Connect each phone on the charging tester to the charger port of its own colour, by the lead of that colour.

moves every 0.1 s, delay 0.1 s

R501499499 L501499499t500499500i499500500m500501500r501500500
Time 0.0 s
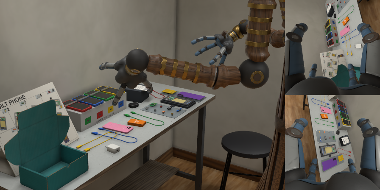C520 R582656826420556479477504597195t500390679i609500679m500609679r391500679e673609742 L481640677482551584590543493195t500610679i610500679m500390679r390500679e596615619

R496497496499502500500t500506500i494500500m500494500r506500500 L500499499500499498500t500494500i494500500m500506500r506500500
R488495491498504500500t500512500i489500500m500489500r511500500 L499499499500496495500t500488500i488500500m500512500r512500500
R478492485496507499500t500511500i489500500m500489500r511500500 L497498499500493492500t500489500i488500500m500512500r512500500
R468488479494510499500t500509500i489500500m500489500r511500500 L496496500500491489500t500491500i489500500m500511500r511500500
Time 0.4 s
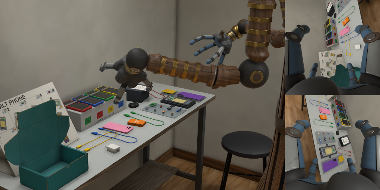C520 R576655822419556482484508598178t500401679i599500679m500599679r401500679e673609739 L480639677481553583593536498178t500599679i599500679m500401679r401500679e596615619

R462486476493512499500t500506500i489500500m500489500r511500500 L495495501499490487500t500494500i489500500m500511500r511500500
R460485475493512499500t500505500i489500500m500489500r511500500 L494495501499490486500t500495500i489500500m500511500r511500500
R459485474493513499500t500505500i489500500m500489500r511500500 L494495501500489485500t500495500i489500500m500511500r511500500
R459485474493513500500t500507500i489500500m500489500r511500500 L495495501500489485500t500493500i489500500m500511500r511500500
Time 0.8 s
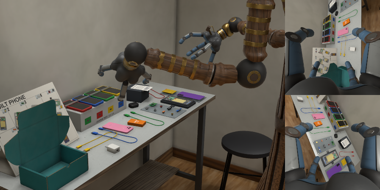C520 R558649812418557492503519598158t500408679i586500679m500586679r414500679e675608732 L477637678480557579598515514157t500591679i586500679m500414679r414500679e593615620

R460485474493513500500t500508500i489500500m500489500r511500500 L495495501499489486500t500492500i489500500m500511500r511500500
R460485475492513499500t500508500i489500500m500489500r511500500 L495495501499489486500t500491500i488500500m500512500r512500500
R459485475492512499500t500508500i489500500m500489500r511500500 L495495501499489486500t500491500i488500500m500512500r512500500
R458485474493512500500t500509500i489500500m500489500r511500500 L494496502499489486500t500491500i488500500m500512500r512500500
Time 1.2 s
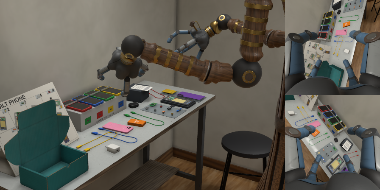C520 R542643803418558500521529593138t500417679i575500679m500575679r425500679e674609729 L475636678480562576596496528137t500582679i574500679m500426679r426500679e590615621

R459485475493513499500t500509500i488500500m500488500r512500500 L494496502499490486500t500491500i488500500m500512500r512500500
R460485475492513499500t500509500i488500500m500488500r512500500 L495495501500490486500t500491500i488500500m500512500r512500500
R459484474492513499500t500509500i488500500m500488500r512500500 L495495501500489486500t500490500i488500500m500512500r512500500
R460485475493513499500t500511500i487500500m500487500r513500500 L495496502499489486500t500488500i488500500m500512500r512500500
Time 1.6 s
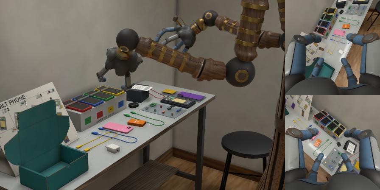C520 R520636791421560511541540582110t500430679i559500679m500560679r440500679e663612728 L471634679483568572585473546108t500569679i558500679m500442679r442500679e584615622

R460485475493513499500t500512500i487500500m500487500r513500500 L495495502499489486500t500488500i487500500m500513500r513500500
R459485475492513499500t500512500i487500500m500487500r513500500 L495494502499489486500t500488500i487500500m500513500r513500500
R460485475492513499500t500513500i487500500m500487500r513500500 L494494502500487487500t500487500i487500500m500513500r513500500
R461486476493512499500t500513499i487500499m500487499r513500499 L493495501501485490500t500487500i487500500m500513500r513500500
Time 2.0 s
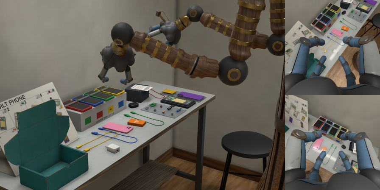C520 R502630780425564519558548566080t500445679i544500679m500544679r456500679e648615731 L468632680485572568567457560077t500554679i543500679m500457679r457500679e578614624

R465487478494511499500t500513499i487500499m500487499r513500499 L495495502501484493500t500487500i487500500m500513500r513500500
R471488482494510499500t500513500i487500500m500487500r513500500 L496494502501483497500t500487500i487500500m500513500r513500500
R479490487495507500500t500512500i488500500m500488500r512500500 L496494503501482500500t500487499i494500499m500506499r506500499
R486494491497504500500t500512500i495500500m500495500r505500500 L496494503501482501500t500487499i493500499m500507499r507500499
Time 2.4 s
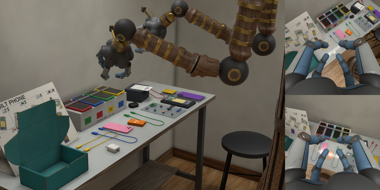C520 R489625773429566524567552554052t500459679i531500679m500531679r469500679e636615734 L465631681475572564548451573050t500539679i530500680m500470680r470500680e580614624

R493496495499502500500t500512500i495500500m500495500r505500500 L496495503501482502500t500488500
Rt500501500i497500499m500497499r503500499 L495495503502482502500t500493497i485500494m500515494r515500494
R501499500t500508495i483500492m500483492r517500492 L495495503502482502500t500499500i498500500m500502500r502500500
Rt500503500i499500500m500499500r501500500 L495495503501482502500t500498499i498500499m500502499r502500499
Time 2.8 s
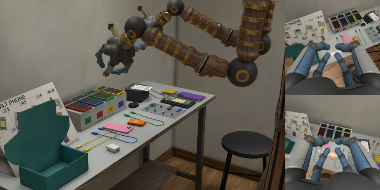C520 R486624771430567525568552551033t500470678i522500677m500522677r478500677e631615735 L461629682455570555524450583026t500526677i519500676m500481676r481500676e589615622

Rt500503501 L495495504501481502500t500486494i486500492m500514492r514500492
L494495503501481501500t500500501i503500502m500497502r497500502
Rt500503498i497500498m500497498r503500498 L494494503501482501500t500499500i498500500m500502500r502500500
Rt500502500i502500500m500502500r499500500 L495495503501482502500t500494497i490500494m500510494r510500494
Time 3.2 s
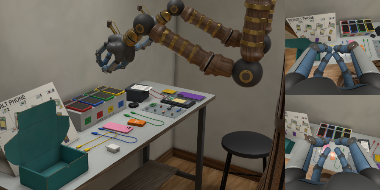C520 R486624771430567525568552551030t500473678i523500678m500523678r477500678e631615735 L458626683440569541500449586021t500523677i518500676m500482676r482500676e592615622

L496495503501483502500t500502502i506500503m500494503r494500503
L496496503501486501500i509500504m500491504r491500504
Rr498500501 L497497502501489501500
L499498501500493501500
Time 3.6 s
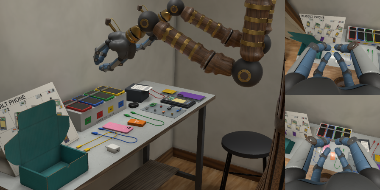C520 R486624771430567525568552551030t500475679i525500678m500525678r476500678e631615735 L455625684432567529483447583025t500523678i521500678m500479678r479500678e592615623

L500498501500496501500
hold
L501499499
hold
hold
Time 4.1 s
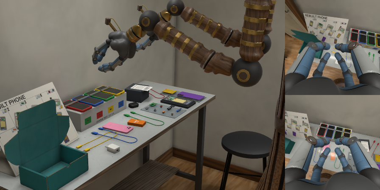C520 R486624771430567525568552551030t500475679i525500678m500525678r476500679e631615735 L455625684430567525479447582029t500525679i524500679m500476679r476500679e592615624

hold
hold
R502499499 L502499499
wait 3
B501500498
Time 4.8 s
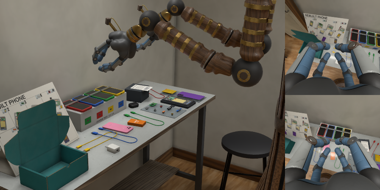C520 R486624771430567525568552551030t500475679i525500678m500525678r476500679e631615735 L455624684430567525479447582029t500525679i524500679m500476679r476500679e592615623

B507503488
B517507471
B527510455
B533512446
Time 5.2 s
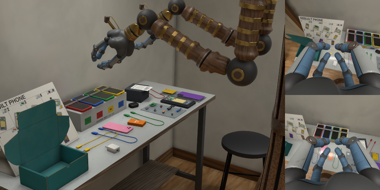C520 R488624779431567530571552547030t500475679i525500678m500525678r476500679e630615735 L452624694431566530485447583029t500525679i524500679m500476679r476500679e586615625

L497502501 B534513444
B530511449
R504498499 B522508462
B511504480
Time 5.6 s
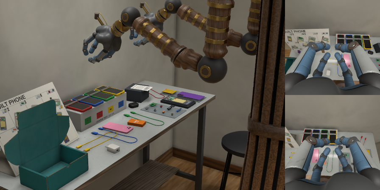C520 R490625804438567541579552534030t500475679i525500678m500525678r476500679e625615735 L440625727438567541499447585029t500525679i524500679m500476679r476500679e561615636

hold
hold
L502498499500500500500
hold
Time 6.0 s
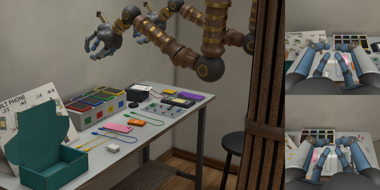C520 R494624805438567541578553533030t500475679i525500678m500525678r476500679e625615735 L443624728438566541500447585029t500525679i524500679m500476679r476500679e561615636

hold
hold
hold
hold
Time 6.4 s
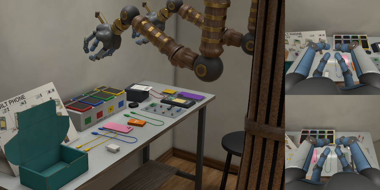C520 R492625805438567541579552533030t500475679i525500678m500525678r476500679e624615736 L441625728438567541500447585029t500525679i524500679m500476679r476500679e560615637

L504498498
L502498499
R500501500 L500501500
R499506500e497506502 L500507500e498506502
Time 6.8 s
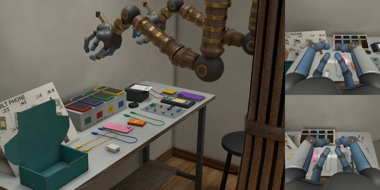C520 R493624805438567541579552533030t500475679i525500678m500525678r476500679e625615735 L442625728438567541500447585029t500525679i524500679m500476679r476500679e560615637

R500512500e498514501 L500513500e498514501
R501518499e499519501 L501517500e498519501
R502522500e500520500 L502521500e500520500
R502525499e500520499 L501524498e501520500
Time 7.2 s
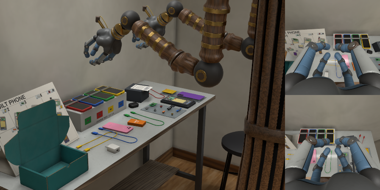C520 R492633805438567541579552533030t500475679i525500678m500525678r476500679e625623735 L441633728438567541500447585029t500525679i524500679m500476679r476500679e560623637

R501522499e499520500 L501522499e500520500
R500518499e498520501 L501519499e498520501
R501518499e498520502 L501518500e498520501
R501519500e499520501 L501519499e498520501
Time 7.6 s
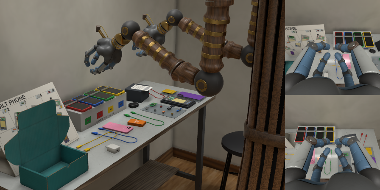C520 R493641805438567541579552533030t500475679i525500678m500525678r476500679e625629735 L441642728438567541500447585029t500525679i524500679m500476679r476500679e560629636

R501519499e499520501 L501519500e499520501
R501519500e499520501 L501519499e499520501
R501519499e498520501 L501519499e498520501
R501518499e498520501 L501518500e498520501
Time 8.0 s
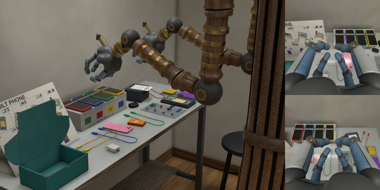C520 R493651805438567541579552533030t500475679i525500678m500525678r476500679e625638735 L441651728438567541500447585029t500525679i524500679m500476679r476500679e560639636

R501518499e498520501 L501518499e498520502
R501519500e498520501 L501519499e499520501
R501519500e498520501 L501519499e498520501
R501518499e498520501 L501518500e498520501
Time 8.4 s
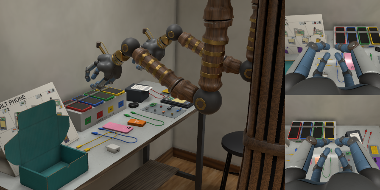C520 R493661805438567541579552533030t500475679i525500678m500525678r476500679e625650735 L441661728438567541500447585029t500525679i524500679m500476679r476500679e560650636

R501514499e497520502 L501514500e497520502
R501508499e497515502 L501509500e497515503
R501503499
R501500500
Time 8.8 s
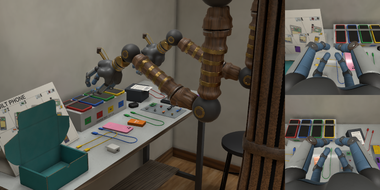C520 R493665805438567541579552533030t500475679i525500678m500525678r476500679e625656735 L441665728438567541500447585029t500525679i524500679m500476679r476500679e560656637

hold
hold
hold
R499508497498500498500 L501507501498500498500
R497517494496500495500 L502516502497499495500
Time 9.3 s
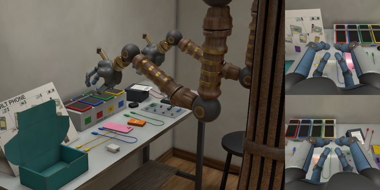C520 R493665805438567541579552533030t500475679i525500678m500525678r476500679e624656735 L441665728438567541500447585029t500525679i524500679m500476679r476500679e560656637

R494527492495500491500 L503526505495499491500
R492535489493500489500 L504534506493499489500
R491539488491500488500 L504539507492499488500
R491541487491500487500 L504541507491499486500
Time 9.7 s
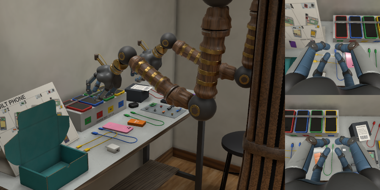C520 R490677802447577536584545529030t500475679i525500678m500525678r476500679e619655738 L443677730446577535493454589029t500525679i524500679m500476679r476500679e555655640

R490541488491500486500 L503541507491499486500
R489541490491500486500 L502541507491499487500
R488540494491500487500 L500540508492499487500
R488539497491500488500 L498539508492500487500
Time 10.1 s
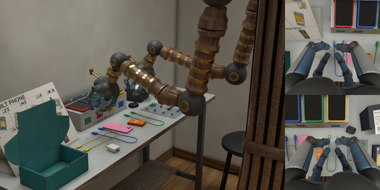C520 R485699796467592523593528523031t500475679i525500678m500525678r476500679e603652746 L444699734465591521482472594029t500525679i524500679m500476679r476500679e542653650

R489533499493500490500 L497533507493500489500
R491525500494500493500 L497526505495500492500
R494517500496500495500 L498517503497500494500
R497510499498500497500 L500510502498500496500
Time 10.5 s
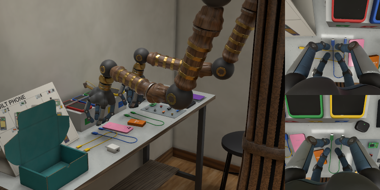C520 R480713795481597513597516520031t500475679i525500678m500525678r476500679e592648752 L443713736480597512479484596029t500525679i524500679m500476679r476500679e533649657

R500504499499500499500 L500504501
hold
L501499499
hold
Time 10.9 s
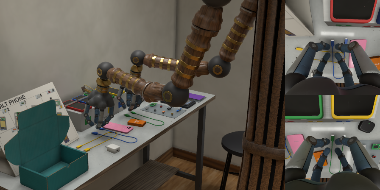C520 R480715795483598511597515520031t500475679i525500678m500525678r476500679e591648752 L443715737482598510478486597029t500525679i524500679m500476679r476500679e532649658

hold
hold
R500499500 L500499500
R500499501 L499499500
L500499500
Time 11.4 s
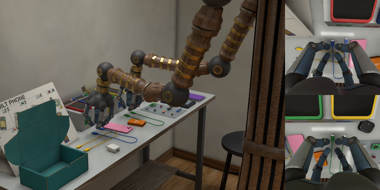C520 R480715795483598511597515520031t500475679i525500678m500525678r476500679e591647752 L442715737482598511478486597029t500525679i524500679m500476679r476500679e532649658

hold
R500499499 L501499500
hold
R501503499500501500500t500502499i498500499m500498499r503500499
R502509499500504500500t500508496i490500495m500490495r511500494
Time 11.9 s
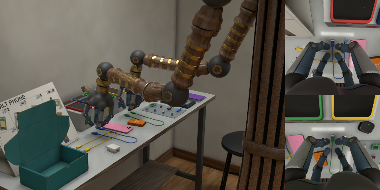C520 R480716795483598512597515520030t500475679i525500678m500525678r476500679e590647752 L442715737482598511478486597029t500525679i524500679m500476679r476500679e532649658

R502513498500505500500t500502499i497500499m500497499r504500499
R502514498500504500500t500507497i489500495m500490495r510500495
R501513499t500511494i484500491m500484491r516500491
R502513499500501500500t500513493i481500489m500481489r518500489
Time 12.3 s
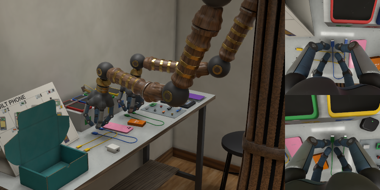C520 R480721795484598512598515514020t500480676i519500676m500519676r483500676e590647752 L442715737482598511478486597029t500525679i524500679m500476679r476500679e532649658

R501511499t500492504i511500506m500510506r488500506
R501510499
R501507499t500491505
hold
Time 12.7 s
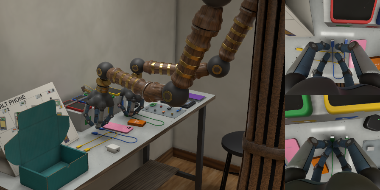C520 R480726795484598513598515513023t500478678i518500676m500520677r480500677e590647752 L442715737482598511478486597029t500525679i524500679m500476679r476500679e532649658

Ri506500503
Rm499503501
Ri501500500m499504502r497501502
R501502500t500505500i495500500m499498501r502501501
R500502500
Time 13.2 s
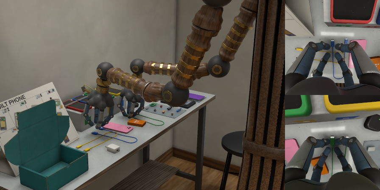C520 R480727795484598513598515513026t500476679i524500679m501522678r479500678e590647752 L442715737482598511478486597029t500525679i524500679m500476679r476500679e532649658

R500503501t500505500i495500500m500497501r503500501
R499503501t500505500i495500500m500497501r503500501
R499503501t500499500i499500500m500497501r503500501
R499503502t500499500m500497501r503500501
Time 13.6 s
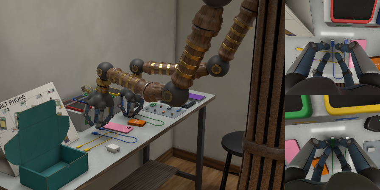C520 R479727795484598512598514513015t500483679i519501679m500517678r483500678e589647752 L442715737482598511478486597029t500525679i524500679m500476679r476500679e532649658

Rm500496501r504500501
Ri501499500m500496501r504500501
Rm500496501r499500501
Rt500504499i494499498m500496498r504500498
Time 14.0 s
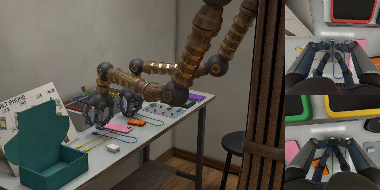C520 R479726796484598512598515513012t500481679i519501679m500512679r488500679e588646753 L442715737482598511478486597029t500525679i524500679m500476679r476500679e531649658

Rt500507497i490500496m500494496r507500496
Ri491500496m500494496
hold
hold
hold
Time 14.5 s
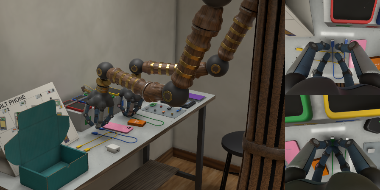C520 R479727796484598513598515513008t500483678i517501679m500511678r489500678e588647753 L442715737482598511478486597029t500525679i524500679m500476679r476500679e531649658

hold
L502506500500499500500t500499500i499500500m500501500r501500500
L504513499
L504515499500499500500
L502514499
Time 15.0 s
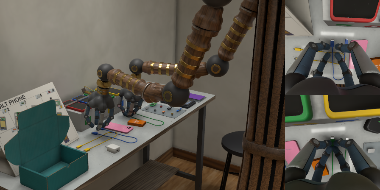C520 R479727796483598513598515513008t500483678i517501679m500511678r489500678e589647753 L443719737482598510477486596028t500524679i524500679m500476679r476500679e532649658

L501512500
L501512500
L501510500
L501508499t500497500i498500500m500502500r502500500
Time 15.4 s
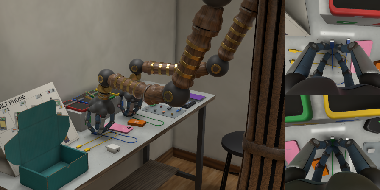C520 R479727796483598513598515513008t500483678i517501679m500511678r489500678e589647753 L443725737482598510477486596027t500524679i523500679m500477679r477500679e532649658

L500505500t500495500i496500500m500505500r504500500
R501503500 L499503501t500495500i495500500r504500501
L498503501t500495500i495500500m500503501r503500501
Ri491499496m500493496r507500496 L498503501t500495500i500501500m500504501r503500501
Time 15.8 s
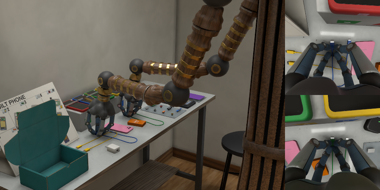C520 R479727796483598513598515513008t500483678i517501679m500511678r489500678e588646753 L443726737482598510477486596019t500520679i521500679m500481678r481500678e532648659

Rt500506497i490499495m500492495r509500495 L498503501t500500499i501501500r504500501
Rt500507496i489499494m500491494r510500494 Lt500501500m500504501r504500501
Rt500508496i488498493m500490494r511500494 L499504500m500504501r504500501
Rt500506497i489498495m500493496r508500496 Lm500504500r504500500
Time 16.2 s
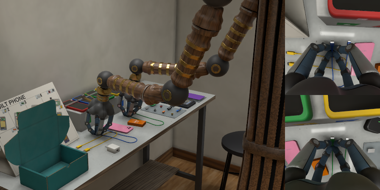C520 R479727796483598513598515513006t500483678i517502679m500510677r490500678e588646753 L442726738482598510477486596012t500518679i520499679m500486678r486500678e531648660

Rt500507496i488498494m500491495r509500495 Lm500499500r504500500
Lt500498499i499500499m500501499r501500499
Rt500509495i486498492m499489493r511501493 Lt500493497i492500496m500508496r507499496
hold
Rt500510495i484498491m500487492r513501492
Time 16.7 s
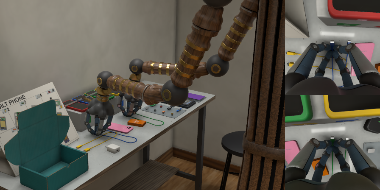C520 R479727796483598513598515514006t500484678i516502679m500509677r491499677e588646753 L442727738482598510477486596008t500517679i520499678m500489678r490500678e531648660

Rt500511494i483498490m500486491r514501491
Rt500512493i482498489m500485490r515501490 L501503499i493501497
Rt500513493i481498489m499484490r516501490
Ri480497488m499483489r517501489
hold
R501502500 L501502499
R501497500 L501497499
R502490500 L501490499
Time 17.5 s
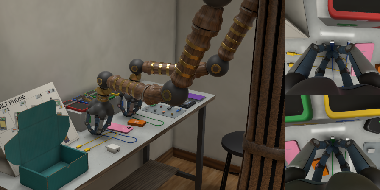C520 R479727796483598513598515514005t500484678i516503678m501509677r491499677e588647753 L442726738482598510477486596005t500516679i518498678m501491677r492501677e531648659

R503484499 L502485499t500495498i493502497m499506497r506499497
R504480498501500501500t500508496i486496493m499489494r511502494 L504481498501500501500t500494497i492502496m499507496r507499496
R508473497502499503500 L507472496503502503500i490502495m499509495r508499495
R511464496503499505500t500509495i485496492m499488493r512502493 L509463495503504504500t500492495i489502494m499510494r510499494
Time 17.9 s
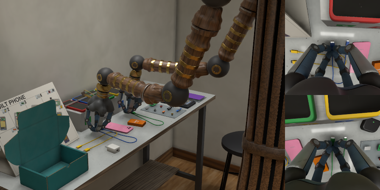C520 R480719796482597513598516514004t500485678i516504678m501508677r492498677e592648751 L443719737481597512478484596004t500516679i518498678m501492678r492501677e534650657

R513457495504499505500 L511458494504505505500i488502494m499511494r511499494
R514454495505498505500t500511494i483496490m499486491r514502491 L512455494504506506500t500491495i487502493m498512493r512499493
R515453496505498506500t500512493i481496489m499484490r516502490 L512454494504506506500t500490495i486503492m498513492r513499492
R515453496504499506500t500513493i480496488m499483489r517502489 L511454494504505506500t500490494i485503491m498514491r514499491
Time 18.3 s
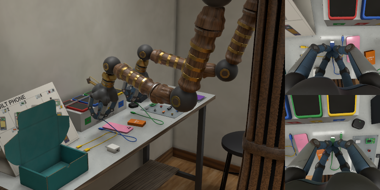C520 R485700794473594519596524518004t500485678i516504679m501508677r492498677e603652746 L447700735474594520487476596003t500515678i517497678m502492677r492501677e542653651

R515452495504499506500 L512455494504505505500t500489494i484503491m498515491r515499491
R515452495505498506500 L512454494505506505500t500488493i483503490m498516490r516499490
R514452496505498505500 L512454494505506506500t500487493i482503490m498517489r517498489
R514452496504498505500 L512453494504507506500t500487492i481503489m498518488r518498488
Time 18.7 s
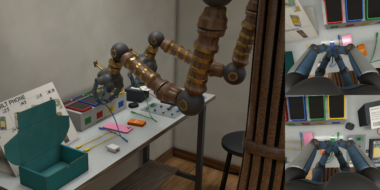C520 R492678792464590525592532522004t500485678i516504679m501508677r492498677e609654742 L452679732468590529498468595003t500515678i517497678m502493677r493502677e547654646

R512451497504498506500 L513454494505508505500
R511451498504499506500 L513454494505509504500
R511451499504499505500 L514454494505511504500
R509451499504498505500 L514454494506512504500
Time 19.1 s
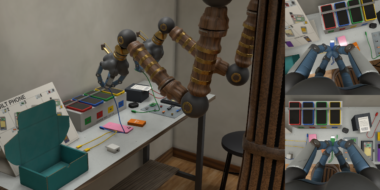C520 R497656791455584529589539526004t500485678i516504679m501508677r492498677e611654742 L458659730465585540513462592003t500515678i517497678m502493677r493502677e549655644

R507451500504498505500 L515455494506513503500
R507450502503498505500 L516455495506515502500
R506450503503498505500 L516455495507517502500
R506450503503499505500 L516455495507517502500
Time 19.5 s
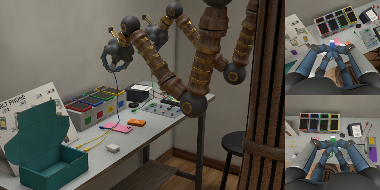C520 R500634792447579532584544531004t500485678i516504679m501508677r492498677e605653745 L465638728471579555533455583003t500515678i517497678m502493677r493502677e546654645

R506450502503499505500 L516455495506517502500
R506451502503498505500 L515457495506516502500
R506458503503498504500 L514462496506514502500
R506464503503498504500e481491516 L512467497505513502500
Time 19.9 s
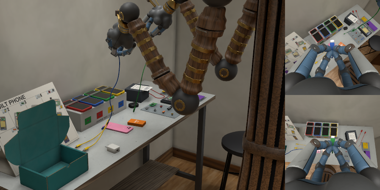C520 R502612793440573534580549536004t500485678i516504679m501508677r492498677e594649751 L472619727483572568554449567003t500515678i517497678m502493677r493502677e537652648

R505469503502499504500e484492516 L510472497504511501500e475493503
R504480504501499502500t500509495i485496492m499488493r512502493 L507481498503507500500e481494498
R503490503 L503491499501503500500e489497497
R504495503 L502495500501502500500t500489494i484503491m498515491r515498491e493498498
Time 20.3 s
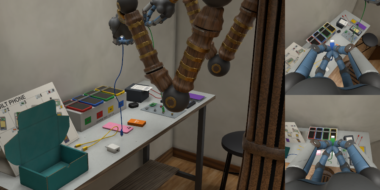C520 R503601795437569535577551538004t500485678i516504679m501508677r492498677e590646756 L476609726490568573563447557003t500515678i517497678m502493677r493502677e530650648

R504496503501500501500 L502495499501502500500t500491495i487503493m498512493r512498493e494498499
R503496504 L502496499501502500500e495498499
R503496504500499501500 L502496499m498512492e495499498
R503496503 L502496499500501500500e495499498
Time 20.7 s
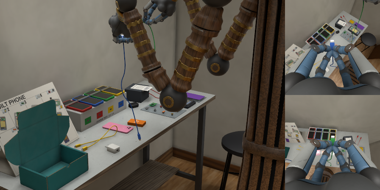C520 R504600796436568535576551539004t500485678i515504679m501508677r492498677e589646757 L476608726492567574564447555003t500515678i517497678m502493678r493502678e528650647

R503496503 L503496500501502500500e495498499
R502494503501500501500 L503496500e496499499
R502492503501500502500e504497517 L502496499e495499499
R503493503e510496528 L502496498500501501500e495498498
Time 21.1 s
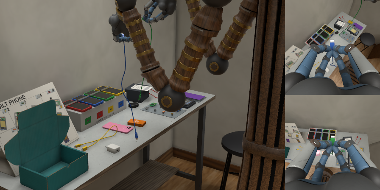C520 R505598798435568535576552540004t500485678i515504679m501508677r492498677e589646758 L477606726494567574565446554003t500515678i517497678m502492678r493501677e527649647

R505497505500499500500t500510494i484496491m499487492r513502492e513496530 L503496499500502501500
R505499504t500509495i485496492m499488493r512502493e512496526 L503495500501502500500
R504498504t500511494i483496490m499486491r514502491e508497518 L502495500
R503496503t500509495i485496492m499488493r512502493e504497511 L502496499501501500500
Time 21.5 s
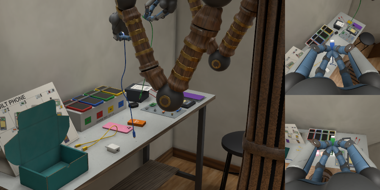C520 R506597800434567535575552540004t500485678i515504679m501508677r492498677e594644770 L477605725495566575567446552003t500515678i517497678m502492678r493501677e525649646

R503495502500499501500e503497509 L502496498e496498497
R506495507e504498510 L502495498500502500500e493498496
R513495523501498501500e509499511 L504492498501503501500e490497497
R519496539501496502500e515500512 L505491499502504501500e490497496
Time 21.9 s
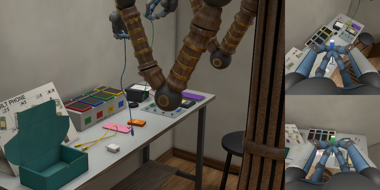C520 R508595803433566534574553542004t500485678i515504679m501508677r492498677e597643775 L478603725497565576568446550003t500515678i517497678m502492678r493501677e522648645

R523497545500495502500t500510494i484496491m499487492r513502492e518500513 L504493500e493497498
R523498546500496502500t500512493i482496489m499485490r515502490e517498513
R523498546501496501500t500513493i480496488m499483489r517502489
R522498545501496501500t500512493i482496489m499485490r515502490
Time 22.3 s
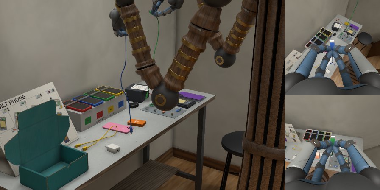C520 R516594821430565530570554546004t500485678i515504679m501508677r492498677e603643780 L479600725498564577570446547003t500515678i517497678m502492678r493501677e521647644

R521498544501497502500t500510494i484496491m499487492r513502492
R520498543501497502500t500510495i485496492m499488493r512502493e515495515
R519498537501497501500e516494517
R516499529501498501500t500510494i484496491m499487492r513502492e512495514
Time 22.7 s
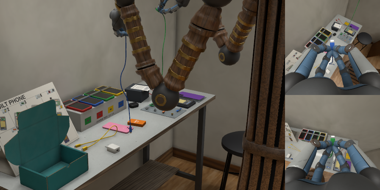C520 R525593843427563526566555551003t500485679i515504679m501508677r492498677e611640788 L479600725498564577570446547003t500515678i517497678m502492678r493501677e521647644

R511499520500499501500t500510494e506497508
R506498512500499501500
R503498504
R501499499 L500500498
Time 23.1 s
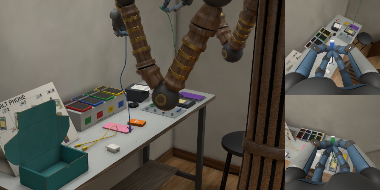C520 R530593852425562524563556553003t500485679i515504679m501508677r492498677e613639791 L479600725498564577570446547003t500515678i517497678m502492678r493501677e521647644

hold
hold
hold
hold
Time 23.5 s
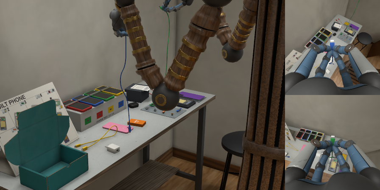C520 R530593852425561525563556553003t500485679i515504679m501508677r492498677e613639791 L479601725498564577570446547003t500515678i517497678m502492678r493501677e521647644

L501499498
R501499497 L501499497
hold
hold
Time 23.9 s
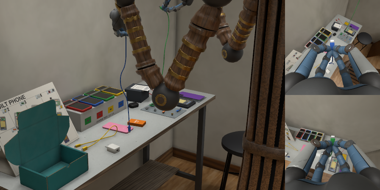C520 R530593851425561525564556553003t500485679i515504679m501508677r492498677e613639791 L479601725498564577570446547003t500515678i517497678m502492678r493501677e521647644

hold
hold
hold
hold
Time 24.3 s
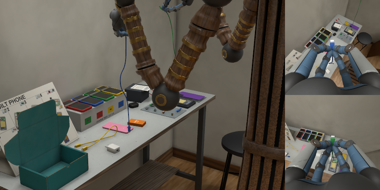C520 R530593851425561525564556553003t500485679i515504679m501508677r492498677e613639791 L479601725498564577570446547003t500515678i517497678m502492678r493501677e521647644

hold
hold
hold
hold
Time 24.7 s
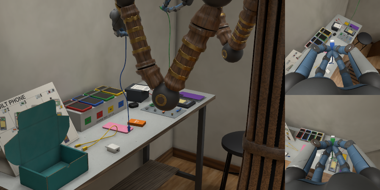C520 R530593851425561525564556553003t500485679i515504679m501508677r492498677e613639791 L479601725498564577570446547003t500515678i517497678m502492678r493501677e521647644

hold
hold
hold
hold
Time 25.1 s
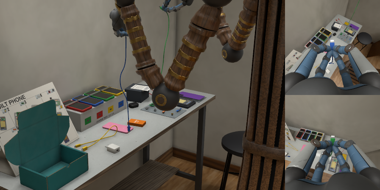C520 R530593851425561525564556553003t500485679i515504679m501508677r492498677e613639791 L479601725498564577570446547003t500515678i517497678m502492678r493501677e521647644

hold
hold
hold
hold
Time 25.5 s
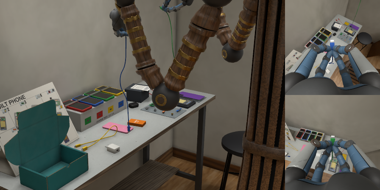C520 R530593851425561525564556553003t500485679i515504679m501508677r492498677e613639791 L479601725498564577570446547003t500515678i517497678m502492678r493501677e521647644

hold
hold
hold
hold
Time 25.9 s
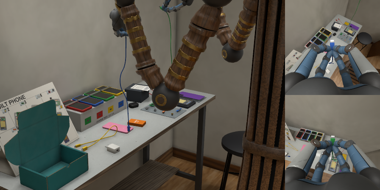C520 R530593851425561525564556553003t500485679i515504679m501508677r492498677e613639791 L479601725498564577570446547003t500515678i517497678m502492678r493501677e521647644

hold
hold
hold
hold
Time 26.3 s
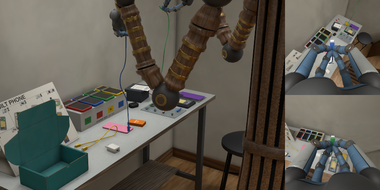C520 R530593851425561525564556553003t500485679i515504679m501508677r492498677e613639791 L479601725498564577570446547003t500515678i517497678m502492678r493501677e521647644

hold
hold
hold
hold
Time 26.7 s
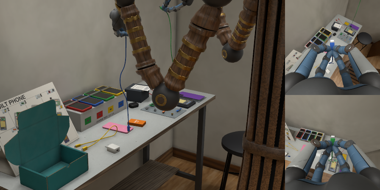C520 R530593851425561525564556553003t500485679i515504679m501508677r492498677e613639791 L479601725498564577570446547003t500515678i517497678m502492678r493501677e521647644

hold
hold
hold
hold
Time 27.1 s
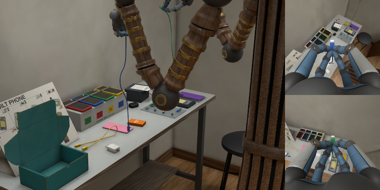C520 R530593851425561525564556553003t500485679i515504679m501508677r492498677e613639791 L479601725498564577570446547003t500515678i517497678m502492678r493501677e521647644

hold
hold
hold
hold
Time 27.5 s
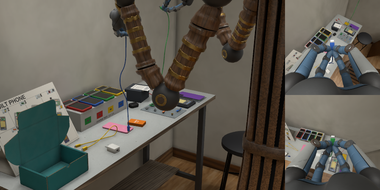C520 R530593851425561525564556553003t500485679i515504679m501508677r492498677e613639791 L479601725498564577570446547003t500515678i517497678m502492678r493501677e521647644

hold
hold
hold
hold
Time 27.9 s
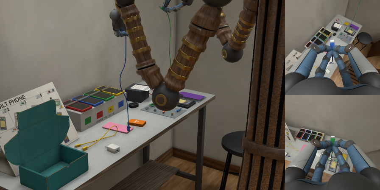C520 R530593851425561525564556553003t500485679i515504679m501508677r492498677e613639791 L479601725498564577570446547003t500515678i517497678m502492678r493501677e521647644

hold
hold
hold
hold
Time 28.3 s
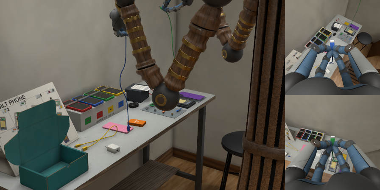C520 R530593851425561525564556553003t500485679i515504679m501508677r492498677e613639791 L479601725498564577570446547003t500515678i517497678m502492678r493501677e521647644

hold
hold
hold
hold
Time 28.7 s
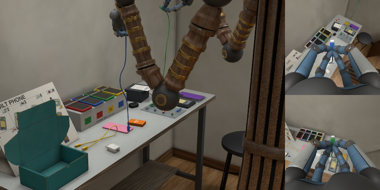C520 R530593851425561525564556553003t500485679i515504679m501508677r492498677e613639791 L479601725498564577570446547003t500515678i517497678m502492678r493501677e521647644

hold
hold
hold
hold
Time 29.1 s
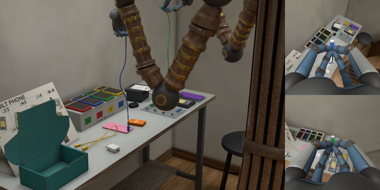C520 R530593851425561525564556553003t500485679i515504679m501508677r492498677e613639791 L479601725498564577570446547003t500515678i517497678m502492678r493501677e521647644

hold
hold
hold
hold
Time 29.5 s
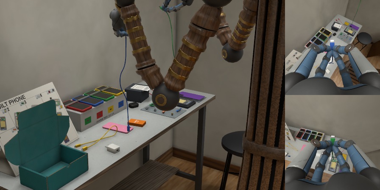C520 R530593851425561525564556553003t500485679i515504679m501508677r492498677e613639791 L479601725498564577570446547003t500515678i517497678m502492678r493501677e521647644

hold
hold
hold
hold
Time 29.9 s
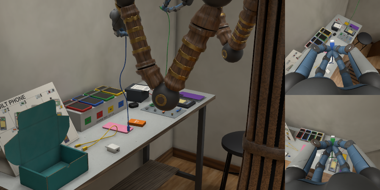C520 R530593851425561525564556553003t500485679i515504679m501508677r492498677e613639791 L479601725498564577570446547003t500515678i517497678m502492678r493501677e521647644

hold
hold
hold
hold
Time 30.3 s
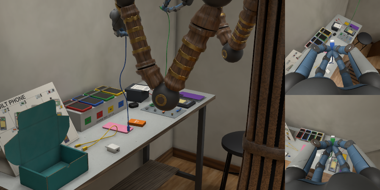C520 R530593851425561525564556553003t500485679i515504679m501508677r492498677e613639791 L479601725498564577570446547003t500515678i517497678m502492678r493501677e521647644

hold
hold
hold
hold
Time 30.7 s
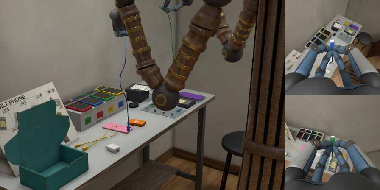C520 R530593851425561525564556553003t500485679i515504679m501508677r492498677e613639791 L479601725498564577570446547003t500515678i517497678m502492678r493501677e521647644

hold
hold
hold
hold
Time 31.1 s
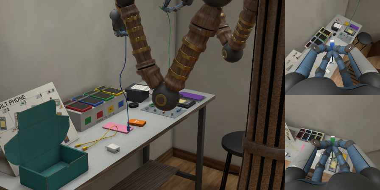C520 R530593851425561525564556553003t500485679i515504679m501508677r492498677e613639791 L479601725498564577570446547003t500515678i517497678m502492678r493501677e521647644

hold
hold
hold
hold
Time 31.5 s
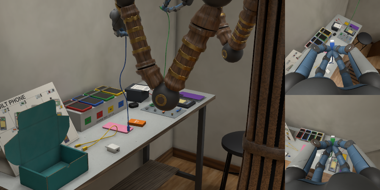C520 R530593851425561525564556553003t500485679i515504679m501508677r492498677e613639791 L479601725498564577570446547003t500515678i517497678m502492678r493501677e521647644

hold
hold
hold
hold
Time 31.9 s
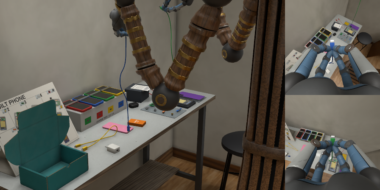C520 R530593851425561525564556553003t500485679i515504679m501508677r492498677e613639791 L479601725498564577570446547003t500515678i517497678m502492678r493501677e521647644

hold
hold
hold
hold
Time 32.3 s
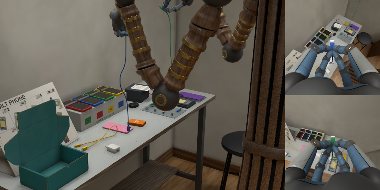C520 R530593851425561525564556553003t500485679i515504679m501508677r492498677e613639791 L479601725498564577570446547003t500515678i517497678m502492678r493501677e521647644

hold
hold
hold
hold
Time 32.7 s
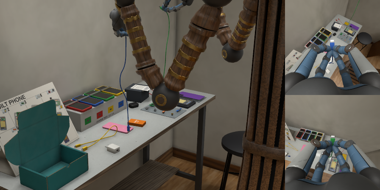C520 R530593851425561525564556553003t500485679i515504679m501508677r492498677e613639791 L479601725498564577570446547003t500515678i517497678m502492678r493501677e521647644

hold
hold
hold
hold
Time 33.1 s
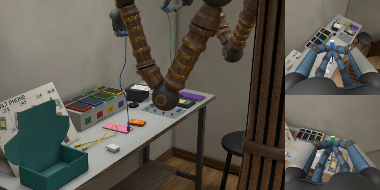C520 R530593851425561525564556553003t500485679i515504679m501508677r492498677e613639791 L479601725498564577570446547003t500515678i517497678m502492678r493501677e521647644

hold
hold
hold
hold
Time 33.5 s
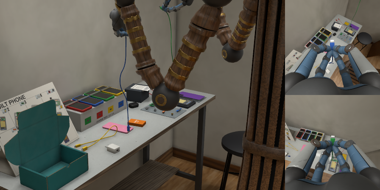C520 R530593851425561525564556553003t500485679i515504679m501508677r492498677e613639791 L479601725498564577570446547003t500515678i517497678m502492678r493501677e521647644

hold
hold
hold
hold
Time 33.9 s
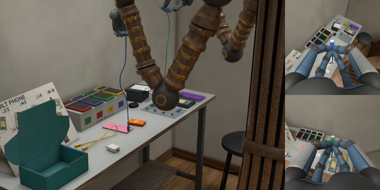C520 R530593851425561525564556553003t500485679i515504679m501508677r492498677e613639791 L479601725498564577570446547003t500515678i517497678m502492678r493501677e521647644

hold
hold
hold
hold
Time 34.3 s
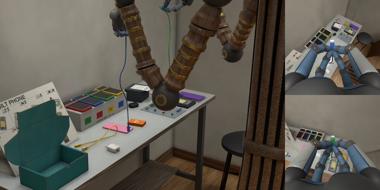C520 R530593851425561525564556553003t500485679i515504679m501508677r492498677e613639791 L479601725498564577570446547003t500515678i517497678m502492678r493501677e521647644

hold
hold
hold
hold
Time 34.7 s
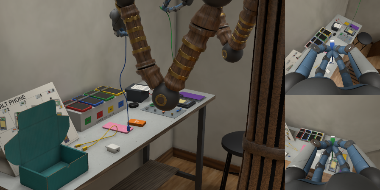C520 R530593851425561525564556553003t500485679i515504679m501508677r492498677e613639791 L479601725498564577570446547003t500515678i517497678m502492678r493501677e521647644

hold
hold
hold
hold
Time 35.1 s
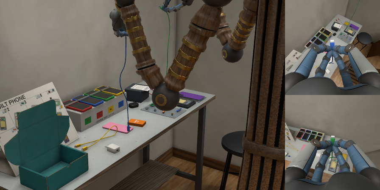C520 R530593851425561525564556553003t500485679i515504679m501508677r492498677e613639791 L479601725498564577570446547003t500515678i517497678m502492678r493501677e521647644

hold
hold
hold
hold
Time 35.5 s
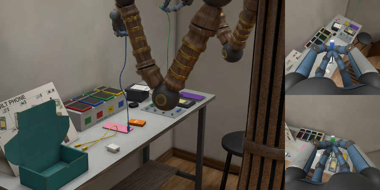C520 R530593851425561525564556553003t500485679i515504679m501508677r492498677e613639791 L479601725498564577570446547003t500515678i517497678m502492678r493501677e521647644

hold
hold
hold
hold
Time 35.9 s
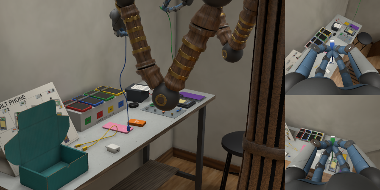C520 R530593851425561525564556553003t500485679i515504679m501508677r492498677e613639791 L479601725498564577570446547003t500515678i517497678m502492678r493501677e521647644

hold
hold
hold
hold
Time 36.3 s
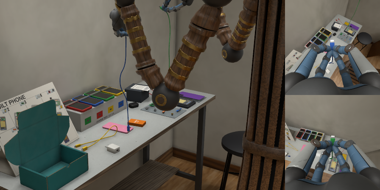C520 R530593851425561525564556553003t500485679i515504679m501508677r492498677e613639791 L479601725498564577570446547003t500515678i517497678m502492678r493501677e521647644

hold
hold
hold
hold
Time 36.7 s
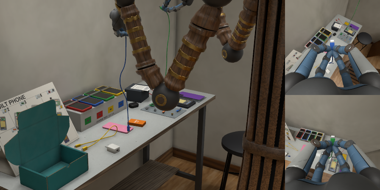C520 R530593851425561525564556553003t500485679i515504679m501508677r492498677e613639791 L479601725498564577570446547003t500515678i517497678m502492678r493501677e521647644

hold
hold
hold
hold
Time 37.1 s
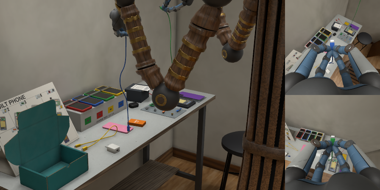C520 R530593851425561525564556553003t500485679i515504679m501508677r492498677e613639791 L479601725498564577570446547003t500515678i517497678m502492678r493501677e521647644

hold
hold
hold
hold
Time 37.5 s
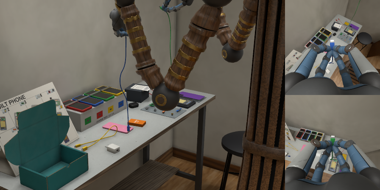C520 R530593851425561525564556553003t500485679i515504679m501508677r492498677e613639791 L479601725498564577570446547003t500515678i517497678m502492678r493501677e521647644

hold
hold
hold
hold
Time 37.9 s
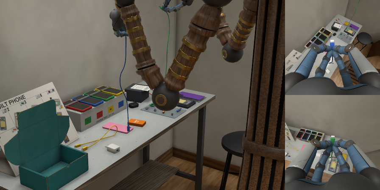C520 R530593851425561525564556553003t500485679i515504679m501508677r492498677e613639791 L479601725498564577570446547003t500515678i517497678m502492678r493501677e521647644

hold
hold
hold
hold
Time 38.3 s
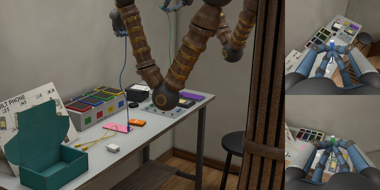C520 R530593851425561525564556553003t500485679i515504679m501508677r492498677e613639791 L479601725498564577570446547003t500515678i517497678m502492678r493501677e521647644

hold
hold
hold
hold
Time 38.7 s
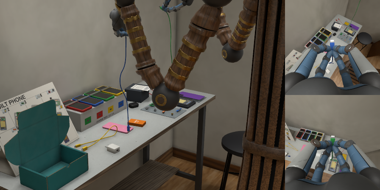C520 R530593851425561525564556553003t500485679i515504679m501508677r492498677e613639791 L479601725498564577570446547003t500515678i517497678m502492678r493501677e521647644

L500500498
L499505493500501500500
L498511487500502500500
R500498498 L497514483500503500500
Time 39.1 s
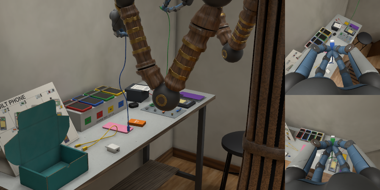C520 R530593851425561525564556553003t500485679i515504679m501508677r492498677e613639791 L479602723499564577570446546003t500515678i517497678m502492678r493501677e523648643

L497516482500503500500e512505488
L497516482500503500500e511505487
L498516484500503500500e511504490
L500516494499503500500e510503495
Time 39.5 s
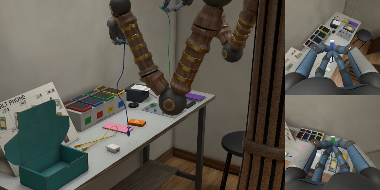C520 R530593851425561525563556553003t500485679i515504679m501508677r492498677e613639791 L477610716503564577572446543003t500515678i517497678m502492678r493501677e529651638

L502517506498502500500
L506515519
L509513528499500500500
L510512531498500500500t500489494i485503491m498514491r514499491
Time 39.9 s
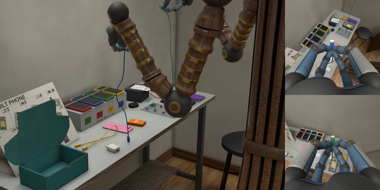C520 R529593851425562525564556553003t500485679i515504679m501508677r492498677e613639791 L479617721505565576573446542003t500515678i517497678m502492678r493501677e534652639

L510513531498499501500t500488493i483503490m498516489r516499489
L510516531498498501500t500486492i481503489m498518488r518498488
L510519531498498500500
L510523531497497500500
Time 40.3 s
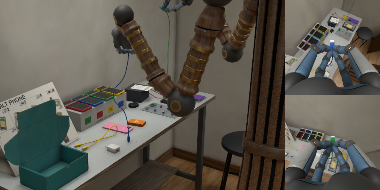C520 R530593851425561525564556553003t500485679i515504679m501508677r492498677e613639791 L483624736504568573573448545003t500515678i517497678m502493677r493502677e537653642

L509527531496495500500
L509528531496495501500
L509528530496495501500
L509529530496494500500
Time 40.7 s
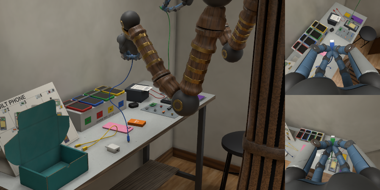C520 R530593851425562525564556553003t500485679i515504679m501508677r492498677e613639791 L486635749500572569570451551002t500515678i517497678m502493677r493502677e540653644

L508529530496493500500
L508529530496492500500
L507529531496491500500
L506529531495489499500
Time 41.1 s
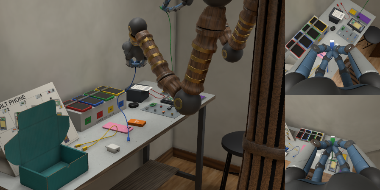C520 R530593851425561525564556553003t500485679i515504679m501508677r492498677e613639791 L490650765494578562564455563002t500515678i517497678m502493677r493502677e542653648

L505529530495487499500
L505530530495486499500
L505529531495485499500
L504529531494485498500e481491522
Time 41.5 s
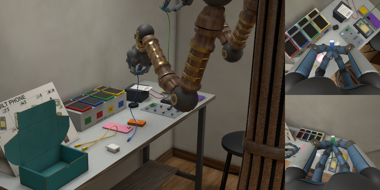C520 R530593851425561525564556553003t500485679i515504679m501508677r492498677e613639791 L491665779484583553549460578002t500515678i517497678m502493677r493502677e538651655

L503530530494485498500e480489525
L501531527495484498500e483488527
L499532524495484497500
L495532520495484497500
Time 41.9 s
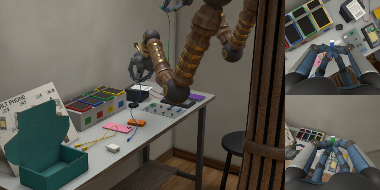C520 R530593851425562525564556553003t500485679i515504679m501508677r492498677e613639791 L492679792476589540528467590002t500515678i517497678m502493677r493502677e530646667

L493532516496484496500
L492531513496484496500
L491529511496484496500e502488529
L491525510497486497500e514490530
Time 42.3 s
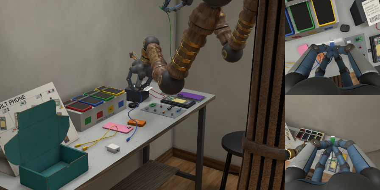C520 R530593851425561525564556553003t500485679i515504679m501508677r492498677e613639791 L489694799473593526503474596002t500515678i517497678m502493677r493502677e528640680

L493523509498489497500e521492529
L493521507499491498500e521491528
L492521506499493499500e515489525
L491520507499495499500e508487523
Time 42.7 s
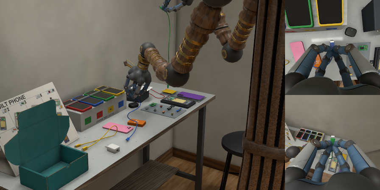C520 R530593851425561525564556553003t500485679i515504679m501508677r492498677e613639791 L485705803474595518487478597002t500515678i517497678m502493677r493502677e536636691

L490520506e503487521
L489518506
L491514505
L493509503
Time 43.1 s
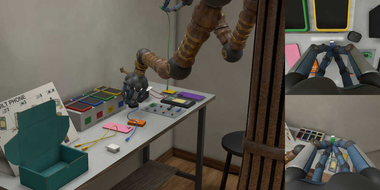C520 R530593851425561525564556553003t500485679i515504679m501508677r492498677e613639791 L481714806475595516483479596002t500515678i517497678m502493677r493502677e537632697

L497503501
Lt500489493i483503490m498515490r515498490
Lt500491495i486503493m498512493r512498493
L500499498
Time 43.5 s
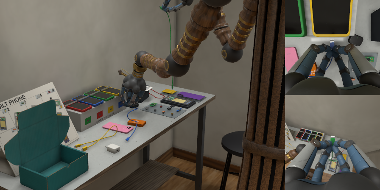C520 R530593851425561525564556553003t500485679i515504679m501508677r492498677e613639791 L479717807474595517483479596002t500515678i517497678m502493677r493502677e535630699

hold
hold
Lm498513492
hold
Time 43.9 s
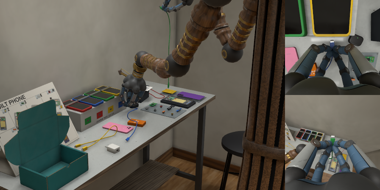C520 R530593851425561525564556553003t500485679i515504679m501508677r492498677e613639791 L479717807474595517483479596003t500515678i517497678m502493678r493501678e535630699

hold
hold
hold
hold
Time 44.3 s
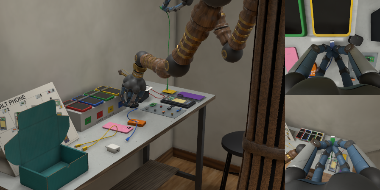C520 R530593851425561525564556553003t500485679i515504679m501508677r492498677e613639791 L479717807474595517483479596003t500515678i517497678m502493678r493501678e535630699

hold
hold
hold
hold
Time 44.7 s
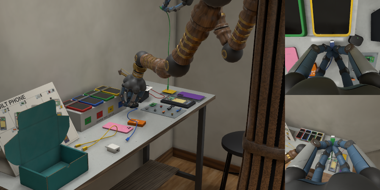C520 R530593851425561525564556553003t500485679i515504679m501508677r492498677e613639791 L479717807474595517483479596003t500515678i517497678m502493678r493501678e535630699

hold
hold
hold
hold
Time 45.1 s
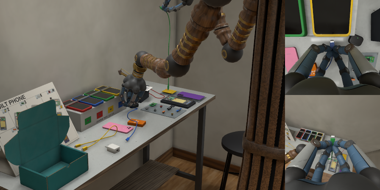C520 R530593851425561525564556553003t500485679i515504679m501508677r492498677e613639791 L479717807474595517483479596003t500515678i517497678m502493678r493501678e535630699

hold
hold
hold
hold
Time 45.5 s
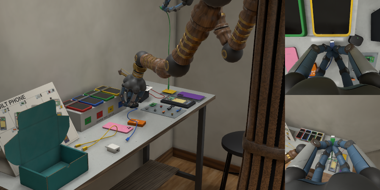C520 R530593851425561525564556553003t500485679i515504679m501508677r492498677e613639791 L479717807474595517483479596003t500515678i517497678m502493678r493501678e535630699

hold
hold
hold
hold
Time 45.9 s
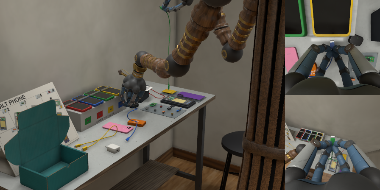C520 R530593851425561525564556553003t500485679i515504679m501508677r492498677e613639791 L479717807474595517483479596003t500515678i517497678m502493678r493501678e535630699

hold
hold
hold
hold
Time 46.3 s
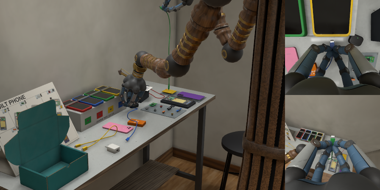C520 R530593851425561525564556553003t500485679i515504679m501508677r492498677e613639791 L479717807474595517483479596003t500515678i517497678m502493678r493501678e535630699

L497498501
L494497503501501500500
L494497502
L495499501
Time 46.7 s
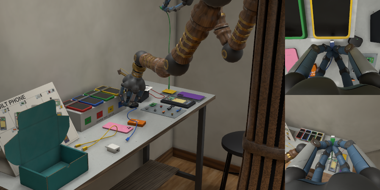C520 R530593851425561525564556553003t500485679i515504679m501508677r492498677e613639791 L477716808474595518484478596003t500515678i517497678m502493678r493501678e534629700

L496498501500500501500
L496497501
L496498501501500501500t500490494i485503491m498514491r514499491
L496498501t500488494i484503490m498516490r516499490
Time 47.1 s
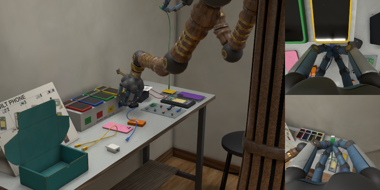C520 R530593851425561525564556553003t500485679i515504679m501508677r492498677e613639791 L476716809474595517484478596002t500514678i516497678m501492678r492501678e533628702

Lt500488493i482503489m499519488r519499488
L497497502501501501500m499520487r520499487
Lt500488493i481503489
L498497501501500501500r520500487
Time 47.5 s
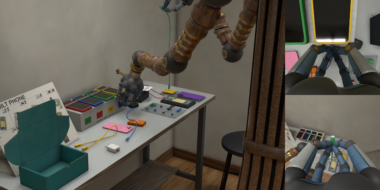C520 R530593851425561525563556553003t500485679i515504679m501508677r492498677e613639791 L475716809474595518485478596001t500512677i515496678m501492678r492500678e533627702

hold
hold
hold
L497498502503500503500
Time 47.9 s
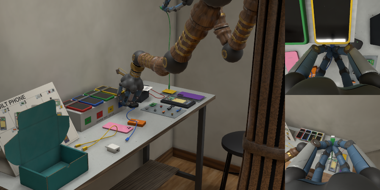C520 R530593851425561525563556553003t500485679i515504679m501508677r492498677e613639791 L475716809473595517485478596001t500512677i515496678m501491678r492500678e533628702

L497498502504500505500t500483489i474504482m499529480r528500480
L497497503505501507500t500482488i472504480m500531477r531500477e508506496
L495496504505501507500
L495497504505500506500m500532476r531501477e510504499
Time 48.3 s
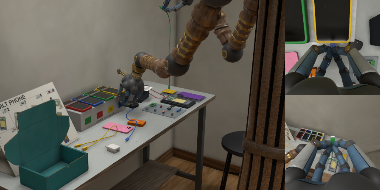C520 R530593851425561525563556553003t500485679i515504679m501508677r492498677e613639791 L475716809467592522487473595000t500510677i510500675m500491679r491499678e537631698

L494496504504500505500i477500484e510502501
Lm500532476
L496497502502500502500
R500499498
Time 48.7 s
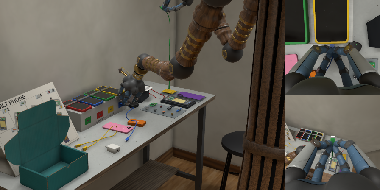C520 R530593851425561525563556553003t500485679i515504679m501508677r492498677e613639791 L474716810464590524488470595000t500510677i510500675m500491679r491499678e540633698

L500499499500500500500
hold
hold
hold
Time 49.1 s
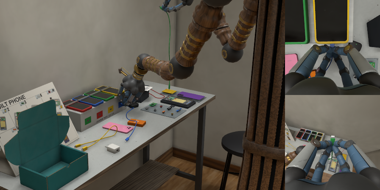C520 R529593851425561525564556553003t500485679i515504679m501508677r492498677e613639791 L474716810464590524488470595000t500510677i510500675m500491679r492499678e540633698

hold
hold
hold
hold
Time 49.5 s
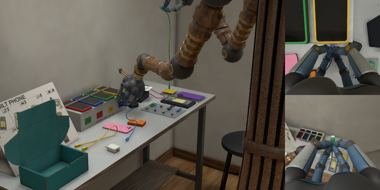C520 R530593851425561525564556553003t500485679i515504679m501508677r492498677e613639791 L475716810464590524488470595000t500510677i510500675m500491679r492499678e540633698

L497498500501500501500
L496497502502500502500
L494497503
L493496503502500502500
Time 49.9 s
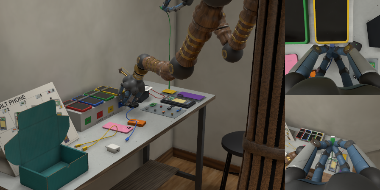C520 R530593851425561525563556553003t500485679i515504679m501508677r492498677e613639791 L474716810463590525488469594000t500510677i510500675m500491679r492499678e540633698

hold
L494497503
hold
Li477501484
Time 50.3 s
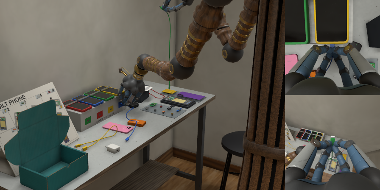C520 R530593851425561525563556553003t500485679i515504679m501508677r492498677e613639791 L474716810463590525488469594000t500510676i510499675m499490679r491499679e540633698

hold
hold
L496497502
L497497501i478501484
L498498500t500490492i485501489m500523483r521501484
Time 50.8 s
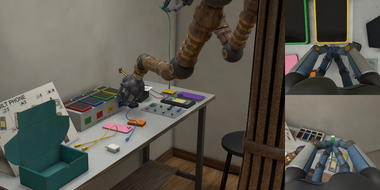C520 R530593851425561525563556553003t500485679i515504679m501508677r492498677e613639791 L474716810463590525488469594000t500510676i509499675m500490679r491499678e540633698

L499498499t500498498i496501498m500508493r506501494
Lt500510502i510500503m500490499r489501500
Lt500511503i513500504m501486500r485501501
Lm501485501r484501502
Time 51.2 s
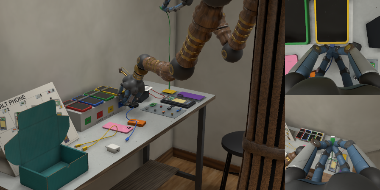C520 R529593851425561525564556553003t500485679i515504679m501508677r492498677e613639791 L474716810462589525488468594005t500513677i512500676m499489678r489499677e540633697

Lt500505501i510501503m500492501r491500501
L500498499i509502503m500498501r498500501
Lt500502500i510502503m500500501r500499500
L499497499t500501500i510502503
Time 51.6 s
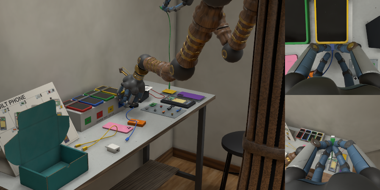C520 R530593851425561525564556553003t500485679i515504679m501508677r492498677e613639791 L474715810462589526488468594027t500523679i519499677m500476679r476500679e541634697

L499495499t500502500i511503503m500499500r499500500
L501490498i510504503
L504485497501501501500t500501500i510504503
L509486495503500505500i508505502e516510489
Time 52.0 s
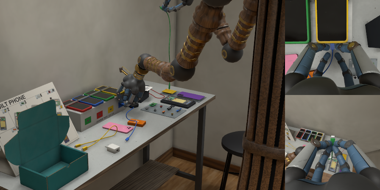C520 R530593851425561525563556553003t500485679i515504679m501508677r492498677e613639791 L475713810462589526488467594029t500525679i525497679m500476679r476500679e542636694

L514489492505499508500i505505501e530515486
L516494490506499508500i499502500e535514486
L513496490505499507500i495499499e533510489
L509498491504499506500i494498499e526505493
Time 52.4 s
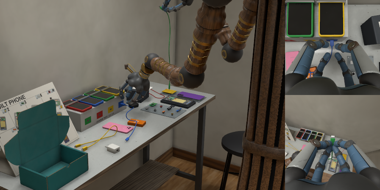C520 R530593851425561525563556553003t500485679i515504679m501508677r492498677e613639791 L480709807453582532491459591030t500525679i531502680m500475679r475500679e556642688

L506499494502500504500i495498499e519502496
L503499496501500503500i497499499e510500500
hold
hold
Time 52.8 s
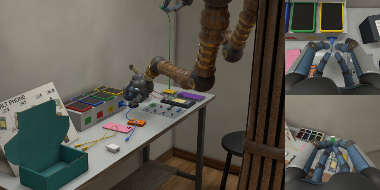C520 R530593851425561525564556553003t500485679i515504679m501508677r492498677e613639791 L482709805448578535493456590030t500525679i525500679m500475679r475500679e561643686

hold
hold
hold
hold
L501498499
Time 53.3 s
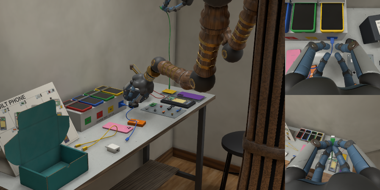C520 R530593851425561525564556553003t500485679i515504679m501508677r492498677e613639791 L482708805448578534493456590030t500525679i525500679m500475679r475500679e561643686

hold
L501499498
hold
hold
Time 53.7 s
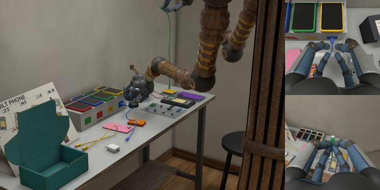C520 R530593851425561525564556553003t500485679i515504679m501508677r492498677e613639791 L482708805448578534493456590030t500525679i525500679m500475679r475500679e561643686

R501499490500497500500 L498491492500501499500
R502499482500493500500 L496482484499501498500
R503499476500490500500 L492475473497502496500
R504500473500489500500 L488472464496503495500
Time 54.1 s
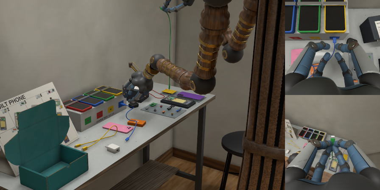C520 R530593845423561518558556559003t500485679i515504679m501508677r492498677e614640789 L480702799451581534494458591030t500525679i525500679m500475679r475500679e561645681

R504500472500489500500t500511494r514502492 L482478458496503494500
R504500472500489500500t500512493i482496489m499485490r516502490 L478488455495503494500
R503501473500488500500t500513492i480496488m499483489r518502489e508502500 L474497453495502494500
R503501473500488500500t500514492i479496487m499482488r518502488e512501503 L473503453495501493500
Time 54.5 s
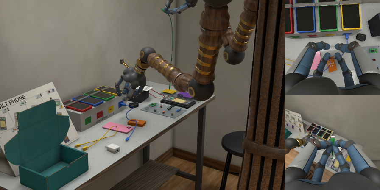C520 R532594832421561505547556568003t500485679i515504679m501508677r492498678e616641787 L471696779460587531494464593030t500525679i525500679m500475679r475500679e558649672

R504500473500488500500e512500503 L473505453495501493500
R504500472500488499500e512499503 L473505453495501494500
R503500472500488499500e512499503 L473506453495501494500
R503500472499488500500e512499503 L474507454495501494500
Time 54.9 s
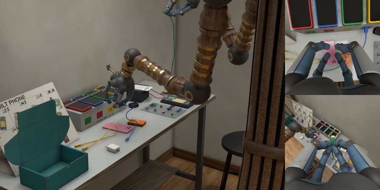C520 R533594820422562491535555576003t500485679i515504679m501508677r492498678e621642788 L460699759470592525493472596030t500525679i525500679m500475679r475500679e553650667

R503501472499488500500e511499504 L477511459495501494500
R502501473500488500500e511499504 L481517465496501495500
R501502473500488500500e510499504 L488524475496501496500
R500503473500489499500e509499503 L494530483497500496500
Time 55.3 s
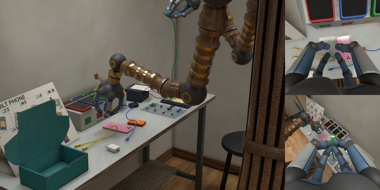C520 R534595808424562478521555581003t500485679i515504679m501508677r492498678e626642789 L452707743478596519493479598030t500525679i525500679m500475679r475500679e549650666

R499504474500490499500e509498503 L497531488497500497500
R498504475500490500500e509498503 L500529489498500498500
R497505477499490500500t500513493i480496489m499484490r516502490e508498504 L505521488
R497505477500491499500t500511494i482496490m499486491r514502491e508497505 L511512487499500500500
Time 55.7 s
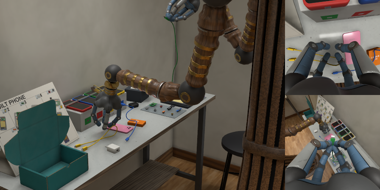C520 R533598797429562466509555583003t500485679i515504679m501508677r492498678e630641790 L452720739482597516492482598030t500525679i525500679m500475679r475500679e549651665

R496506477500491499500t500513493i480496489m499484490r516502490e508496506 L514505487
R495506478500491500500t500510494i484496491m499487492r513502492e507496506 L515504487
R495507478500491499500t500511494i482496490m499485491r515502491e507496507 L514504488
R494507478500492499500t500510494i484496491m499487492r513502492e507495508 L513504488
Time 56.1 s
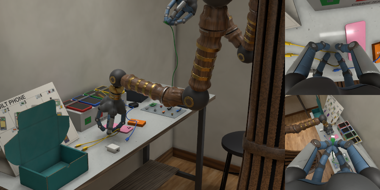C520 R531601787435563457498555584003t500485679i515504679m501508677r492498678e634640792 L458722733481597515492483598030t500525679i525500679m500475679r475500679e552653656

R494507479501492499500t500512494i482496490m499485491r515502491e507494510 L512505489
R495507479501492500500t500513492i480496488m499483489r517502489e507493511 L512505490
R496506482500493500500t500514492i478496487m499481488r519502488e505494509 L511503490
R497504487500495500500e503495507 L510501490501500500500
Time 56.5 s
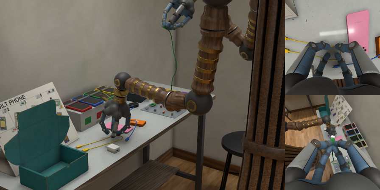C520 R528605779441564451489554584003t500485679i515504679m501508678r492498678e637637796 L463724729481597515492483598030t500525679i525500679m500475679r475500679e554655648

R499501492500497500500t500512493i481496489m499484490r516502490 L503487493502500502500
Rt500510494i484496491m499487492r513502492 L495472495503499503500
L490460497505499505500
L488453496505499506500
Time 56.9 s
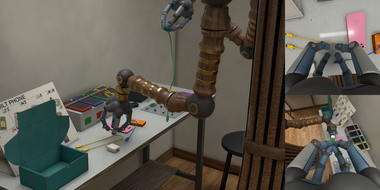C520 R528605777443564449487554583003t500485679i515504679m501508678r492498678e637636797 L463716727477596519492479597030t500525679i525500679m500475679r475500679e555655644

L488449495505500506500
L487449495506500507500
L484451493506499507500
L482452491506499507500
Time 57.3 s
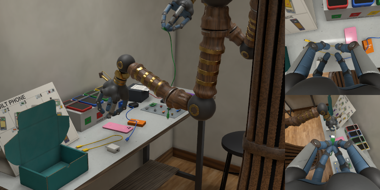C520 R528605777443564449487554583003t500485679i515504679m501508678r492498678e637637797 L455691725466590528494469595030t500525679i525500679m500475679r475500679e555656640

L479453488505500507500
L477454486505500507500
L475456484506500507500
L474458482506500507500
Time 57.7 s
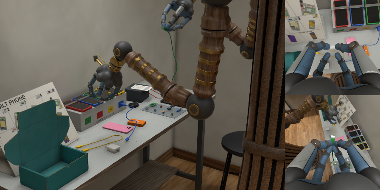C520 R528605777443564449487554583003t500485679i515504679m501508678r492498678e637637797 L446672721458584534498461592030t500525679i525500679m500475679r475500679e554655642

L473458482506499507500
L473458481506499508500
L474458482505500508500e492496520
L474459481505500507500
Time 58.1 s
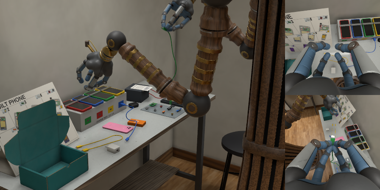C520 R528605777443564449487554583003t500485679i515504679m501508678r492498678e637636797 L432651712448575542503453588030t500525679i525500679m500475679r475500679e550654649

L474459483506500507500
L474460482506499507500
L478465484505499506500
L482471486504500505500
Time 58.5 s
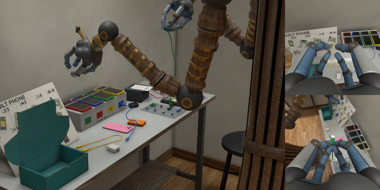C520 R528605777443564449487554583003t500485679i515504679m501508678r492498678e637636797 L421633706441566547507446584030t500525679i525500679m500475679r475500679e543651659

L487479490502500504500
L492486493501499503500
L497493497501499502500
L499498498501500501500
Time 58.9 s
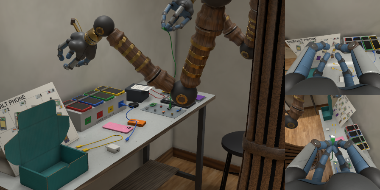C520 R528605777443564449487554583003t500485679i515504679m501508678r492498678e637636797 L417627703439562549509444583030t500525679i525500679m500475679r475500679e540650663

hold
hold
hold
L501499499
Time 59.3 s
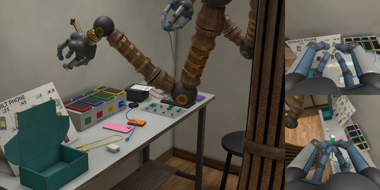C520 R528605777443564449487554583003t500485679i515504679m501508678r492498678e637636797 L417627703439562549510444582030t500525679i525500679m500475679r475500679e540650663

hold
hold
hold
hold
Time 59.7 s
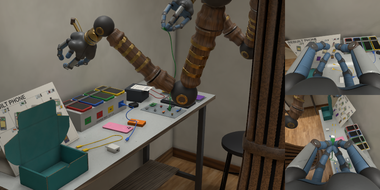C520 R528605777443564449487554583003t500485679i515504679m501508678r492498678e637636797 L417627703438562549510444582030t500525679i525500679m500475679r475500679e540650663

hold
hold
hold
hold
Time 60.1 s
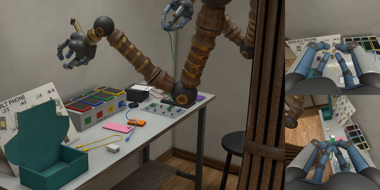C520 R528605777443564449487554583003t500485679i515504679m501508678r492498678e637636797 L417627703438562549510444582030t500525679i525500679m500475679r475500679e540650663

hold
hold
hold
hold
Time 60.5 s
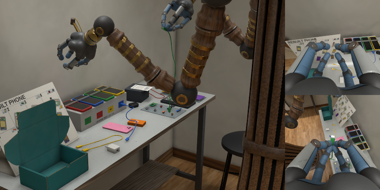C520 R528605777443564449487554583003t500485679i515504679m501508678r492498678e637636797 L417627703439562549510444582030t500525679i525500679m500475679r475500679e540650663

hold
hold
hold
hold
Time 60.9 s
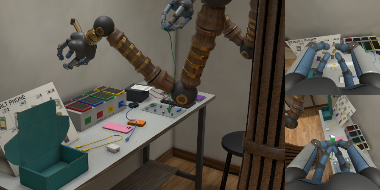C520 R528605777443564449487554583003t500485679i515504679m501508678r492498678e637636797 L417627703439562549510444582030t500525679i525500679m500475679r475500679e540650663

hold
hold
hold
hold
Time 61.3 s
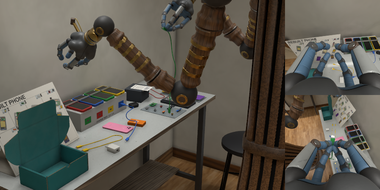C520 R528605777443564449487554583003t500485679i515504679m501508678r492498678e637636797 L417627703439562549510444582030t500525679i525500679m500475679r475500679e540650663

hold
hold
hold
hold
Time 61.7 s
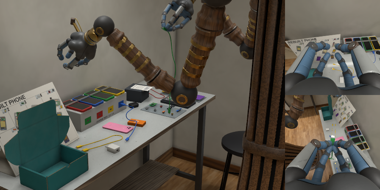C520 R528605777443564449487554583003t500485679i515504679m501508678r492498678e637636797 L417627703438562549510444582030t500525679i525500679m500475679r475500679e540650663

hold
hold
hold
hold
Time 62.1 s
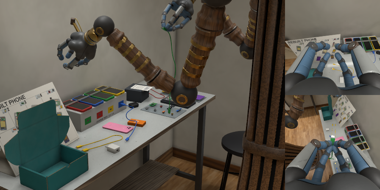C520 R528605777443564449487554583003t500485679i515504679m501508678r492498678e637636797 L417627703438562549510444582030t500525679i525500679m500475679r475500679e540650663

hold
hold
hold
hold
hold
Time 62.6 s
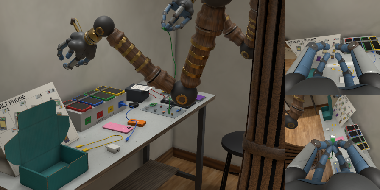C520 R528605777443564449487554583003t500485679i515504679m501508678r492498678e637636797 L417627703438562549510444582030t500525679i525500679m500475679r475500679e540650663

R499508496500499500500e506499501
R498517493500498500500e511500499
R497520492500497500500t500511494i483496490m499486491r514502491e507504493
R496520490500497500500t500513493i481496489m499484490r516502490
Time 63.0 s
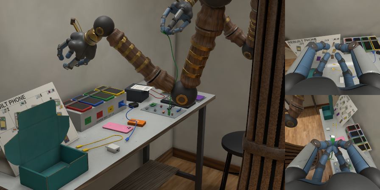C520 R527612775444564447484554583003t500485679i515504679m501508678r492498678e640637795 L417627703438562549510444582030t500525679i525500679m500475679r475500679e540650663

R492519485501498499500t500514492i479496487m499482488r518502488
R487516478t500515491i478496486m499481487r519502487
R484514473501500499500
R482513470502500499500
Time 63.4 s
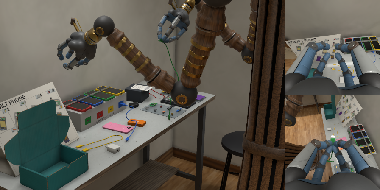C520 R522620766446565447484554583003t500485679i515504679m501508678r492498678e637642788 L417627703438562549510444582030t500525679i525500679m500475679r475500679e540650663

R481513470502501499500e487504494
R481514470501502499500
R480519471502504498500
R479523471503506497500
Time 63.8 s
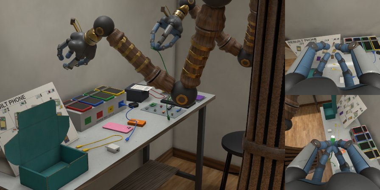C520 R512627754446568450487552584003t500485679i515504679m501508678r492498678e631645783 L417627703438562549510444582030t500525679i525500679m500475679r475500679e540650663

R478525471503508497500e488509479
R477527472503510497500e489509477
R477529473503510497500e488509477
R477530474503510496500e487508477
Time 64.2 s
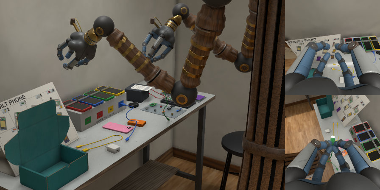C520 R503638743445572459500549587003t500485679i515504679m501508678r492498678e627648775 L417627703438562549510444582030t500525679i525500679m500475679r475500679e540650663

R475529476503512496500e485508474
R474530479503514496500e483508470
R474529484502516495500e483505477
R474527490502517495500e481501490
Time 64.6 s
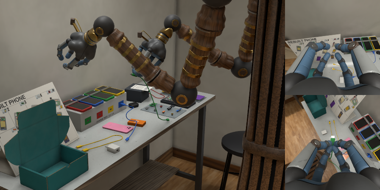C520 R490654733444578474523545586003t500485679i515504679m501508678r492498678e618652762 L417627703438562549510444582030t500525679i525500679m500475679r475500679e540650663

R475526495502517495500e479498500
R475526498502518495500e476495506
R475525499502518495500e473492509
R475524499501518495500e470491508
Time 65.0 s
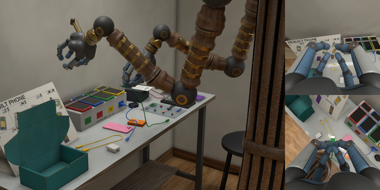C520 R478666732447584491548539578003t500485679i515504679m501508678r492498678e607649764 L416627703438562549510444582030t500525679i525500679m500475679r475500679e540650663

R474524500501518495500e467490507
R474525500501518496500e465488506
R474527503500518496500e466487504
R475528507500518495500
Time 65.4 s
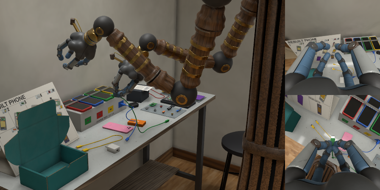C520 R466678732453588505571534562003t500485679i515504679m501508678r492498678e592644766 L416627703438562549510444582030t500525679i525500679m500475679r475500679e540650663

R479526509499515495500e472491494
R483522510498512497500e482498482
R485520511499511497500e487502473
R487519510499510497500e487501470
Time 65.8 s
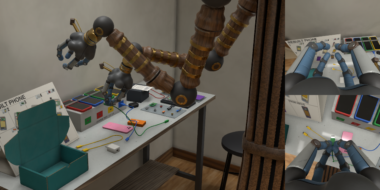C520 R458688736461591512583529548003t500485679i515504679m501508678r492498678e584642763 L416627703439562549510444582030t500525679i525500679m500475679r475500679e540650663

R487520509499510497500e487500471
R487519510499510498500e486498472
R487520511499510498500e484496473
R486522512499510498500e481493473
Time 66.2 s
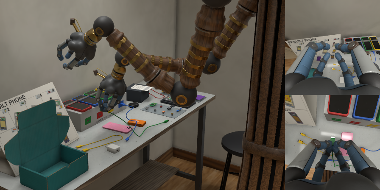C520 R452699740469594516591525533003t500485679i515504679m501508678r492498678e576642747 L416627703439562549510444582030t500525679i525500679m500475679r475500679e540650663

R485522511499509498500e479490475
R486521510499506498500e479489481
R487520509499504499500e480488489
R488520509e482488496
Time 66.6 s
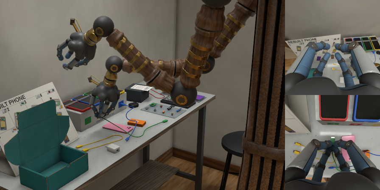C520 R445709745475595517595521523003t500485679i515504679m501508678r492498678e567637738 L416627703439562549510444582030t500525679i525500679m500475679r475500679e540650663

R488517510500501501500e483488499
R491513509
R494508505
R498504503
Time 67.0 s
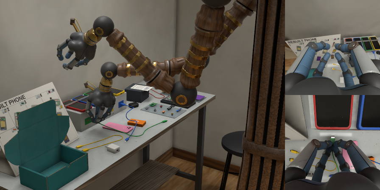C520 R440716748474595517595521522003t500485679i515504679m501508678r492498678e562633738 L416627703439562549510444582030t500525679i525500679m500475679r475500679e540650663

Rt500512493i482496489m499485490r515502490
Rt500510494i484496491m499487492r513502492
hold
hold
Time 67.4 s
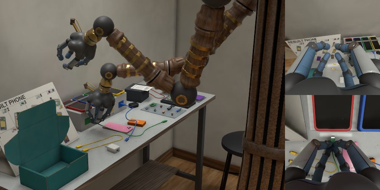C520 R440716748474595517595522522003t500485679i515504679m501508678r492498678e562633738 L416627703439562549510444582030t500525679i525500679m500475679r475500679e540650663

hold
R502499501
R502498502
hold
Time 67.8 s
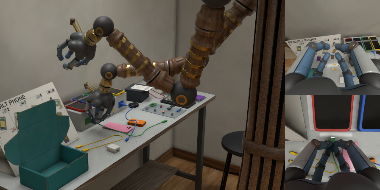C520 R440716748474595517595522522003t500485679i515504679m501508678r492498678e562633738 L416627703439562549510444582030t500525679i525500679m500475679r475500679e540650663

hold
hold
R497499502500498500500
R494499504500497500500
R494498505500497500500
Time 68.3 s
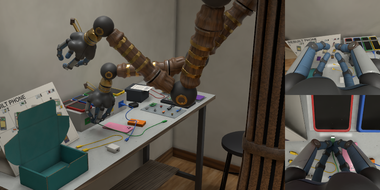C520 R439716749474595517595522524003t500485679i515504679m501508678r492498678e560632739 L416627703439562549510444582030t500525679i525500679m500475679r475500679e540650663

R496499504
R497498503
R497498503500500501500
R497498503501500502500
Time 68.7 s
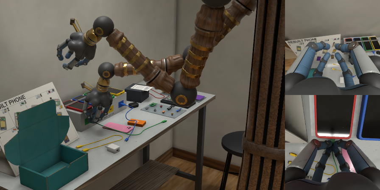C520 R437716751474595516594522526003t500485679i515504679m501508678r492498678e558630739 L416627703439562549510444582030t500525679i525500679m500475679r475500679e540650663

R497498504t500512493i482496489m499485490r516502490
Rt500513493i480496488m500482489r518501489
Rt500514491i478496486m500480487r520501487
Rt500514492
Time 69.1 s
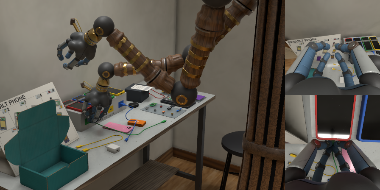C520 R436716751473595517594522526003t500486679i515505679m500509678r491499678e558630739 L417627702439562549510444582030t500525679i525500679m500475679r475500679e540650663

hold
Rt500517490i475495484m500477484r523501484
R498497503502500503500t500521487i469495479m500471479r529501479
R497497504503500505500t500521486i468495478m500470478r530501478
R497497504504500507500
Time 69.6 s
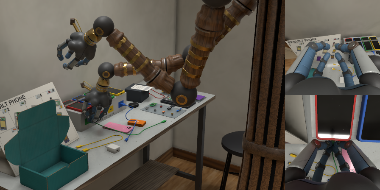C520 R436716751472594517594523527003t500486679i515505679m500509678r491499678e559631739 L416627703439562549510444582030t500525679i525500679m500475679r475500679e540650663

R496496505505501508500i468495477r530501477
R495495506505501508500
R494496504504500506500m501469477
R492495505502500504500t500517489
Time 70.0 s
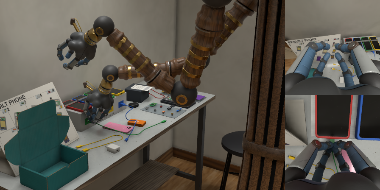C520 R436716752464590523591529528000t500491676i509502677m498510679r490500679e564635738 L417627703439562549510444582030t500525679i525500679m500475679r475500679e540650663

R492496505501500503500i474498481r533499476
R493496505
hold
R501499500500500500500
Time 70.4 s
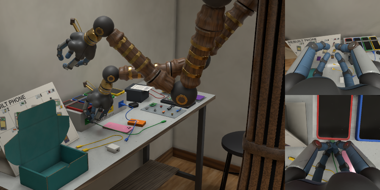C520 R435716752463590523591530528000t500491676i509502676m498510679r489500679e564635739 L416627703439562549510444582030t500525679i525500679m500475679r475500679e540650663

hold
hold
hold
hold
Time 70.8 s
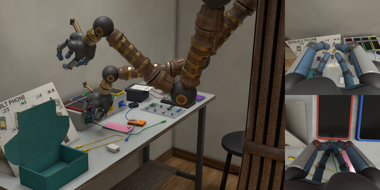C520 R435716752464590523591529528000t500491676i509502676m498510679r490500679e564634738 L416627703439562549510444582030t500525679i525500679m500475679r475500679e540650663

R499498502501500502500
R497497503501500503500
R495497504
R494496505501500503500
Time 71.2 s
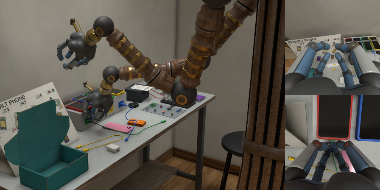C520 R435716752463590524591530528000t500491676i509502676m498510679r490500679e564635738 L417627703439562549510444582030t500525679i525500679m500475679r475500679e540650663

hold
hold
R493496506
R492496506
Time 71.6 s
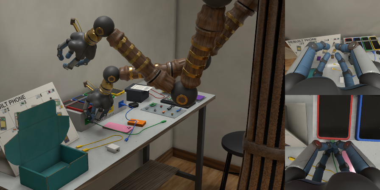C520 R435716752462590524591531528000t500492676i509502676m498510679r489501679e564635738 L417627703439562549510444582030t500525679i525500679m500475679r475500679e540650663

R492496506
hold
hold
R494497505
R496497503r533499476
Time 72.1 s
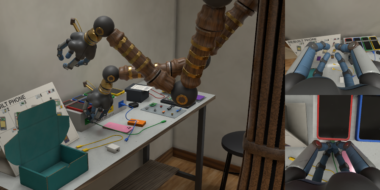C520 R435716752463590523591530528000t500492676i509503676m497511679r489501680e564634738 L417627703439562549510444582030t500525679i525500679m500475679r475500679e540650663

R498497502t500509493i483497488m503477483r524499483
R500497501t500501499i495497497m502491493r509499493
Rt500489503i510497502m502509499r492499499
Rt500487503i513498503m502513500r487499500
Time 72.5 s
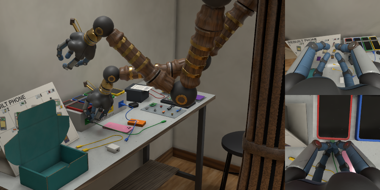C520 R435716752462589524591531528002t500490676i510502677m498511679r489501679e565636738 L416627703439562549510444582030t500525679i525500679m500475679r475500679e540650663

Rm503514500r486499500
Rt500494501i514498504m501508501r491500501
Ri514497504m500502501r498500501
Rt500498500i515496504m500500501r500500501
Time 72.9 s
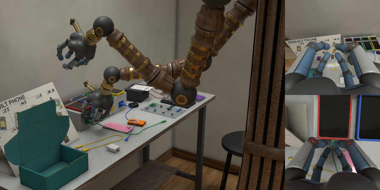C520 R435715752461589525590532528027t500478679i515502676m500524678r476500679e566636738 L416627703439562549510444582030t500525679i525500679m500475679r475500679e540650663

R500497502i516496504
R500495502t500498500i518495505m500501500r499500500
R501489502i518495505
R503484500500500502500i518494506
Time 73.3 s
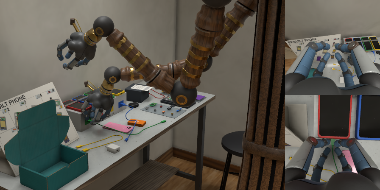C520 R435715751461589525590532528029t500476679i520503677m500524679r476500679e567637738 L416627703439562549510444582030t500525679i525500679m500475679r475500679e540650663

R508485496502500505500i517493505e515510486
R512489492504501507500e523514474
R515495490505502507500i506495502e524513472
R514497492504502506500i493501499e521510474
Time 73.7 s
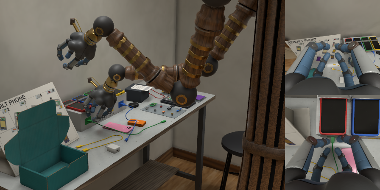C520 R439709749454584528588539528030t500475679i537497682m500525679r475500679e577643729 L416627703439562549510444582030t500525679i525500679m500475679r475500679e540650663

R512498494504501506500i489503498e518507476
R510498496504501505500i489504497e513505481
R508499498503501503500e508503486
hold
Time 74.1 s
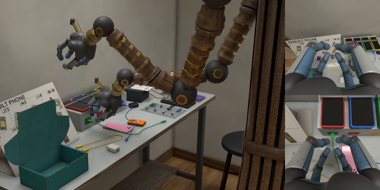C520 R443708747448579533585544528030t500475679i527499680m500525679r475500679e584646721 L416627703439562549510444582030t500525679i525500679m500475679r475500679e540650663

hold
Ri499500500
hold
hold
hold
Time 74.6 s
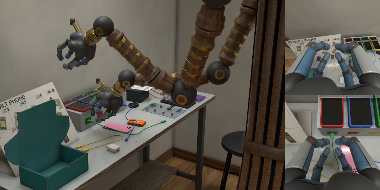C520 R443709747448578534585544529030t500475679i525500679m500525679r475500679e584646720 L416627703439562549510444582030t500525679i525500679m500475679r475500679e540650663

R502499500
R502499499
hold
hold
hold
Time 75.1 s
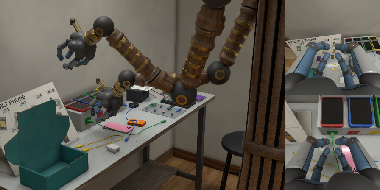C520 R443709746448578534585544529030t500475679i525500679m500525679r475500679e584646720 L416627703439562549510444582030t500525679i525500679m500475679r475500679e540650663

B500505500
B502516500
B503529500
B504539500
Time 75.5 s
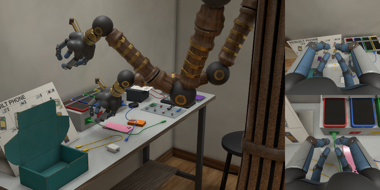C520 R440708742448578534585545528030t500475679i525500679m500525679r475500679e580646715 L413626699438562549510444583030t500525679i525500679m500475679r475500679e536650658

B505546500
B506548500
B505545500
B504537500
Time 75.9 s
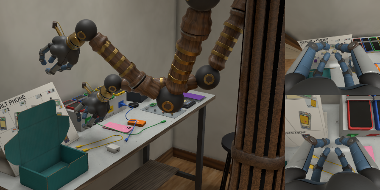C520 R425709725448578534585544529030t500475679i525500679m500525679r475500679e567646699 L398627681439562549509444582030t500525679i525500679m500475679r475500679e522650642

R504498503 B503526500
B502513500
hold
hold
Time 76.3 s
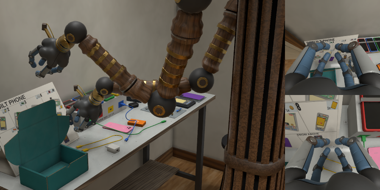C520 R421709719448578534585544529030t500475679i525500679m500525679r475500679e562646694 L394627676439562550510444582030t500525679i525500679m500475679r475500679e518650636

hold
hold
hold
hold
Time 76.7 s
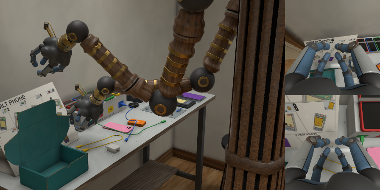C520 R421708720448578534585544529030t500475679i525500679m500525679r475500679e562646694 L394627676439562549510444582030t500525679i525500679m500475679r475500679e518650636

hold
hold
hold
hold
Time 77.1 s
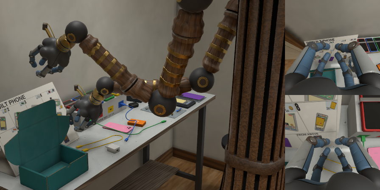C520 R421708720448578534585544529030t500475679i525500679m500525679r475500679e562646694 L394627676439562549510444582030t500525679i525500679m500475679r475500679e518650636

R502499498500497499500
R502499496500493498500
R504498496499489496500
R505498495499486495500
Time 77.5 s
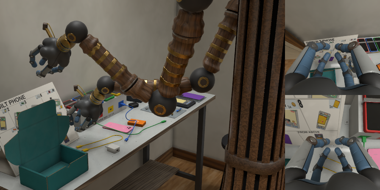C520 R422708718448580529583541537030t500475679i525500679m500525679r475500679e563646695 L394627676439562549510444582030t500525679i525500679m500475679r475500679e518650636

R506499494499485494500
R505499493499484494500
R505498493499484494500
R505499493499484494500
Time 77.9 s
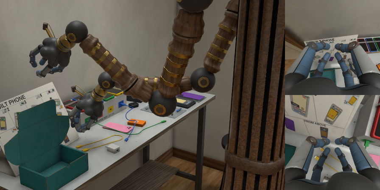C520 R424709715450585515576534556030t500475679i525500679m500525679r475500679e563647697 L394627676439562549510444582030t500525679i525500679m500475679r475500679e518650636

R504499493498484494500
R505498494498484494500
R505498493499484494500
R505499493499484494500
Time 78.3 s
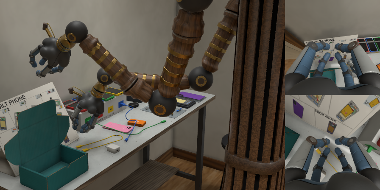C520 R425708711456590502562529573030t500475679i525500679m500525679r475500679e561646699 L394627676439562549510444582030t500525679i525500679m500475679r475500679e518650636

R505499493499484493500
R505499493499484493500
R504501493499484494500
R504504495500484494500
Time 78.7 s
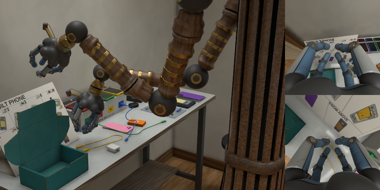C520 R427709707466594491544524586030t500475679i525500679m500525679r475500679e555643700 L394627676439562549510444582030t500525679i525500679m500475679r475500679e518650636

R503506496501484494500
R502507496502485494500
R502507497503487495500
R502506497502489496500
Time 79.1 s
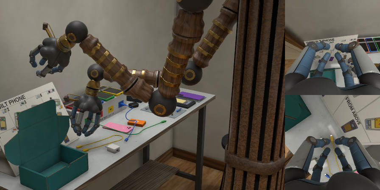C520 R428712705476596488527519594030t500475679i525500679m500525679r475500679e550640701 L394627676439562549510444582030t500525679i525500679m500475679r475500679e518650636

R502503498501492497500
R502502499501496498500
R501500500501498499500
R501499500
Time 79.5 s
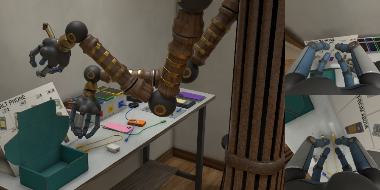C520 R429714704481597488518516597030t500475679i525500679m500525679r475500679e546637702 L394627676439562549510444582030t500525679i525500679m500475679r475500679e518650636

hold
hold
R499506501501499498500t500502500i498500500m500498500r502500500
R498514502502497497500t500503499i494500498m500495498r506500498
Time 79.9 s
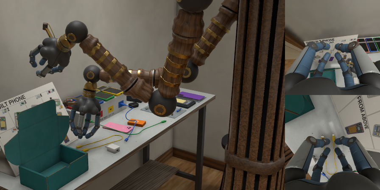C520 R428716704483598488517515597030t500475679i525500679m500525679r475500679e544636702 L394627676439562549510444582030t500525679i525500679m500475679r475500679e518650636

R498515502502497497500t500502500i498500500m500498500r502500500
R499514502501498498500
R500513502501499499500
R501512501r499500500
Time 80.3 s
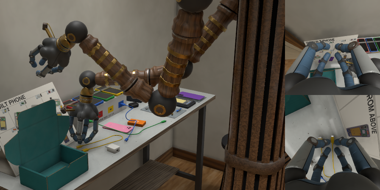C520 R427723705487599490514512598026t500477679i522500679m500523679r478500679e539633703 L394627676439562549510444582030t500525679i525500679m500475679r475500679e518650636

R502510500
R502508500t500503500i497500500m500497500r503500500
R500505499t500505500i495500500m500495500r505500500
R499502498t500505500i494500500m500495500r505500500
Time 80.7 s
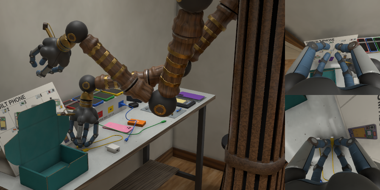C520 R427726705487599490514512598020t500480679i520500679m500520679r480500679e538632703 L394627676439562549510444582030t500525679i525500679m500475679r475500679e518650636

Rt500505500i494500500m500495500r505500500
R499502498t500505500i494500500m500496501r504500501
R499502498t500499500i494500500m500496501r504500501
R500502498i500499499m500496500r504500500
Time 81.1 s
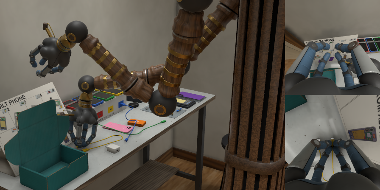C520 R426726705487599490514512598010t500485679i515501680m499514679r486500679e536631703 L394627676439562549510444582030t500525679i525500679m500475679r475500679e518650636

Rt500498500m501495500r500499500
Rt500505498i493499496m501496497r505500497
R501502499t500508497i489500495m500493495r508500495
hold
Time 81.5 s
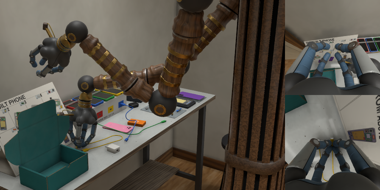C520 R426727704487599490514512598007t500485679i514501679m500512678r488500678e536630703 L394627676439562549510444582030t500525679i525500679m500475679r475500679e518650636

hold
hold
Rm501495497r506500497
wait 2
R502495500
R502489500
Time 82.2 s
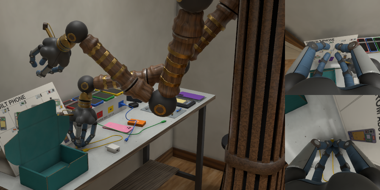C520 R426726704487599490514512598006t500486678i513501679m499511677r489500678e536631703 L394627676439562549510444582030t500525679i525500679m500475679r475500679e518650636

R503484501i490498495m501494497r506500497
R505480502499502501500t500506497i489498494m500492496r507500496
R510473505498505502500i487498493m500491495r509500495
R515466508498507503500t500507496i486498493m501491495r509500495
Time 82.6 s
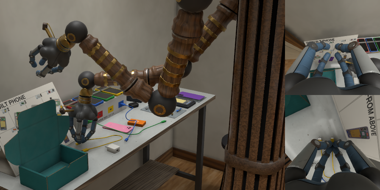C520 R427719705485598489516513598004t500486678i513502679m499510677r490500677e542635702 L394627676439562549510444582030t500525679i525500679m500475679r475500679e518650636

R517462509498508504500t500508496i485498492m501491495r510500494
R518461510498509504500t500509495i485498491m501490494r511501493
R520463514497510504500i484498490m501489493r512501492
R523467518497510504500t500510494i483498490m501487492r513501492
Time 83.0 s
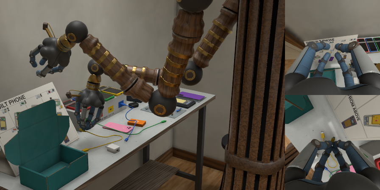C520 R434702709477597489528517594003t500486678i512502679m499509677r490498677e555643702 L394627676439562549510444582030t500525679i525500679m500475679r475500679e518650636

R527475525498510503500t500511493i482498489r515502491
R530482531499510503500
R532488534499510504500m501486492
R532491535499510503500
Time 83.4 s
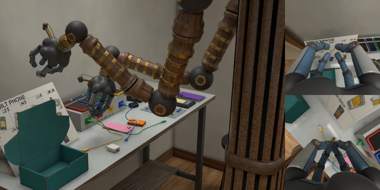C520 R445692721470595490541522589003t500487678i511502679m499509677r490498677e568649705 L394627676439562549510444582030t500525679i525500679m500475679r475500679e518650636

R533492536499509503500
R532492536499509503500
R532493536499510503500
R531494536499510502500
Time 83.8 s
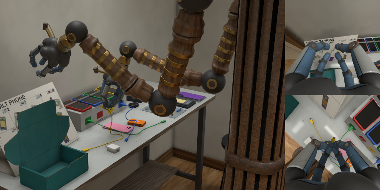C520 R459688737463593494552526581003t500487678i511502679m499509677r490498677e581653709 L394627676439562549510444582030t500525679i525500679m500475679r475500679e518650636

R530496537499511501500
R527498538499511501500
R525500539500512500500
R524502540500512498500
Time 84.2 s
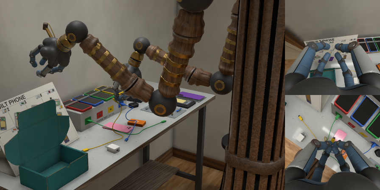C520 R470687751460592498562529573003t500487678i511502679m499509677r490498677e588654711 L394627676439562549510444582030t500525679i525500679m500475679r475500679e518650636

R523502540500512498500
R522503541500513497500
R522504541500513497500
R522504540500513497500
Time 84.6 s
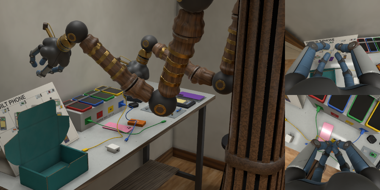C520 R482688772464593505578527557002t500487677i510500678m499509677r490498677e589654714 L394627676439562549510444582030t500525679i525500679m500475679r475500679e518650636

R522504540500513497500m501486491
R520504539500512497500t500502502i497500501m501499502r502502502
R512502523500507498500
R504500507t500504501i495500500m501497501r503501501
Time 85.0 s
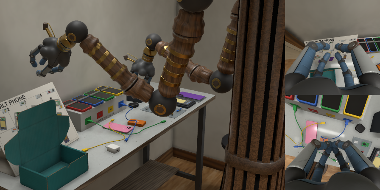C520 R491690790470595510588524541005t500487679i511500680m499511679r489499679e586654716 L394627676439562549510444582030t500525679i525500679m500475679r475500679e518650636

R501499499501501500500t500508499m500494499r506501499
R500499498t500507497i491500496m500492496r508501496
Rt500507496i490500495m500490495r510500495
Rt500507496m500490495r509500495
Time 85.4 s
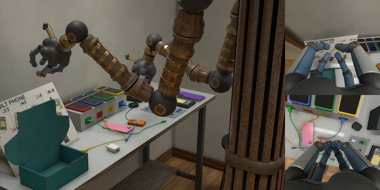C520 R491690790470595511588523541004t500488681i511500681m500511681r489500681e587654716 L394627676439562549510444582030t500525679i525500679m500475679r475500679e518650636

Rt500508496m500490495r510500495
R497500496500502501500t500505497i494500496m501493496r506500496
R491501490501505502500t500497498i502499498m501502498r497500498
R483503483502509502500t500489499i510499498m501510498r489499498
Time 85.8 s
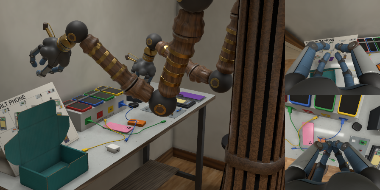C520 R490691790469595512589524539003t500488681i511500681m500511681r490500681e587654715 L394627676439562549510444582030t500525679i525500679m500475679r475500679e518650636

R476504476503513503500t500490499i512500499m501512499r488500499
R472506473503515504500t500493499i510500499
R470507472503516504500m500505500
R470510473503516503500i502501500m499501500r499501500
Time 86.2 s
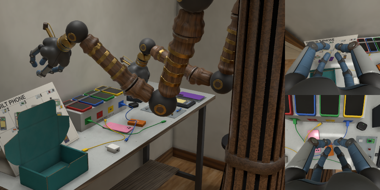C520 R480693781469593521594527523024t500478679i521499679m501521679r479499679e588654713 L394627676439562549510444582030t500525679i525500679m500475679r475500679e518650636

R470513474502516502500
R470516477501516502500
R471519479500516501500
R478516484500513500500
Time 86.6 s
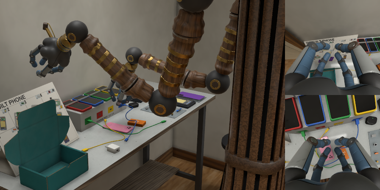C520 R466699770472591531596529500025t500478678i523500679m500522679r478500679e581653710 L394627676439562549510444582030t500525679i525500679m500475679r475500679e518650636

R485510489500509500500
R490507493500506501500e483494489
R491506495500505501500e481493480
R491506494500506500500e477491475
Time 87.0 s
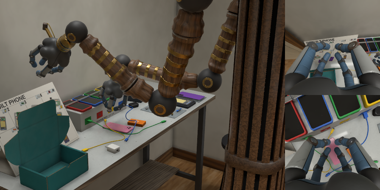C520 R458705765478591535594529485025t500478678i523500679m500522679r478500679e572650706 L394627676439562549510444582030t500525679i525500679m500475679r475500679e518650636

R490511493500506500500e474488471
R488518493500506500500e470484468
R490522495500505500500e472484474
R493523499500502500500e479488487
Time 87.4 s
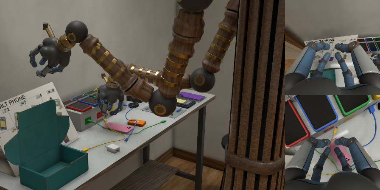C520 R452711762481591536593529476025t500478678i523500679m500522679r478500679e561645694 L394627676438562549510444582030t500525679i525500679m500475679r475500679e518650636

R496520503e485492496
R499515504e489495499
R500512502e493496500
R500509500e494497500
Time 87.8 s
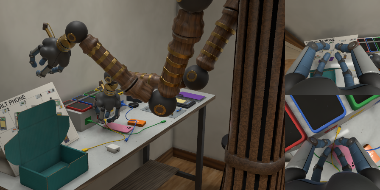C520 R450721762482591536592529474025t500478678i523500679m500522679r478500679e555641690 L394627676439562549510444582030t500525679i525500679m500475679r475500679e518650636

R501507499t500504500i495500500m500495500r505500500e495498500
R502503499e497499500
R503500499t500504500i495500500m500495500r505500500e498499499
R503501499t500504501i494500500m500495500r505500500
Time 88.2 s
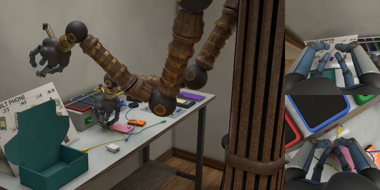C520 R450723762482591536592529474018t500481678i519500679m500518679r482500679e554641689 L394627676439562549510444582030t500525679i525500679m500475679r475500679e518650636

R502501499t500504500i495500500m500495500r505500500
R502501499t500505500i494500500m500495500r505500500
R502500499t500506500i494500500m500495500r505500500
R502500499i494500499m499495500r505501500
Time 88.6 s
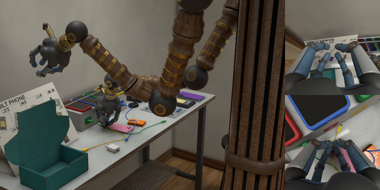C520 R450724761482591537592529474007t500486679i514500680m501513679r487499679e555641689 L394627676439562549510444582030t500525679i525500679m500475679r475500679e518650636

Rt500505500i493500499m499494500r506501500
Rt500507499i491500500m499492500r507501500
Rt500508499i490500500m499491500r509501500
Rt500510499i489500498m499490499r510501499
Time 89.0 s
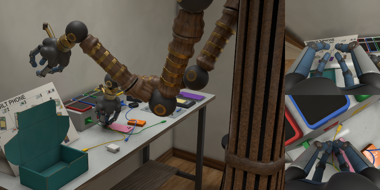C520 R450723761482591537592529474003t500488681i512500682m501511681r489499681e555641688 L394627676439562549510444582030t500525679i525500679m500475679r475500679e518650636

Ri489501496m499491497r509501497
Rt500513492i481501491m499484492r516501492
Rt500518489i474501487m499477488r523501488
Rt500521487i469501484m499473485r528501485
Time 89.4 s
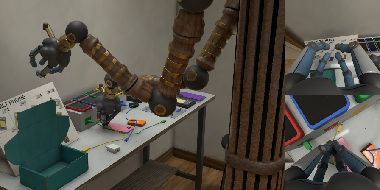C520 R450723761481591537592529474000t500488683i511498684m501508683r491499683e555641688 L394627676439562549510444582030t500525679i525500679m500475679r475500679e518650636

hold
Ri470502484
hold
hold
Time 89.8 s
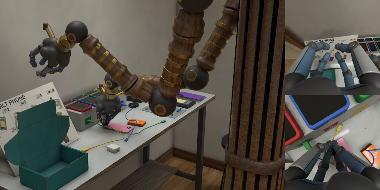C520 R450723761482591537592529474000t500488683i510498684m502508683r492499683e555641688 L394627676439562549510444582030t500525679i525500679m500475679r475500679e518650636

hold
Rm498473485
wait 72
R505502503
R509501506
R512501508
R513501508
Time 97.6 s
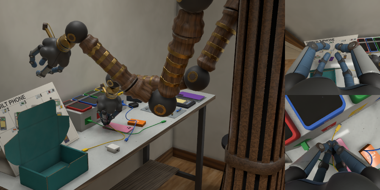C520 R452723763481591536592529474000t500488683i510498684m501508683r491499683e557643689 L394627676439562549510444582030t500525679i525500679m500475679r475500679e518650636

R513501508
R511501507
R507501504
hold
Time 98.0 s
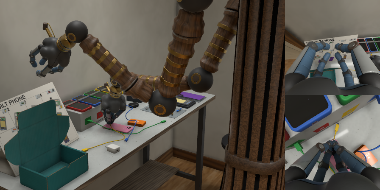C520 R456723765481591536592529474000t500488683i510498684m501508683r491499683e560644690 L394627676439562549510444582030t500525679i525500679m500475679r475500679e518650636

hold
hold
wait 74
R507501504
R512501507
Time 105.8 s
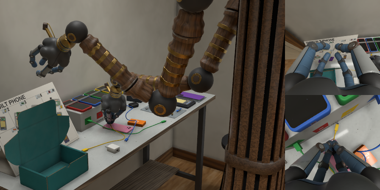C520 R456723765481591537592529474000t500488683i510498684m501508683r491499683e560644690 L394627676439562549510444582030t500525679i525500679m500475679r475500679e518650636

R515501507500501500500
R516501504e507503499
R516501500500502499500e505501493
R515501495500503499500e504500489
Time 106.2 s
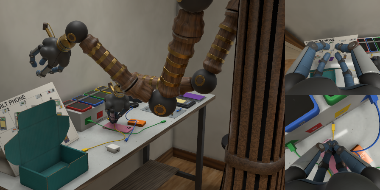C520 R462723768482591537592529473000t500488683i510498684m501508683r491499683e566647690 L394627676439562549510444582030t500525679i525500679m500475679r475500679e518650636

R515501493500504500500e503499486
R515501492500504500500e502497485
R515501492500503499500e502497485
R515501492500503499500e503499489
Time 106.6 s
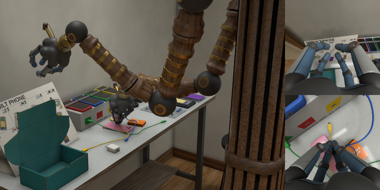C520 R468723765483591538590530468000t500488683i510498684m501508683r491499683e569647683 L394627676439562549510444582030t500525679i525500679m500475679r475500679e518650636

R513501493500503499500e502499490
R511501495500503499500e499497489
R507501496e497497492
hold
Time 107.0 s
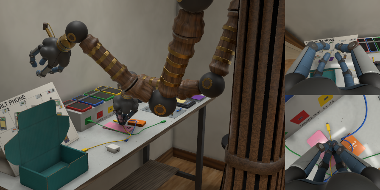C520 R473723762485591539589529465000t500488683i510498684m501508683r491498683e571646679 L394627676439562549510444582030t500525679i525500679m500475679r475500679e518650636

hold
R502501500
R502501500499500500500
hold
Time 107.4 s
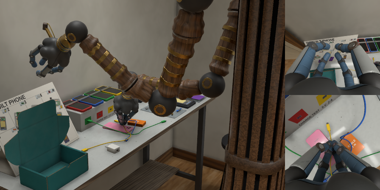C520 R473723762486591539589529464000t500488683i510498684m501508683r491498683e571646679 L394627676439562549510444582030t500525679i525500679m500475679r475500679e518650636

hold
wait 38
R502501505e493497499
R502501511e489495498
R503501514e487494499
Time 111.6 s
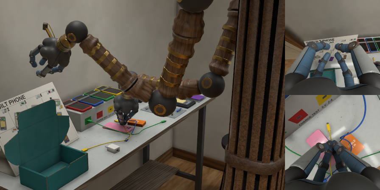C520 R473723763486591538589529464000t500488683i510498684m501508683r491499683e569645679 L394627676439562549510444582030t500525679i525500679m500475679r475500679e518650636

R503501514e487494499
R502500513e487494499
R502499510t500520488i471502484m499474486e488495498
R502499505t500513491i480502489m499483490r518501490
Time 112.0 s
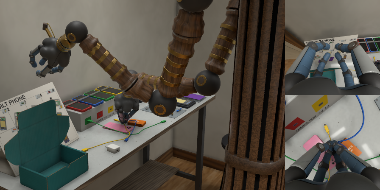C520 R474724769486592538589529464000t500488683i510498684m501508683r491499683e564643678 L394627676439562549510444582030t500525679i525500679m500475679r475500679e518650636

Rt500499495i501502497m499501497r500501495
Rt500488498i514502498m499513497r491501495
Rt500487500i512502495m499517499r487501496
Rt500492499m499512497r488501497
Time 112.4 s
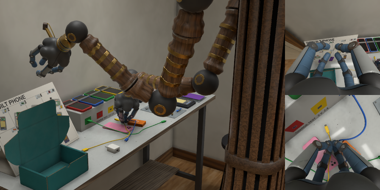C520 R474723770486591538589529464011t500482680i515499681m501513680r489499679e564643678 L394627676439562549510444582030t500525679i525500679m500475679r475500679e518650636

Rm499509499
Rm498508500
Rm498507501
Rm498507502e494497498
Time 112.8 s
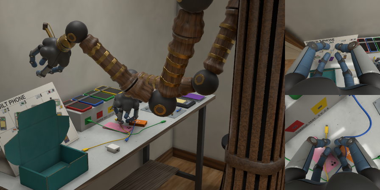C520 R474723770486591538589529464024t500477679i522500679m501520677r478500678e564643678 L394627676439562549510444582030t500525679i525500679m500475679r475500679e518650636

R501499500i501500500m498508503r498500501e491494495
Re491493494
R501498500t500498500i502500500m498508503r498500500e490493494
R500491501m499508503e485490491
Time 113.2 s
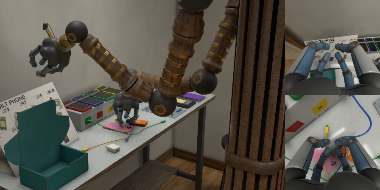C520 R474723770486591538589529464027t500477679i523500679m500523677r477500679e561640675 L394627676439562549510444582030t500525679i525500679m500475679r475500679e518650636

R498484503m499507503r499500500e480486490
R495483508497497498500m501499500e475486500
R493486512493494496500m501495499
R492491515490492495500
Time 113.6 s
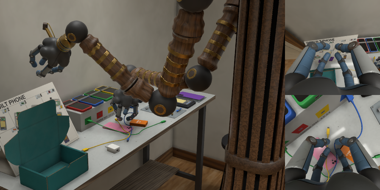C520 R472718771486592536590527466036t500475679i524500679m499530680r476500679e554636672 L394627676439562549510444582030t500525679i525500679m500475679r475500679e518650636

R491494515489492495500
R493496514491493496500
R495496511493494497500
R497496507495495498500
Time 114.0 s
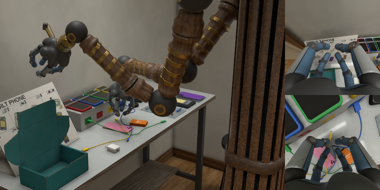C520 R468715778491598519596514474031t500475679i525500679m500525679r475500679e539630685 L394627676439562549510444582030t500525679i525500679m500475679r475500679e518650636

R498497504497497499500
R500499502498499500500
hold
hold
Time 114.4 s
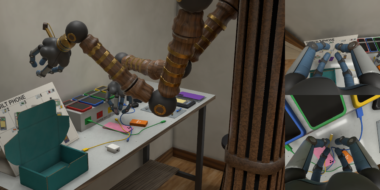C520 R466715779492599514597511477031t500475679i525500679m500525679r475500679e536629688 L394627676439562549510444582030t500525679i525500679m500475679r475500679e518650636

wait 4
R501500500
hold
hold
hold
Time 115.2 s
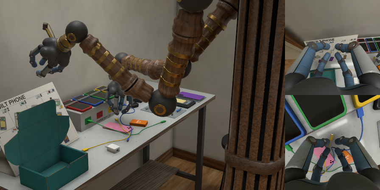C520 R466715779492599514597511477031t500475679i525500679m500525679r475500679e536629688 L394627676439562549510444582030t500525679i525500679m500475679r475500679e518650636

R500499502502503501500t500502499i498500499m500497499r503500499
R499499503505506503500t500506497i492500496m500492496r509500496
R497500504508509504500t500502500i497500499m500497499r503500499
R496500506510511504500t500504498i493500496m500493496r507500496
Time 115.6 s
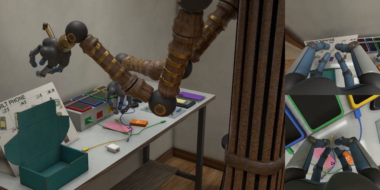C520 R465715781490597522594517470022t500479677i520500676m500520677r481500677e538629686 L394627676439562549510444582030t500525679i525500679m500475679r475500679e518650636

R496501506510511504500t500507496i489500494m500489494r511500494
R497502505508510504500t500498501i504500502m500504502r495500502
R498510503505507503500t500495503
R500518501503503502500
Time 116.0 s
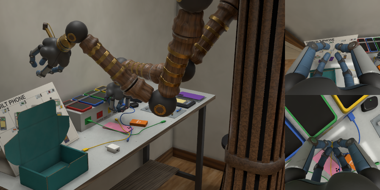C520 R463717783489593534588525459021t500479677i520500677m500520677r481500677e540631683 L394627676439562549510444582030t500525679i525500679m500475679r475500679e518650636

R501521500
R502521500t500498501
R502517498495500497500t500497501
R502512496491500494500
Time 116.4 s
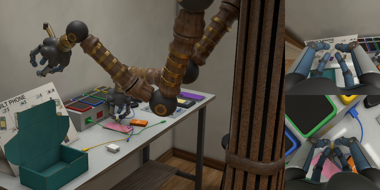C520 R464725782488593534587527459027t500477679i523500678m500523678r476500678e542632685 L395627676438562549510444582030t500525679i525500679m500475679r475500679e518650636

R502502494489500495500
R503501492487501495500
R502499493489501496500
R502499495493500497500m500501501
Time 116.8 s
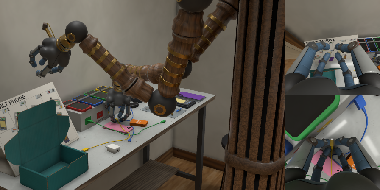C520 R464726779493598520588515455028t500476679i523500678m500523678r476500678e535628689 L394627676439562549510444582030t500525679i525500679m500475679r475500679e518650636

hold
Rm499501501
Rt500501500
Rm499500500
Rm499499499
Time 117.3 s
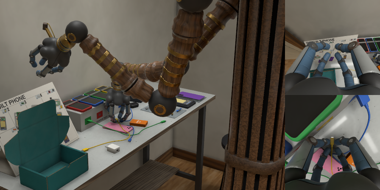C520 R465726778495598517588513455029t500476679i523500678m500524679r476500678e534627690 L394627676439562549510444582030t500525679i525500679m500475679r475500679e518650636

R501499500499501500500t500504498i496500498m500493497r505500498
R501500500498502499500t500501500i499500501m500499500r501500501
R501502500499502499500i500500501r500500501
R501502500499502500500t500501501i500500501m499500501r500500501
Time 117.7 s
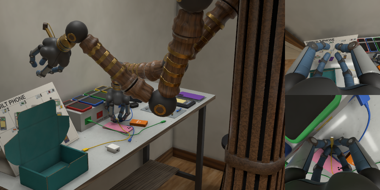C520 R465726778496599515587511453024t500478679i522500679m501521678r478500679e533626692 L394627676439562549510444582030t500525679i525500679m500475679r475500679e518650636

R501501501t500505500i495500500m499496500r505500500
R501501502m499496500
R501502503t500505500i495500500m499496501
R501502503t500501500i495500500m499496501r504500501
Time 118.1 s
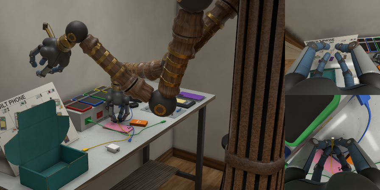C520 R464727779496599515587511452015t500482679i518500679m500517678r483500678e532626693 L394627676439562549510444582030t500525679i525500679m500475679r475500679e518650636

R500502503t500499500i500500499m500496501r504500501
R500502503i501500499m500496500r504500500
Rm500495500r499500500
Rt500501500i499500500m500499500r501500500
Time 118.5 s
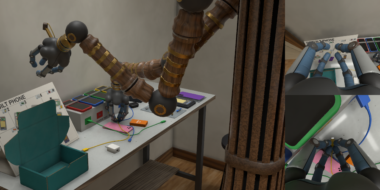C520 R464727779496599514587510452011t500482679i518500678m500512679r487500679e532626694 L394627676439562549510444582030t500525679i525500679m500475679r475500679e518650636

Rt500505497i493500497m500494496r507500496
Rt500506497i492500497m500494496r508500496
hold
Ri494499497
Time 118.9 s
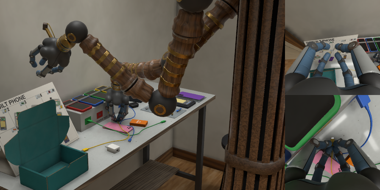C520 R464727780496599515587511452006t500485677i515501678m500510678r490500677e532626694 L394627676439562549510444582030t500525679i525500679m500475679r475500679e518650636

hold
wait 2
R502495501
R502488501
R502483500501499501500
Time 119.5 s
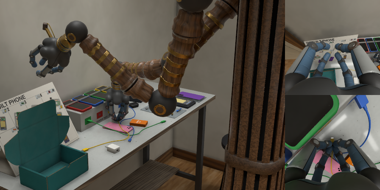C520 R464725780496599515587511452005t500485677i515501677m500509677r490499677e532626693 L394627676439562549510444582030t500525679i525500679m500475679r475500679e518650636

R505480500502498501500t500504498i493499496m500494496r507501496
R510474502503495501500t500505498i492499496m500493496r508501496
R514469502504493501500t500506497i491499495m500492495r509501495
R517467504504492501500i489499494m499490494r510501494
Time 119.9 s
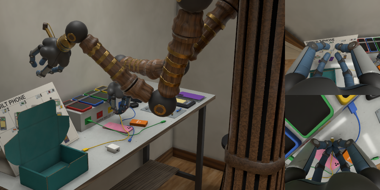C520 R467715781493598518589514457004t500485678i515501677m501509677r490499677e534627688 L394627676439562549510444582030t500525679i525500679m500475679r475500679e518650636

R519469508504490501500t500507496i488499494m499489494r511501494
R521475515503488501500t500508496i487499493m499488493r512501493
R523481522502486500500t500509495i486499492m499487492r513501492
R524486527500485500500t500510495i485499491m499486491r514501491
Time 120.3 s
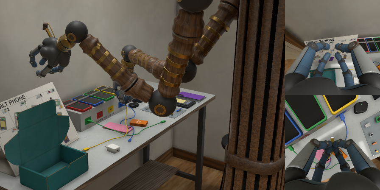C520 R476702787487597522596518477003t500486678i515501678m501509677r491499677e542632684 L394627676439562549510444582030t500525679i525500679m500475679r475500679e518650636

R525490529499484500500
R525491529500484500500i484499491
R523492528500484500500
R512496524500484501500
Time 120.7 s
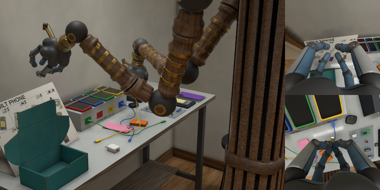C520 R485698798483597519598517498003t500486678i514502677m501509677r491499677e545635691 L394627676439562549510444582030t500525679i525500679m500475679r475500679e518650636

R499501519500485501500
R488505514500487500500
R482507510500491500500
R483506508500496501500
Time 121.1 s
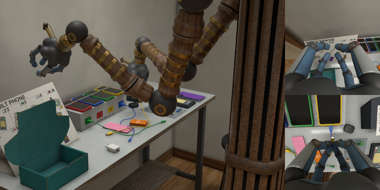C520 R481700806479597514596518520003t500486678i514502678m501509677r491499677e542635703 L394627676439562549510444582030t500525679i525500679m500475679r475500679e518650636

R489503506
R495500503
hold
hold
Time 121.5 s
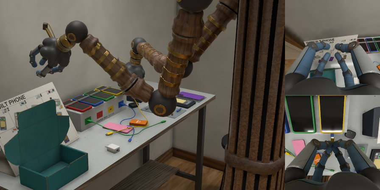C520 R478701808479597513596518521003t500486678i514502678m501509677r491499677e540634705 L394627676439562549510444582030t500525679i525500679m500475679r475500679e518650636

hold
R501500500
hold
hold
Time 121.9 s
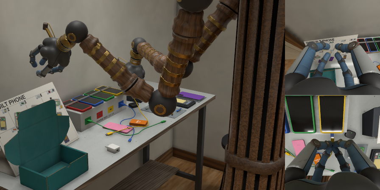C520 R478701808479597514596518521003t500486678i514502678m501509677r491499677e540634705 L394627676439562549510444582030t500525679i525500679m500475679r475500679e518650636

hold
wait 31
R499500501500499500500
R496501502501498500500
R496500502
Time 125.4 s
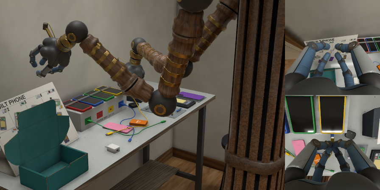C520 R477701809478597514596518522003t500486678i514502678m501509677r491499677e540633706 L394627676439562549510444582030t500525679i525500679m500475679r475500679e518650636

R497499502500499501500
R497499502
R497499502
R496499502t500506497i490498495m500490495r510501495
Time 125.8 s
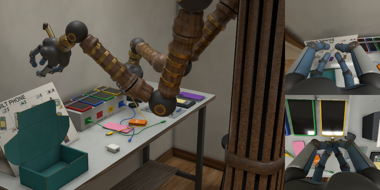C520 R475701809478597513595519523002t500487677i514503677m500509677r491499677e538632707 L394627676439562549510444582030t500525679i525500679m500475679r475500679e518650636

R495499503t500507496i488497493m500488493r512501493
R495499504t500508495i486497492m500486492r514501492
R495499504t500510494i484497491m501484490r517500490
hold
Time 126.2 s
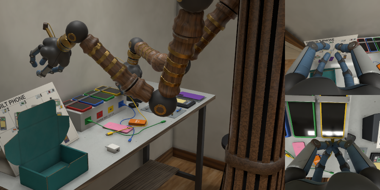C520 R474701810478597513596518523003t500487677i513503677m499510678r490500678e537631708 L394627676439562549510444582030t500525679i525500679m500475679r475500679e518650636

hold
R497498503t500512493i481497488m501480487r520500487
R496498503t500518488i473497481m501472480r528500480
R495498504t500519488i472497480m501471479r529500479
R494498504
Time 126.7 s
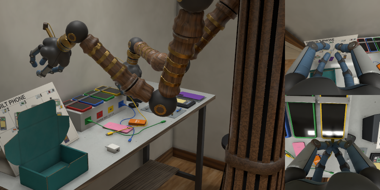C520 R474701810479597513596518523003t500487677i513503678m499510678r490500678e537631709 L394627676439562549510444582030t500525679i525500679m500475679r475500679e518650636

hold
hold
R497499503
R499499502
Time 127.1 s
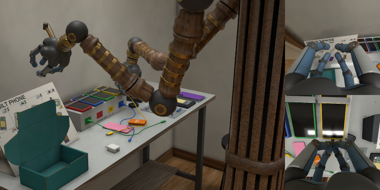C520 R474701810479597513596518524002t500488677i513504678m499510678r490500678e536631709 L394627676439562549510444582030t500525679i525500679m500475679r475500679e518650636

R500499501t500512491i480496486m501480485r520500485
R501499500t500503497i493496495m501494495r506500495
R501499500t500491501i508496501m501511501r489500501
Rt500489502i510496502m501514502r486500502
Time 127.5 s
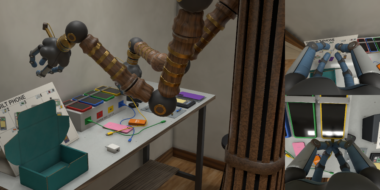C520 R474701810478597513595518523005t500486677i514502677m499511677r489500677e537632708 L394627676439562549510444582030t500525679i525500679m500475679r475500679e518650636

Ri510497502m501515502r485500502
Rt500496501i506499501m500507501r492500501
Ri502500500r498500500
Rt500499500i502500500
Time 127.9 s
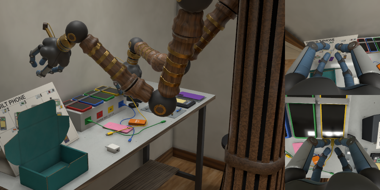C520 R474701810478596514595519523027t500477679i523500679m500523678r476500678e537632708 L394627676439562549510444582030t500525679i525500679m500475679r475500679e518650636

R501498499i501500500
R502496499t500498500i502500500m500501500r499500500
R504490498501500501500t500499500
R507485496502500502500
R511487493504501506500
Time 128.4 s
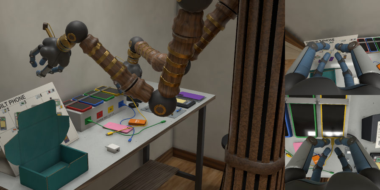C520 R474699810477596514595519523029t500475679i525500679m500524678r476500678e538632707 L394627676439562549510444582030t500525679i525500679m500475679r475500679e518650636

R515492491506501510500e527518477
R517494491507501511500e533520477
R515495492507501510500e533518481
R510497494505500507500
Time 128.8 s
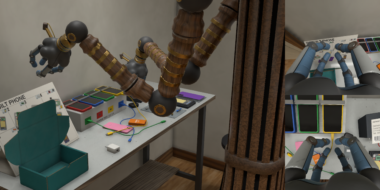C520 R479694807465591523593529524029t500475679i525500679m500524678r476500678e549640697 L394627676439562549510444582030t500525679i525500679m500475679r475500679e518650636

R507498497503500505500
hold
hold
hold
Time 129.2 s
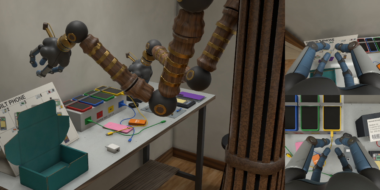C520 R482693806458586528590535525029t500475679i525500679m500524678r476500678e558644693 L394627676439562549510444582030t500525679i525500679m500475679r475500679e518650636

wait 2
R501499499
hold
R501499498
hold
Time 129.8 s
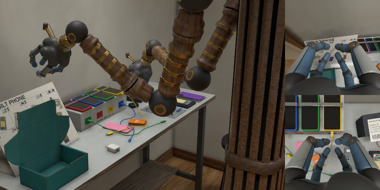C520 R482693805458587528590535525029t500475679i525500679m500524678r476500678e558644693 L394627676439562549510444582030t500525679i525500679m500475679r475500679e518650636

hold
hold
R499498490500497500500
R497497478500494500500
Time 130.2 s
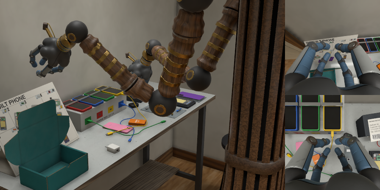C520 R482693805458587528590535526029t500475679i525500679m500524678r476500678e558644693 L394627676439562549510444582030t500525679i525500679m500475679r475500679e518650636

R495495466500490500500
R493495457500487500500
R491497454499484499500
R488500455499482497500
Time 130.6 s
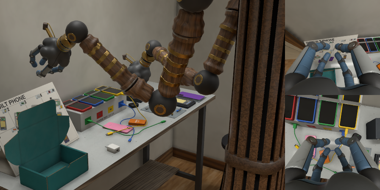C520 R478691785454587519583535544029t500475679i525500679m500524678r476500678e568647687 L394627676439562549510444582030t500525679i525500679m500475679r475500679e518650636

R487503460499482496500
R486505464499482496500
R487506466499482496500
R487506467499482496500
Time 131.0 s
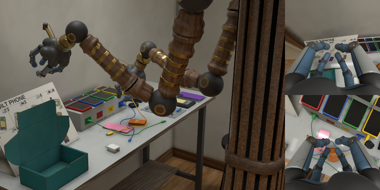C520 R471693768456590506570530565029t500475679i525500679m500524678r476500678e571648687 L394627676439562549510444582030t500525679i525500679m500475679r475500679e518650636

R487505468499482496500
R486505468499482496500
R486506468499482496500
R486508468500483495500
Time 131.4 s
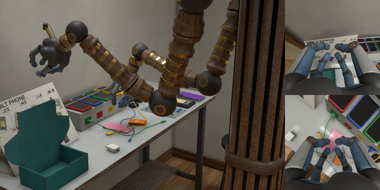C520 R466696755461592496554526580029t500475679i525500679m500524678r476500678e569648688 L394627676439562549510444582030t500525679i525500679m500475679r475500679e518650636

R487516469501484494500
R490524472502485493500
R492529478502488492500
R495529485502492493500
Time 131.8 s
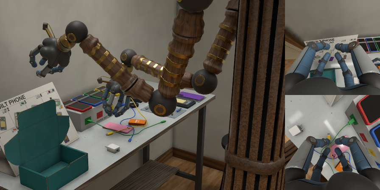C520 R460707741475596489534519592029t500475679i525500679m500524678r476500678e563645688 L394627676439562549510444582030t500525679i525500679m500475679r475500679e518650636

R498522491502496495500
R500514494502497497500
R501506497
R501501500500500500500
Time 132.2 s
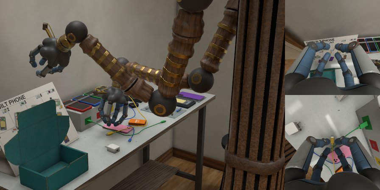C520 R459714738481598491530515594029t500475679i525500679m500524678r476500678e561644688 L394627676439562549510444582030t500525679i525500679m500475679r475500679e518650636

R501499500
hold
R500500500
R495505497
R490511494
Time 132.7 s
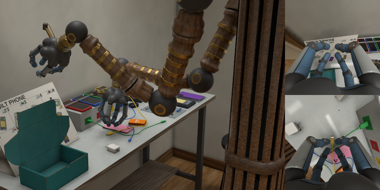C520 R459714738481598491530515594029t500475679i525500679m500524678r476500678e560644688 L394627676439562549510444582030t500525679i525500679m500475679r475500679e518650636

R491516495500499500500
R495519498
R500518500
R505514502
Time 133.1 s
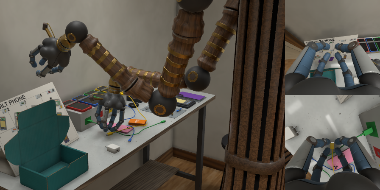C520 R455723736482598490529515594029t500475679i525500679m500524678r476500678e557642689 L394627676439562549510444582030t500525679i525500679m500475679r475500679e518650636

R511507505
R514501506
R514500506
R511500505
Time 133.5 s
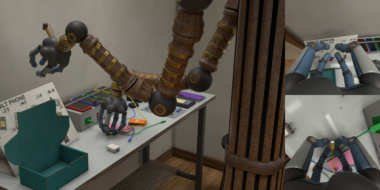C520 R459726738481598490530515594029t500475679i525500679m500524678r476500678e561645690 L394627676439562549510444582030t500525679i525500679m500475679r475500679e518650636

R507499503
hold
hold
hold
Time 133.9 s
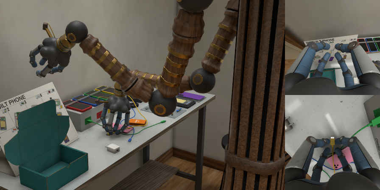C520 R461726739481598490529515594029t500475679i525500679m500524678r476500678e562645691 L394627676439562549510444582030t500525679i525500679m500475679r475500679e518650636

hold
hold
R502500501
hold
hold
Rm499501501
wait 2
R500501501t500504498i495500498m500496498r505500498
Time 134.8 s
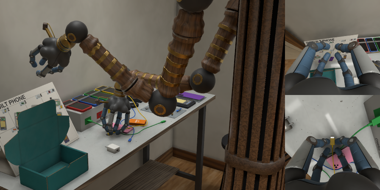C520 R461726739481598490529515594029t500475679i525500679m500524679r476500678e562645691 L394627676439562549510444582030t500525679i525500679m500475679r475500679e518650636

R499502501500499500500t500508496i489500495m500490495r511500495
R499502500t500511495i483500492m500485492r516500492
Rt500511494i484500491m500485491r516500491
R501500499t500508496m500490494r511500494
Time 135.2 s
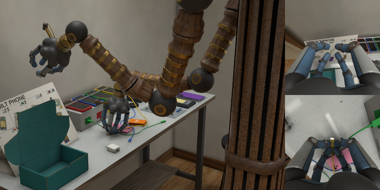C520 R461727740482598490529515595010t500482676i517502675m500512673r487500673e561645691 L394627676439562549510444582030t500525679i525500679m500475679r475500679e518650636

R501500499t500508496i488497493
R500501500m499493497
R500501500
hold
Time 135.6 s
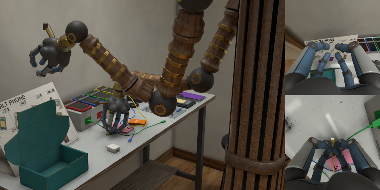C520 R460727739482598490529515595008t500483675i516504675m501511672r488499673e561645691 L394627676439562549510444582030t500525679i525500679m500475679r475500679e518650636

Rt500508496
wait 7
R501500500
R501499500
R502498500
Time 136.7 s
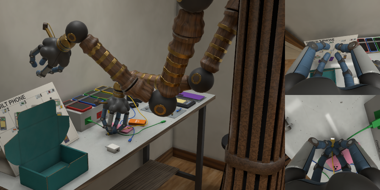C520 R460727739482598490529515595008t500484676i516504675m501511673r488499673e561645691 L394627676439562549510444582030t500525679i525500679m500475679r475500679e518650636

R502497500t500505498i492496497m499497499r504501499
Rt500503499i495496498m500500501r501502500
Rr500502500
Rt500502499i497496499m500502501r499502501
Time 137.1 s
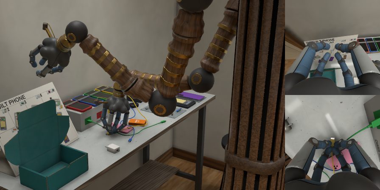C520 R460726739482598490529515595008t500484676i516504675m500511674r488499674e561645691 L394627676439562549510444582030t500525679i525500679m500475679r475500679e518650636

R501499500t500501500i499496500m500503502r497501502
Rt500499501i501496501m500504503r496501503
Rm500504503
hold
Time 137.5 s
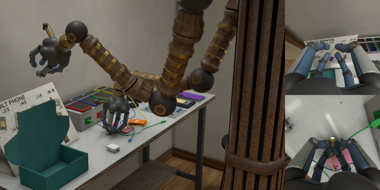C520 R460726739482598490529515595013t500482677i517502677m500515676r485500676e561645691 L394627676439562549510444582030t500525679i525500679m500475679r475500679e518650636

Ri501498501r498500501
Rm500502501r498500501
Rt500499501i501499501r498500501
Rm500502501r498500501
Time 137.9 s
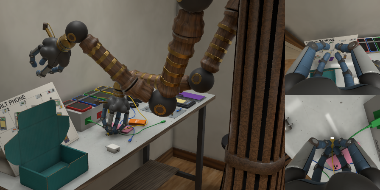C520 R460726739482598490529515595015t500482678i518500678m500517677r483500677e561645691 L394627676439562549510444582030t500525679i525500679m500475679r475500679e518650636

R501498500t500498501i502500501m500503501r497500501
R501497500500501500500t500495501i505500501m500506501r495500501
R501496499t500493501i507500501m500508501r493500501
R500496499m500507501r493500501
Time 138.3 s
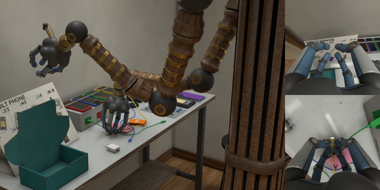C520 R460725739482598490529515594025t500477679i522500679m500522678r478500678e561645691 L394627676439562549510444582030t500525679i525500679m500475679r475500679e518650636

R497497498
R493499496i502500500
R492500495t500499500
R492500496e489494496
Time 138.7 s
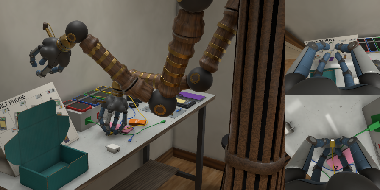C520 R458725738482598490529515594032t500474679i526500679m500526679r474500679e560644690 L394627676439562549510444582030t500525679i525500679m500475679r475500679e518650636

R496502498e492496497
R501503499t500501500i499500500m500499500r502500500e497498500
R505502502
R509500504
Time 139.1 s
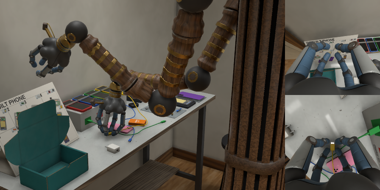C520 R457726737482598490530515594031t500475679i526500679m500525679r475500679e558643689 L394627676439562549510444582030t500525679i525500679m500475679r475500679e518650636

R510500505
R509500504
R506500502m499500500
hold
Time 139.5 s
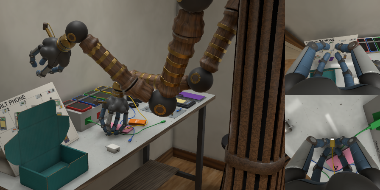C520 R460726739482598490529515594030t500475679i525500679m501524679r476500679e560644690 L394627676439562549510444582030t500525679i525500679m500475679r475500679e518650636

Rr499500500
hold
Rt500502499i499500500m499499500r501500500
R501500501t500503499i497500499m499497499r503500499
R501501502t500507497i490500496m500491496r509500496
R501501501t500510495i485500493m500486493r514500493
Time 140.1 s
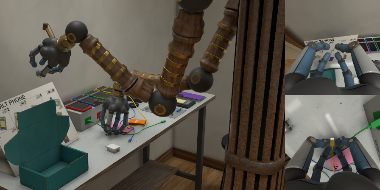C520 R460727739482598490530515594023t500478678i522500678m500521677r479500677e560644690 L394627676439562549510444582030t500525679i525500679m500475679r475500679e518650636

R501501500t500512493i482500490m500483490r517500490
Rt500509496i487500493m500488494r512500494
Rt500508496i489498493m500493496r509500495
Rt500506497i492497495m500496498r505501497
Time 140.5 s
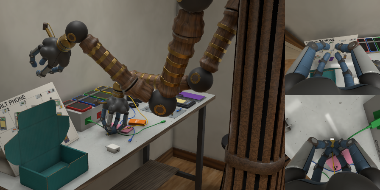C520 R460727739482598490529515594009t500483676i516503675m500511673r488499673e560644690 L394627676439562549510444582030t500525679i525500679m500475679r475500679e518650636

Rt500508496i490496494m500494497r507501496
R500501500t500509495i488496493m500492495r509501495
hold
hold
hold
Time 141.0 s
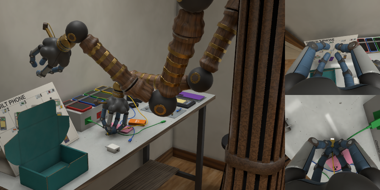C520 R460727739482598490529515594009t500483676i516504675m500512673r488499673e560644690 L394627676439562549510444582030t500525679i525500679m500475679r475500679e518650636

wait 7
R504501495500497500500
R507501489500494500500
R509500486500492500500
R510500486500491500500
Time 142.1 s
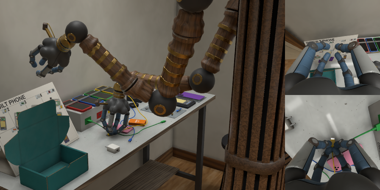C520 R461727736482598489524515596008t500484676i516504675m500511673r489499673e562645690 L394627676439562549510444582030t500525679i525500679m500475679r475500679e518650636

R510500485500491500500
R510500486500492500500
R508500488500493500500
R506500492500495500500t500508496i488496493
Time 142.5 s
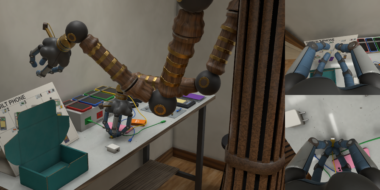C520 R465727730483598487510514598008t500484676i516504675m500511673r489499673e570648691 L394627676439562549510444582030t500525679i525500679m500475679r475500679e518650636

R503499496t500504498i493496496m500497499r503501498
R502499499499499500500t500496501i503496501m500507503r493501503
R501498500t500491503i510496504m500514506r486501506
R501496500t500490503i511496504m500514506r485501506
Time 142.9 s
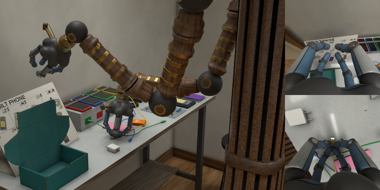C520 R466727729484598486507515599017t500480677i518501676m500517675r483500675e570649691 L394627676439562549510444582030t500525679i525500679m500475679r475500679e518650636

R501494500r490500503
R502493500i504499501m500504501r496500501
R503491501i501500500
R504489503
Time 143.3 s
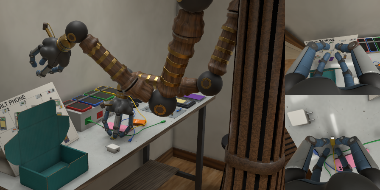C520 R466724728484598486507515599033t500473679i526500679m500526679r474500679e570649691 L394627676439562549510444582030t500525679i525500679m500475679r475500679e518650636

R504489503500499500500
R504492502
hold
hold
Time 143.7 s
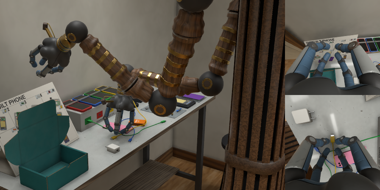C520 R467720730484598486507515599033t500473679i526500679m500526679r474500679e572649691 L394627676439562549510444582030t500525679i525500679m500475679r475500679e518650636

R501499500
hold
R501500500t500503500i498500500m500498500r502500500
R500503500500498500500t500503499i497500499m500497499r504500499
R499506501500496500500t500507497i490500496m500490496r510500496
R499509501500497500500t500501499i498500499m500498499r502500499
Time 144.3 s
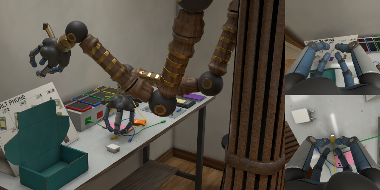C520 R467722730484598486504515599028t500476678i524500678m500524678r476500678e570649691 L394627676439562549510444582030t500525679i525500679m500475679r475500679e518650636

R500510500500498500500t500505498i493500497m500493497r507500497
R500509500t500498502i504500502m500504502r496500502
R501508500t500501500i498500500m500498500r502500500e495498498
R501504500t500498502i503500503m500503503r497500503
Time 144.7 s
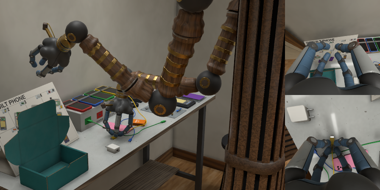C520 R466726730485598485502515599020t500479677i519500676m500519676r481500676e569648692 L394627676439562549510444582030t500525679i525500679m500475679r475500679e518650636

R500501499t500503501i499500502m500498502r502500502
R499501498i498500502r502500502
Rt500505500i495500500m500497501r503500501
R499502498t500505500i494500500m500496501r504500501
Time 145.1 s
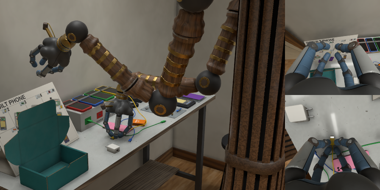C520 R466726729485598486502515599018t500481679i520500679m500518678r483500678e568648691 L394627676439562549510444582030t500525679i525500679m500475679r475500679e518650636

R499502498t500499500i499500499m500496500r504500500
Rt500498500m500496500r504500500
Rm500495500r505500500
R501502499i500499500r499500500
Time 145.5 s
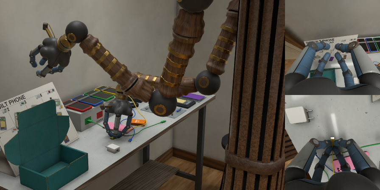C520 R465727729485598486502515599012t500482679i518501679m500513678r487500679e568648691 L394627676439562549510444582030t500525679i525500679m500475679r475500679e518650636

Rt500504498i494499497m500496497r504500497
Rt500506497i491500496m500494495r507500495
Rr507501496
Rm500495497
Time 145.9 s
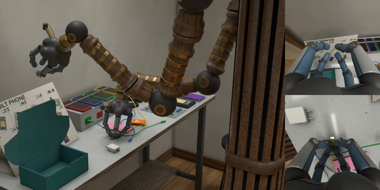C520 R465727729485598486502515599007t500483678i517501678m500510677r489500677e568648691 L394627676439562549510444582030t500525679i525500679m500475679r475500679e518650636

hold
Rt500505498m500495498r506500497
Ri491498496m500494497r507500497
Ri493498497m500496498r505500498
hold
R501501500i491498496m499494497r506500497
R501496500t500506497i490498495m499493496r507500496
R501490500t500507496i489498494m499492495r509500495
R502485501500501501500t500508496i488498493m499491495r509501494
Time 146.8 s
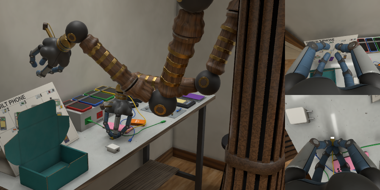C520 R465726729485598485502515599006t500484678i516502679m501509677r491499677e568648691 L394627676439562549510444582030t500525679i525500679m500475679r475500679e518650636

R503482503500503501500i487497492m499490494r510501494
R503478506498507502500t500509495i486497492m499489493r511501493
R503474510497511503500t500509495i485497492m499488493r512502493
R504472514497514504500t500510494i484497490m499487492r513502491
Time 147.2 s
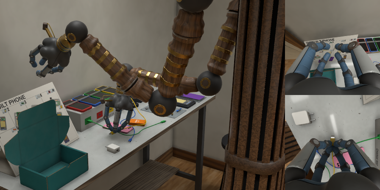C520 R465717731481597485509517598005t500484678i516503678m501509676r491498677e571649691 L394627676439562549510444582030t500525679i525500679m500475679r475500679e518650636

R505471515497516504500t500511494i483497490m499486491r514502491e504501496
R507477517498517503500i482496489m499485490r516502490
R507484519498517503500t500512493i481496489m499484490
R508491522499517502500
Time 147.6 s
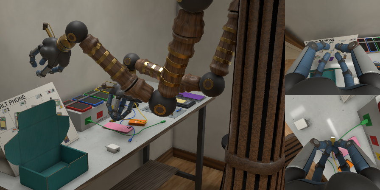C520 R467706738472595488532521592004t500485678i516504678m501508676r492498676e574650690 L394627676439562549510444582030t500525679i525500679m500475679r475500679e518650636

R508496524500517501500
R508498524500517501500
R509499523500517501500
R509499523500517501500
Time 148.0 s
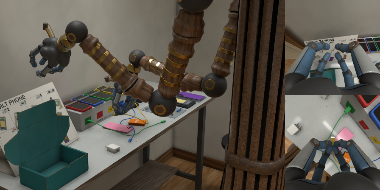C520 R470704749468595495555523580004t500485678i515504678m501508676r492498677e576650690 L394627676439562549510444582030t500525679i525500679m500475679r475500679e518650636

R509499524500517500500
R509498524501517500500
R509498523501517501500e493496494
R509499523500517501500
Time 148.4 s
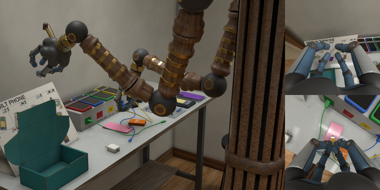C520 R473703760467594504574523563004t500485678i515504678m501508676r492498677e574649689 L394627676439562549510444582030t500525679i525500679m500475679r475500679e518650636

R508499523500517501500
R507500525501517500500
R505502526501517500500
R498507525500515499500
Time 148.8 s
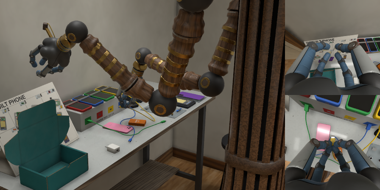C520 R476704771468594512588524541004t500485678i515504678m501508676r492498677e568647687 L394627676439562549510444582030t500525679i525500679m500475679r475500679e518650636

R492512526500512499500
R488514524500509499500
R486515521500507499500
R486515516500505499500
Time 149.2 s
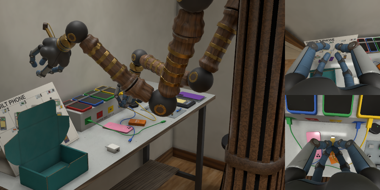C520 R472709783473595516594523525004t500485678i515504678m501508676r492498677e555642690 L394627676439562549510444582030t500525679i525500679m500475679r475500679e518650636

R487514512
R489511508
R492508505
R497504503
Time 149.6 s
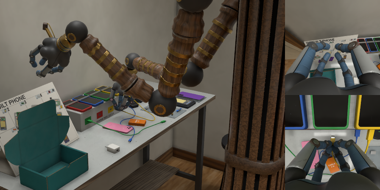C520 R466716788474595516595522522004t500485678i515504678m501508676r492498677e549639695 L394627676439562549510444582030t500525679i525500679m500475679r475500679e518650636

hold
hold
hold
hold
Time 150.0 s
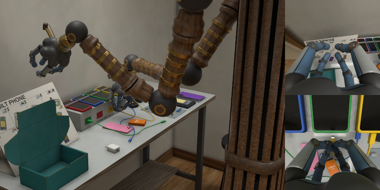C520 R466716788474595517595522522004t500485678i515504678m501508676r492498677e549639695 L394627676439562549510444582030t500525679i525500679m500475679r475500679e518650636

hold
hold
R498500501501498500500
R495500501501496501500
R495500502500496501500
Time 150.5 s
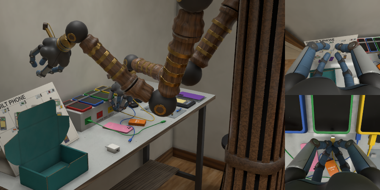C520 R464716788473595517594522525004t500485678i515504678m501508676r492498677e548639695 L394627676439562549510444582030t500525679i525500679m500475679r475500679e518650636

R497499503
R497499502
R496498502501500501500
R496498503
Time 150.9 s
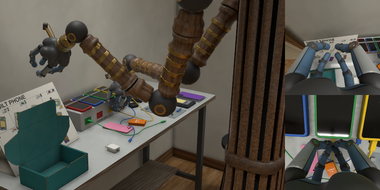C520 R463717790472595516594523527004t500485678i515504678m501508676r492498677e547638697 L394627676439562549510444582030t500525679i525500679m500475679r475500679e518650636

R497498503
R497498502501500502500
hold
hold
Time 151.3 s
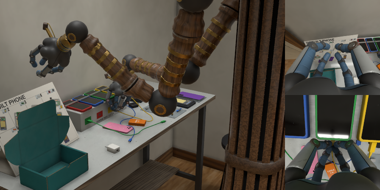C520 R462717790472594517593523527004t500485677i515505678m500508677r491498677e546638697 L394627676439562549510444582030t500525679i525500679m500475679r475500679e518650636

R498498502502500503500t500514492i478495486m500480487r521502486
R497498503503500505500t500518489i472495481m500475482r526502481
R497498503504500507500t500519488i471495480m500474481r527502480
R496497504505500508500m500473480
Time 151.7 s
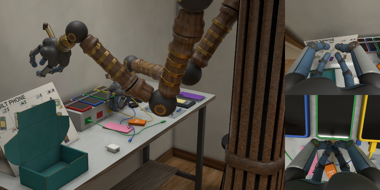C520 R462716791467592520592527528001t500488676i513505677m500509677r491499677e550640696 L394627676439562549510444582030t500525679i525500679m500475679r475500679e518650636

R495498502504500506500r528501479
R495497501503500505500r529501479
R494497502
Rm501472479
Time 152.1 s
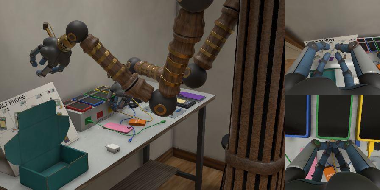C520 R461716791462590523591531529001t500489676i509501675m499510678r490500678e553641695 L394627676439562549510444582030t500525679i525500679m500475679r475500679e518650636

hold
R501500500500500500500
hold
hold
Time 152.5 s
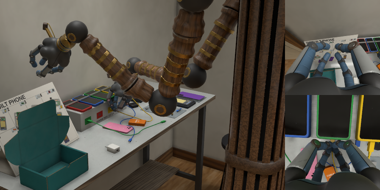C520 R461716791463590522591530529001t500489676i509500675m499509677r490499678e553641695 L394627676439562549510444582030t500525679i525500679m500475679r475500679e518650636

hold
hold
hold
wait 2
R498498502500500501500
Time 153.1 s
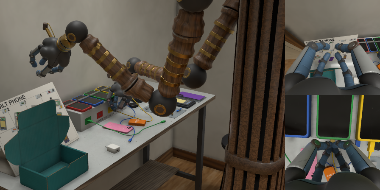C520 R461716791463590523591530529001t500489676i509500675m499509677r490499678e554641695 L394627676439562549510444582030t500525679i525500679m500475679r475500679e518650636

R496497503501500502500
R495497504
R494497505501500503500
R494497505
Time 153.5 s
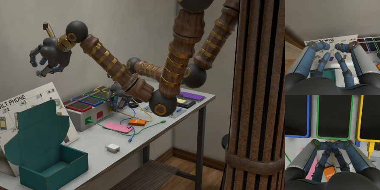C520 R461716791462590522591531529001t500490676i509501675m498510678r490500678e553641695 L395627676439562549510444582030t500525679i525500679m500475679r475500679e518650636

Rt500515490
hold
hold
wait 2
R497498503
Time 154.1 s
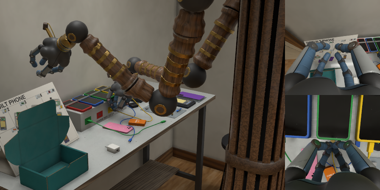C520 R461716791462590522590531529001t500490675i508502675m498511678r489500678e553641695 L394627676439562549510444582030t500525679i525500679m500475679r475500679e518650636

R498498502i478498484
R500498501t500508494i486499490m502480485r521500485
R501498500t500499500i498499499m502494495r506500495
R501498499t500488503i513499503m502511500r489500500
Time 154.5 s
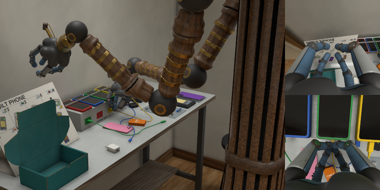C520 R461716791461589522590532529002t500489675i509501675m498510678r490500678e554642695 L394627676439562549510444582030t500525679i525500679m500475679r475500679e518650636

Ri513499504m502513501r487500501
Ri512499503m502514502r486500502
R502499501501500500500i512498504m500507502r493500502
Rt500499501i511498504m500501501r498500501
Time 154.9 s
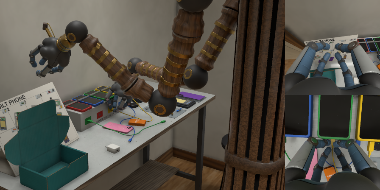C520 R461716790460589523590533529026t500478678i516502676m500523678r477500679e556643694 L394627676439562549510444582030t500525679i525500679m500475679r475500679e518650636

Rt500498500i513497504m500499500
R501498501i513497504
R501496501t500498500i515497505m500501500r499500500
R502491501i515496504
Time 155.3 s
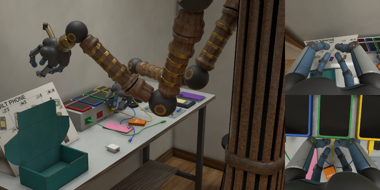C520 R461715790460589524590532529027t500476678i520502677m500523679r476500679e556643694 L394627676439562549510444582030t500525679i525500679m500475679r475500679e518650636

R505486499500500502500i515495504
R509487494502501505500i512494503
R513490491505502507500e540517496
R514494492505502508500i500498501e545518501
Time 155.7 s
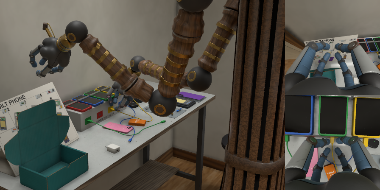C520 R463711789457587526589535528029t500476679i532499681m500524679r475500679e561645692 L394627676439562549510444582030t500525679i525500679m500475679r475500679e518650636

R513496494504502507500i493502499e539513502
R510497495503501506500i491503498
R507498496502501504500i492502498
R504499498501501502500
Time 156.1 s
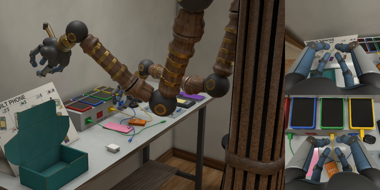C520 R468709787449579533586543529029t500475679i528500680m500524679r475500679e581652692 L394627676439562549510444582030t500525679i525500679m500475679r475500679e518650636

Ri498500499
hold
R502499499
hold
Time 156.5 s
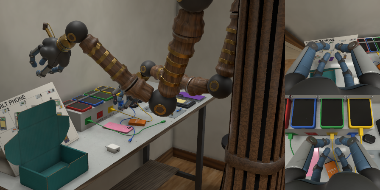C520 R468709786448578534585544528029t500475679i525500679m500524679r475500679e582652692 L394627676439562549510444582030t500525679i525500679m500475679r475500679e518650636

hold
hold
R502490500
R502479501
R503467503e495499501
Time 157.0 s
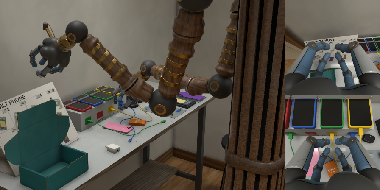C520 R469706787448578534585544528029t500475679i525500679m500524679r475500679e582652691 L394627676439562549510444582030t500525679i525500679m500475679r475500679e518650636

R504458504e493499502
R504453504
R503451504
R504451506
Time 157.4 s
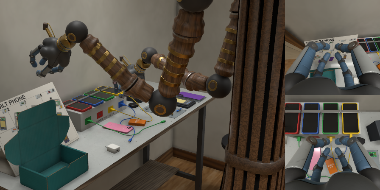C520 R470687788448578534585544528029t500475679i525500679m500524679r475500679e577651691 L394627676439562549510444582030t500525679i525500679m500475679r475500679e518650636

R505451507501500501500
R507452510502499502500
R509453514502499503500
R511455518502498504500
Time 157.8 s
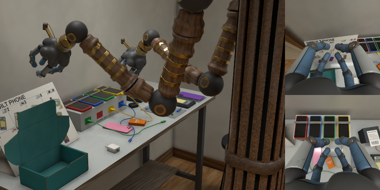C520 R472665792447577535584545530029t500475679i525500679m500524679r475500679e568648691 L394627676439562549510444582030t500525679i525500679m500475679r475500679e518650636

R513457521503498505500
R515460524503498506500
R515461525504498506500
R516462525504498506500
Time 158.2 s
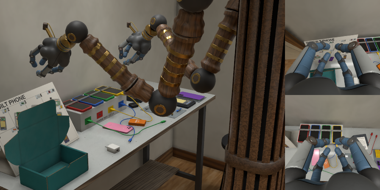C520 R477646802440571536580550534029t500475679i525500679m500524679r475500679e560645695 L394627676439562549510444582030t500525679i525500679m500475679r475500679e518650636

R516463524504497506500
R513468521503498506500
R511474517503499505500
R507482512502499504500
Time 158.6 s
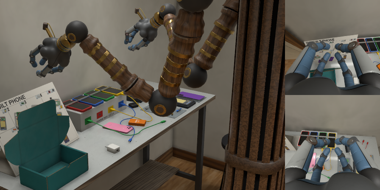C520 R483631812433564537574554540029t500475679i525500679m500524679r475500679e553642702 L394627676439562549510444582030t500525679i525500679m500475679r475500679e518650636

R505488508501499502500
R503494503
R502498500501500501500
hold
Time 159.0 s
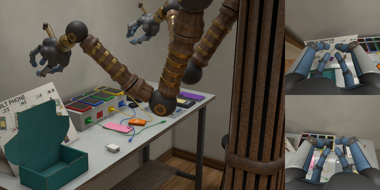C520 R484626815431562537572555541029t500475679i525500679m500524679r475500679e550640704 L394627676439562549510444582030t500525679i525500679m500475679r475500679e518650636

hold
hold
B502494500
B505483500
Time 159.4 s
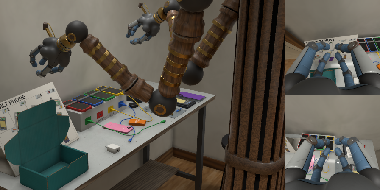C520 R484626815431561538572556542029t500475679i525500679m500524679r475500679e552641705 L394627676439562549510444582030t500525679i525500679m500475679r475500679e518650637

B508471500
B511461499
R504501505 B514453499
B516446499
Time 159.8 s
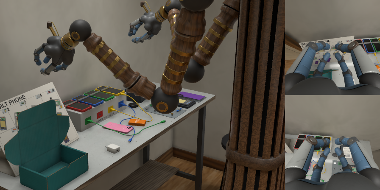C520 R489626829431561538572556541029t500475679i525500679m500524679r475500679e556641721 L399627691439562550510444582030t500525679i525500679m500475679r475500679e523650653

B517442499
B517440499
B517441499
B517444499
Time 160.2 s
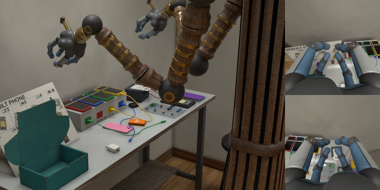C520 R496626853431561538572556541029t500475679i525500679m500524679r475500679e563641741 L406627714439562550510444582030t500525679i525500679m500475679r475500679e529650673

B515449499
B513455500
B510464500
B507475499
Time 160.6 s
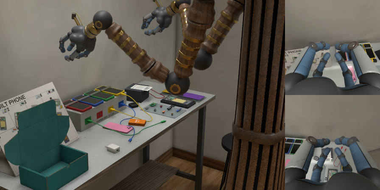C520 R505627879431561538572556541029t500475679i525500679m500524679r475500679e572641768 L414627740439562549510444582030t500525679i525500679m500475679r475500679e538650700

B504487499
hold
hold
hold
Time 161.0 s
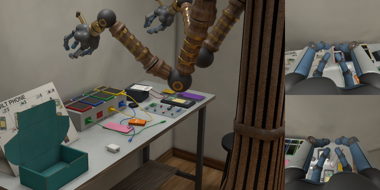C520 R507626884431561538572556541029t500475679i525500679m500524679r475500679e573641771 L416627745439562549510444582030t500525679i525500679m500475679r475500679e539650703

hold
hold
hold
hold
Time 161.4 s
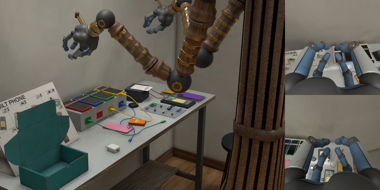C520 R507626883431561538572556541029t500475679i525500679m500524679r475500679e573641771 L415627745439562550510444582030t500525679i525500679m500475679r475500679e539650703

hold
hold
hold
L508503501499503500500
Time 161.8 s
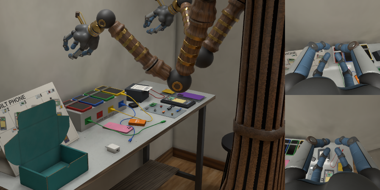C520 R507626883431561538572556541029t500475679i525500679m500524679r475500679e573641771 L416627745439562550510444582030t500525679i525500679m500475679r475500679e539650703

L517508504497507500500
L525514506495511500500
L532519508494514499500
L536521509493515499500
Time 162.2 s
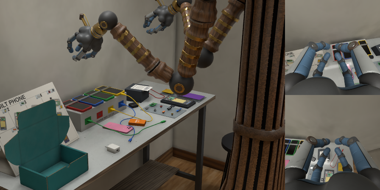C520 R507626883431561538572556541029t500475679i525500679m500524679r475500679e573641771 L422631747444564553519448583030t500525679i525500679m500475679r475500679e542651698

L537521509493516499500
L537522509493517499500
L536522510493517499500
L537521510493517498500
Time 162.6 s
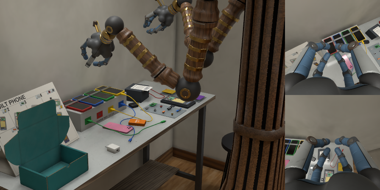C520 R507626883431561538572556541029t500475679i525500679m500524679r475500679e573641771 L440642751459571557541458581030t500525679i525500679m500475679r475500679e549655685

L537521510493516498500
L537521510493516499500
L537521510493517499500
L537521510493517498500
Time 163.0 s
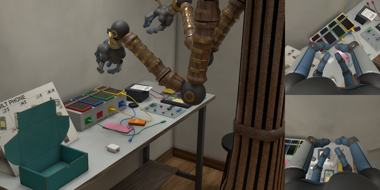C520 R507626883431561538572556541029t500475679i525500679m500524679r475500679e573641771 L457652756475578557559466573030t500525679i525500679m500475679r475500679e553656677

L536522509493516498500
L536522510493516499500
L537521510493516499500
L537521510493516499500
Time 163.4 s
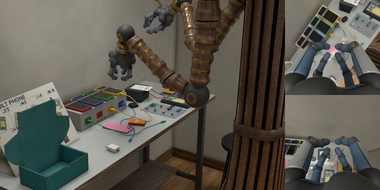C520 R507626883431561538572556541029t500475679i525500679m500524679r475500679e573641771 L474662761490584553576472559030t500525679i525500679m500475679r475500679e555656672

L537521511493516498500
L536521511493516498500
L537521510493517499500
L537522510493516499500
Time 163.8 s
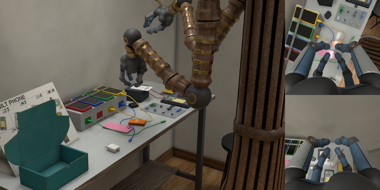C520 R507626883431561538572556541029t500475679i525500679m500524679r475500679e573641771 L488671765502589545587476544030t500525679i525500679m500475679r475500679e556656671

L536522510493516499500
L537522510493516499500
L536523511493516499500
L533529510493516500500
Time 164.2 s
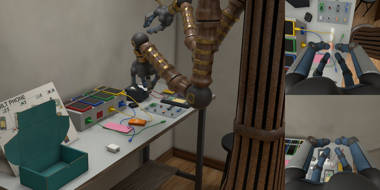C520 R507626883431561538572556541029t500475679i525500679m500524679r475500679e573641771 L505682769513593533595479523030t500525679i525500679m500475679r475500679e557656671

L529536509492515502500
L523541506493512503500
L517543504495510504500
L512539502496508504500
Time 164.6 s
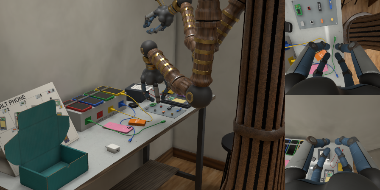C520 R507626883431561538572556541029t500475679i525500679m500524679r475500679e573641771 L518700773516597517599483502030t500525679i525500679m500475679r475500679e557656672

L509532502497506504500
L506522501498504503500
L504514500499503502500
L502506500
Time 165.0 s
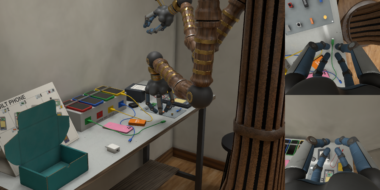C520 R507626883431561538572556541029t500475679i525500679m500524679r475500679e572641771 L522713774513599511599488495030t500525679i525500679m500475679r475500679e557656672

L501501500500500500500
L501499499
hold
L500500499t500499500m500501500r501500500e496500500
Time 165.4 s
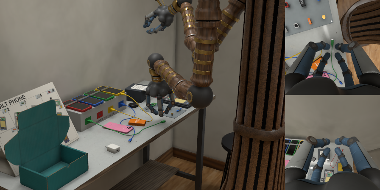C520 R507626883431561538572556541029t500475679i525500679m500524679r475500679e573641771 L522714774512599511599489493030t500525679i525500679m500475679r475500679e558656672

L500507499500502500500t500496498i494500497m500506497r506500497
L500514499500503500500t500498500i498500500m500502500r502500500
L499515499500502500500t500496498i494500497m500506497r506500497
L500514499500502500500t500493497i490500495m500511495r510500495
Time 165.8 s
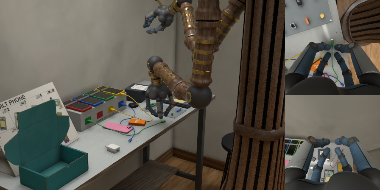C520 R507626883431561538572556541029t500475679i525500679m500524679r475500679e572641771 L522719773513599510599488491024t500522678i522500678m500478678r478500678e557656672

L501513499t500501501i501500501m500498501r498500501
L501512499t500503502r495500503
L501511500
L501509499t500498500i500500501m500500501r500500501
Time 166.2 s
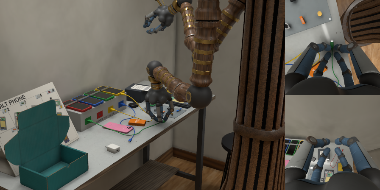C520 R507626883431561538572556541029t500475679i525500679m500524679r475500679e572641771 L522725773513599510599488489024t500522679i521500678m500478678r478500678e557656672

L501505500t500495500i496500500m500504500r504500500
L502502501t500495500
L503502501t500495500i496500500m500504500r504500500
L504502501t500495500i496500500m500504501r504500501
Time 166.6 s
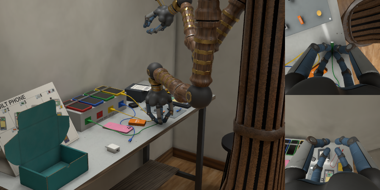C520 R507626883431561538572556541029t500475679i525500679m500524679r475500679e572641771 L522727774513599510599489489015t500517679i518500679m500483678r483500678e557656672

L504502501t500495500i501500500
L503502501t500501500m500503501r503500501
Lm500504500r504500500
Lm501499500r505500500
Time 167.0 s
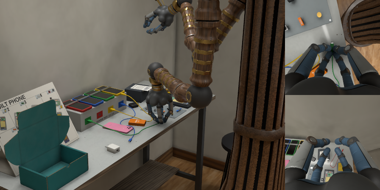C520 R507626883431561538572556541029t500475679i525500679m500524679r475500679e572641771 L523726774512599510599489489009t500515679i518499678m499486679r487500679e557656672

Lr505500500
Lt500497499i498500499m500503499r502500499
L502502500t500494497i493500496m500508496r505500496
hold
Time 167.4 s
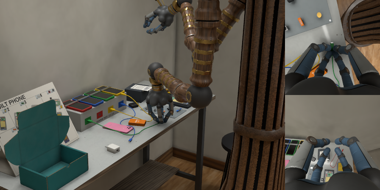C520 R507626883431561538572556541029t500475679i525500679m500524679r475500679e572641771 L523727775513599510599489489007t500515679i518500678m500488678r490500678e557656672

hold
hold
Li494501498m499505498
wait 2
L501495499
L501488498
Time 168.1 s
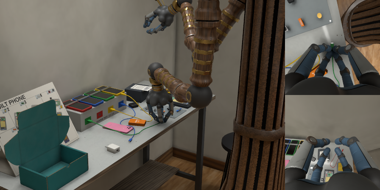C520 R507626883431561538572556541029t500475679i525500679m500524679r475500679e572641771 L523727775513599510599488489004t500514678i516499678m501490677r491500677e557656672

L501483498500499500500t500496498i495501497m499506497r506500497
L500479498501498500500t500495497i494501496m499507496r507500496
L499471496502495498500t500494497i492501495m499508495r508500495
L499463495503492497500m499509495r509500495
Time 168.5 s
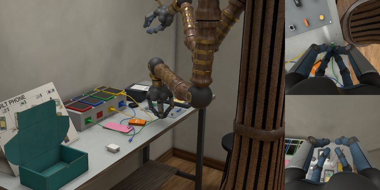C520 R507626883431561538572556541029t500475679i525500679m500524679r475500679e572641771 L523716774513598512599487493003t500514678i515499677m501491677r491500677e557656671

L499459494503491497500t500493496i490501495m499510494r510500494
L498457493503490497500t500492495i489501494m499511493r511499493
L498456494503490497500t500491495i488501493m499512492r512499492
L498456494503489497500t500490495i487501493m499513492r513499492
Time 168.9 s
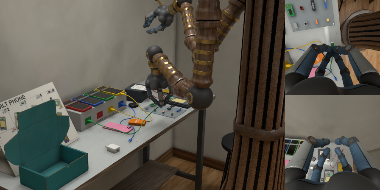C520 R507626883431561538572556541029t500475679i525500679m500524679r475500679e572641771 L522700772515597519599484506003t500514678i515499677m501491677r491501677e557656668

L496458495503487496500t500490494i486502492m499514491r514499491
L493462495503485497500
L490472497502483498500t500490494i486502492
L487484499502482499500
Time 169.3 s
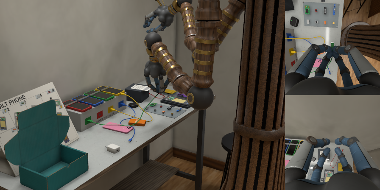C520 R507626883431561538572556541029t500475679i525500679m500524679r475500679e572641771 L518681770513595528593479529002t500513678i515498677m501491677r491501677e558656668

L485493501501482499500
L484498501501482500500
L484500502501482500500e497500499
L485501501500482500500
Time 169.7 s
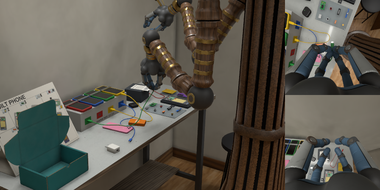C520 R507626883431561538572556541029t500475679i525500679m500524679r475500679e572641771 L511679771506595532581477553002t500513678i515498677m501491677r491501677e557656668

L485501501500482501500
L484500502501481501500
L484500502501481500500
L484500501501482500500
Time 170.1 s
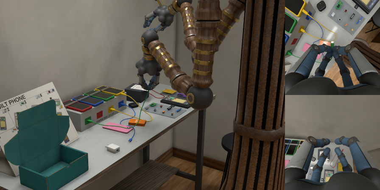C520 R507626883431561538572556541029t500475679i525500679m500524679r475500679e572641771 L503680772497595532563477574002t500513678i515498677m501491677r491501677e557656669

L485500502501482501500
L485500502501482501500
L484501502500482501500
L483502503500482500500
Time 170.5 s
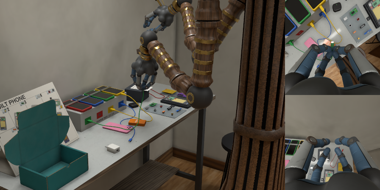C520 R507626883431561538572556541029t500475679i525500679m500524679r475500679e572641771 L495681773487594531539476589002t500513678i515498677m501491677r491501677e557656672

L481505506500482500500
L479509508499482500500
L477513511499482499500
L476516513499482499500
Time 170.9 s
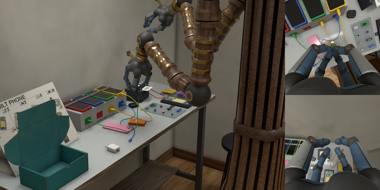C520 R507626883431561538572556541029t500475679i525500679m500524679r475500679e572641771 L485685777481595525513477597002t500513678i515498677m501491677r491501677e556656680

L476517514498482499500
L476516514498483499500
L478516513498487499500
L480515512499491499500
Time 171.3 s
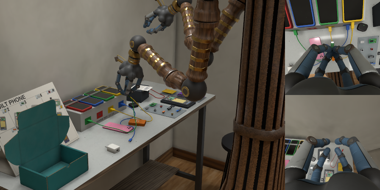C520 R507626883431561538572556541029t500475679i525500679m500524679r475500679e573641771 L474693783478596517488480597002t500513678i515498677m501491677r491501677e553654693

L482515511499494500500
L483514510
L486511508500500500500
L491508506
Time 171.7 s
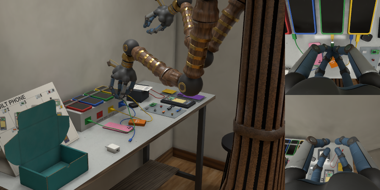C520 R507626883431561538572556541029t500475679i525500679m500524679r475500679e573641771 L466699787478597514482482597002t500513678i515498677m501491677r491501677e550652701

L496504503
Lt500492495i489502493m499512493r512499493
Lt500493497i491502495m499509495r509499495
hold
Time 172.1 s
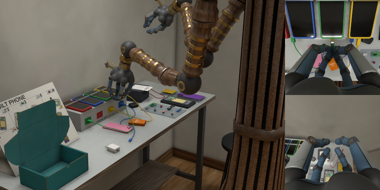C520 R507626883431561538572556541029t500475679i525500679m500524679r475500679e573641771 L465701788478597514482482597002t500513678i515498677m501491677r491501677e549652702

hold
Lt500493496
Lm499510494r510499494
L501500500
hold
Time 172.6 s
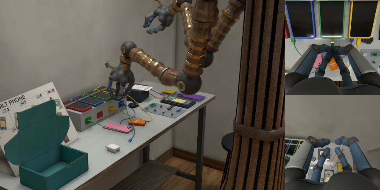C520 R507626883431561538572556541029t500475679i525500679m500524679r475500679e573641771 L465701788478597514482482597002t500513678i515498677m501491677r491501677e550652702

hold
hold
L498500500
L495500501500499500500
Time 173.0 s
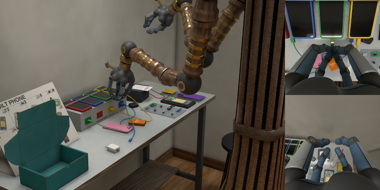C520 R507626883431561538572556541029t500475679i525500679m500524679r475500679e573641771 L465701789478597514483482597002t500513678i515498677m501491677r491500677e549652703

L495499502
L496499502
L497499502
L496499502
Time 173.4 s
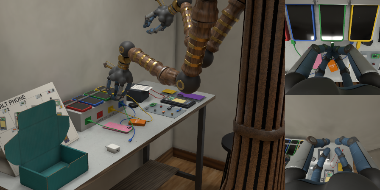C520 R507626883431561538572556541029t500475679i525500679m500524679r475500679e573641771 L463701790478597514482482597002t500513678i515498677m501491677r491500677e548651705

L495499502t500492495i489502494m499512493r512500493e499497510
L495499503t500491495i487502493m499514492r514500492
L494498504t500490494i486502492m500516490r516501490
L494498504
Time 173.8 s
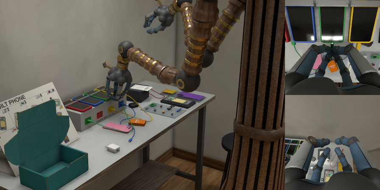C520 R507626883431561538572556541029t500475679i525500679m500524679r475500679e573641771 L461701791479597514482482597003t500512678i513496676m499490678r490499678e548650707

L495498503
hold
hold
L495498502t500485490i480504486m502525483r525501483
L494498503t500482488i475504483m502529479r529501479
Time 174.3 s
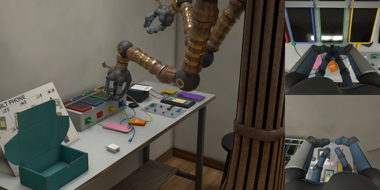C520 R507626883431561538572556541029t500475679i525500679m500524679r475500679e572641771 L461701791479597513482483597003t500512677i513496676m498489678r490499678e548650708

L493498503i475504482m502530478r530501478
L494499503t500481488i475505483
hold
L494499502
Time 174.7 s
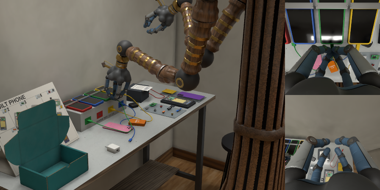C520 R507626883431561538572556541029t500475679i525500679m500524679r475500679e572641771 L461701791480597513482483597002t500511677i512495676m498490678r490500678e547649709

hold
hold
L495499501
L497499500i476504483
L499499499t500488491i483504488m502521485r521500485
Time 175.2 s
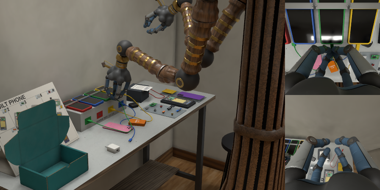C520 R507626883431561538572556541029t500475679i525500679m500524679r475500679e572641771 L461701791479597514482483597002t500511677i512495676m499490678r490500678e548650709

L500499498t500497497i494504497m501506495r506500495
Lt500510501i509504503m501489501r489500501
L500499499t500511501i511504503m501486501r486499501
Lt500511502i509503503m502485502r485500502
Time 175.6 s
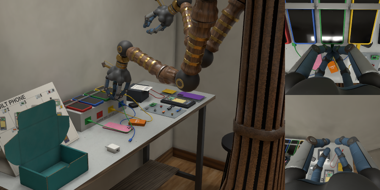C520 R506626883431561538572556541029t500475679i525500679m500524679r475500679e572641771 L460701791479597514482482597010t500516677i515498677m499487677r487500677e548650708

Lt500504501m501492501r492500501
Lm500498501r498500501
Lt500502501i502501500
L501498500
L501496499t500502500i502500500m500499500r499500500
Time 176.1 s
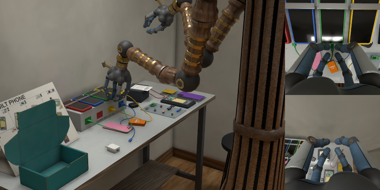C520 R507626883431561538572556541029t500475679i525500679m500524679r475500679e573641771 L461701791478597514482482597027t500523679i523500679m500476679r476500679e548650707

L503490498501500501500t500502500
L506485495502500502500
L511487492504500506500
L515492489506500510500
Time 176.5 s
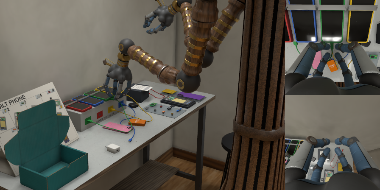C520 R507626883431561538572556541029t500475679i525500679m500524679r475500679e573641771 L462697790477596516482480596030t500525679i524500679m500475679r475500679e549651705

L515495489507500511500
L513496490507500510500
L511497493505501508500
L507498496503501505500
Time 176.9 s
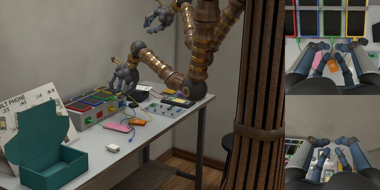C520 R507626883431561538572556541029t500475679i525500679m500524679r475500679e573641771 L468694787462589525486468594030t500525679i524500679m500475679r475500679e555655688

L503499499502500502500
hold
hold
hold
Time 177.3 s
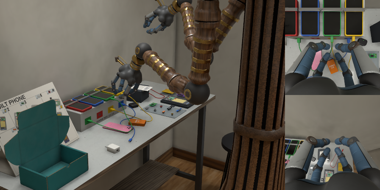C520 R507626883431561538572556541029t500475679i525500679m500524679r475500679e572641771 L469693786458587528488465593030t500525679i524500679m500475679r475500679e556656682

R501508503498502498500 L499489496
R501518508496504496500 L497478494
R500529513495506494500 L495466492
R499538518493507492500 L494456491
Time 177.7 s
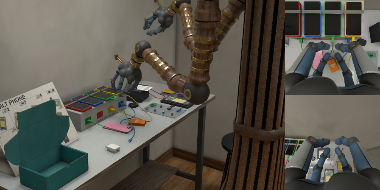C520 R507632886435566538576554536029t500475679i525500679m500524679r475500679e571640772 L468687784458587528488464593030t500525679i524500679m500475679r475500679e555655684

R499542520492508490500 L492451489
R500543521492509490500 L490450487500500501500
R501544521492510490500 L487452482501500502500
R500543521491510490500 L484455477502501503500
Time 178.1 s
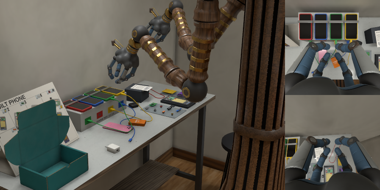C520 R507653895450579536587546519029t500475679i525500679m500524679r475500679e565636777 L464665779458586529489464592030t500525679i524500679m500475679r475500679e553655690

R500543520491509489500 L480461471503501504500
R500544520492509489500 L477466467504501506500
R499544521493509490500 L474470465505502507500
R500544520492509491500 L474473463505502507500
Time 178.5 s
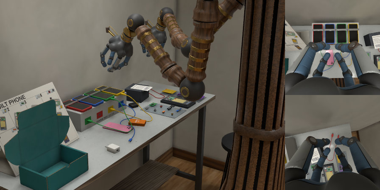C520 R507673905469590530595532501029t500475679i525500679m500524679r475500679e557629787 L454648767452581534494458590030t500525679i524500679m500475679r475500679e551655688

R500545518492508491500 L473475462505502508500
R500546517493507492500 L473475462505502508500
R500546514494505494500 L474475463506502508500
R501546511495503496500 L475476464506502508500
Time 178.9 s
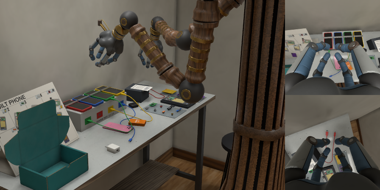C520 R507695913484597521597519487029t500475679i525500679m500524679r475500679e554623802 L442637750445572542502451587030t500525679i524500679m500475679r475500679e550655684

R501540508496502497500 L478478468505502507500
R501532506497502497500 L482482474504501506500
R500522504498502498500 L487487481503501504500
R501514502499501499500 L492492488502501502500
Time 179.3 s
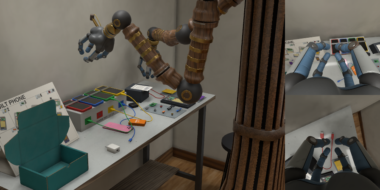C520 R507712916491599514598512483029t500475679i525500679m500524679r475500679e555619813 L432628738440563549510445583030t500525679i524500679m500475679r475500679e547655684

R501506501 L497496493
R501500500500500501500 L500499497500499501500
R501498499
hold
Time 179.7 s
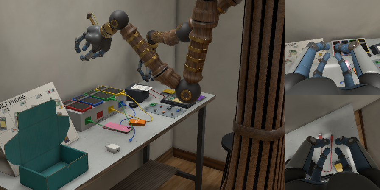C520 R507714917491599514598512482029t500475679i525500679m500524679r475500679e556619815 L430627735439562550511444582030t500525679i524500679m500475679r475500679e547655684

R501500499t500502500i498500500m500498500r502500500 L501499500
R501507499500501500500t500503499i495500498m500495498r506500498
R500514498500503500500t500502500i498500500m500499500r502500500
R500515498500503500500
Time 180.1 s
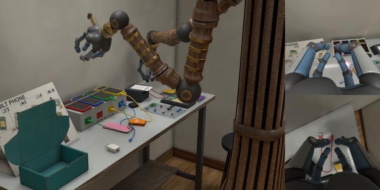C520 R507716917491599514598512481026t500477679i523500679m500523679r477500679e556619815 L430626735439562549511444582030t500525679i524500679m500475679r475500679e547655684

R501513499m500501501
R501512499500501500500r499500500
R500512498
R501510498
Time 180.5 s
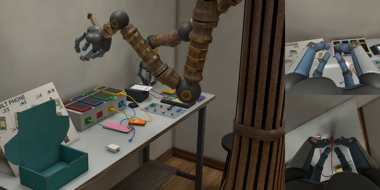C520 R507723917492599514597511478026t500478679i523500679m500523679r478500679e558618819 L430626736439562549511444582030t500525679i524500679m500475679r475500679e547655684

R501508499t500503500i497500500m500497500r503500500
R500504500t500505500i495500500m500495500r505500500
R500501501t500505500i495500500m500495500
R500501502t500505500i494500500m500495500r505500500
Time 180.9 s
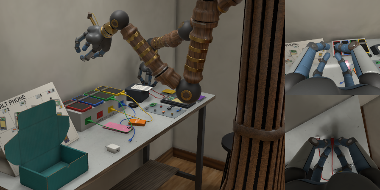C520 R506726917492599514597511478018t500481679i520500679m500519679r481500679e559617822 L430626735439562549511444582030t500525679i524500679m500475679r475500679e547655684

R500501502t500505500i494500500m500495500r505500500
R500501502t500501500i494500500m500496500r504500500
R500502501t500499500i500500499m500496500r504500500
Rt500501500i498499499m500499500r500499500
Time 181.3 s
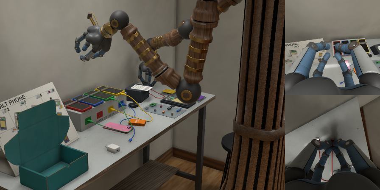C520 R506727918492599514597511478009t500485679i515501680m500514679r486501679e559616824 L430626735439562549510444582030t500525679i524500679m500475679r475500679e547655684

Rt500506497i491499495m500493496r507500496
hold
hold
R502501499
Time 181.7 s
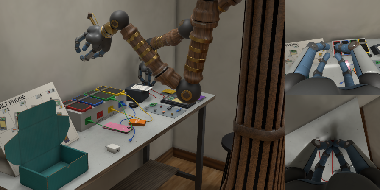C520 R505727918492599514597511478007t500486678i514501679m500513678r487500678e559616825 L430626735439562549510444582030t500525679i524500679m500475679r475500679e547655684

hold
hold
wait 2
R502495499
R502489499
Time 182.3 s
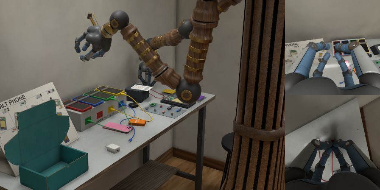C520 R506726918492599514597511478006t500487678i514502679m500512678r488501678e559616824 L430626735439562549510444582030t500525679i524500679m500475679r475500679e547655684

R502484498t500505498i491498496m500494497r506500497
R502479497501500501500t500506497i490498495m500493496r507500496
R503470496503499502500i489498494m500492496r508500496e490505477
R503461494504499502500t500507496i488498493m500491495r509500495
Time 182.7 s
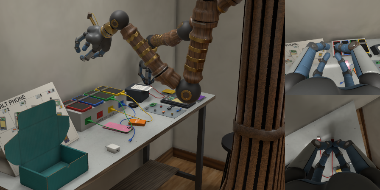C520 R506719918490598515597513478005t500487678i513502679m500511677r488500677e556619815 L430626736439562549510444583030t500525679i524500679m500475679r475500679e547655684

R504455493504498502500t500508495i487498492m500490494r510500494
R505452493504498503500t500509495i485498491m500489493r511501493
R504450494505498503500i484498491m500488493r512501493
R504451494505498503500t500510494i483497490m500488492r513501492
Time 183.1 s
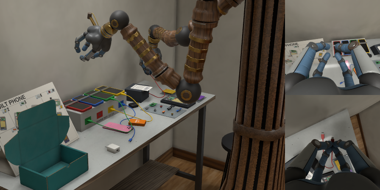C520 R507698915485596522597519482003t500487678i513503679m500510677r489499677e554623800 L430626735439562549510444582030t500525679i524500679m500475679r475500679e547655684

R505451494504499503500t500511493i482497489m500487491r514501491
R505450494504499503500
R504450493504498503500
R504451493505497503500
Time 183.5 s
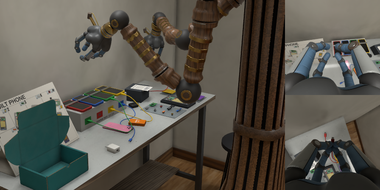C520 R509676913479594529596525486003t500488678i513503679m499510676r490499677e553624793 L430626735439562549510444582030t500525679i524500679m500475679r475500679e547655684

R504451492505496504500
R505451492504496504500
R505450491505495505500
R505450491505494505500
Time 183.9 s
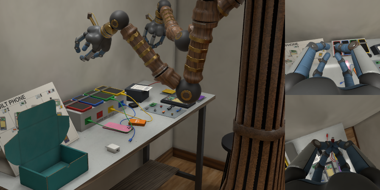C520 R510657910473590534595531493003t500488678i513503679m500510676r490499677e552624789 L430626735439562549510444582030t500525679i524500679m500475679r475500679e547655684

R505451490505492505500
R505452489505492506500
R505452489505492506500
R504451489505491506500e489489503
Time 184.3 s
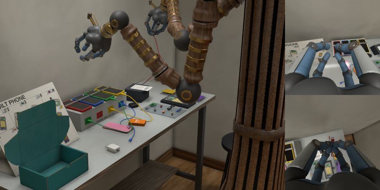C520 R512633905460583538591540508003t500488678i513503679m499510676r490499677e550623787 L430626735439562549510444582030t500525679i524500679m500475679r475500679e547655684

R505451489505491506500
R505452488505491507500
R505452487505490507500
R506453485505489506500
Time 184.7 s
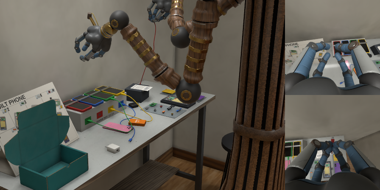C520 R513611899447576538585547524003t500488678i513503679m499510676r490499677e546618789 L430627735439562549510444582030t500525679i524500679m500475679r475500679e547655684

R507456479504488506500
R507462475503487505500e482477501
R506474478502489504500e467459486
R504487483501492502500e462447477
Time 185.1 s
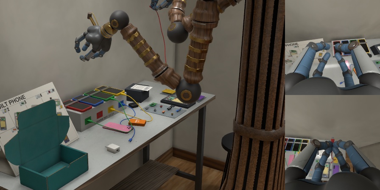C520 R515593890435568533575551542003t500488678i513503679m499510676r490499677e537607787 L430626736439562549511444582030t500525679i524500679m500475679r475500679e547655684

R502494484500494501500e466447477
R502494484500494500500e473450481
R504494485500494500500e478453485
R505494484500494500500e481452486
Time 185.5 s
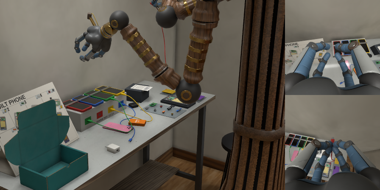C520 R516590882430566526569553550003t500488678i513503679m499510676r490499677e524585778 L430627735439562549510444582030t500525679i524500679m500475679r475500679e547655684

R506496478499492500500e481445484
R506497471499490499500e484439483
R506498467500489499500e488437482
R507499463500487500500e492437485
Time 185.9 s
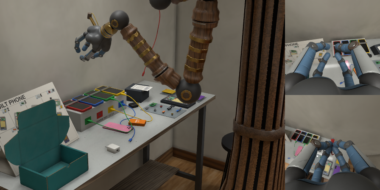C520 R518589871426565517561553559003t500488678i513503679m499510676r490499677e517559770 L430626735439562549510444582030t500525679i524500679m500475679r475500679e547655684

R507499460499485500500e496436488 Le499500502
R508499457499484499500e500438489
R509500456499484499500e503445489
R509500455499484499500e506452490
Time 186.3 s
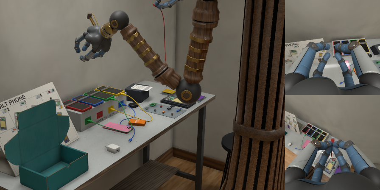C520 R520589855424565503548554570003t500488678i513503679m499510676r490499677e517538766 L430627735439562550510444582030t500525679i524500679m500475679r475500679e547655684

R508499455499483499500e509451492
R508499455499483500500e511450493
R509499457499484500500e514449494
R508499461500485499500e515459494
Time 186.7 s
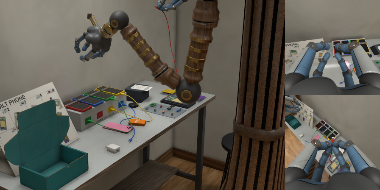C520 R523589831425564482527554580003t500488678i513503679m499510676r490499677e523510761 L430627735439562550510444582030t500525679i524500679m500475679r475500679e547655684

R507499467500487499500e512470492
R505500477499491499500e509480496
R504500486499494499500e506486499
R503499494t500509495i485497491m501489493r511501493e503493500
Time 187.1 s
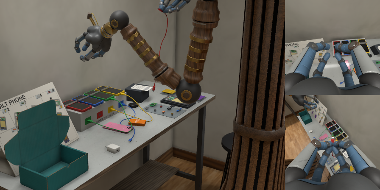C520 R525589818429564471514554583003t500488678i513503679m499510676r490499677e526500758 L430627735439562550510444582030t500525679i524500679m500475679r475500679e547655684

R502499499500499500500t500507496i488497493m501492495r509501495
hold
hold
hold
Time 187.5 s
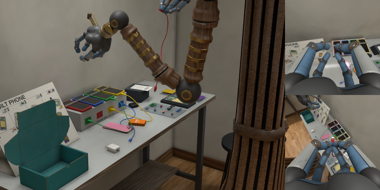C520 R525589816430564469512554583003t500488678i513503679m500510677r490499677e527498758 L430627735439562550510444582030t500525679i524500679m500475679r475500679e547654684

hold
hold
hold
hold
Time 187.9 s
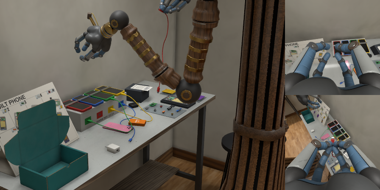C520 R525589816430564469512554583003t500488678i513503679m500510677r490499677e527499758 L430627735439562550510444582030t500525679i524500679m500475679r475500679e547654684

hold
hold
B499501500
B494508500
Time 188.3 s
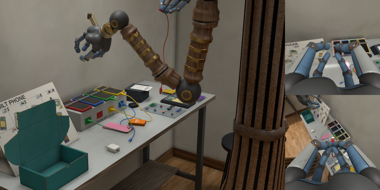C520 R525589816430564469512554583003t500488678i513503679m500510677r490499677e527499758 L430627735439562549510444582030t500525679i524500679m500475679r475500679e547654684

B486520500
B478532501
B473541501
B470545502
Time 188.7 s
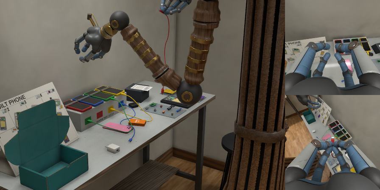C520 R526590805430564468512554583003t500488678i513503679m500510677r490499677e527498742 L431626724439562549510445583030t500525679i524500679m500475679r475500679e547655668

R500499497 B470543502
B475536501
B482527500
B491514500
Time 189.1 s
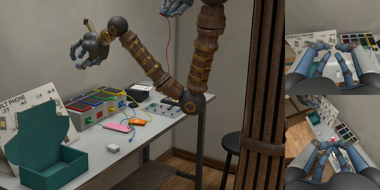C520 R525589779430565469512553584003t500488678i513503679m500510677r490499677e527499723 L430626698439561550510444582030t500525679i524500679m500475679r475500679e547654648

hold
hold
hold
hold
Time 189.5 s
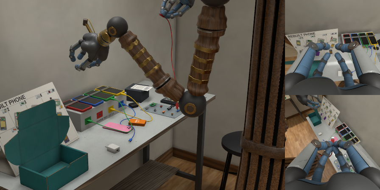C520 R525590781430564468512554583003t500488678i513503679m500510677r490499677e527499722 L430627699439562549510445583030t500525679i524500679m500475679r475500679e547654647

hold
hold
hold
hold
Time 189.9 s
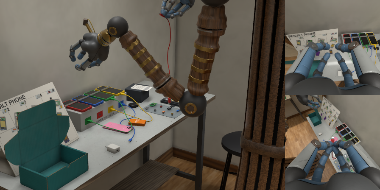C520 R525589778430564468512554584003t500488678i513503679m500510677r490499677e527499721 L430626697439562549510444582030t500525679i524500679m500475679r475500679e548655647

hold
hold
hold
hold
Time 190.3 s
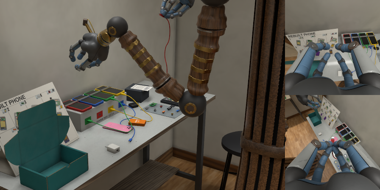C520 R525589779430564468512554583003t500488678i513503679m500510677r490499677e527499721 L430627698439562549510444582030t500525679i524500679m500475679r475500679e547654647

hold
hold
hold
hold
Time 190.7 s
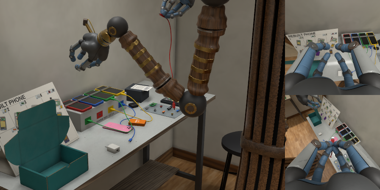C520 R525589779430564468512554584003t500488678i513503679m500510677r490499677e527499721 L430627697439562549510444582030t500525679i524500679m500475679r475500679e548655647

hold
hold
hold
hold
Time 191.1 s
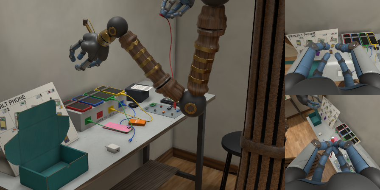C520 R525589779430564468512554583003t500488678i513503679m500510677r490499677e527499721 L430627698439562549510444582030t500525679i524500679m500475679r475500679e548654647

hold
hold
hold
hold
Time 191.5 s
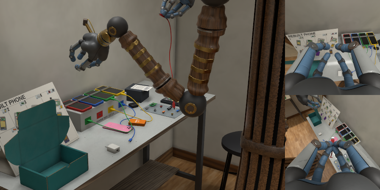C520 R525589779430564468512554583003t500488678i513503679m500510677r490499677e527499721 L430627698439562549510444582030t500525679i524500679m500475679r475500679e548654647

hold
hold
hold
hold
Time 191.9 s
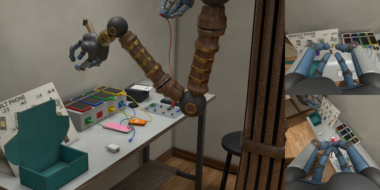C520 R525589779430564468512554583003t500488678i513503679m500510677r490499677e527499721 L430627698439562549510444582030t500525679i524500679m500475679r475500679e548654647

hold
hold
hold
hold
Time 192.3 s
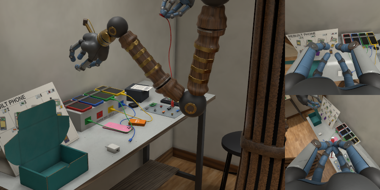C520 R525589779430564468512554583003t500488678i513503679m500510677r490499677e527499721 L430627698439562549510444582030t500525679i524500679m500475679r475500679e548654647

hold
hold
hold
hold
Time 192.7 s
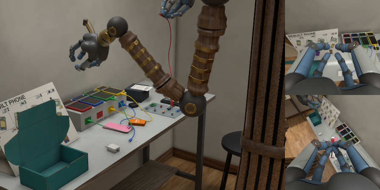C520 R525589779430564468512554583003t500488678i513503679m500510677r490499677e527499721 L430627698439562549510444582030t500525679i524500679m500475679r475500679e548654647

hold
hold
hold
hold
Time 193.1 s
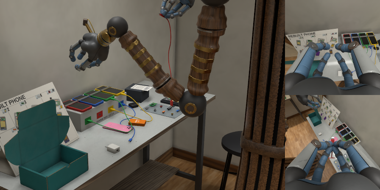C520 R525589779430564468512554583003t500488678i513503679m500510677r490499677e527499721 L430627698439562549510444582030t500525679i524500679m500475679r475500679e548654647

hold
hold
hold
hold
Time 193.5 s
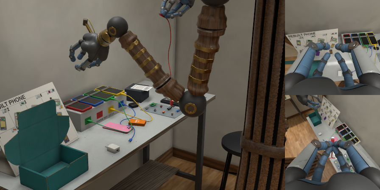C520 R525589779430564468512554583003t500488678i513503679m500510677r490499677e527499721 L430627698439562549510444582030t500525679i524500679m500475679r475500679e548654647

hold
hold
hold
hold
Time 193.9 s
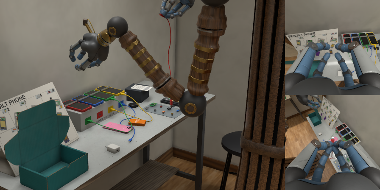C520 R525589779430564468512554583003t500488678i513503679m500510677r490499677e527499721 L430627698439562549510444582030t500525679i524500679m500475679r475500679e548654647

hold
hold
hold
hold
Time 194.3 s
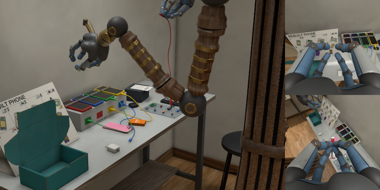C520 R525589779430564468512554583003t500488678i513503679m500510677r490499677e527499721 L430627698439562549510444582030t500525679i524500679m500475679r475500679e548654647

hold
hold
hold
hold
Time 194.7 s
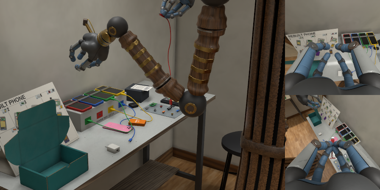C520 R525589779430564468512554583003t500488678i513503679m500510677r490499677e527499721 L430627698439562549510444582030t500525679i524500679m500475679r475500679e548654647

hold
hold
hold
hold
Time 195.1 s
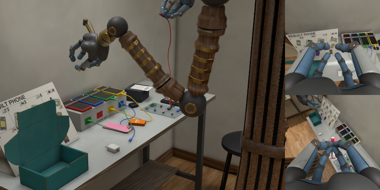C520 R525589779430564468512554583003t500488678i513503679m500510677r490499677e527499721 L430627698439562549510444582030t500525679i524500679m500475679r475500679e548654647

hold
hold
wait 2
R502509502500498500500
R502520504500496500500
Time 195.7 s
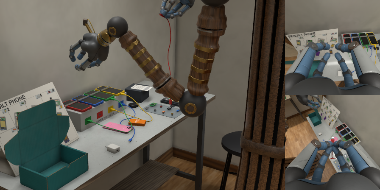C520 R525590779430564468511554584003t500488678i513503679m500510677r490499677e527499721 L430627698439562549510444582030t500525679i524500679m500475679r475500679e548654647

R501529506500494500500e490519525
R501534507500492500500e493511534
R501535507499492500500i487497492m500490494e492516531
R500534504500493500500t500509495i485497491m500489493r511501493e492525522 L502499500
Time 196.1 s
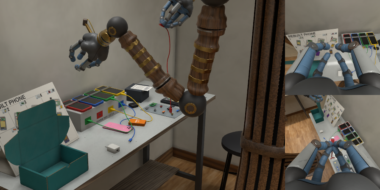C520 R525605782435564459501555584003t500488678i513503679m499510677r490499677e522508735 L430627698439562549510444582030t500525679i524500679m500475679r475500679e547654647

R491527495501496499500t500510495i483497490m501487492r513501492
R480519486t500510494i482496489r514501491
R475514480501501499500m501486492
R474512480502502498500
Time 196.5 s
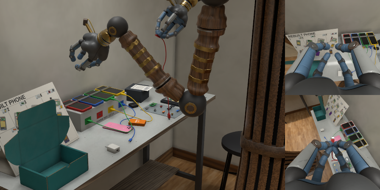C520 R517616777437565457499554584003t500488678i513504679m499510677r490499677e521513730 L430627698439562549510444583030t500525679i524500679m500475679r475500679e548655647

R473513481502503498500
R474516483501504498500e503508468
R474521484501505497500
R474526485502507495500
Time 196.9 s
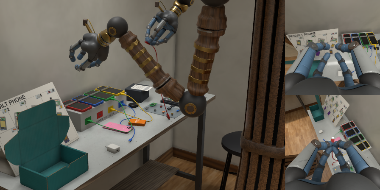C520 R504624769438568462505553585003t500488678i513503679m499510677r490499677e522516715 L430627697439562549510444582030t500525679i524500679m500475679r475500679e547655647

R474529486502509495500
R475531487502511494500
R475533488502511493500
R475533488503511493500e507517470
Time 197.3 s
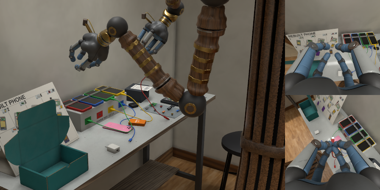C520 R493636764440574470520550584003t500488678i513503679m499510677r490499677e524519705 L430627697439562549510444582030t500525679i524500679m500475679r475500679e547655647

R475533488503511494500
R475533487503511494500
R475533487502511493500e509527470
R474533488502511493500e508528474
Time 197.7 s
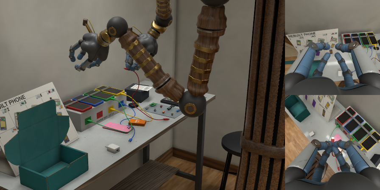C520 R480654757445582483541544580002t500488678i513503679m499510677r490499677e528529690 L430627698439562549510444582030t500525679i524500679m500475679r475500679e547655647

R474533488503510494500e509528475
R474532489503510494500e509531478
R475533488502511494500e508534482
R475533488502511494500e507530487
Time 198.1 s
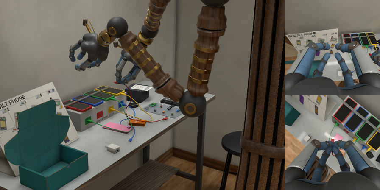C520 R468670752452587493557537573002t500488678i513503679m499510677r490499677e531542681 L430627697439562549510444582030t500525679i524500679m500475679r475500679e548655647

R474532488503511494500e506531491
R474532489502512494500e504530496
R476528491501514494500e503528499
R479523494501516494500e502528502
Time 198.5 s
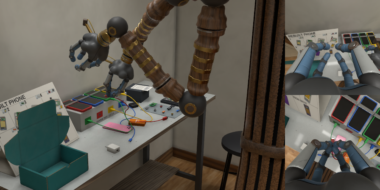C520 R458683748460592502571530564002t500488678i513503679m499510677r490499677e533551679 L430627697439562549510444582030t500525679i524500679m500475679r475500679e548655647

R484518496500517495500e501523504
R487513498499517496500e498515508
R488511499499517497500e497516510
R488510500499517497500e500522508
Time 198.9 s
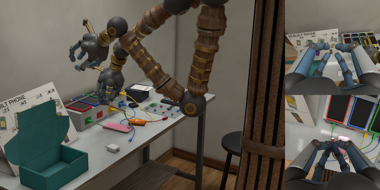C520 R449692746470595511589523540002t500488678i513503679m499510677r490499677e533562682 L430627697439562549510444582030t500525679i524500679m500475679r475500679e548654647

R489510499499515497500e499522510
R489510501499513497500
R486511506499508498500
R485513510499504499500
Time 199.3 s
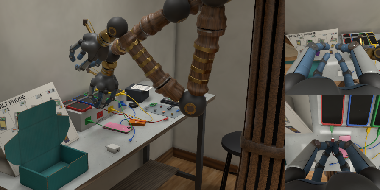C520 R443697747478596515596519523002t500488678i513503679m499510677r490499677e532571688 L430627697439562549510444582030t500525679i524500679m500475679r475500679e548654647

R488511509t500509495i484497491m501488493r512501493
R492507506499500500500t500511494i482497489m501487492r514501492
R496502504t500509495i485497491m501489493r511501493
R500499501t500507496i488497493m501492495r509501495
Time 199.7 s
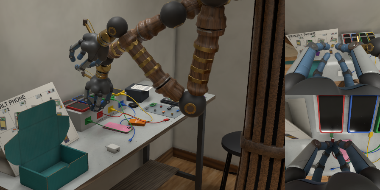C520 R439701750479597515596518521002t500488678i513503679m499510677r490499677e530576694 L430627698439562549510444582030t500525679i524500679m500475679r475500679e548654647

Ri487497493
hold
hold
hold
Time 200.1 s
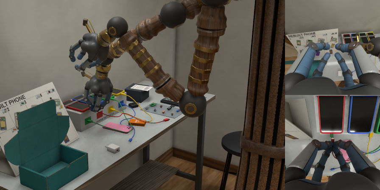C520 R439701750479597514596518521003t500488678i513503679m499510677r490499677e530576695 L430627697439562549510444582030t500525679i524500679m500475679r475500679e548654647

hold
R501498500
hold
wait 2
R499500501501498502500
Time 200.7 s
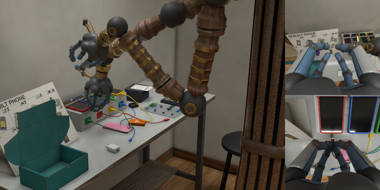C520 R439701750479597514596518521003t500488678i513503679m499510677r490499677e530576695 L430627697439562549510444582030t500525679i524500679m500475679r475500679e548654647

R496500501501497503500
R496500501501497502500
R497499502501498501500
R498499503
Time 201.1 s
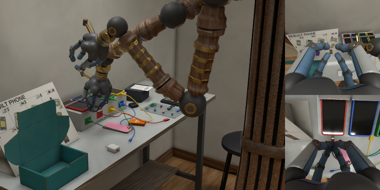C520 R437701750476596515595520525003t500488678i513503679m499510677r490499677e530577695 L430627698439562549510444582030t500525679i524500679m500475679r475500679e548654647

R498499504500500501500
R497499504
R496498504t500508496i486497492m501489494r511500494
R495498505t500509495i484496490m501487492r513500492
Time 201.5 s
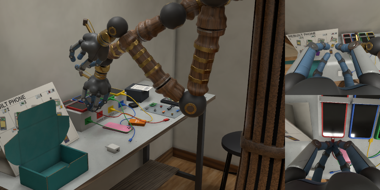C520 R435701751475596515594520526003t500488678i512504679m499511677r489500677e530578697 L430627697439562549510444582030t500525679i524500679m500475679r475500679e548654647

R494498505t500510494i482496489m501485491r515500491e496501511
Rt500510494
R496498505
hold
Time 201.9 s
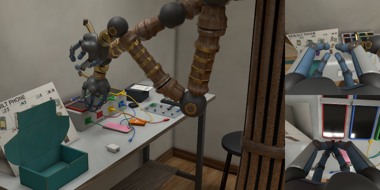C520 R435701751476596515595520526003t500489677i512505678m497512677r488501678e529577698 L430627697439562549510444582030t500525679i524500679m500475679r475500679e548655647

hold
R495498506t500515490i475495483m503476484r524499484
R493498507t500518488i471495479m503472480r528499480
Rt500519488m503471480r529499479
Ri471494479
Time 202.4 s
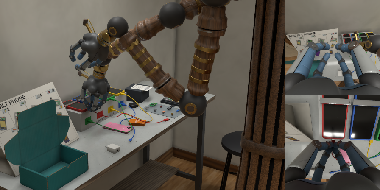C520 R434701751476596514595519526002t500490677i511506678m496512677r488500678e529578699 L430626697439562549510444582030t500525679i524500679m500475679r475500679e547655647

hold
hold
R495498509
R496498510
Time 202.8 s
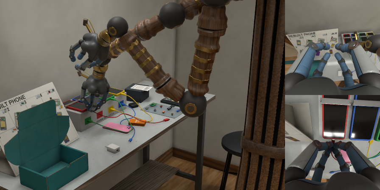C520 R434701751476596514595519526002t500490677i510507678m496512677r488500678e529578699 L430627697439562549510444582030t500525679i524500679m500475679r475500679e547654647

R496498511
R495499511
hold
hold
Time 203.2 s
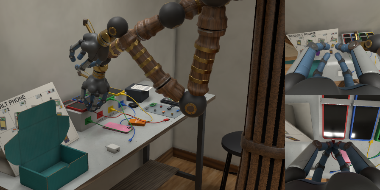C520 R434701751476596514595520526002t500490677i510507678m496511677r488500678e528577700 L430626697439562549510444582030t500525679i524500679m500475679r475500679e547654647

R497499509t500517488i474493481m504474482r527500481
R499499507t500515490i476493483m504476484r525500483
R501499505t500514491i478493485m504477486r523500485
R502499504m504479486r522500485
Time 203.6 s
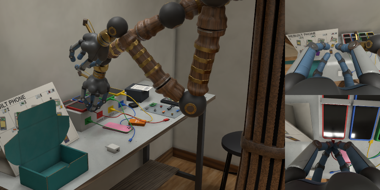C520 R434701751476596514594520526002t500489678i510506678m496511677r488499678e529577698 L430627698439562549510444582030t500525679i524500679m500475679r475500679e547655647

Rt500514491i479494486m504480487r521501486
Rt500513492i480494487r521501487
Rm504481488r520501487
hold
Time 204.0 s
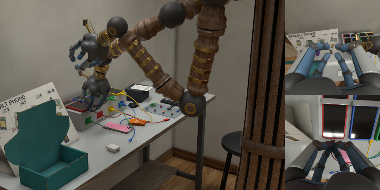C520 R435701751475596515594521526002t500489678i510506678m496510677r488499678e529577697 L430627698439562549510444582030t500525679i524500679m500475679r475500679e547655647

Rt500515490i477494485m504478486r523501485
R501499505501499501500t500518488i474494482m504475483r526501482
R502499505501498501500i474495481m504475482
R502499506500498500500i473495481r527501481
R502499506500498500500
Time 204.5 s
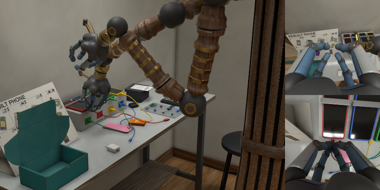C520 R435701751474596514594521528002t500488678i510505678m496510677r488499678e529577697 L430627697439562549510444582030t500525679i524500679m500475679r475500679e547655647

hold
hold
R503500506
R503500507
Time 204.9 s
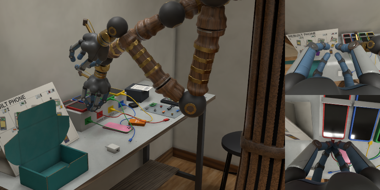C520 R435701751474596513593521530002t500488678i510505678m497510677r489498678e529576697 L430627697439562549510444582030t500525679i524500679m500475679r475500679e548655647

R503500507
hold
hold
R501500506t500520487i472495479m503473481r528502480
R499500506t500521486i471495479m503473480r529502479
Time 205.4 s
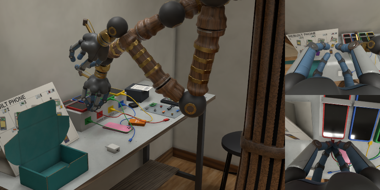C520 R435701752474596513593521530002t500488678i510505678m497510677r489499678e529576698 L430627697439562549510444582030t500525679i524500679m500475679r475500679e548655647

R497499507
R496499509
R496499510
R495499511
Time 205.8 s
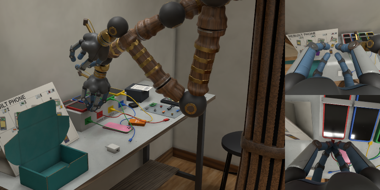C520 R435701751475596513593520530002t500489678i510506678m496510677r488499678e529577699 L430626697439562549510444582030t500525679i524500679m500475679r475500679e548655647

hold
hold
R498499507502501502500t500519488i473494480m504473481r528501480
R500500504t500518489i474494482m504475483r527501482
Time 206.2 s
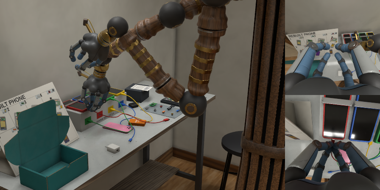C520 R435701752475596513593520530002t500489678i510506678m496510677r488499678e529577699 L430627697439562549510444582030t500525679i524500679m500475679r475500679e547654647

R500500503504501500500t500517489i475494483m504476484r525501483e502504499
R500499502506501498500i476494484m504477485r525501484
R500499502506501498500t500516490i477494484r524501484
R500499502505500498500m504478485
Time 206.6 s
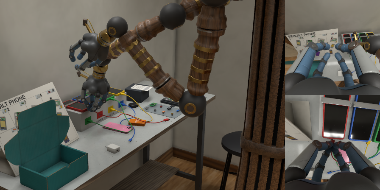C520 R435701751477596518594516531002t500489678i510506678m496510677r488499678e529578697 L430627698439562549510444582030t500525679i524500679m500475679r475500679e547654647

Rt500515490i477494485m504478486r523501485
Ri478494485
Rm504479486
hold
R500499503t500518488i474494482m504476483r526501482
R499499504t500520486i472494479m504473480r529501479
R497499506i471494479m504472480
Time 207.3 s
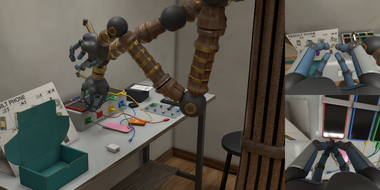C520 R435701751479596521594514532002t500489678i510506678m496510677r488499678e530580697 L430627697439562549510444582030t500525679i524500679m500475679r475500679e548654647

R496499507r530501479
R495499508
R496499508
R496499509
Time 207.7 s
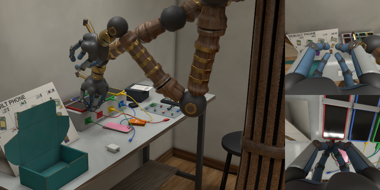C520 R434701751479596520594513532001t500489678i510506678m496510677r488499678e530581699 L430626697439562549510444582030t500525679i524500679m500475679r475500679e548654647

hold
hold
R497499507
R498499505t500519487i472496479r529501479
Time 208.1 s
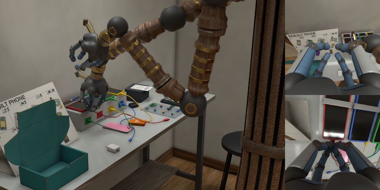C520 R434701752480596520594513532001t500489678i510506678m496510677r488499678e530581699 L430627697439562549510444582030t500525679i524500679m500475679r475500679e547654647

R500499503t500512491i480496485m504481486r521501485
R501499502t500503497i494496495m504494495r508501495
R501499502501501501500t500491501i510496501m504510501r492501501
Rt500488502i512496502m504513502r488501502
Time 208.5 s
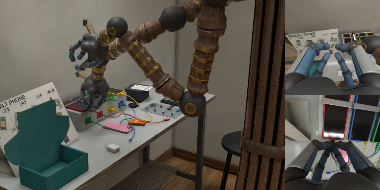C520 R434701752479596521594514531005t500488677i512505677m497512677r488500677e530581698 L430627698439562549510444582030t500525679i524500679m500475679r475500679e547654647

Ri511496502m504514503r486501502
Ri507497501m501507502r489500501
Rr497500500
Rt500495502i504498501
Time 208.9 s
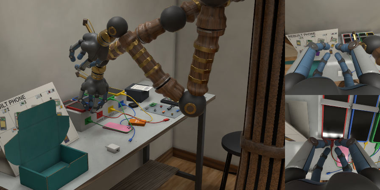C520 R434701752479595521594514531025t500479678i521501678m500524679r474500679e530581698 L430627698439562549510444582030t500525679i524500679m500475679r475500679e548654647

Rt500495502i504498501
R501496500t500493501i505498501m500501499
R503489498500500501500i505498501
R506484496500501503500t500494501m500501500e502486485
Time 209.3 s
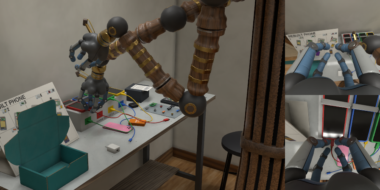C520 R434700752479595521594514531028t500476679i525499679m500524679r476500679e531580697 L430627698439562549510444582030t500525679i524500679m500475679r475500679e548654647

R512486492501503508500t500500501i500501500r499500500e507484473
R517490491502504512500t500502500i498501500e512486466
R519493491503504512500t500503499
R518495492503503511500t500502499
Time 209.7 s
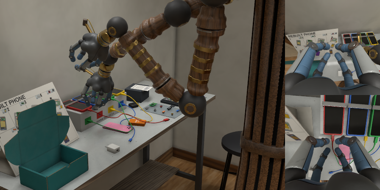C520 R440694748465590525592528527031t500474679i525500679m500525679r475500679e536572681 L430627697439562549510444582030t500525679i524500679m500475679r475500679e548655647

R513496495502502508500
R509498498501502505500
R505499499
hold
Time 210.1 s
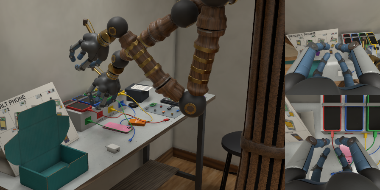C520 R443693746458587527590536525030t500475679i525500679m500525679r475500679e540572675 L430627698439562549510444582030t500525679i524500679m500475679r475500679e547655647

hold
hold
hold
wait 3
R504490504
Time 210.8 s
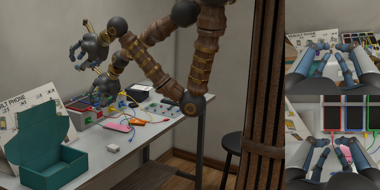C520 R443693746458587527590535525030t500475679i525500679m500525679r475500679e540572674 L430627698439562549510444582030t500525679i524500679m500475679r475500679e547655647

R507479508
R510467512e498479495
R513459517e498473494
R514454520e498473495
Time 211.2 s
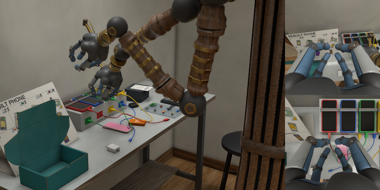C520 R447680751458586527590536525030t500475679i525500679m500525679r475500679e540563671 L430627697439562549510444582030t500525679i524500679m500475679r475500679e548654647

R515454521e498473496
R517457524500500501500e498477498
R519460529501500501500 L503500501
R522465533502500502500 L508503506499503500500
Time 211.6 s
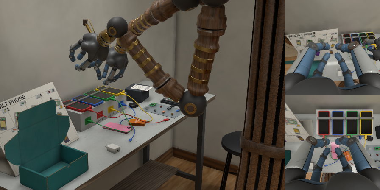C520 R453660762457586528589537526030t500475679i525500679m500525679r475500679e541553669 L430627698439562549510444582030t500525679i524500679m500475679r475500679e548654646

R526472536502500503500 L515508511497507500500
R528478540503500504500 L523514518495511500500
R528483542503499504500 L529518524495514500500
R529485542503499504500 L533520527494516499500
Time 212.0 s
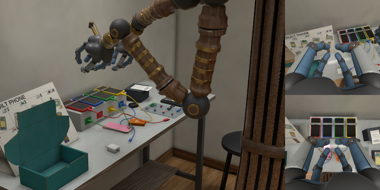C520 R465650779452582530587541528030t500475679i525500679m500525679r475500679e540555670 L440633705447565554523449583030t500525679i524500679m500475679r475500679e552655641

R529485543503499505500 L533521527493517499500
R528486542503499505500 L533522528494517499500
R529486542503499505500 L534522528494516499500
R530486542503499505500 L534521527493516499500
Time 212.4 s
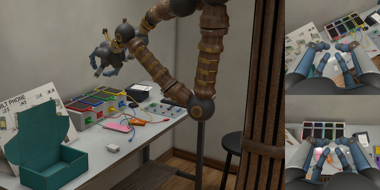C520 R477644798446577533583545531030t500475679i525500679m500525679r475500679e537564676 L454643718462571559543458580030t500525679i524500679m500475679r475500679e555655637

R529485542503499505500 L534521528494517499500
R529486542503499505500 L533522528494517499500
R529486542503499505500 L533522528493517499500
R529485542503499505500 L533521528493517499500
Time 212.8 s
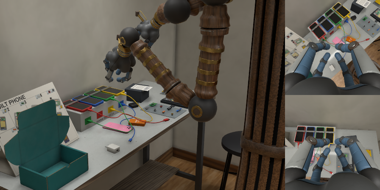C520 R489637817439571536579550535030t500475679i525500679m500525679r475500679e531572689 L469654730478578559562465570030t500525679i524500679m500475679r475500679e556655637

R529485542503499505500e485511543 L534521528494517499500
R528486542502499505500 L534521528494516499500
R528486541502499505500 L534521529494516499500
R525488535503499504500 L533521528493517499500
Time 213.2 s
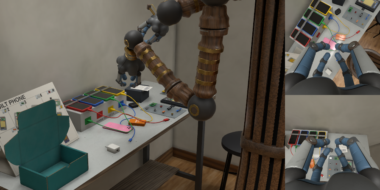C520 R501630836434565537575554538030t500475679i525500679m500525679r475500679e525576709 L485664743493584554578470555030t500525679i524500679m500475679r475500679e555656642

R521490528502499504500 L533521528493517499500
R515492520501499503500 L533521528494516499500
R510495513 L533522528494516499500
R505497505501500501500 L533521528494516499500
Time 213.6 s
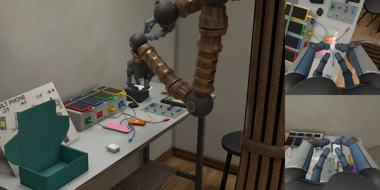C520 R507627846431562537572556541030t500475679i525500679m500525679r475500679e523579721 L500674756507589545590474536030t500525679i524500679m500475679r475500679e554655650

L533521527494516500500
L533522527493516500500
L533524527493517500500
R501500500 L530528526494516501500e501494528
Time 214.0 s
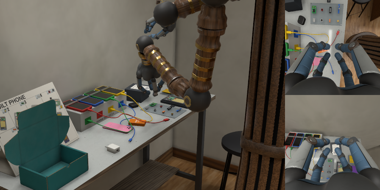C520 R508627846431561538572556541030t500475679i525500679m500525679r475500679e523579721 L514685768518593532596477514030t500525679i524500679m500475679r475500679e553653661

L527534524494514502500
L522539519494513503500
L515541514494511504500
L510538510496508504500
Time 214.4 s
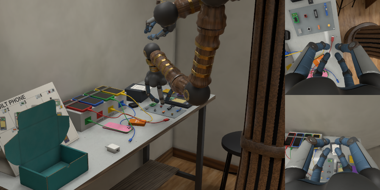C520 R508627846431561538572556541030t500475679i525500679m500525679r475500679e524579721 L524703777519596518598481497030t500525679i524500679m500475679r475500679e554651670

L508531507497506504500
L505522503498504504500
L503513502499503502500
L502506501
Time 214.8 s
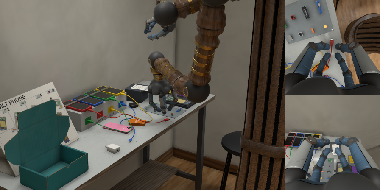C520 R508627846431561538572556541030t500475679i525500679m500525679r475500679e523579721 L527714779516598513598485490030t500525679i524500679m500475679r475500679e554650673

L501501500501500501500
hold
L500499498500500500500
hold
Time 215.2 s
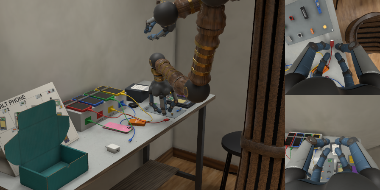C520 R508627846431561538572556541030t500475679i525500679m500525679r475500679e523579721 L527714779516598513598486489030t500525679i524500679m500475679r475500679e554650673

hold
hold
R500499498 L500499499
R499499498
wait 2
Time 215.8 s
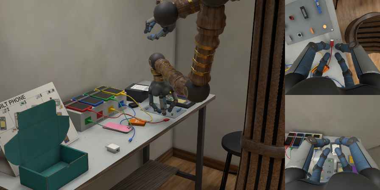C520 R507627846431561538572556541030t500475679i525500679m500525679r475500679e524579720 L527714779516598513598485489030t500525679i524500679m500475679r475500679e554650673

hold
L499507499500502500500t500498500i497500499m500503499r503500499
L498514499500504500500t500495497i491500496m500508496r509500496
L498515500500503500500t500499500i499500500m500501500r501500500
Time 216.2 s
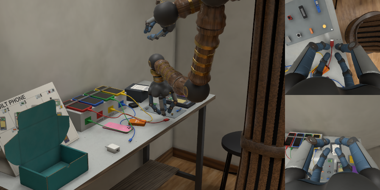C520 R507627846431561538572556541030t500475679i525500679m500525679r475500679e524579720 L526717779516598512598485487028t500524679i523500679m500476679r476500679e554650673

L499514500501502500500i502500501
L500514499
L500513498
L500510499
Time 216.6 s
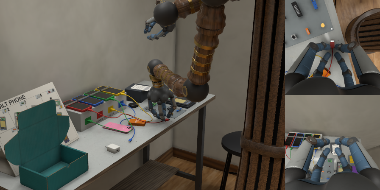C520 R507627846431561538572556541030t500475679i525500679m500525679r475500679e524579720 L526723779517598513598485484027t500524679i523500679m500477679r477500679e553649674

L501509499t500497500i497500500m500502500r503500500
Lt500495500i495500500m500505500r505500500
L502502500t500495500i495500500
L503502501t500495500i494500500m500504500r504500500
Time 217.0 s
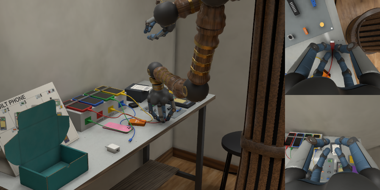C520 R507627846431561538572556541030t500475679i525500679m500525679r475500679e524579720 L525726779517598513598485485021t500520679i520500679m500480678r480500679e553649674

L504502501t500495500i494500500m500504501r504500501
Lt500501500i500501500m500504501r504500501
L503502500m500504500r504500500
L503503500t500502500m500505500r505500500
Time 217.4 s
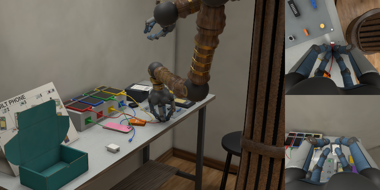C520 R507627846431561538572556541030t500475679i525500679m500525679r475500679e524579720 L526726780517598513598485485012t500518679i517499679m500486679r486500679e553649674

Lm500505500r505500500
Lm500504500r499500500
Lt500496498i494500497m500504497r505499497
Lt500494497i490500495m500507495r508499495
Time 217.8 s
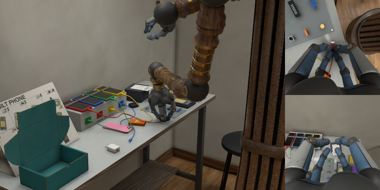C520 R507627846431561538572556541030t500475679i525500679m500525679r475500679e524579720 L526726780517598513598485485009t500518679i518500679m500490679r488501679e553649674

Li491500496r508499496
Lt500495498i491501496r507499496
Lt500494497i490501495m499507496r507499496
Lt500493497i489501495m499508496r508499496
Lt500493496i487501494m499509495r509499495
Lt500492496i486502493m499510494r510499494
Lt500491495i485502492m499511493r511499493
L501501499t500490495i484502491m499512492r513499492
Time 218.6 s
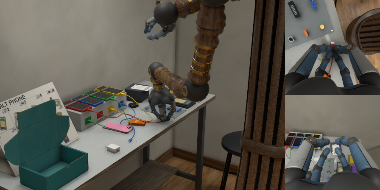C520 R507627846431561538572556541030t500475679i525500679m500525679r475500679e524579720 L527726780517598513598485484006t500517678i516498679m501491677r491501677e553649674

L501496498t500489494i483502490m499513491r514499491
L501489498i482502490m499515491r515499491
L500483498500499500500t500489494i481503489m499515491r516499490
L500480497500497500500t500492495i485503491m499511493r512499493
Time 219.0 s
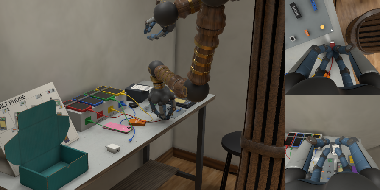C520 R507627846431561538572556541030t500475679i525500679m500525679r475500679e524579720 L527722780517598513598485485004t500516678i516497679m501492677r492502677e554649674

L498473492501493499500i485503492m499511493
L496464488502489498500t500491495i484503491m499512493r513498492
L495460487503486497500t500489494i482503489m499514491r515498490
L495460486503485497500t500488493i480503488m499516489r516498489
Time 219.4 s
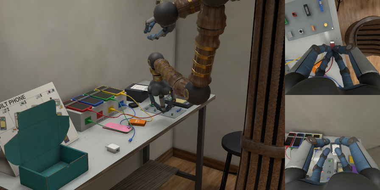C520 R507627846431561538572556541030t500475679i525500679m500525679r475500679e524579720 L525710777517597518599484497004t500516678i516497679m501492677r492502677e554651669

L494462484503484497500m499517489r517498489
L493465484503483497500
L490474483502482498500
L488483482502482498500
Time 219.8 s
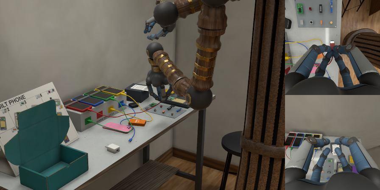C520 R507627846431561538572556541030t500475679i525500679m500525679r475500679e524579720 L521693769514595528595479525004t500516678i516497679m501492677r492502677e555653659

L487492481501482499500
L486498481501482500500
L486501482501482500500
L486502481501482500500
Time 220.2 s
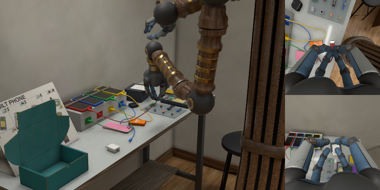C520 R507627846431561538572556541030t500475679i525500679m500525679r475500679e524579720 L516691762507594532586478547004t500516678i516497679m501492677r492502677e556655652

L486501482502482500500
L487501482502482500500
L487501482501482500500
L486501482501482500500
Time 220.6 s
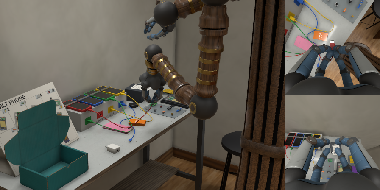C520 R507627846431561538572556541030t500475679i525500679m500525679r475500679e524579720 L509692754498594535569476568004t500516678i516497679m501492677r492502677e558656643

L486501482501482500500
L486501482501482501500
L485502485501482501500
L483503488501482500500
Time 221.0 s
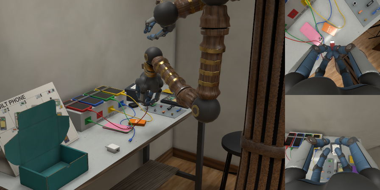C520 R507627846431561538572556541030t500475679i525500679m500525679r475500679e524579720 L500693746487593534544474586004t500516678i516497679m501492677r492502677e559656634

L479503495500482500500
L475505503500482500500
L471507511500482500500
L468508516499483500500
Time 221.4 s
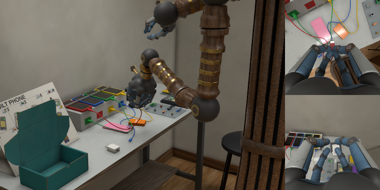C520 R507627846431561538572556541030t500475679i525500679m500525679r475500679e524579720 L491695746480593531522474594004t500516678i516497679m501492677r492502677e559656637

L467508520499484500500
L467508521499484500500
L468509520499485500500
L469510520499486500500e490492540
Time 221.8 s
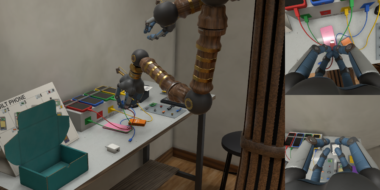C520 R507627846431562538572556541030t500475679i525500679m500525679r475500679e524579720 L475699754474594523497475597004t500516678i516497679m501492677r492502677e554654653

L472513518499490500500e491491537
L477515516499495499500
L479518513
L481519513500499500500
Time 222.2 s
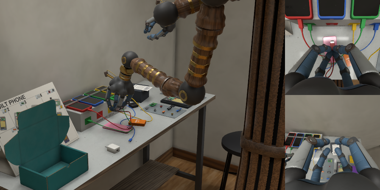C520 R507627846431561538572556541030t500475679i525500679m500525679r475500679e524579720 L462706762473595518483477596004t500516678i516497679m501492677r492502677e549651668

L483518512500500500500
L484516510500501500500
L488513508
L492508506
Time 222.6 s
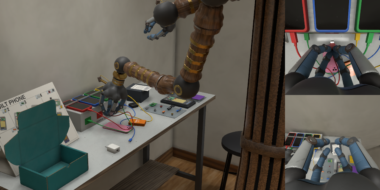C520 R507627846431561538572556541030t500475679i525500679m500525679r475500679e524579720 L454715768474595517483478596004t500516678i516497679m501492677r492502677e543646679

L496504503
L500500500500500500500t500490494i482503489m499514491r515498491
Lt500492496i485503492m499511493r512498493
hold
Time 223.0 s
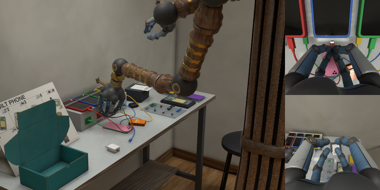C520 R507627846431561538572556541030t500475679i525500679m500525679r475500679e524579720 L453716768474595517483478596004t500516678i516497679m501492677r492502677e542646680

hold
hold
L497500501500501500500
L493500503500502500500
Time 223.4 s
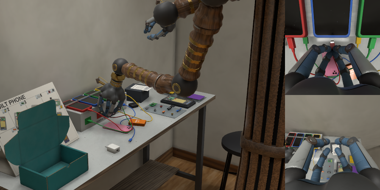C520 R507627846431561538572556541030t500475679i525500679m500525679r475500679e524579720 L452716769474595517484478596004t500516678i516497679m501492677r492502677e542645680

L494499503
L496499502
L496498502501500501500
L497498502
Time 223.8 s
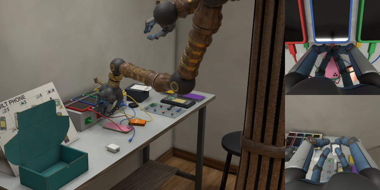C520 R507627846431561538572556541030t500475679i525500679m500525679r475500679e524579720 L450716770475595517485478596004t500516678i516497679m501492677r492502677e540644682

L497498502501500502500t500491495i484503491m499513492r513498492
L496498502t500489494i482504489m499515491r515499490
Lt500488493i480504488m499517489r517499489
Li479504487m499518488r518499488
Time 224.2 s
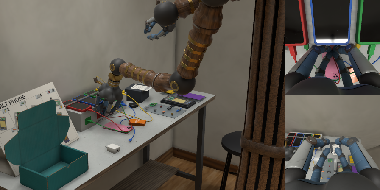C520 R507627846431561538572556541030t500475679i525500679m500525679r475500679e524579720 L449716770474595518485478596004t500515678i515496679m500491677r492501678e540644682

L498498501t500488493
Lr519499488
hold
hold
L497498501502500503500t500485491i476504484m500522485r522499485
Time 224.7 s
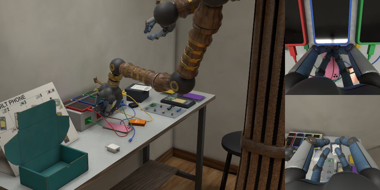C520 R507627846431561538572556541030t500475679i525500679m500525679r475500679e524579720 L449716771474595518485478596004t500515678i515496679m500491677r492501678e540644682

L497497501504500505500t500481488i470504479m500528480r528499479
L497497503505500507500t500483489i470504479m500529479r529499478
L496497504505500508500r530500478
L496497505505500507500m500530478
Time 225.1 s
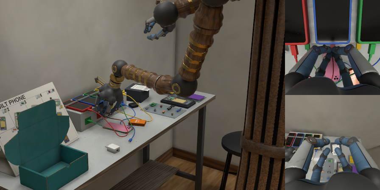C520 R507627846431561538572556541030t500475679i525500679m500525679r475500679e523579720 L448716770468592522486473595000t500510676i513496678m499491678r491500678e542646679

L495496505504500505500
Lt500485490
hold
L501499500500500500500
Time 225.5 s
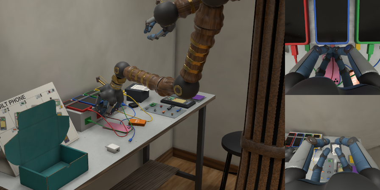C520 R507627846431561538572556541030t500475679i525500679m500525679r475500679e524579720 L448716771464590524488469594000t500510676i509499676m499490678r490500679e544647677

hold
L500499500r531500477
hold
hold
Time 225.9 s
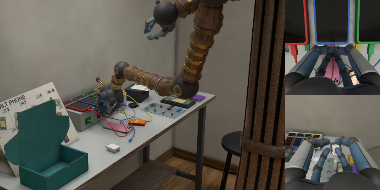C520 R507627846431561538572556541030t500475679i525500679m500525679r475500679e523579720 L448716771465590524488470595000t500510676i510499676m499491678r491500678e544647677

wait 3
L498498501501500501500
L496498503502500502500
L495497504
L493497504502500503500
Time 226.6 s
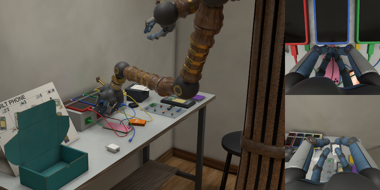C520 R507627846431561538572556541030t500475679i525500679m500525679r475500679e524579720 L448716771464590525488469594000t500510676i509499676m499490678r490500679e544647676

Lm501531477
hold
hold
hold
hold
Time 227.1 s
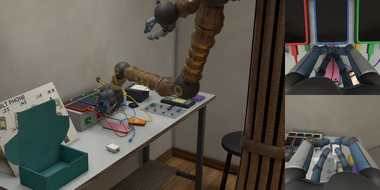C520 R507627846431561538572556541030t500475679i525500679m500525679r475500679e524579720 L448716771464590525488469594000t500510676i509499676m498490679r490499679e544647676

L492497505
L491497506
hold
hold
hold
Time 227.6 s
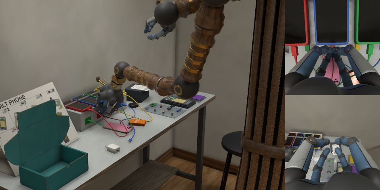C520 R507627846431561538572556541030t500475679i525500679m500525679r475500679e524579720 L448716771464590525488469594000t500509675i509498676m498489679r489498679e543647677

hold
L494498504
L496498502i476502482m502532477
L498497501t500492494i484502488m502523484r523501484
L500497500t500501500i496502497m502508494r507501494
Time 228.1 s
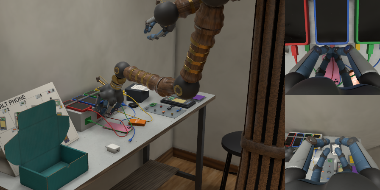C520 R507627846431561538572556541030t500475679i525500679m500525679r475500679e523579721 L448716771463590525488469594000t500509675i509498676m498489679r490499679e544647676

L500498500t500512503i512502502m502490499r490501499
Lt500513503i513501503m502487500r487501500
Lt500510503m502486501r486501501
Li511501504m500493502r492500502
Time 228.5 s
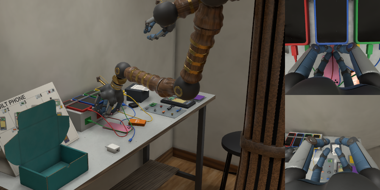C520 R507627846431561538572556541030t500475679i525500679m500525679r475500679e523579720 L448716771462589526489468594023t500522678i516498676m500479678r479500678e544648675

L500498499500500500500i510502504r498500501
Lt500501500i511503503r500500501
L499498500i511503503
L499496499t500502500i512504503m500499500r499500500
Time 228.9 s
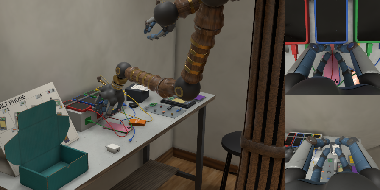C520 R507627846431561538572556541030t500475679i525500679m500525679r475500679e524579720 L448715771462589526488468594027t500523679i519498677m500476679r476500679e545648675

L500490498i513504504
L503485497501500502500i511505504
L508486495503500505500i510506503
L514490492505500507500
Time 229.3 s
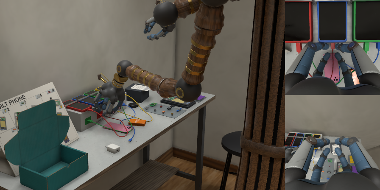C520 R507627846431561538572556541030t500475679i525500679m500525679r475500679e523579720 L449711770460587527489466593029t500525679i529499680m500476679r476500679e546649673

L516494491506499508500i500502500
L514496492505499508500i494498499
L510498494504500506500i492497498
L506499495503500503500
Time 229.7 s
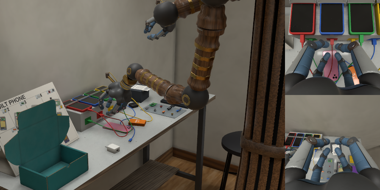C520 R507627846431561538572556541030t500475679i525500679m500525679r475500679e523579720 L455708767449579534493457590030t500525679i528501680m500476679r475500679e552653659

hold
L502499500500500501500
hold
hold
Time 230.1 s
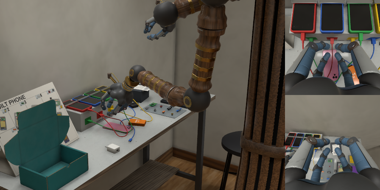C520 R507627846431562538572556541030t500475679i525500679m500525679r475500679e523579720 L455709767448578535493456589030t500525679i525500679m500476679r475500679e553654657

hold
hold
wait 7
L501498499e495500500
L500490498
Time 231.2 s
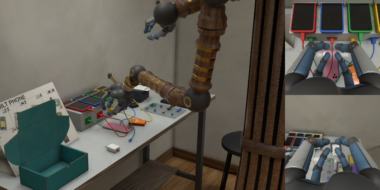C520 R507627846431561538572556541030t500475679i525500679m500525679r475500679e524579720 L456708767448578535493456589030t500525679i525500679m500476679r475500679e553654657

L497479495
L497467493
R501500498 L495458490
R500503491500497499500 L495453490
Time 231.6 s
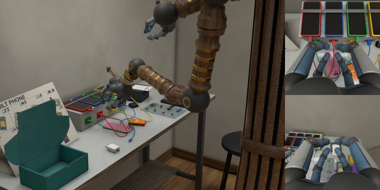C520 R507627846431561538572556541030t500475679i525500679m500525679r475500679e524579720 L454697764448578535493456589030t500525679i525500679m500476679r475500679e552654656

R498508483501493497500 L494450490
R496514473502489495500 L493450489
R495519465502486494500 L491451487
R494521460502484494500 L488454482500500501500
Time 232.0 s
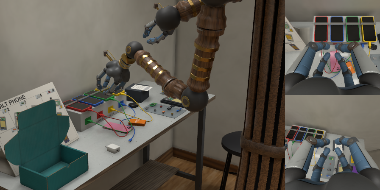C520 R505633834430566528568550553030t500475679i525500679m500525679r475500679e527586714 L451673759448578535493456589030t500525679i525500679m500476679r475500679e550653658

R494521459502484494500 L485457476501500502500
R494521459501484494500 L482462471502501503500
R493522459501483493500 L479466468502501503500
R493522459502483493500 L478470466502501503500
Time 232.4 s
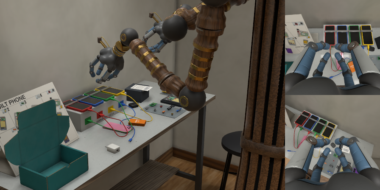C520 R502644815432572513557542570030t500475679i525500679m500525679r475500679e534594703 L442656746446575538496453588030t500525679i525500679m500476679r475500679e548653658

R493522460502483494500 L477473464503502504500
R493522460501484494500 L477474463503502504500
R494521459501484493500e516511482 L477474463502501504500
R494521459501483493500 L477473464503501504500
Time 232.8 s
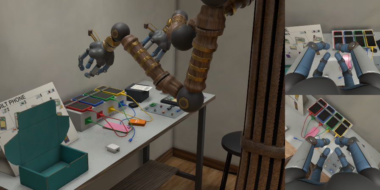C520 R498654796438578499542534584030t500475679i525500679m500525679r475500679e543601693 L431644730443570542501450586030t500525679i525500679m500476679r475500679e545653655

R493522460502483493500 L477474464503501504500
R493522460502484493500 L478474464502501504500
R493521459501484493500 L479474466502501504500
R493521459501484494500 L482478471503501504500
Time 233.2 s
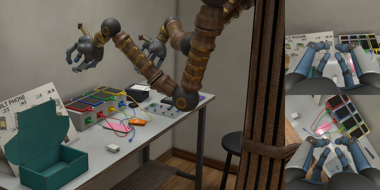C520 R496663780447584489525528593030t500475679i525500679m500525679r475500679e550605686 L422634716440566546506447584030t500525679i525500679m500476679r475500679e542652655

R493522460502483494500 L485482476502501503500
R493522460502483493500 L490487483501501502500
R493521460501484493500 L494491490
R493521459501484494500 L498495496500500501500
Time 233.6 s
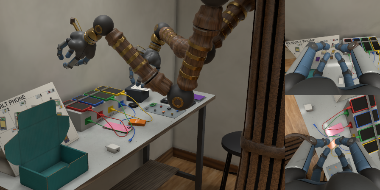C520 R492675759463590478500524597030t500475679i525500679m500525679r475500679e561611679 L415627706439562549509445583030t500525679i525500679m500476679r475500679e536651657

R493522459502484494500
R493522459502484493500
R493523460502484493500
R493529463503484494500
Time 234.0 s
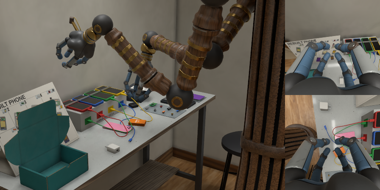C520 R489684742477594474481522596030t500475679i525500679m500525679r475500679e566614676 L415626706438562548510445583030t500525679i525500679m500476679r475500679e536651657

R493534467504485495500e509508501
R495539473505487496500
R496542480506489497500 L502499500
R497538486506492497500
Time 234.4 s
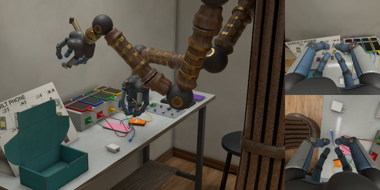C520 R486703728491597479460516590030t500475679i525500679m500525679r475500679e573620678 L415626706438562548509445583030t500525679i525500679m500476679r475500679e536651657

R497531490505494498500
R499522494504495499500
R500513496503497500500
R501506498
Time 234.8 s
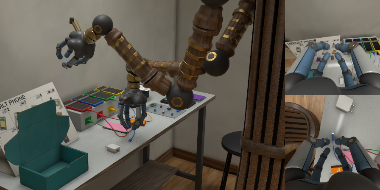C520 R485714725496599484454512588030t500475679i525500679m500525679r475500679e574623680 L415626706438562548509445583030t500525679i525500679m500476679r475500679e536651657

hold
R501499500
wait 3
R502499501 L502498501
R502499502 L502498502
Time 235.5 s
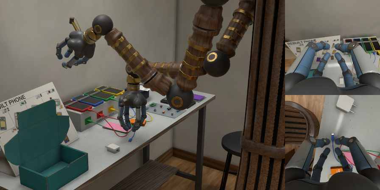C520 R485715724495599485454511588030t500475679i525500679m500525679r475500679e575624680 L415626706438562548509445583030t500525679i525500679m500476679r475500679e536651657

hold
hold
L502499500
hold
R501503500t500501500i497500499m500498499r502500499
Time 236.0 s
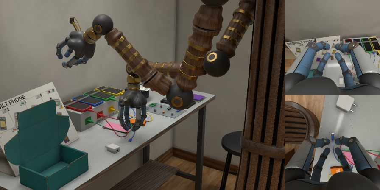C520 R485715725495599485454511588030t500475679i525500679m500525679r475500679e575624680 L415626706438562548510445583030t500525679i525500679m500476679r475500679e536651657

R500510499500499500500t500505498i492500496m500492496r507500497
R500515499t500501500i498500499m500498499r502500500
R500515499500499501500t500504498i493500497m500493497r507500497
R500513500t500499501i503500502m500503502r498500502e496501505
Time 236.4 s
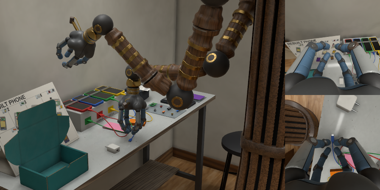C520 R484721724496599485453511587023t500478678i520500677m500520677r479500677e575625683 L415626706438562548509445583030t500525679i525500679m500476679r475500679e536651657

R501512500t500502499i498500499m500498499r503500499
R501511500t500506497i493500496m500493496r508500496
R501510500t500499501i503500501m500503501r498500501
R501507500t500501502i501500503m500501503r500500502
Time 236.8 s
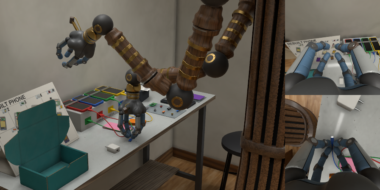C520 R484725724495599485452511587015t500482676i516500675m500516675r484500675e574626684 L415626706438562548510445583030t500525679i525500679m500476679r475500679e536651657

R501503499
R501500498t500503501i498500502m500498502r502500502
R501501497t500505500i495500500m500497501r503500501
R500502497t500505500i494500500m500496501r504500501
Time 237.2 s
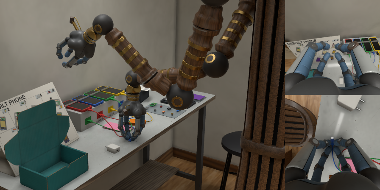C520 R484727724495599485452511587015t500482679i518500679m500517679r483500679e574626684 L415626706438562548510445583030t500525679i525500679m500476679r475500679e536651657

R500502497499499500500t500505500i494500499m500495500r504500500
R501502497t500499499i500500499m500496500r504500500
Rm500495500r505499500
Rt500504498i494499497m500497498r503499498
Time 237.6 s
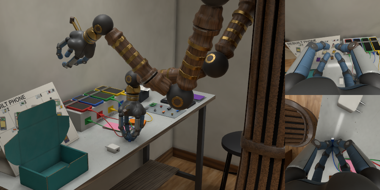C520 R484727723495599485452511587009t500484678i516501679m500513679r488500679e574626684 L415626706438562548510445583030t500525679i525500679m500476679r475500679e536651657

R501502499t500508498i489499496m500494496r506500496
hold
Ri491499496
hold
Rt500505497i491498495m500494497r506499497
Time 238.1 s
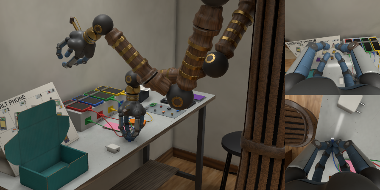C520 R484727722495599484452512587005t500487679i514502679m500511677r489501677e574626684 L415626706438562548510445583030t500525679i525500679m500476679r475500679e536651657

Rm500495497r505499497
hold
Rt500506497i490498495m500494497r506499497
Ri489498494m501492496r508499496
Rt500507496i488498493m501491495r509499495
R501499500t500508495i486498492m500490494r510499494
R501493500
R502487501500502500500t500510495i484498491m500488493r512500493
R503484503500503500500t500510494i483497490m500488492r513500492
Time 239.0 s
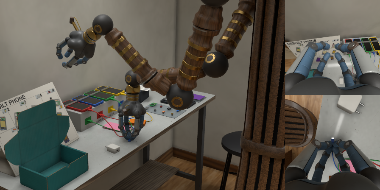C520 R484726722495599484452512587003t500487678i513503679m500510677r490500677e574626684 L415626706438562548509445583030t500525679i525500679m500476679r475500679e536651657

R504483507499506501500t500511494i482497490m500486492
R505483513497511502500i482497489m500486491r514500491
R506482517496514502500
R507480518496515502500e492490493
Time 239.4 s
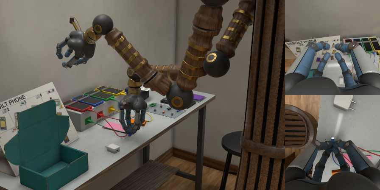C520 R485717727491598482464513592003t500488678i513503679m500510677r490500677e574624680 L415626706438562548510445583030t500525679i525500679m500476679r475500679e536651657

R507480519496517502500
R506481518496517502500
R504483517497517501500
R502485516498517501500
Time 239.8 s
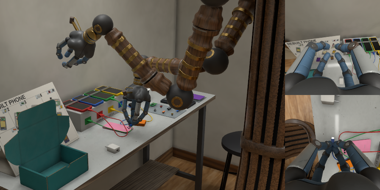C520 R487709735483596479488519597003t500488678i513503679m500510677r490499677e571619677 L415626706438562548510445583030t500525679i525500679m500476679r475500679e536651657

R500488515499517501500
R497491513500517501500e493492498
R496492511500518500500e496495499
R496492511500518500500e498498500
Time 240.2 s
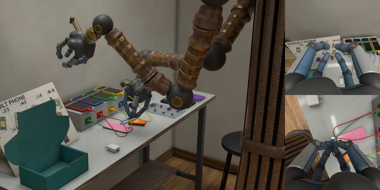C520 R486705741477596483510520597003t500488678i513503679m500510677r490499677e569616675 L415626706438562548510445583030t500525679i525500679m500476679r475500679e536651657

R496492511500517501500e498498499
R495492512500517501500e498498499
R495492512500517501500e500502501
R496492511500517501500e500501501
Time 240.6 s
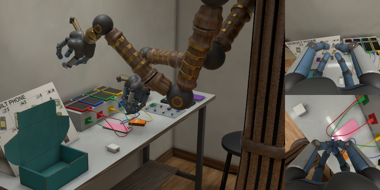C520 R483701746472596490540521589003t500488678i513503679m500510677r490499677e568615675 L415626706438562548510445583030t500525679i525500679m500476679r475500679e536651657

R496492511500517501500e499499500
R495492511500518501500e500501502
R495492512500518501500e502505504
R495492511500517501500e499502503
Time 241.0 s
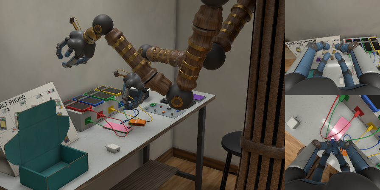C520 R480698752470595498562522575003t500488678i513503679m500510677r490499677e569615675 L415626706438562548510445583030t500525679i525500679m500476679r475500679e536651657

R492493511500517500500e494498503
R488494511500517500500e489495505
R483497511500517500500e487496509
R478498512500518499500e486500515
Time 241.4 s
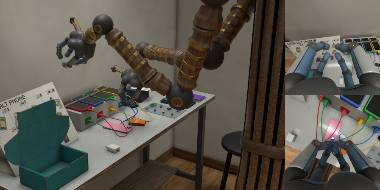C520 R476695756470595504578522559003t500488678i513503679m500510677r490499677e567614676 L415626706438562548510445583030t500525679i525500679m500476679r475500679e536651657

R476500511500517499500e481495516
R475500511500517499500e476487514
R476500510500516499500
R478501510500513500500
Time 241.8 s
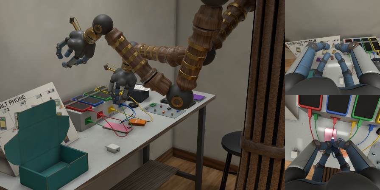C520 R464695762475596512593520532003t500488678i513503679m500510677r490499677e555610684 L415626706438562548509445583030t500525679i525500679m500476679r475500679e536651657

R481504511500508500500
R482508511500504500500
R485510510500502500500
R490508508499500500500
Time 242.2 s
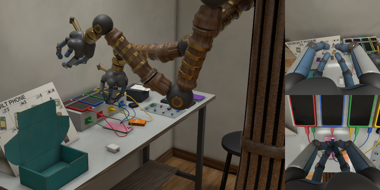C520 R455699767478596515596519521003t500488678i513503679m500510677r490499677e548607692 L415626706438562548510445583030t500525679i525500679m500476679r475500679e536651657

R495505505
R499502502
hold
hold
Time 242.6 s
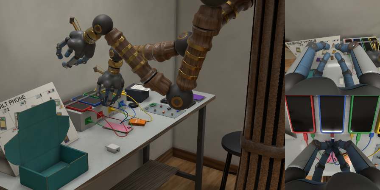C520 R452701769478597514596518521003t500488678i513503679m500510677r490499677e546607695 L415626706438562548510445583030t500525679i525500679m500476679r475500679e536651657

hold
hold
R498499501502499500500
R496499502505497499500
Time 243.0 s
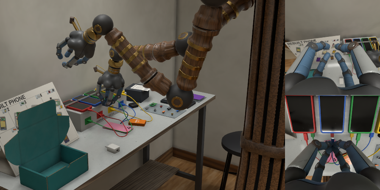C520 R452701769478597514596519522003t500488678i513503679m500510677r490499677e546607695 L415626706438562548509445583030t500525679i525500679m500476679r475500679e536651657

R496499502504497499500
R496499502503499500500
R497499503
R497499503
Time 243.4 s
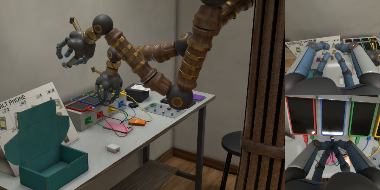C520 R449701770479596519595516525003t500488678i513503679m500510677r490499677e546608696 L415626706438562548510445583030t500525679i525500679m500476679r475500679e536651657

R496499503
R495498504
R494498505
R494498506
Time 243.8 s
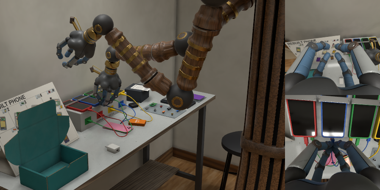C520 R448701771479596519595516526003t500489678i512505678m498511677r489500678e545607698 L415626706438562548510445583030t500525679i525500679m500476679r475500679e536651657

hold
hold
hold
R496499506t500516490i476495484m503477485r524500484
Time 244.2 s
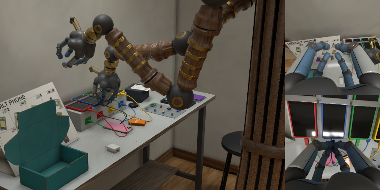C520 R447701771480596518595515526003t500489678i511506678m497511677r488500678e544607699 L415626706438562548510445583030t500525679i525500679m500476679r475500679e536651657

R495499506t500519487i471494479m503472480r529500479
R495498507i471494479
R495498508
R495498508501500502500m504471480r530500479
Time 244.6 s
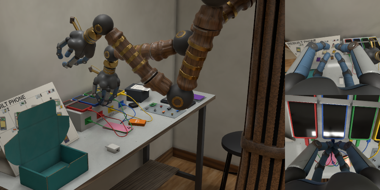C520 R447701771480596518595515526002t500490677i510507677m495511677r488500678e544607700 L415626706438562548510445583030t500525679i525500679m500476679r475500679e536651657

hold
hold
R497499506
R501500503i474496481m504472480r530500479
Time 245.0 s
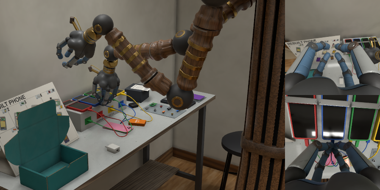C520 R447700771480596518595515526000t500493675i509506677m495511677r487500678e544607700 L415626706438562548510445583030t500525679i525500679m500476679r475500679e536651657

R502500501t500508494i482496487m504481486r521500485
R504500500t500499500i496496497m504494496r508501495
Rt500487503i512496502m504510501r492501500
Rt500486503i514496502m504513502r489501501
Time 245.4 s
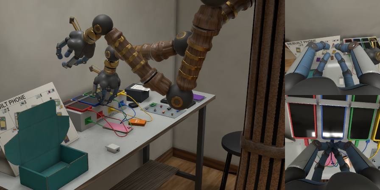C520 R447701771478596519595516526003t500489676i512504677m497511677r487499677e545607698 L415626706438562548509445583030t500525679i525500679m500476679r475500679e536651657

R502499500i511496501
Ri506498501
Rm501502501r498500501
Rt500498500i502500500m500501500r499500500
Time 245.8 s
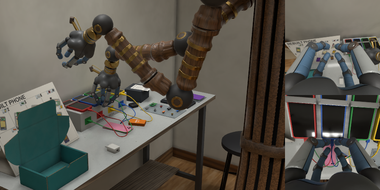C520 R447701771478596519595516526026t500478679i522500678m500523679r477500679e545608698 L415626706438562548510445583030t500525679i525500679m500476679r475500679e536651657

R501498500t500499500i502500500m500501500
R502496500t500498500i502500500m500502500r498500500
R504490499500500501500
R507485497501500503500m500501500r499500500e504497487
R512487493503501507500
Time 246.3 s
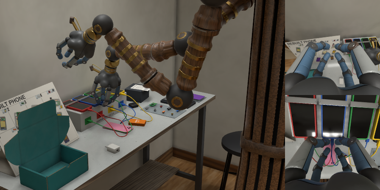C520 R448698771477595519595517526030t500475679i524500678m500525679r475500679e546607694 L415626706438562548509445583030t500525679i525500679m500476679r475500679e536651657

R516491491504502510500
R517494491504502511500
R515495493504502510500
R511497496503501507500
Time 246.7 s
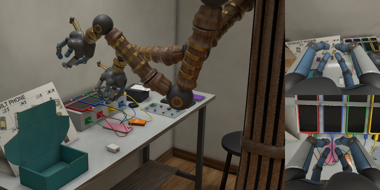C520 R454694767464590525592530525030t500475679i524500678m500525679r475500679e560613682 L415626706438562548510445583030t500525679i525500679m500476679r475500679e536651657

R508498497502501505500
hold
hold
hold
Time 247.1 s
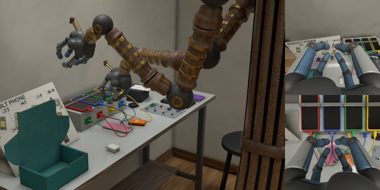C520 R456693766459587528590535524030t500475679i524500678m500525679r475500679e564615680 L415626706438562548510445583030t500525679i525500679m500476679r475500679e536651657

hold
R504489503
R506478507
R508466511
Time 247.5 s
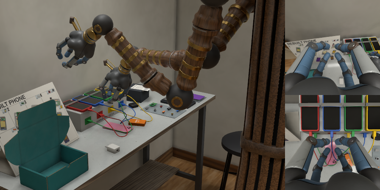C520 R456691767459587528590535524030t500475679i524500678m500525679r475500679e564615679 L415626706438562548509445583030t500525679i525500679m500476679r475500679e536651657

R510458514e500502503
R511453516e499504506
R512452518501500500500
R515454522501499501500
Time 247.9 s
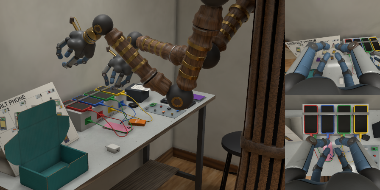C520 R461671773458587528590535525030t500475679i524500678m500525679r475500679e563613679 L415626706438562548510445583030t500525679i525500679m500476679r475500679e536651657

R518458526501499502500
R521464532502499503500
R524470536503499504500
R527476540503499505500
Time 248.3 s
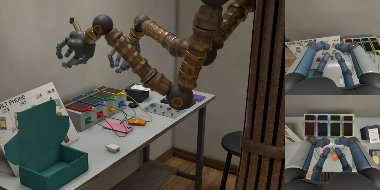C520 R468654786455584529588538527030t500475679i524500678m500525679r475500679e560613682 L415626706438562549510445583030t500525679i525500679m500476679r475500679e536651657

R528479541503499506500
R529481541504498506500
R529482541504498506500
R528482542503499506500
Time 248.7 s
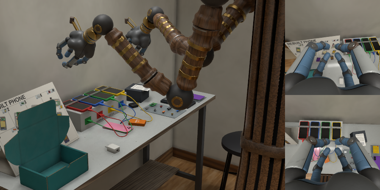C520 R480644804447578532584544532030t500475679i524500678m500525679r475500679e558617691 L415626706438562548510445583030t500525679i525500679m500476679r475500679e536651657

R528481541503499506500
R528481541504498507500
R528482541504498507500
R528482541504498506500
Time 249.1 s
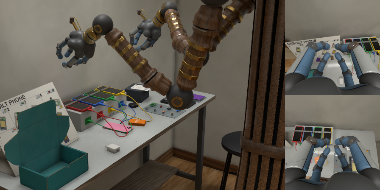C520 R492636822439571535579550536030t500475679i524500678m500525679r475500679e555621704 L415626706438562548510445583030t500525679i525500679m500476679r475500679e536651657

R527482540504498506500
R524484535503499505500
R520487528502499505500
R515491520502499504500
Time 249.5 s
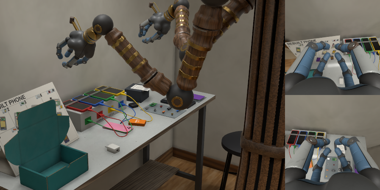C520 R502628839433564536574554541030t500475679i524500678m500525679r475500679e551622718 L415626706438562548510445583030t500525679i525500679m500476679r475500679e536651657

R510494513
R505496505
hold
hold
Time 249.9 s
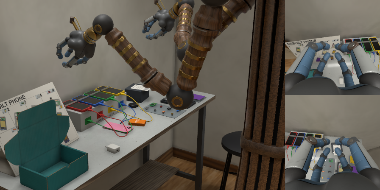C520 R505626844431562537572555542030t500475679i524500678m500525679r475500679e550622722 L415626706438562548510445583030t500525679i525500679m500476679r475500679e536651657

R501500500
hold
hold
R502500500
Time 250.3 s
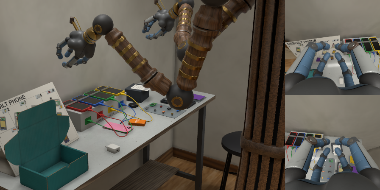C520 R505626844431562537572555542030t500475679i524500678m500525679r475500679e550622722 L415626706438562548510445583030t500525679i525500679m500476679r475500679e536651657

hold
hold
hold
hold
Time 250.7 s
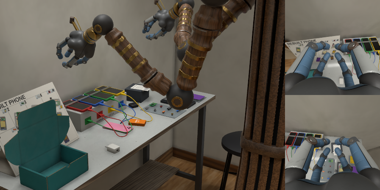C520 R505626844431562537572555542030t500475679i524500678m500525679r475500679e550622722 L415626706438562548510445583030t500525679i525500679m500476679r475500679e536651657

hold
hold
hold
hold
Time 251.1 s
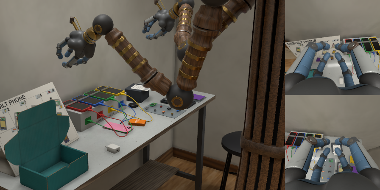C520 R505626844431562537572555542030t500475679i524500678m500525679r475500679e550622722 L415626706438562548510445583030t500525679i525500679m500476679r475500679e536651657

done
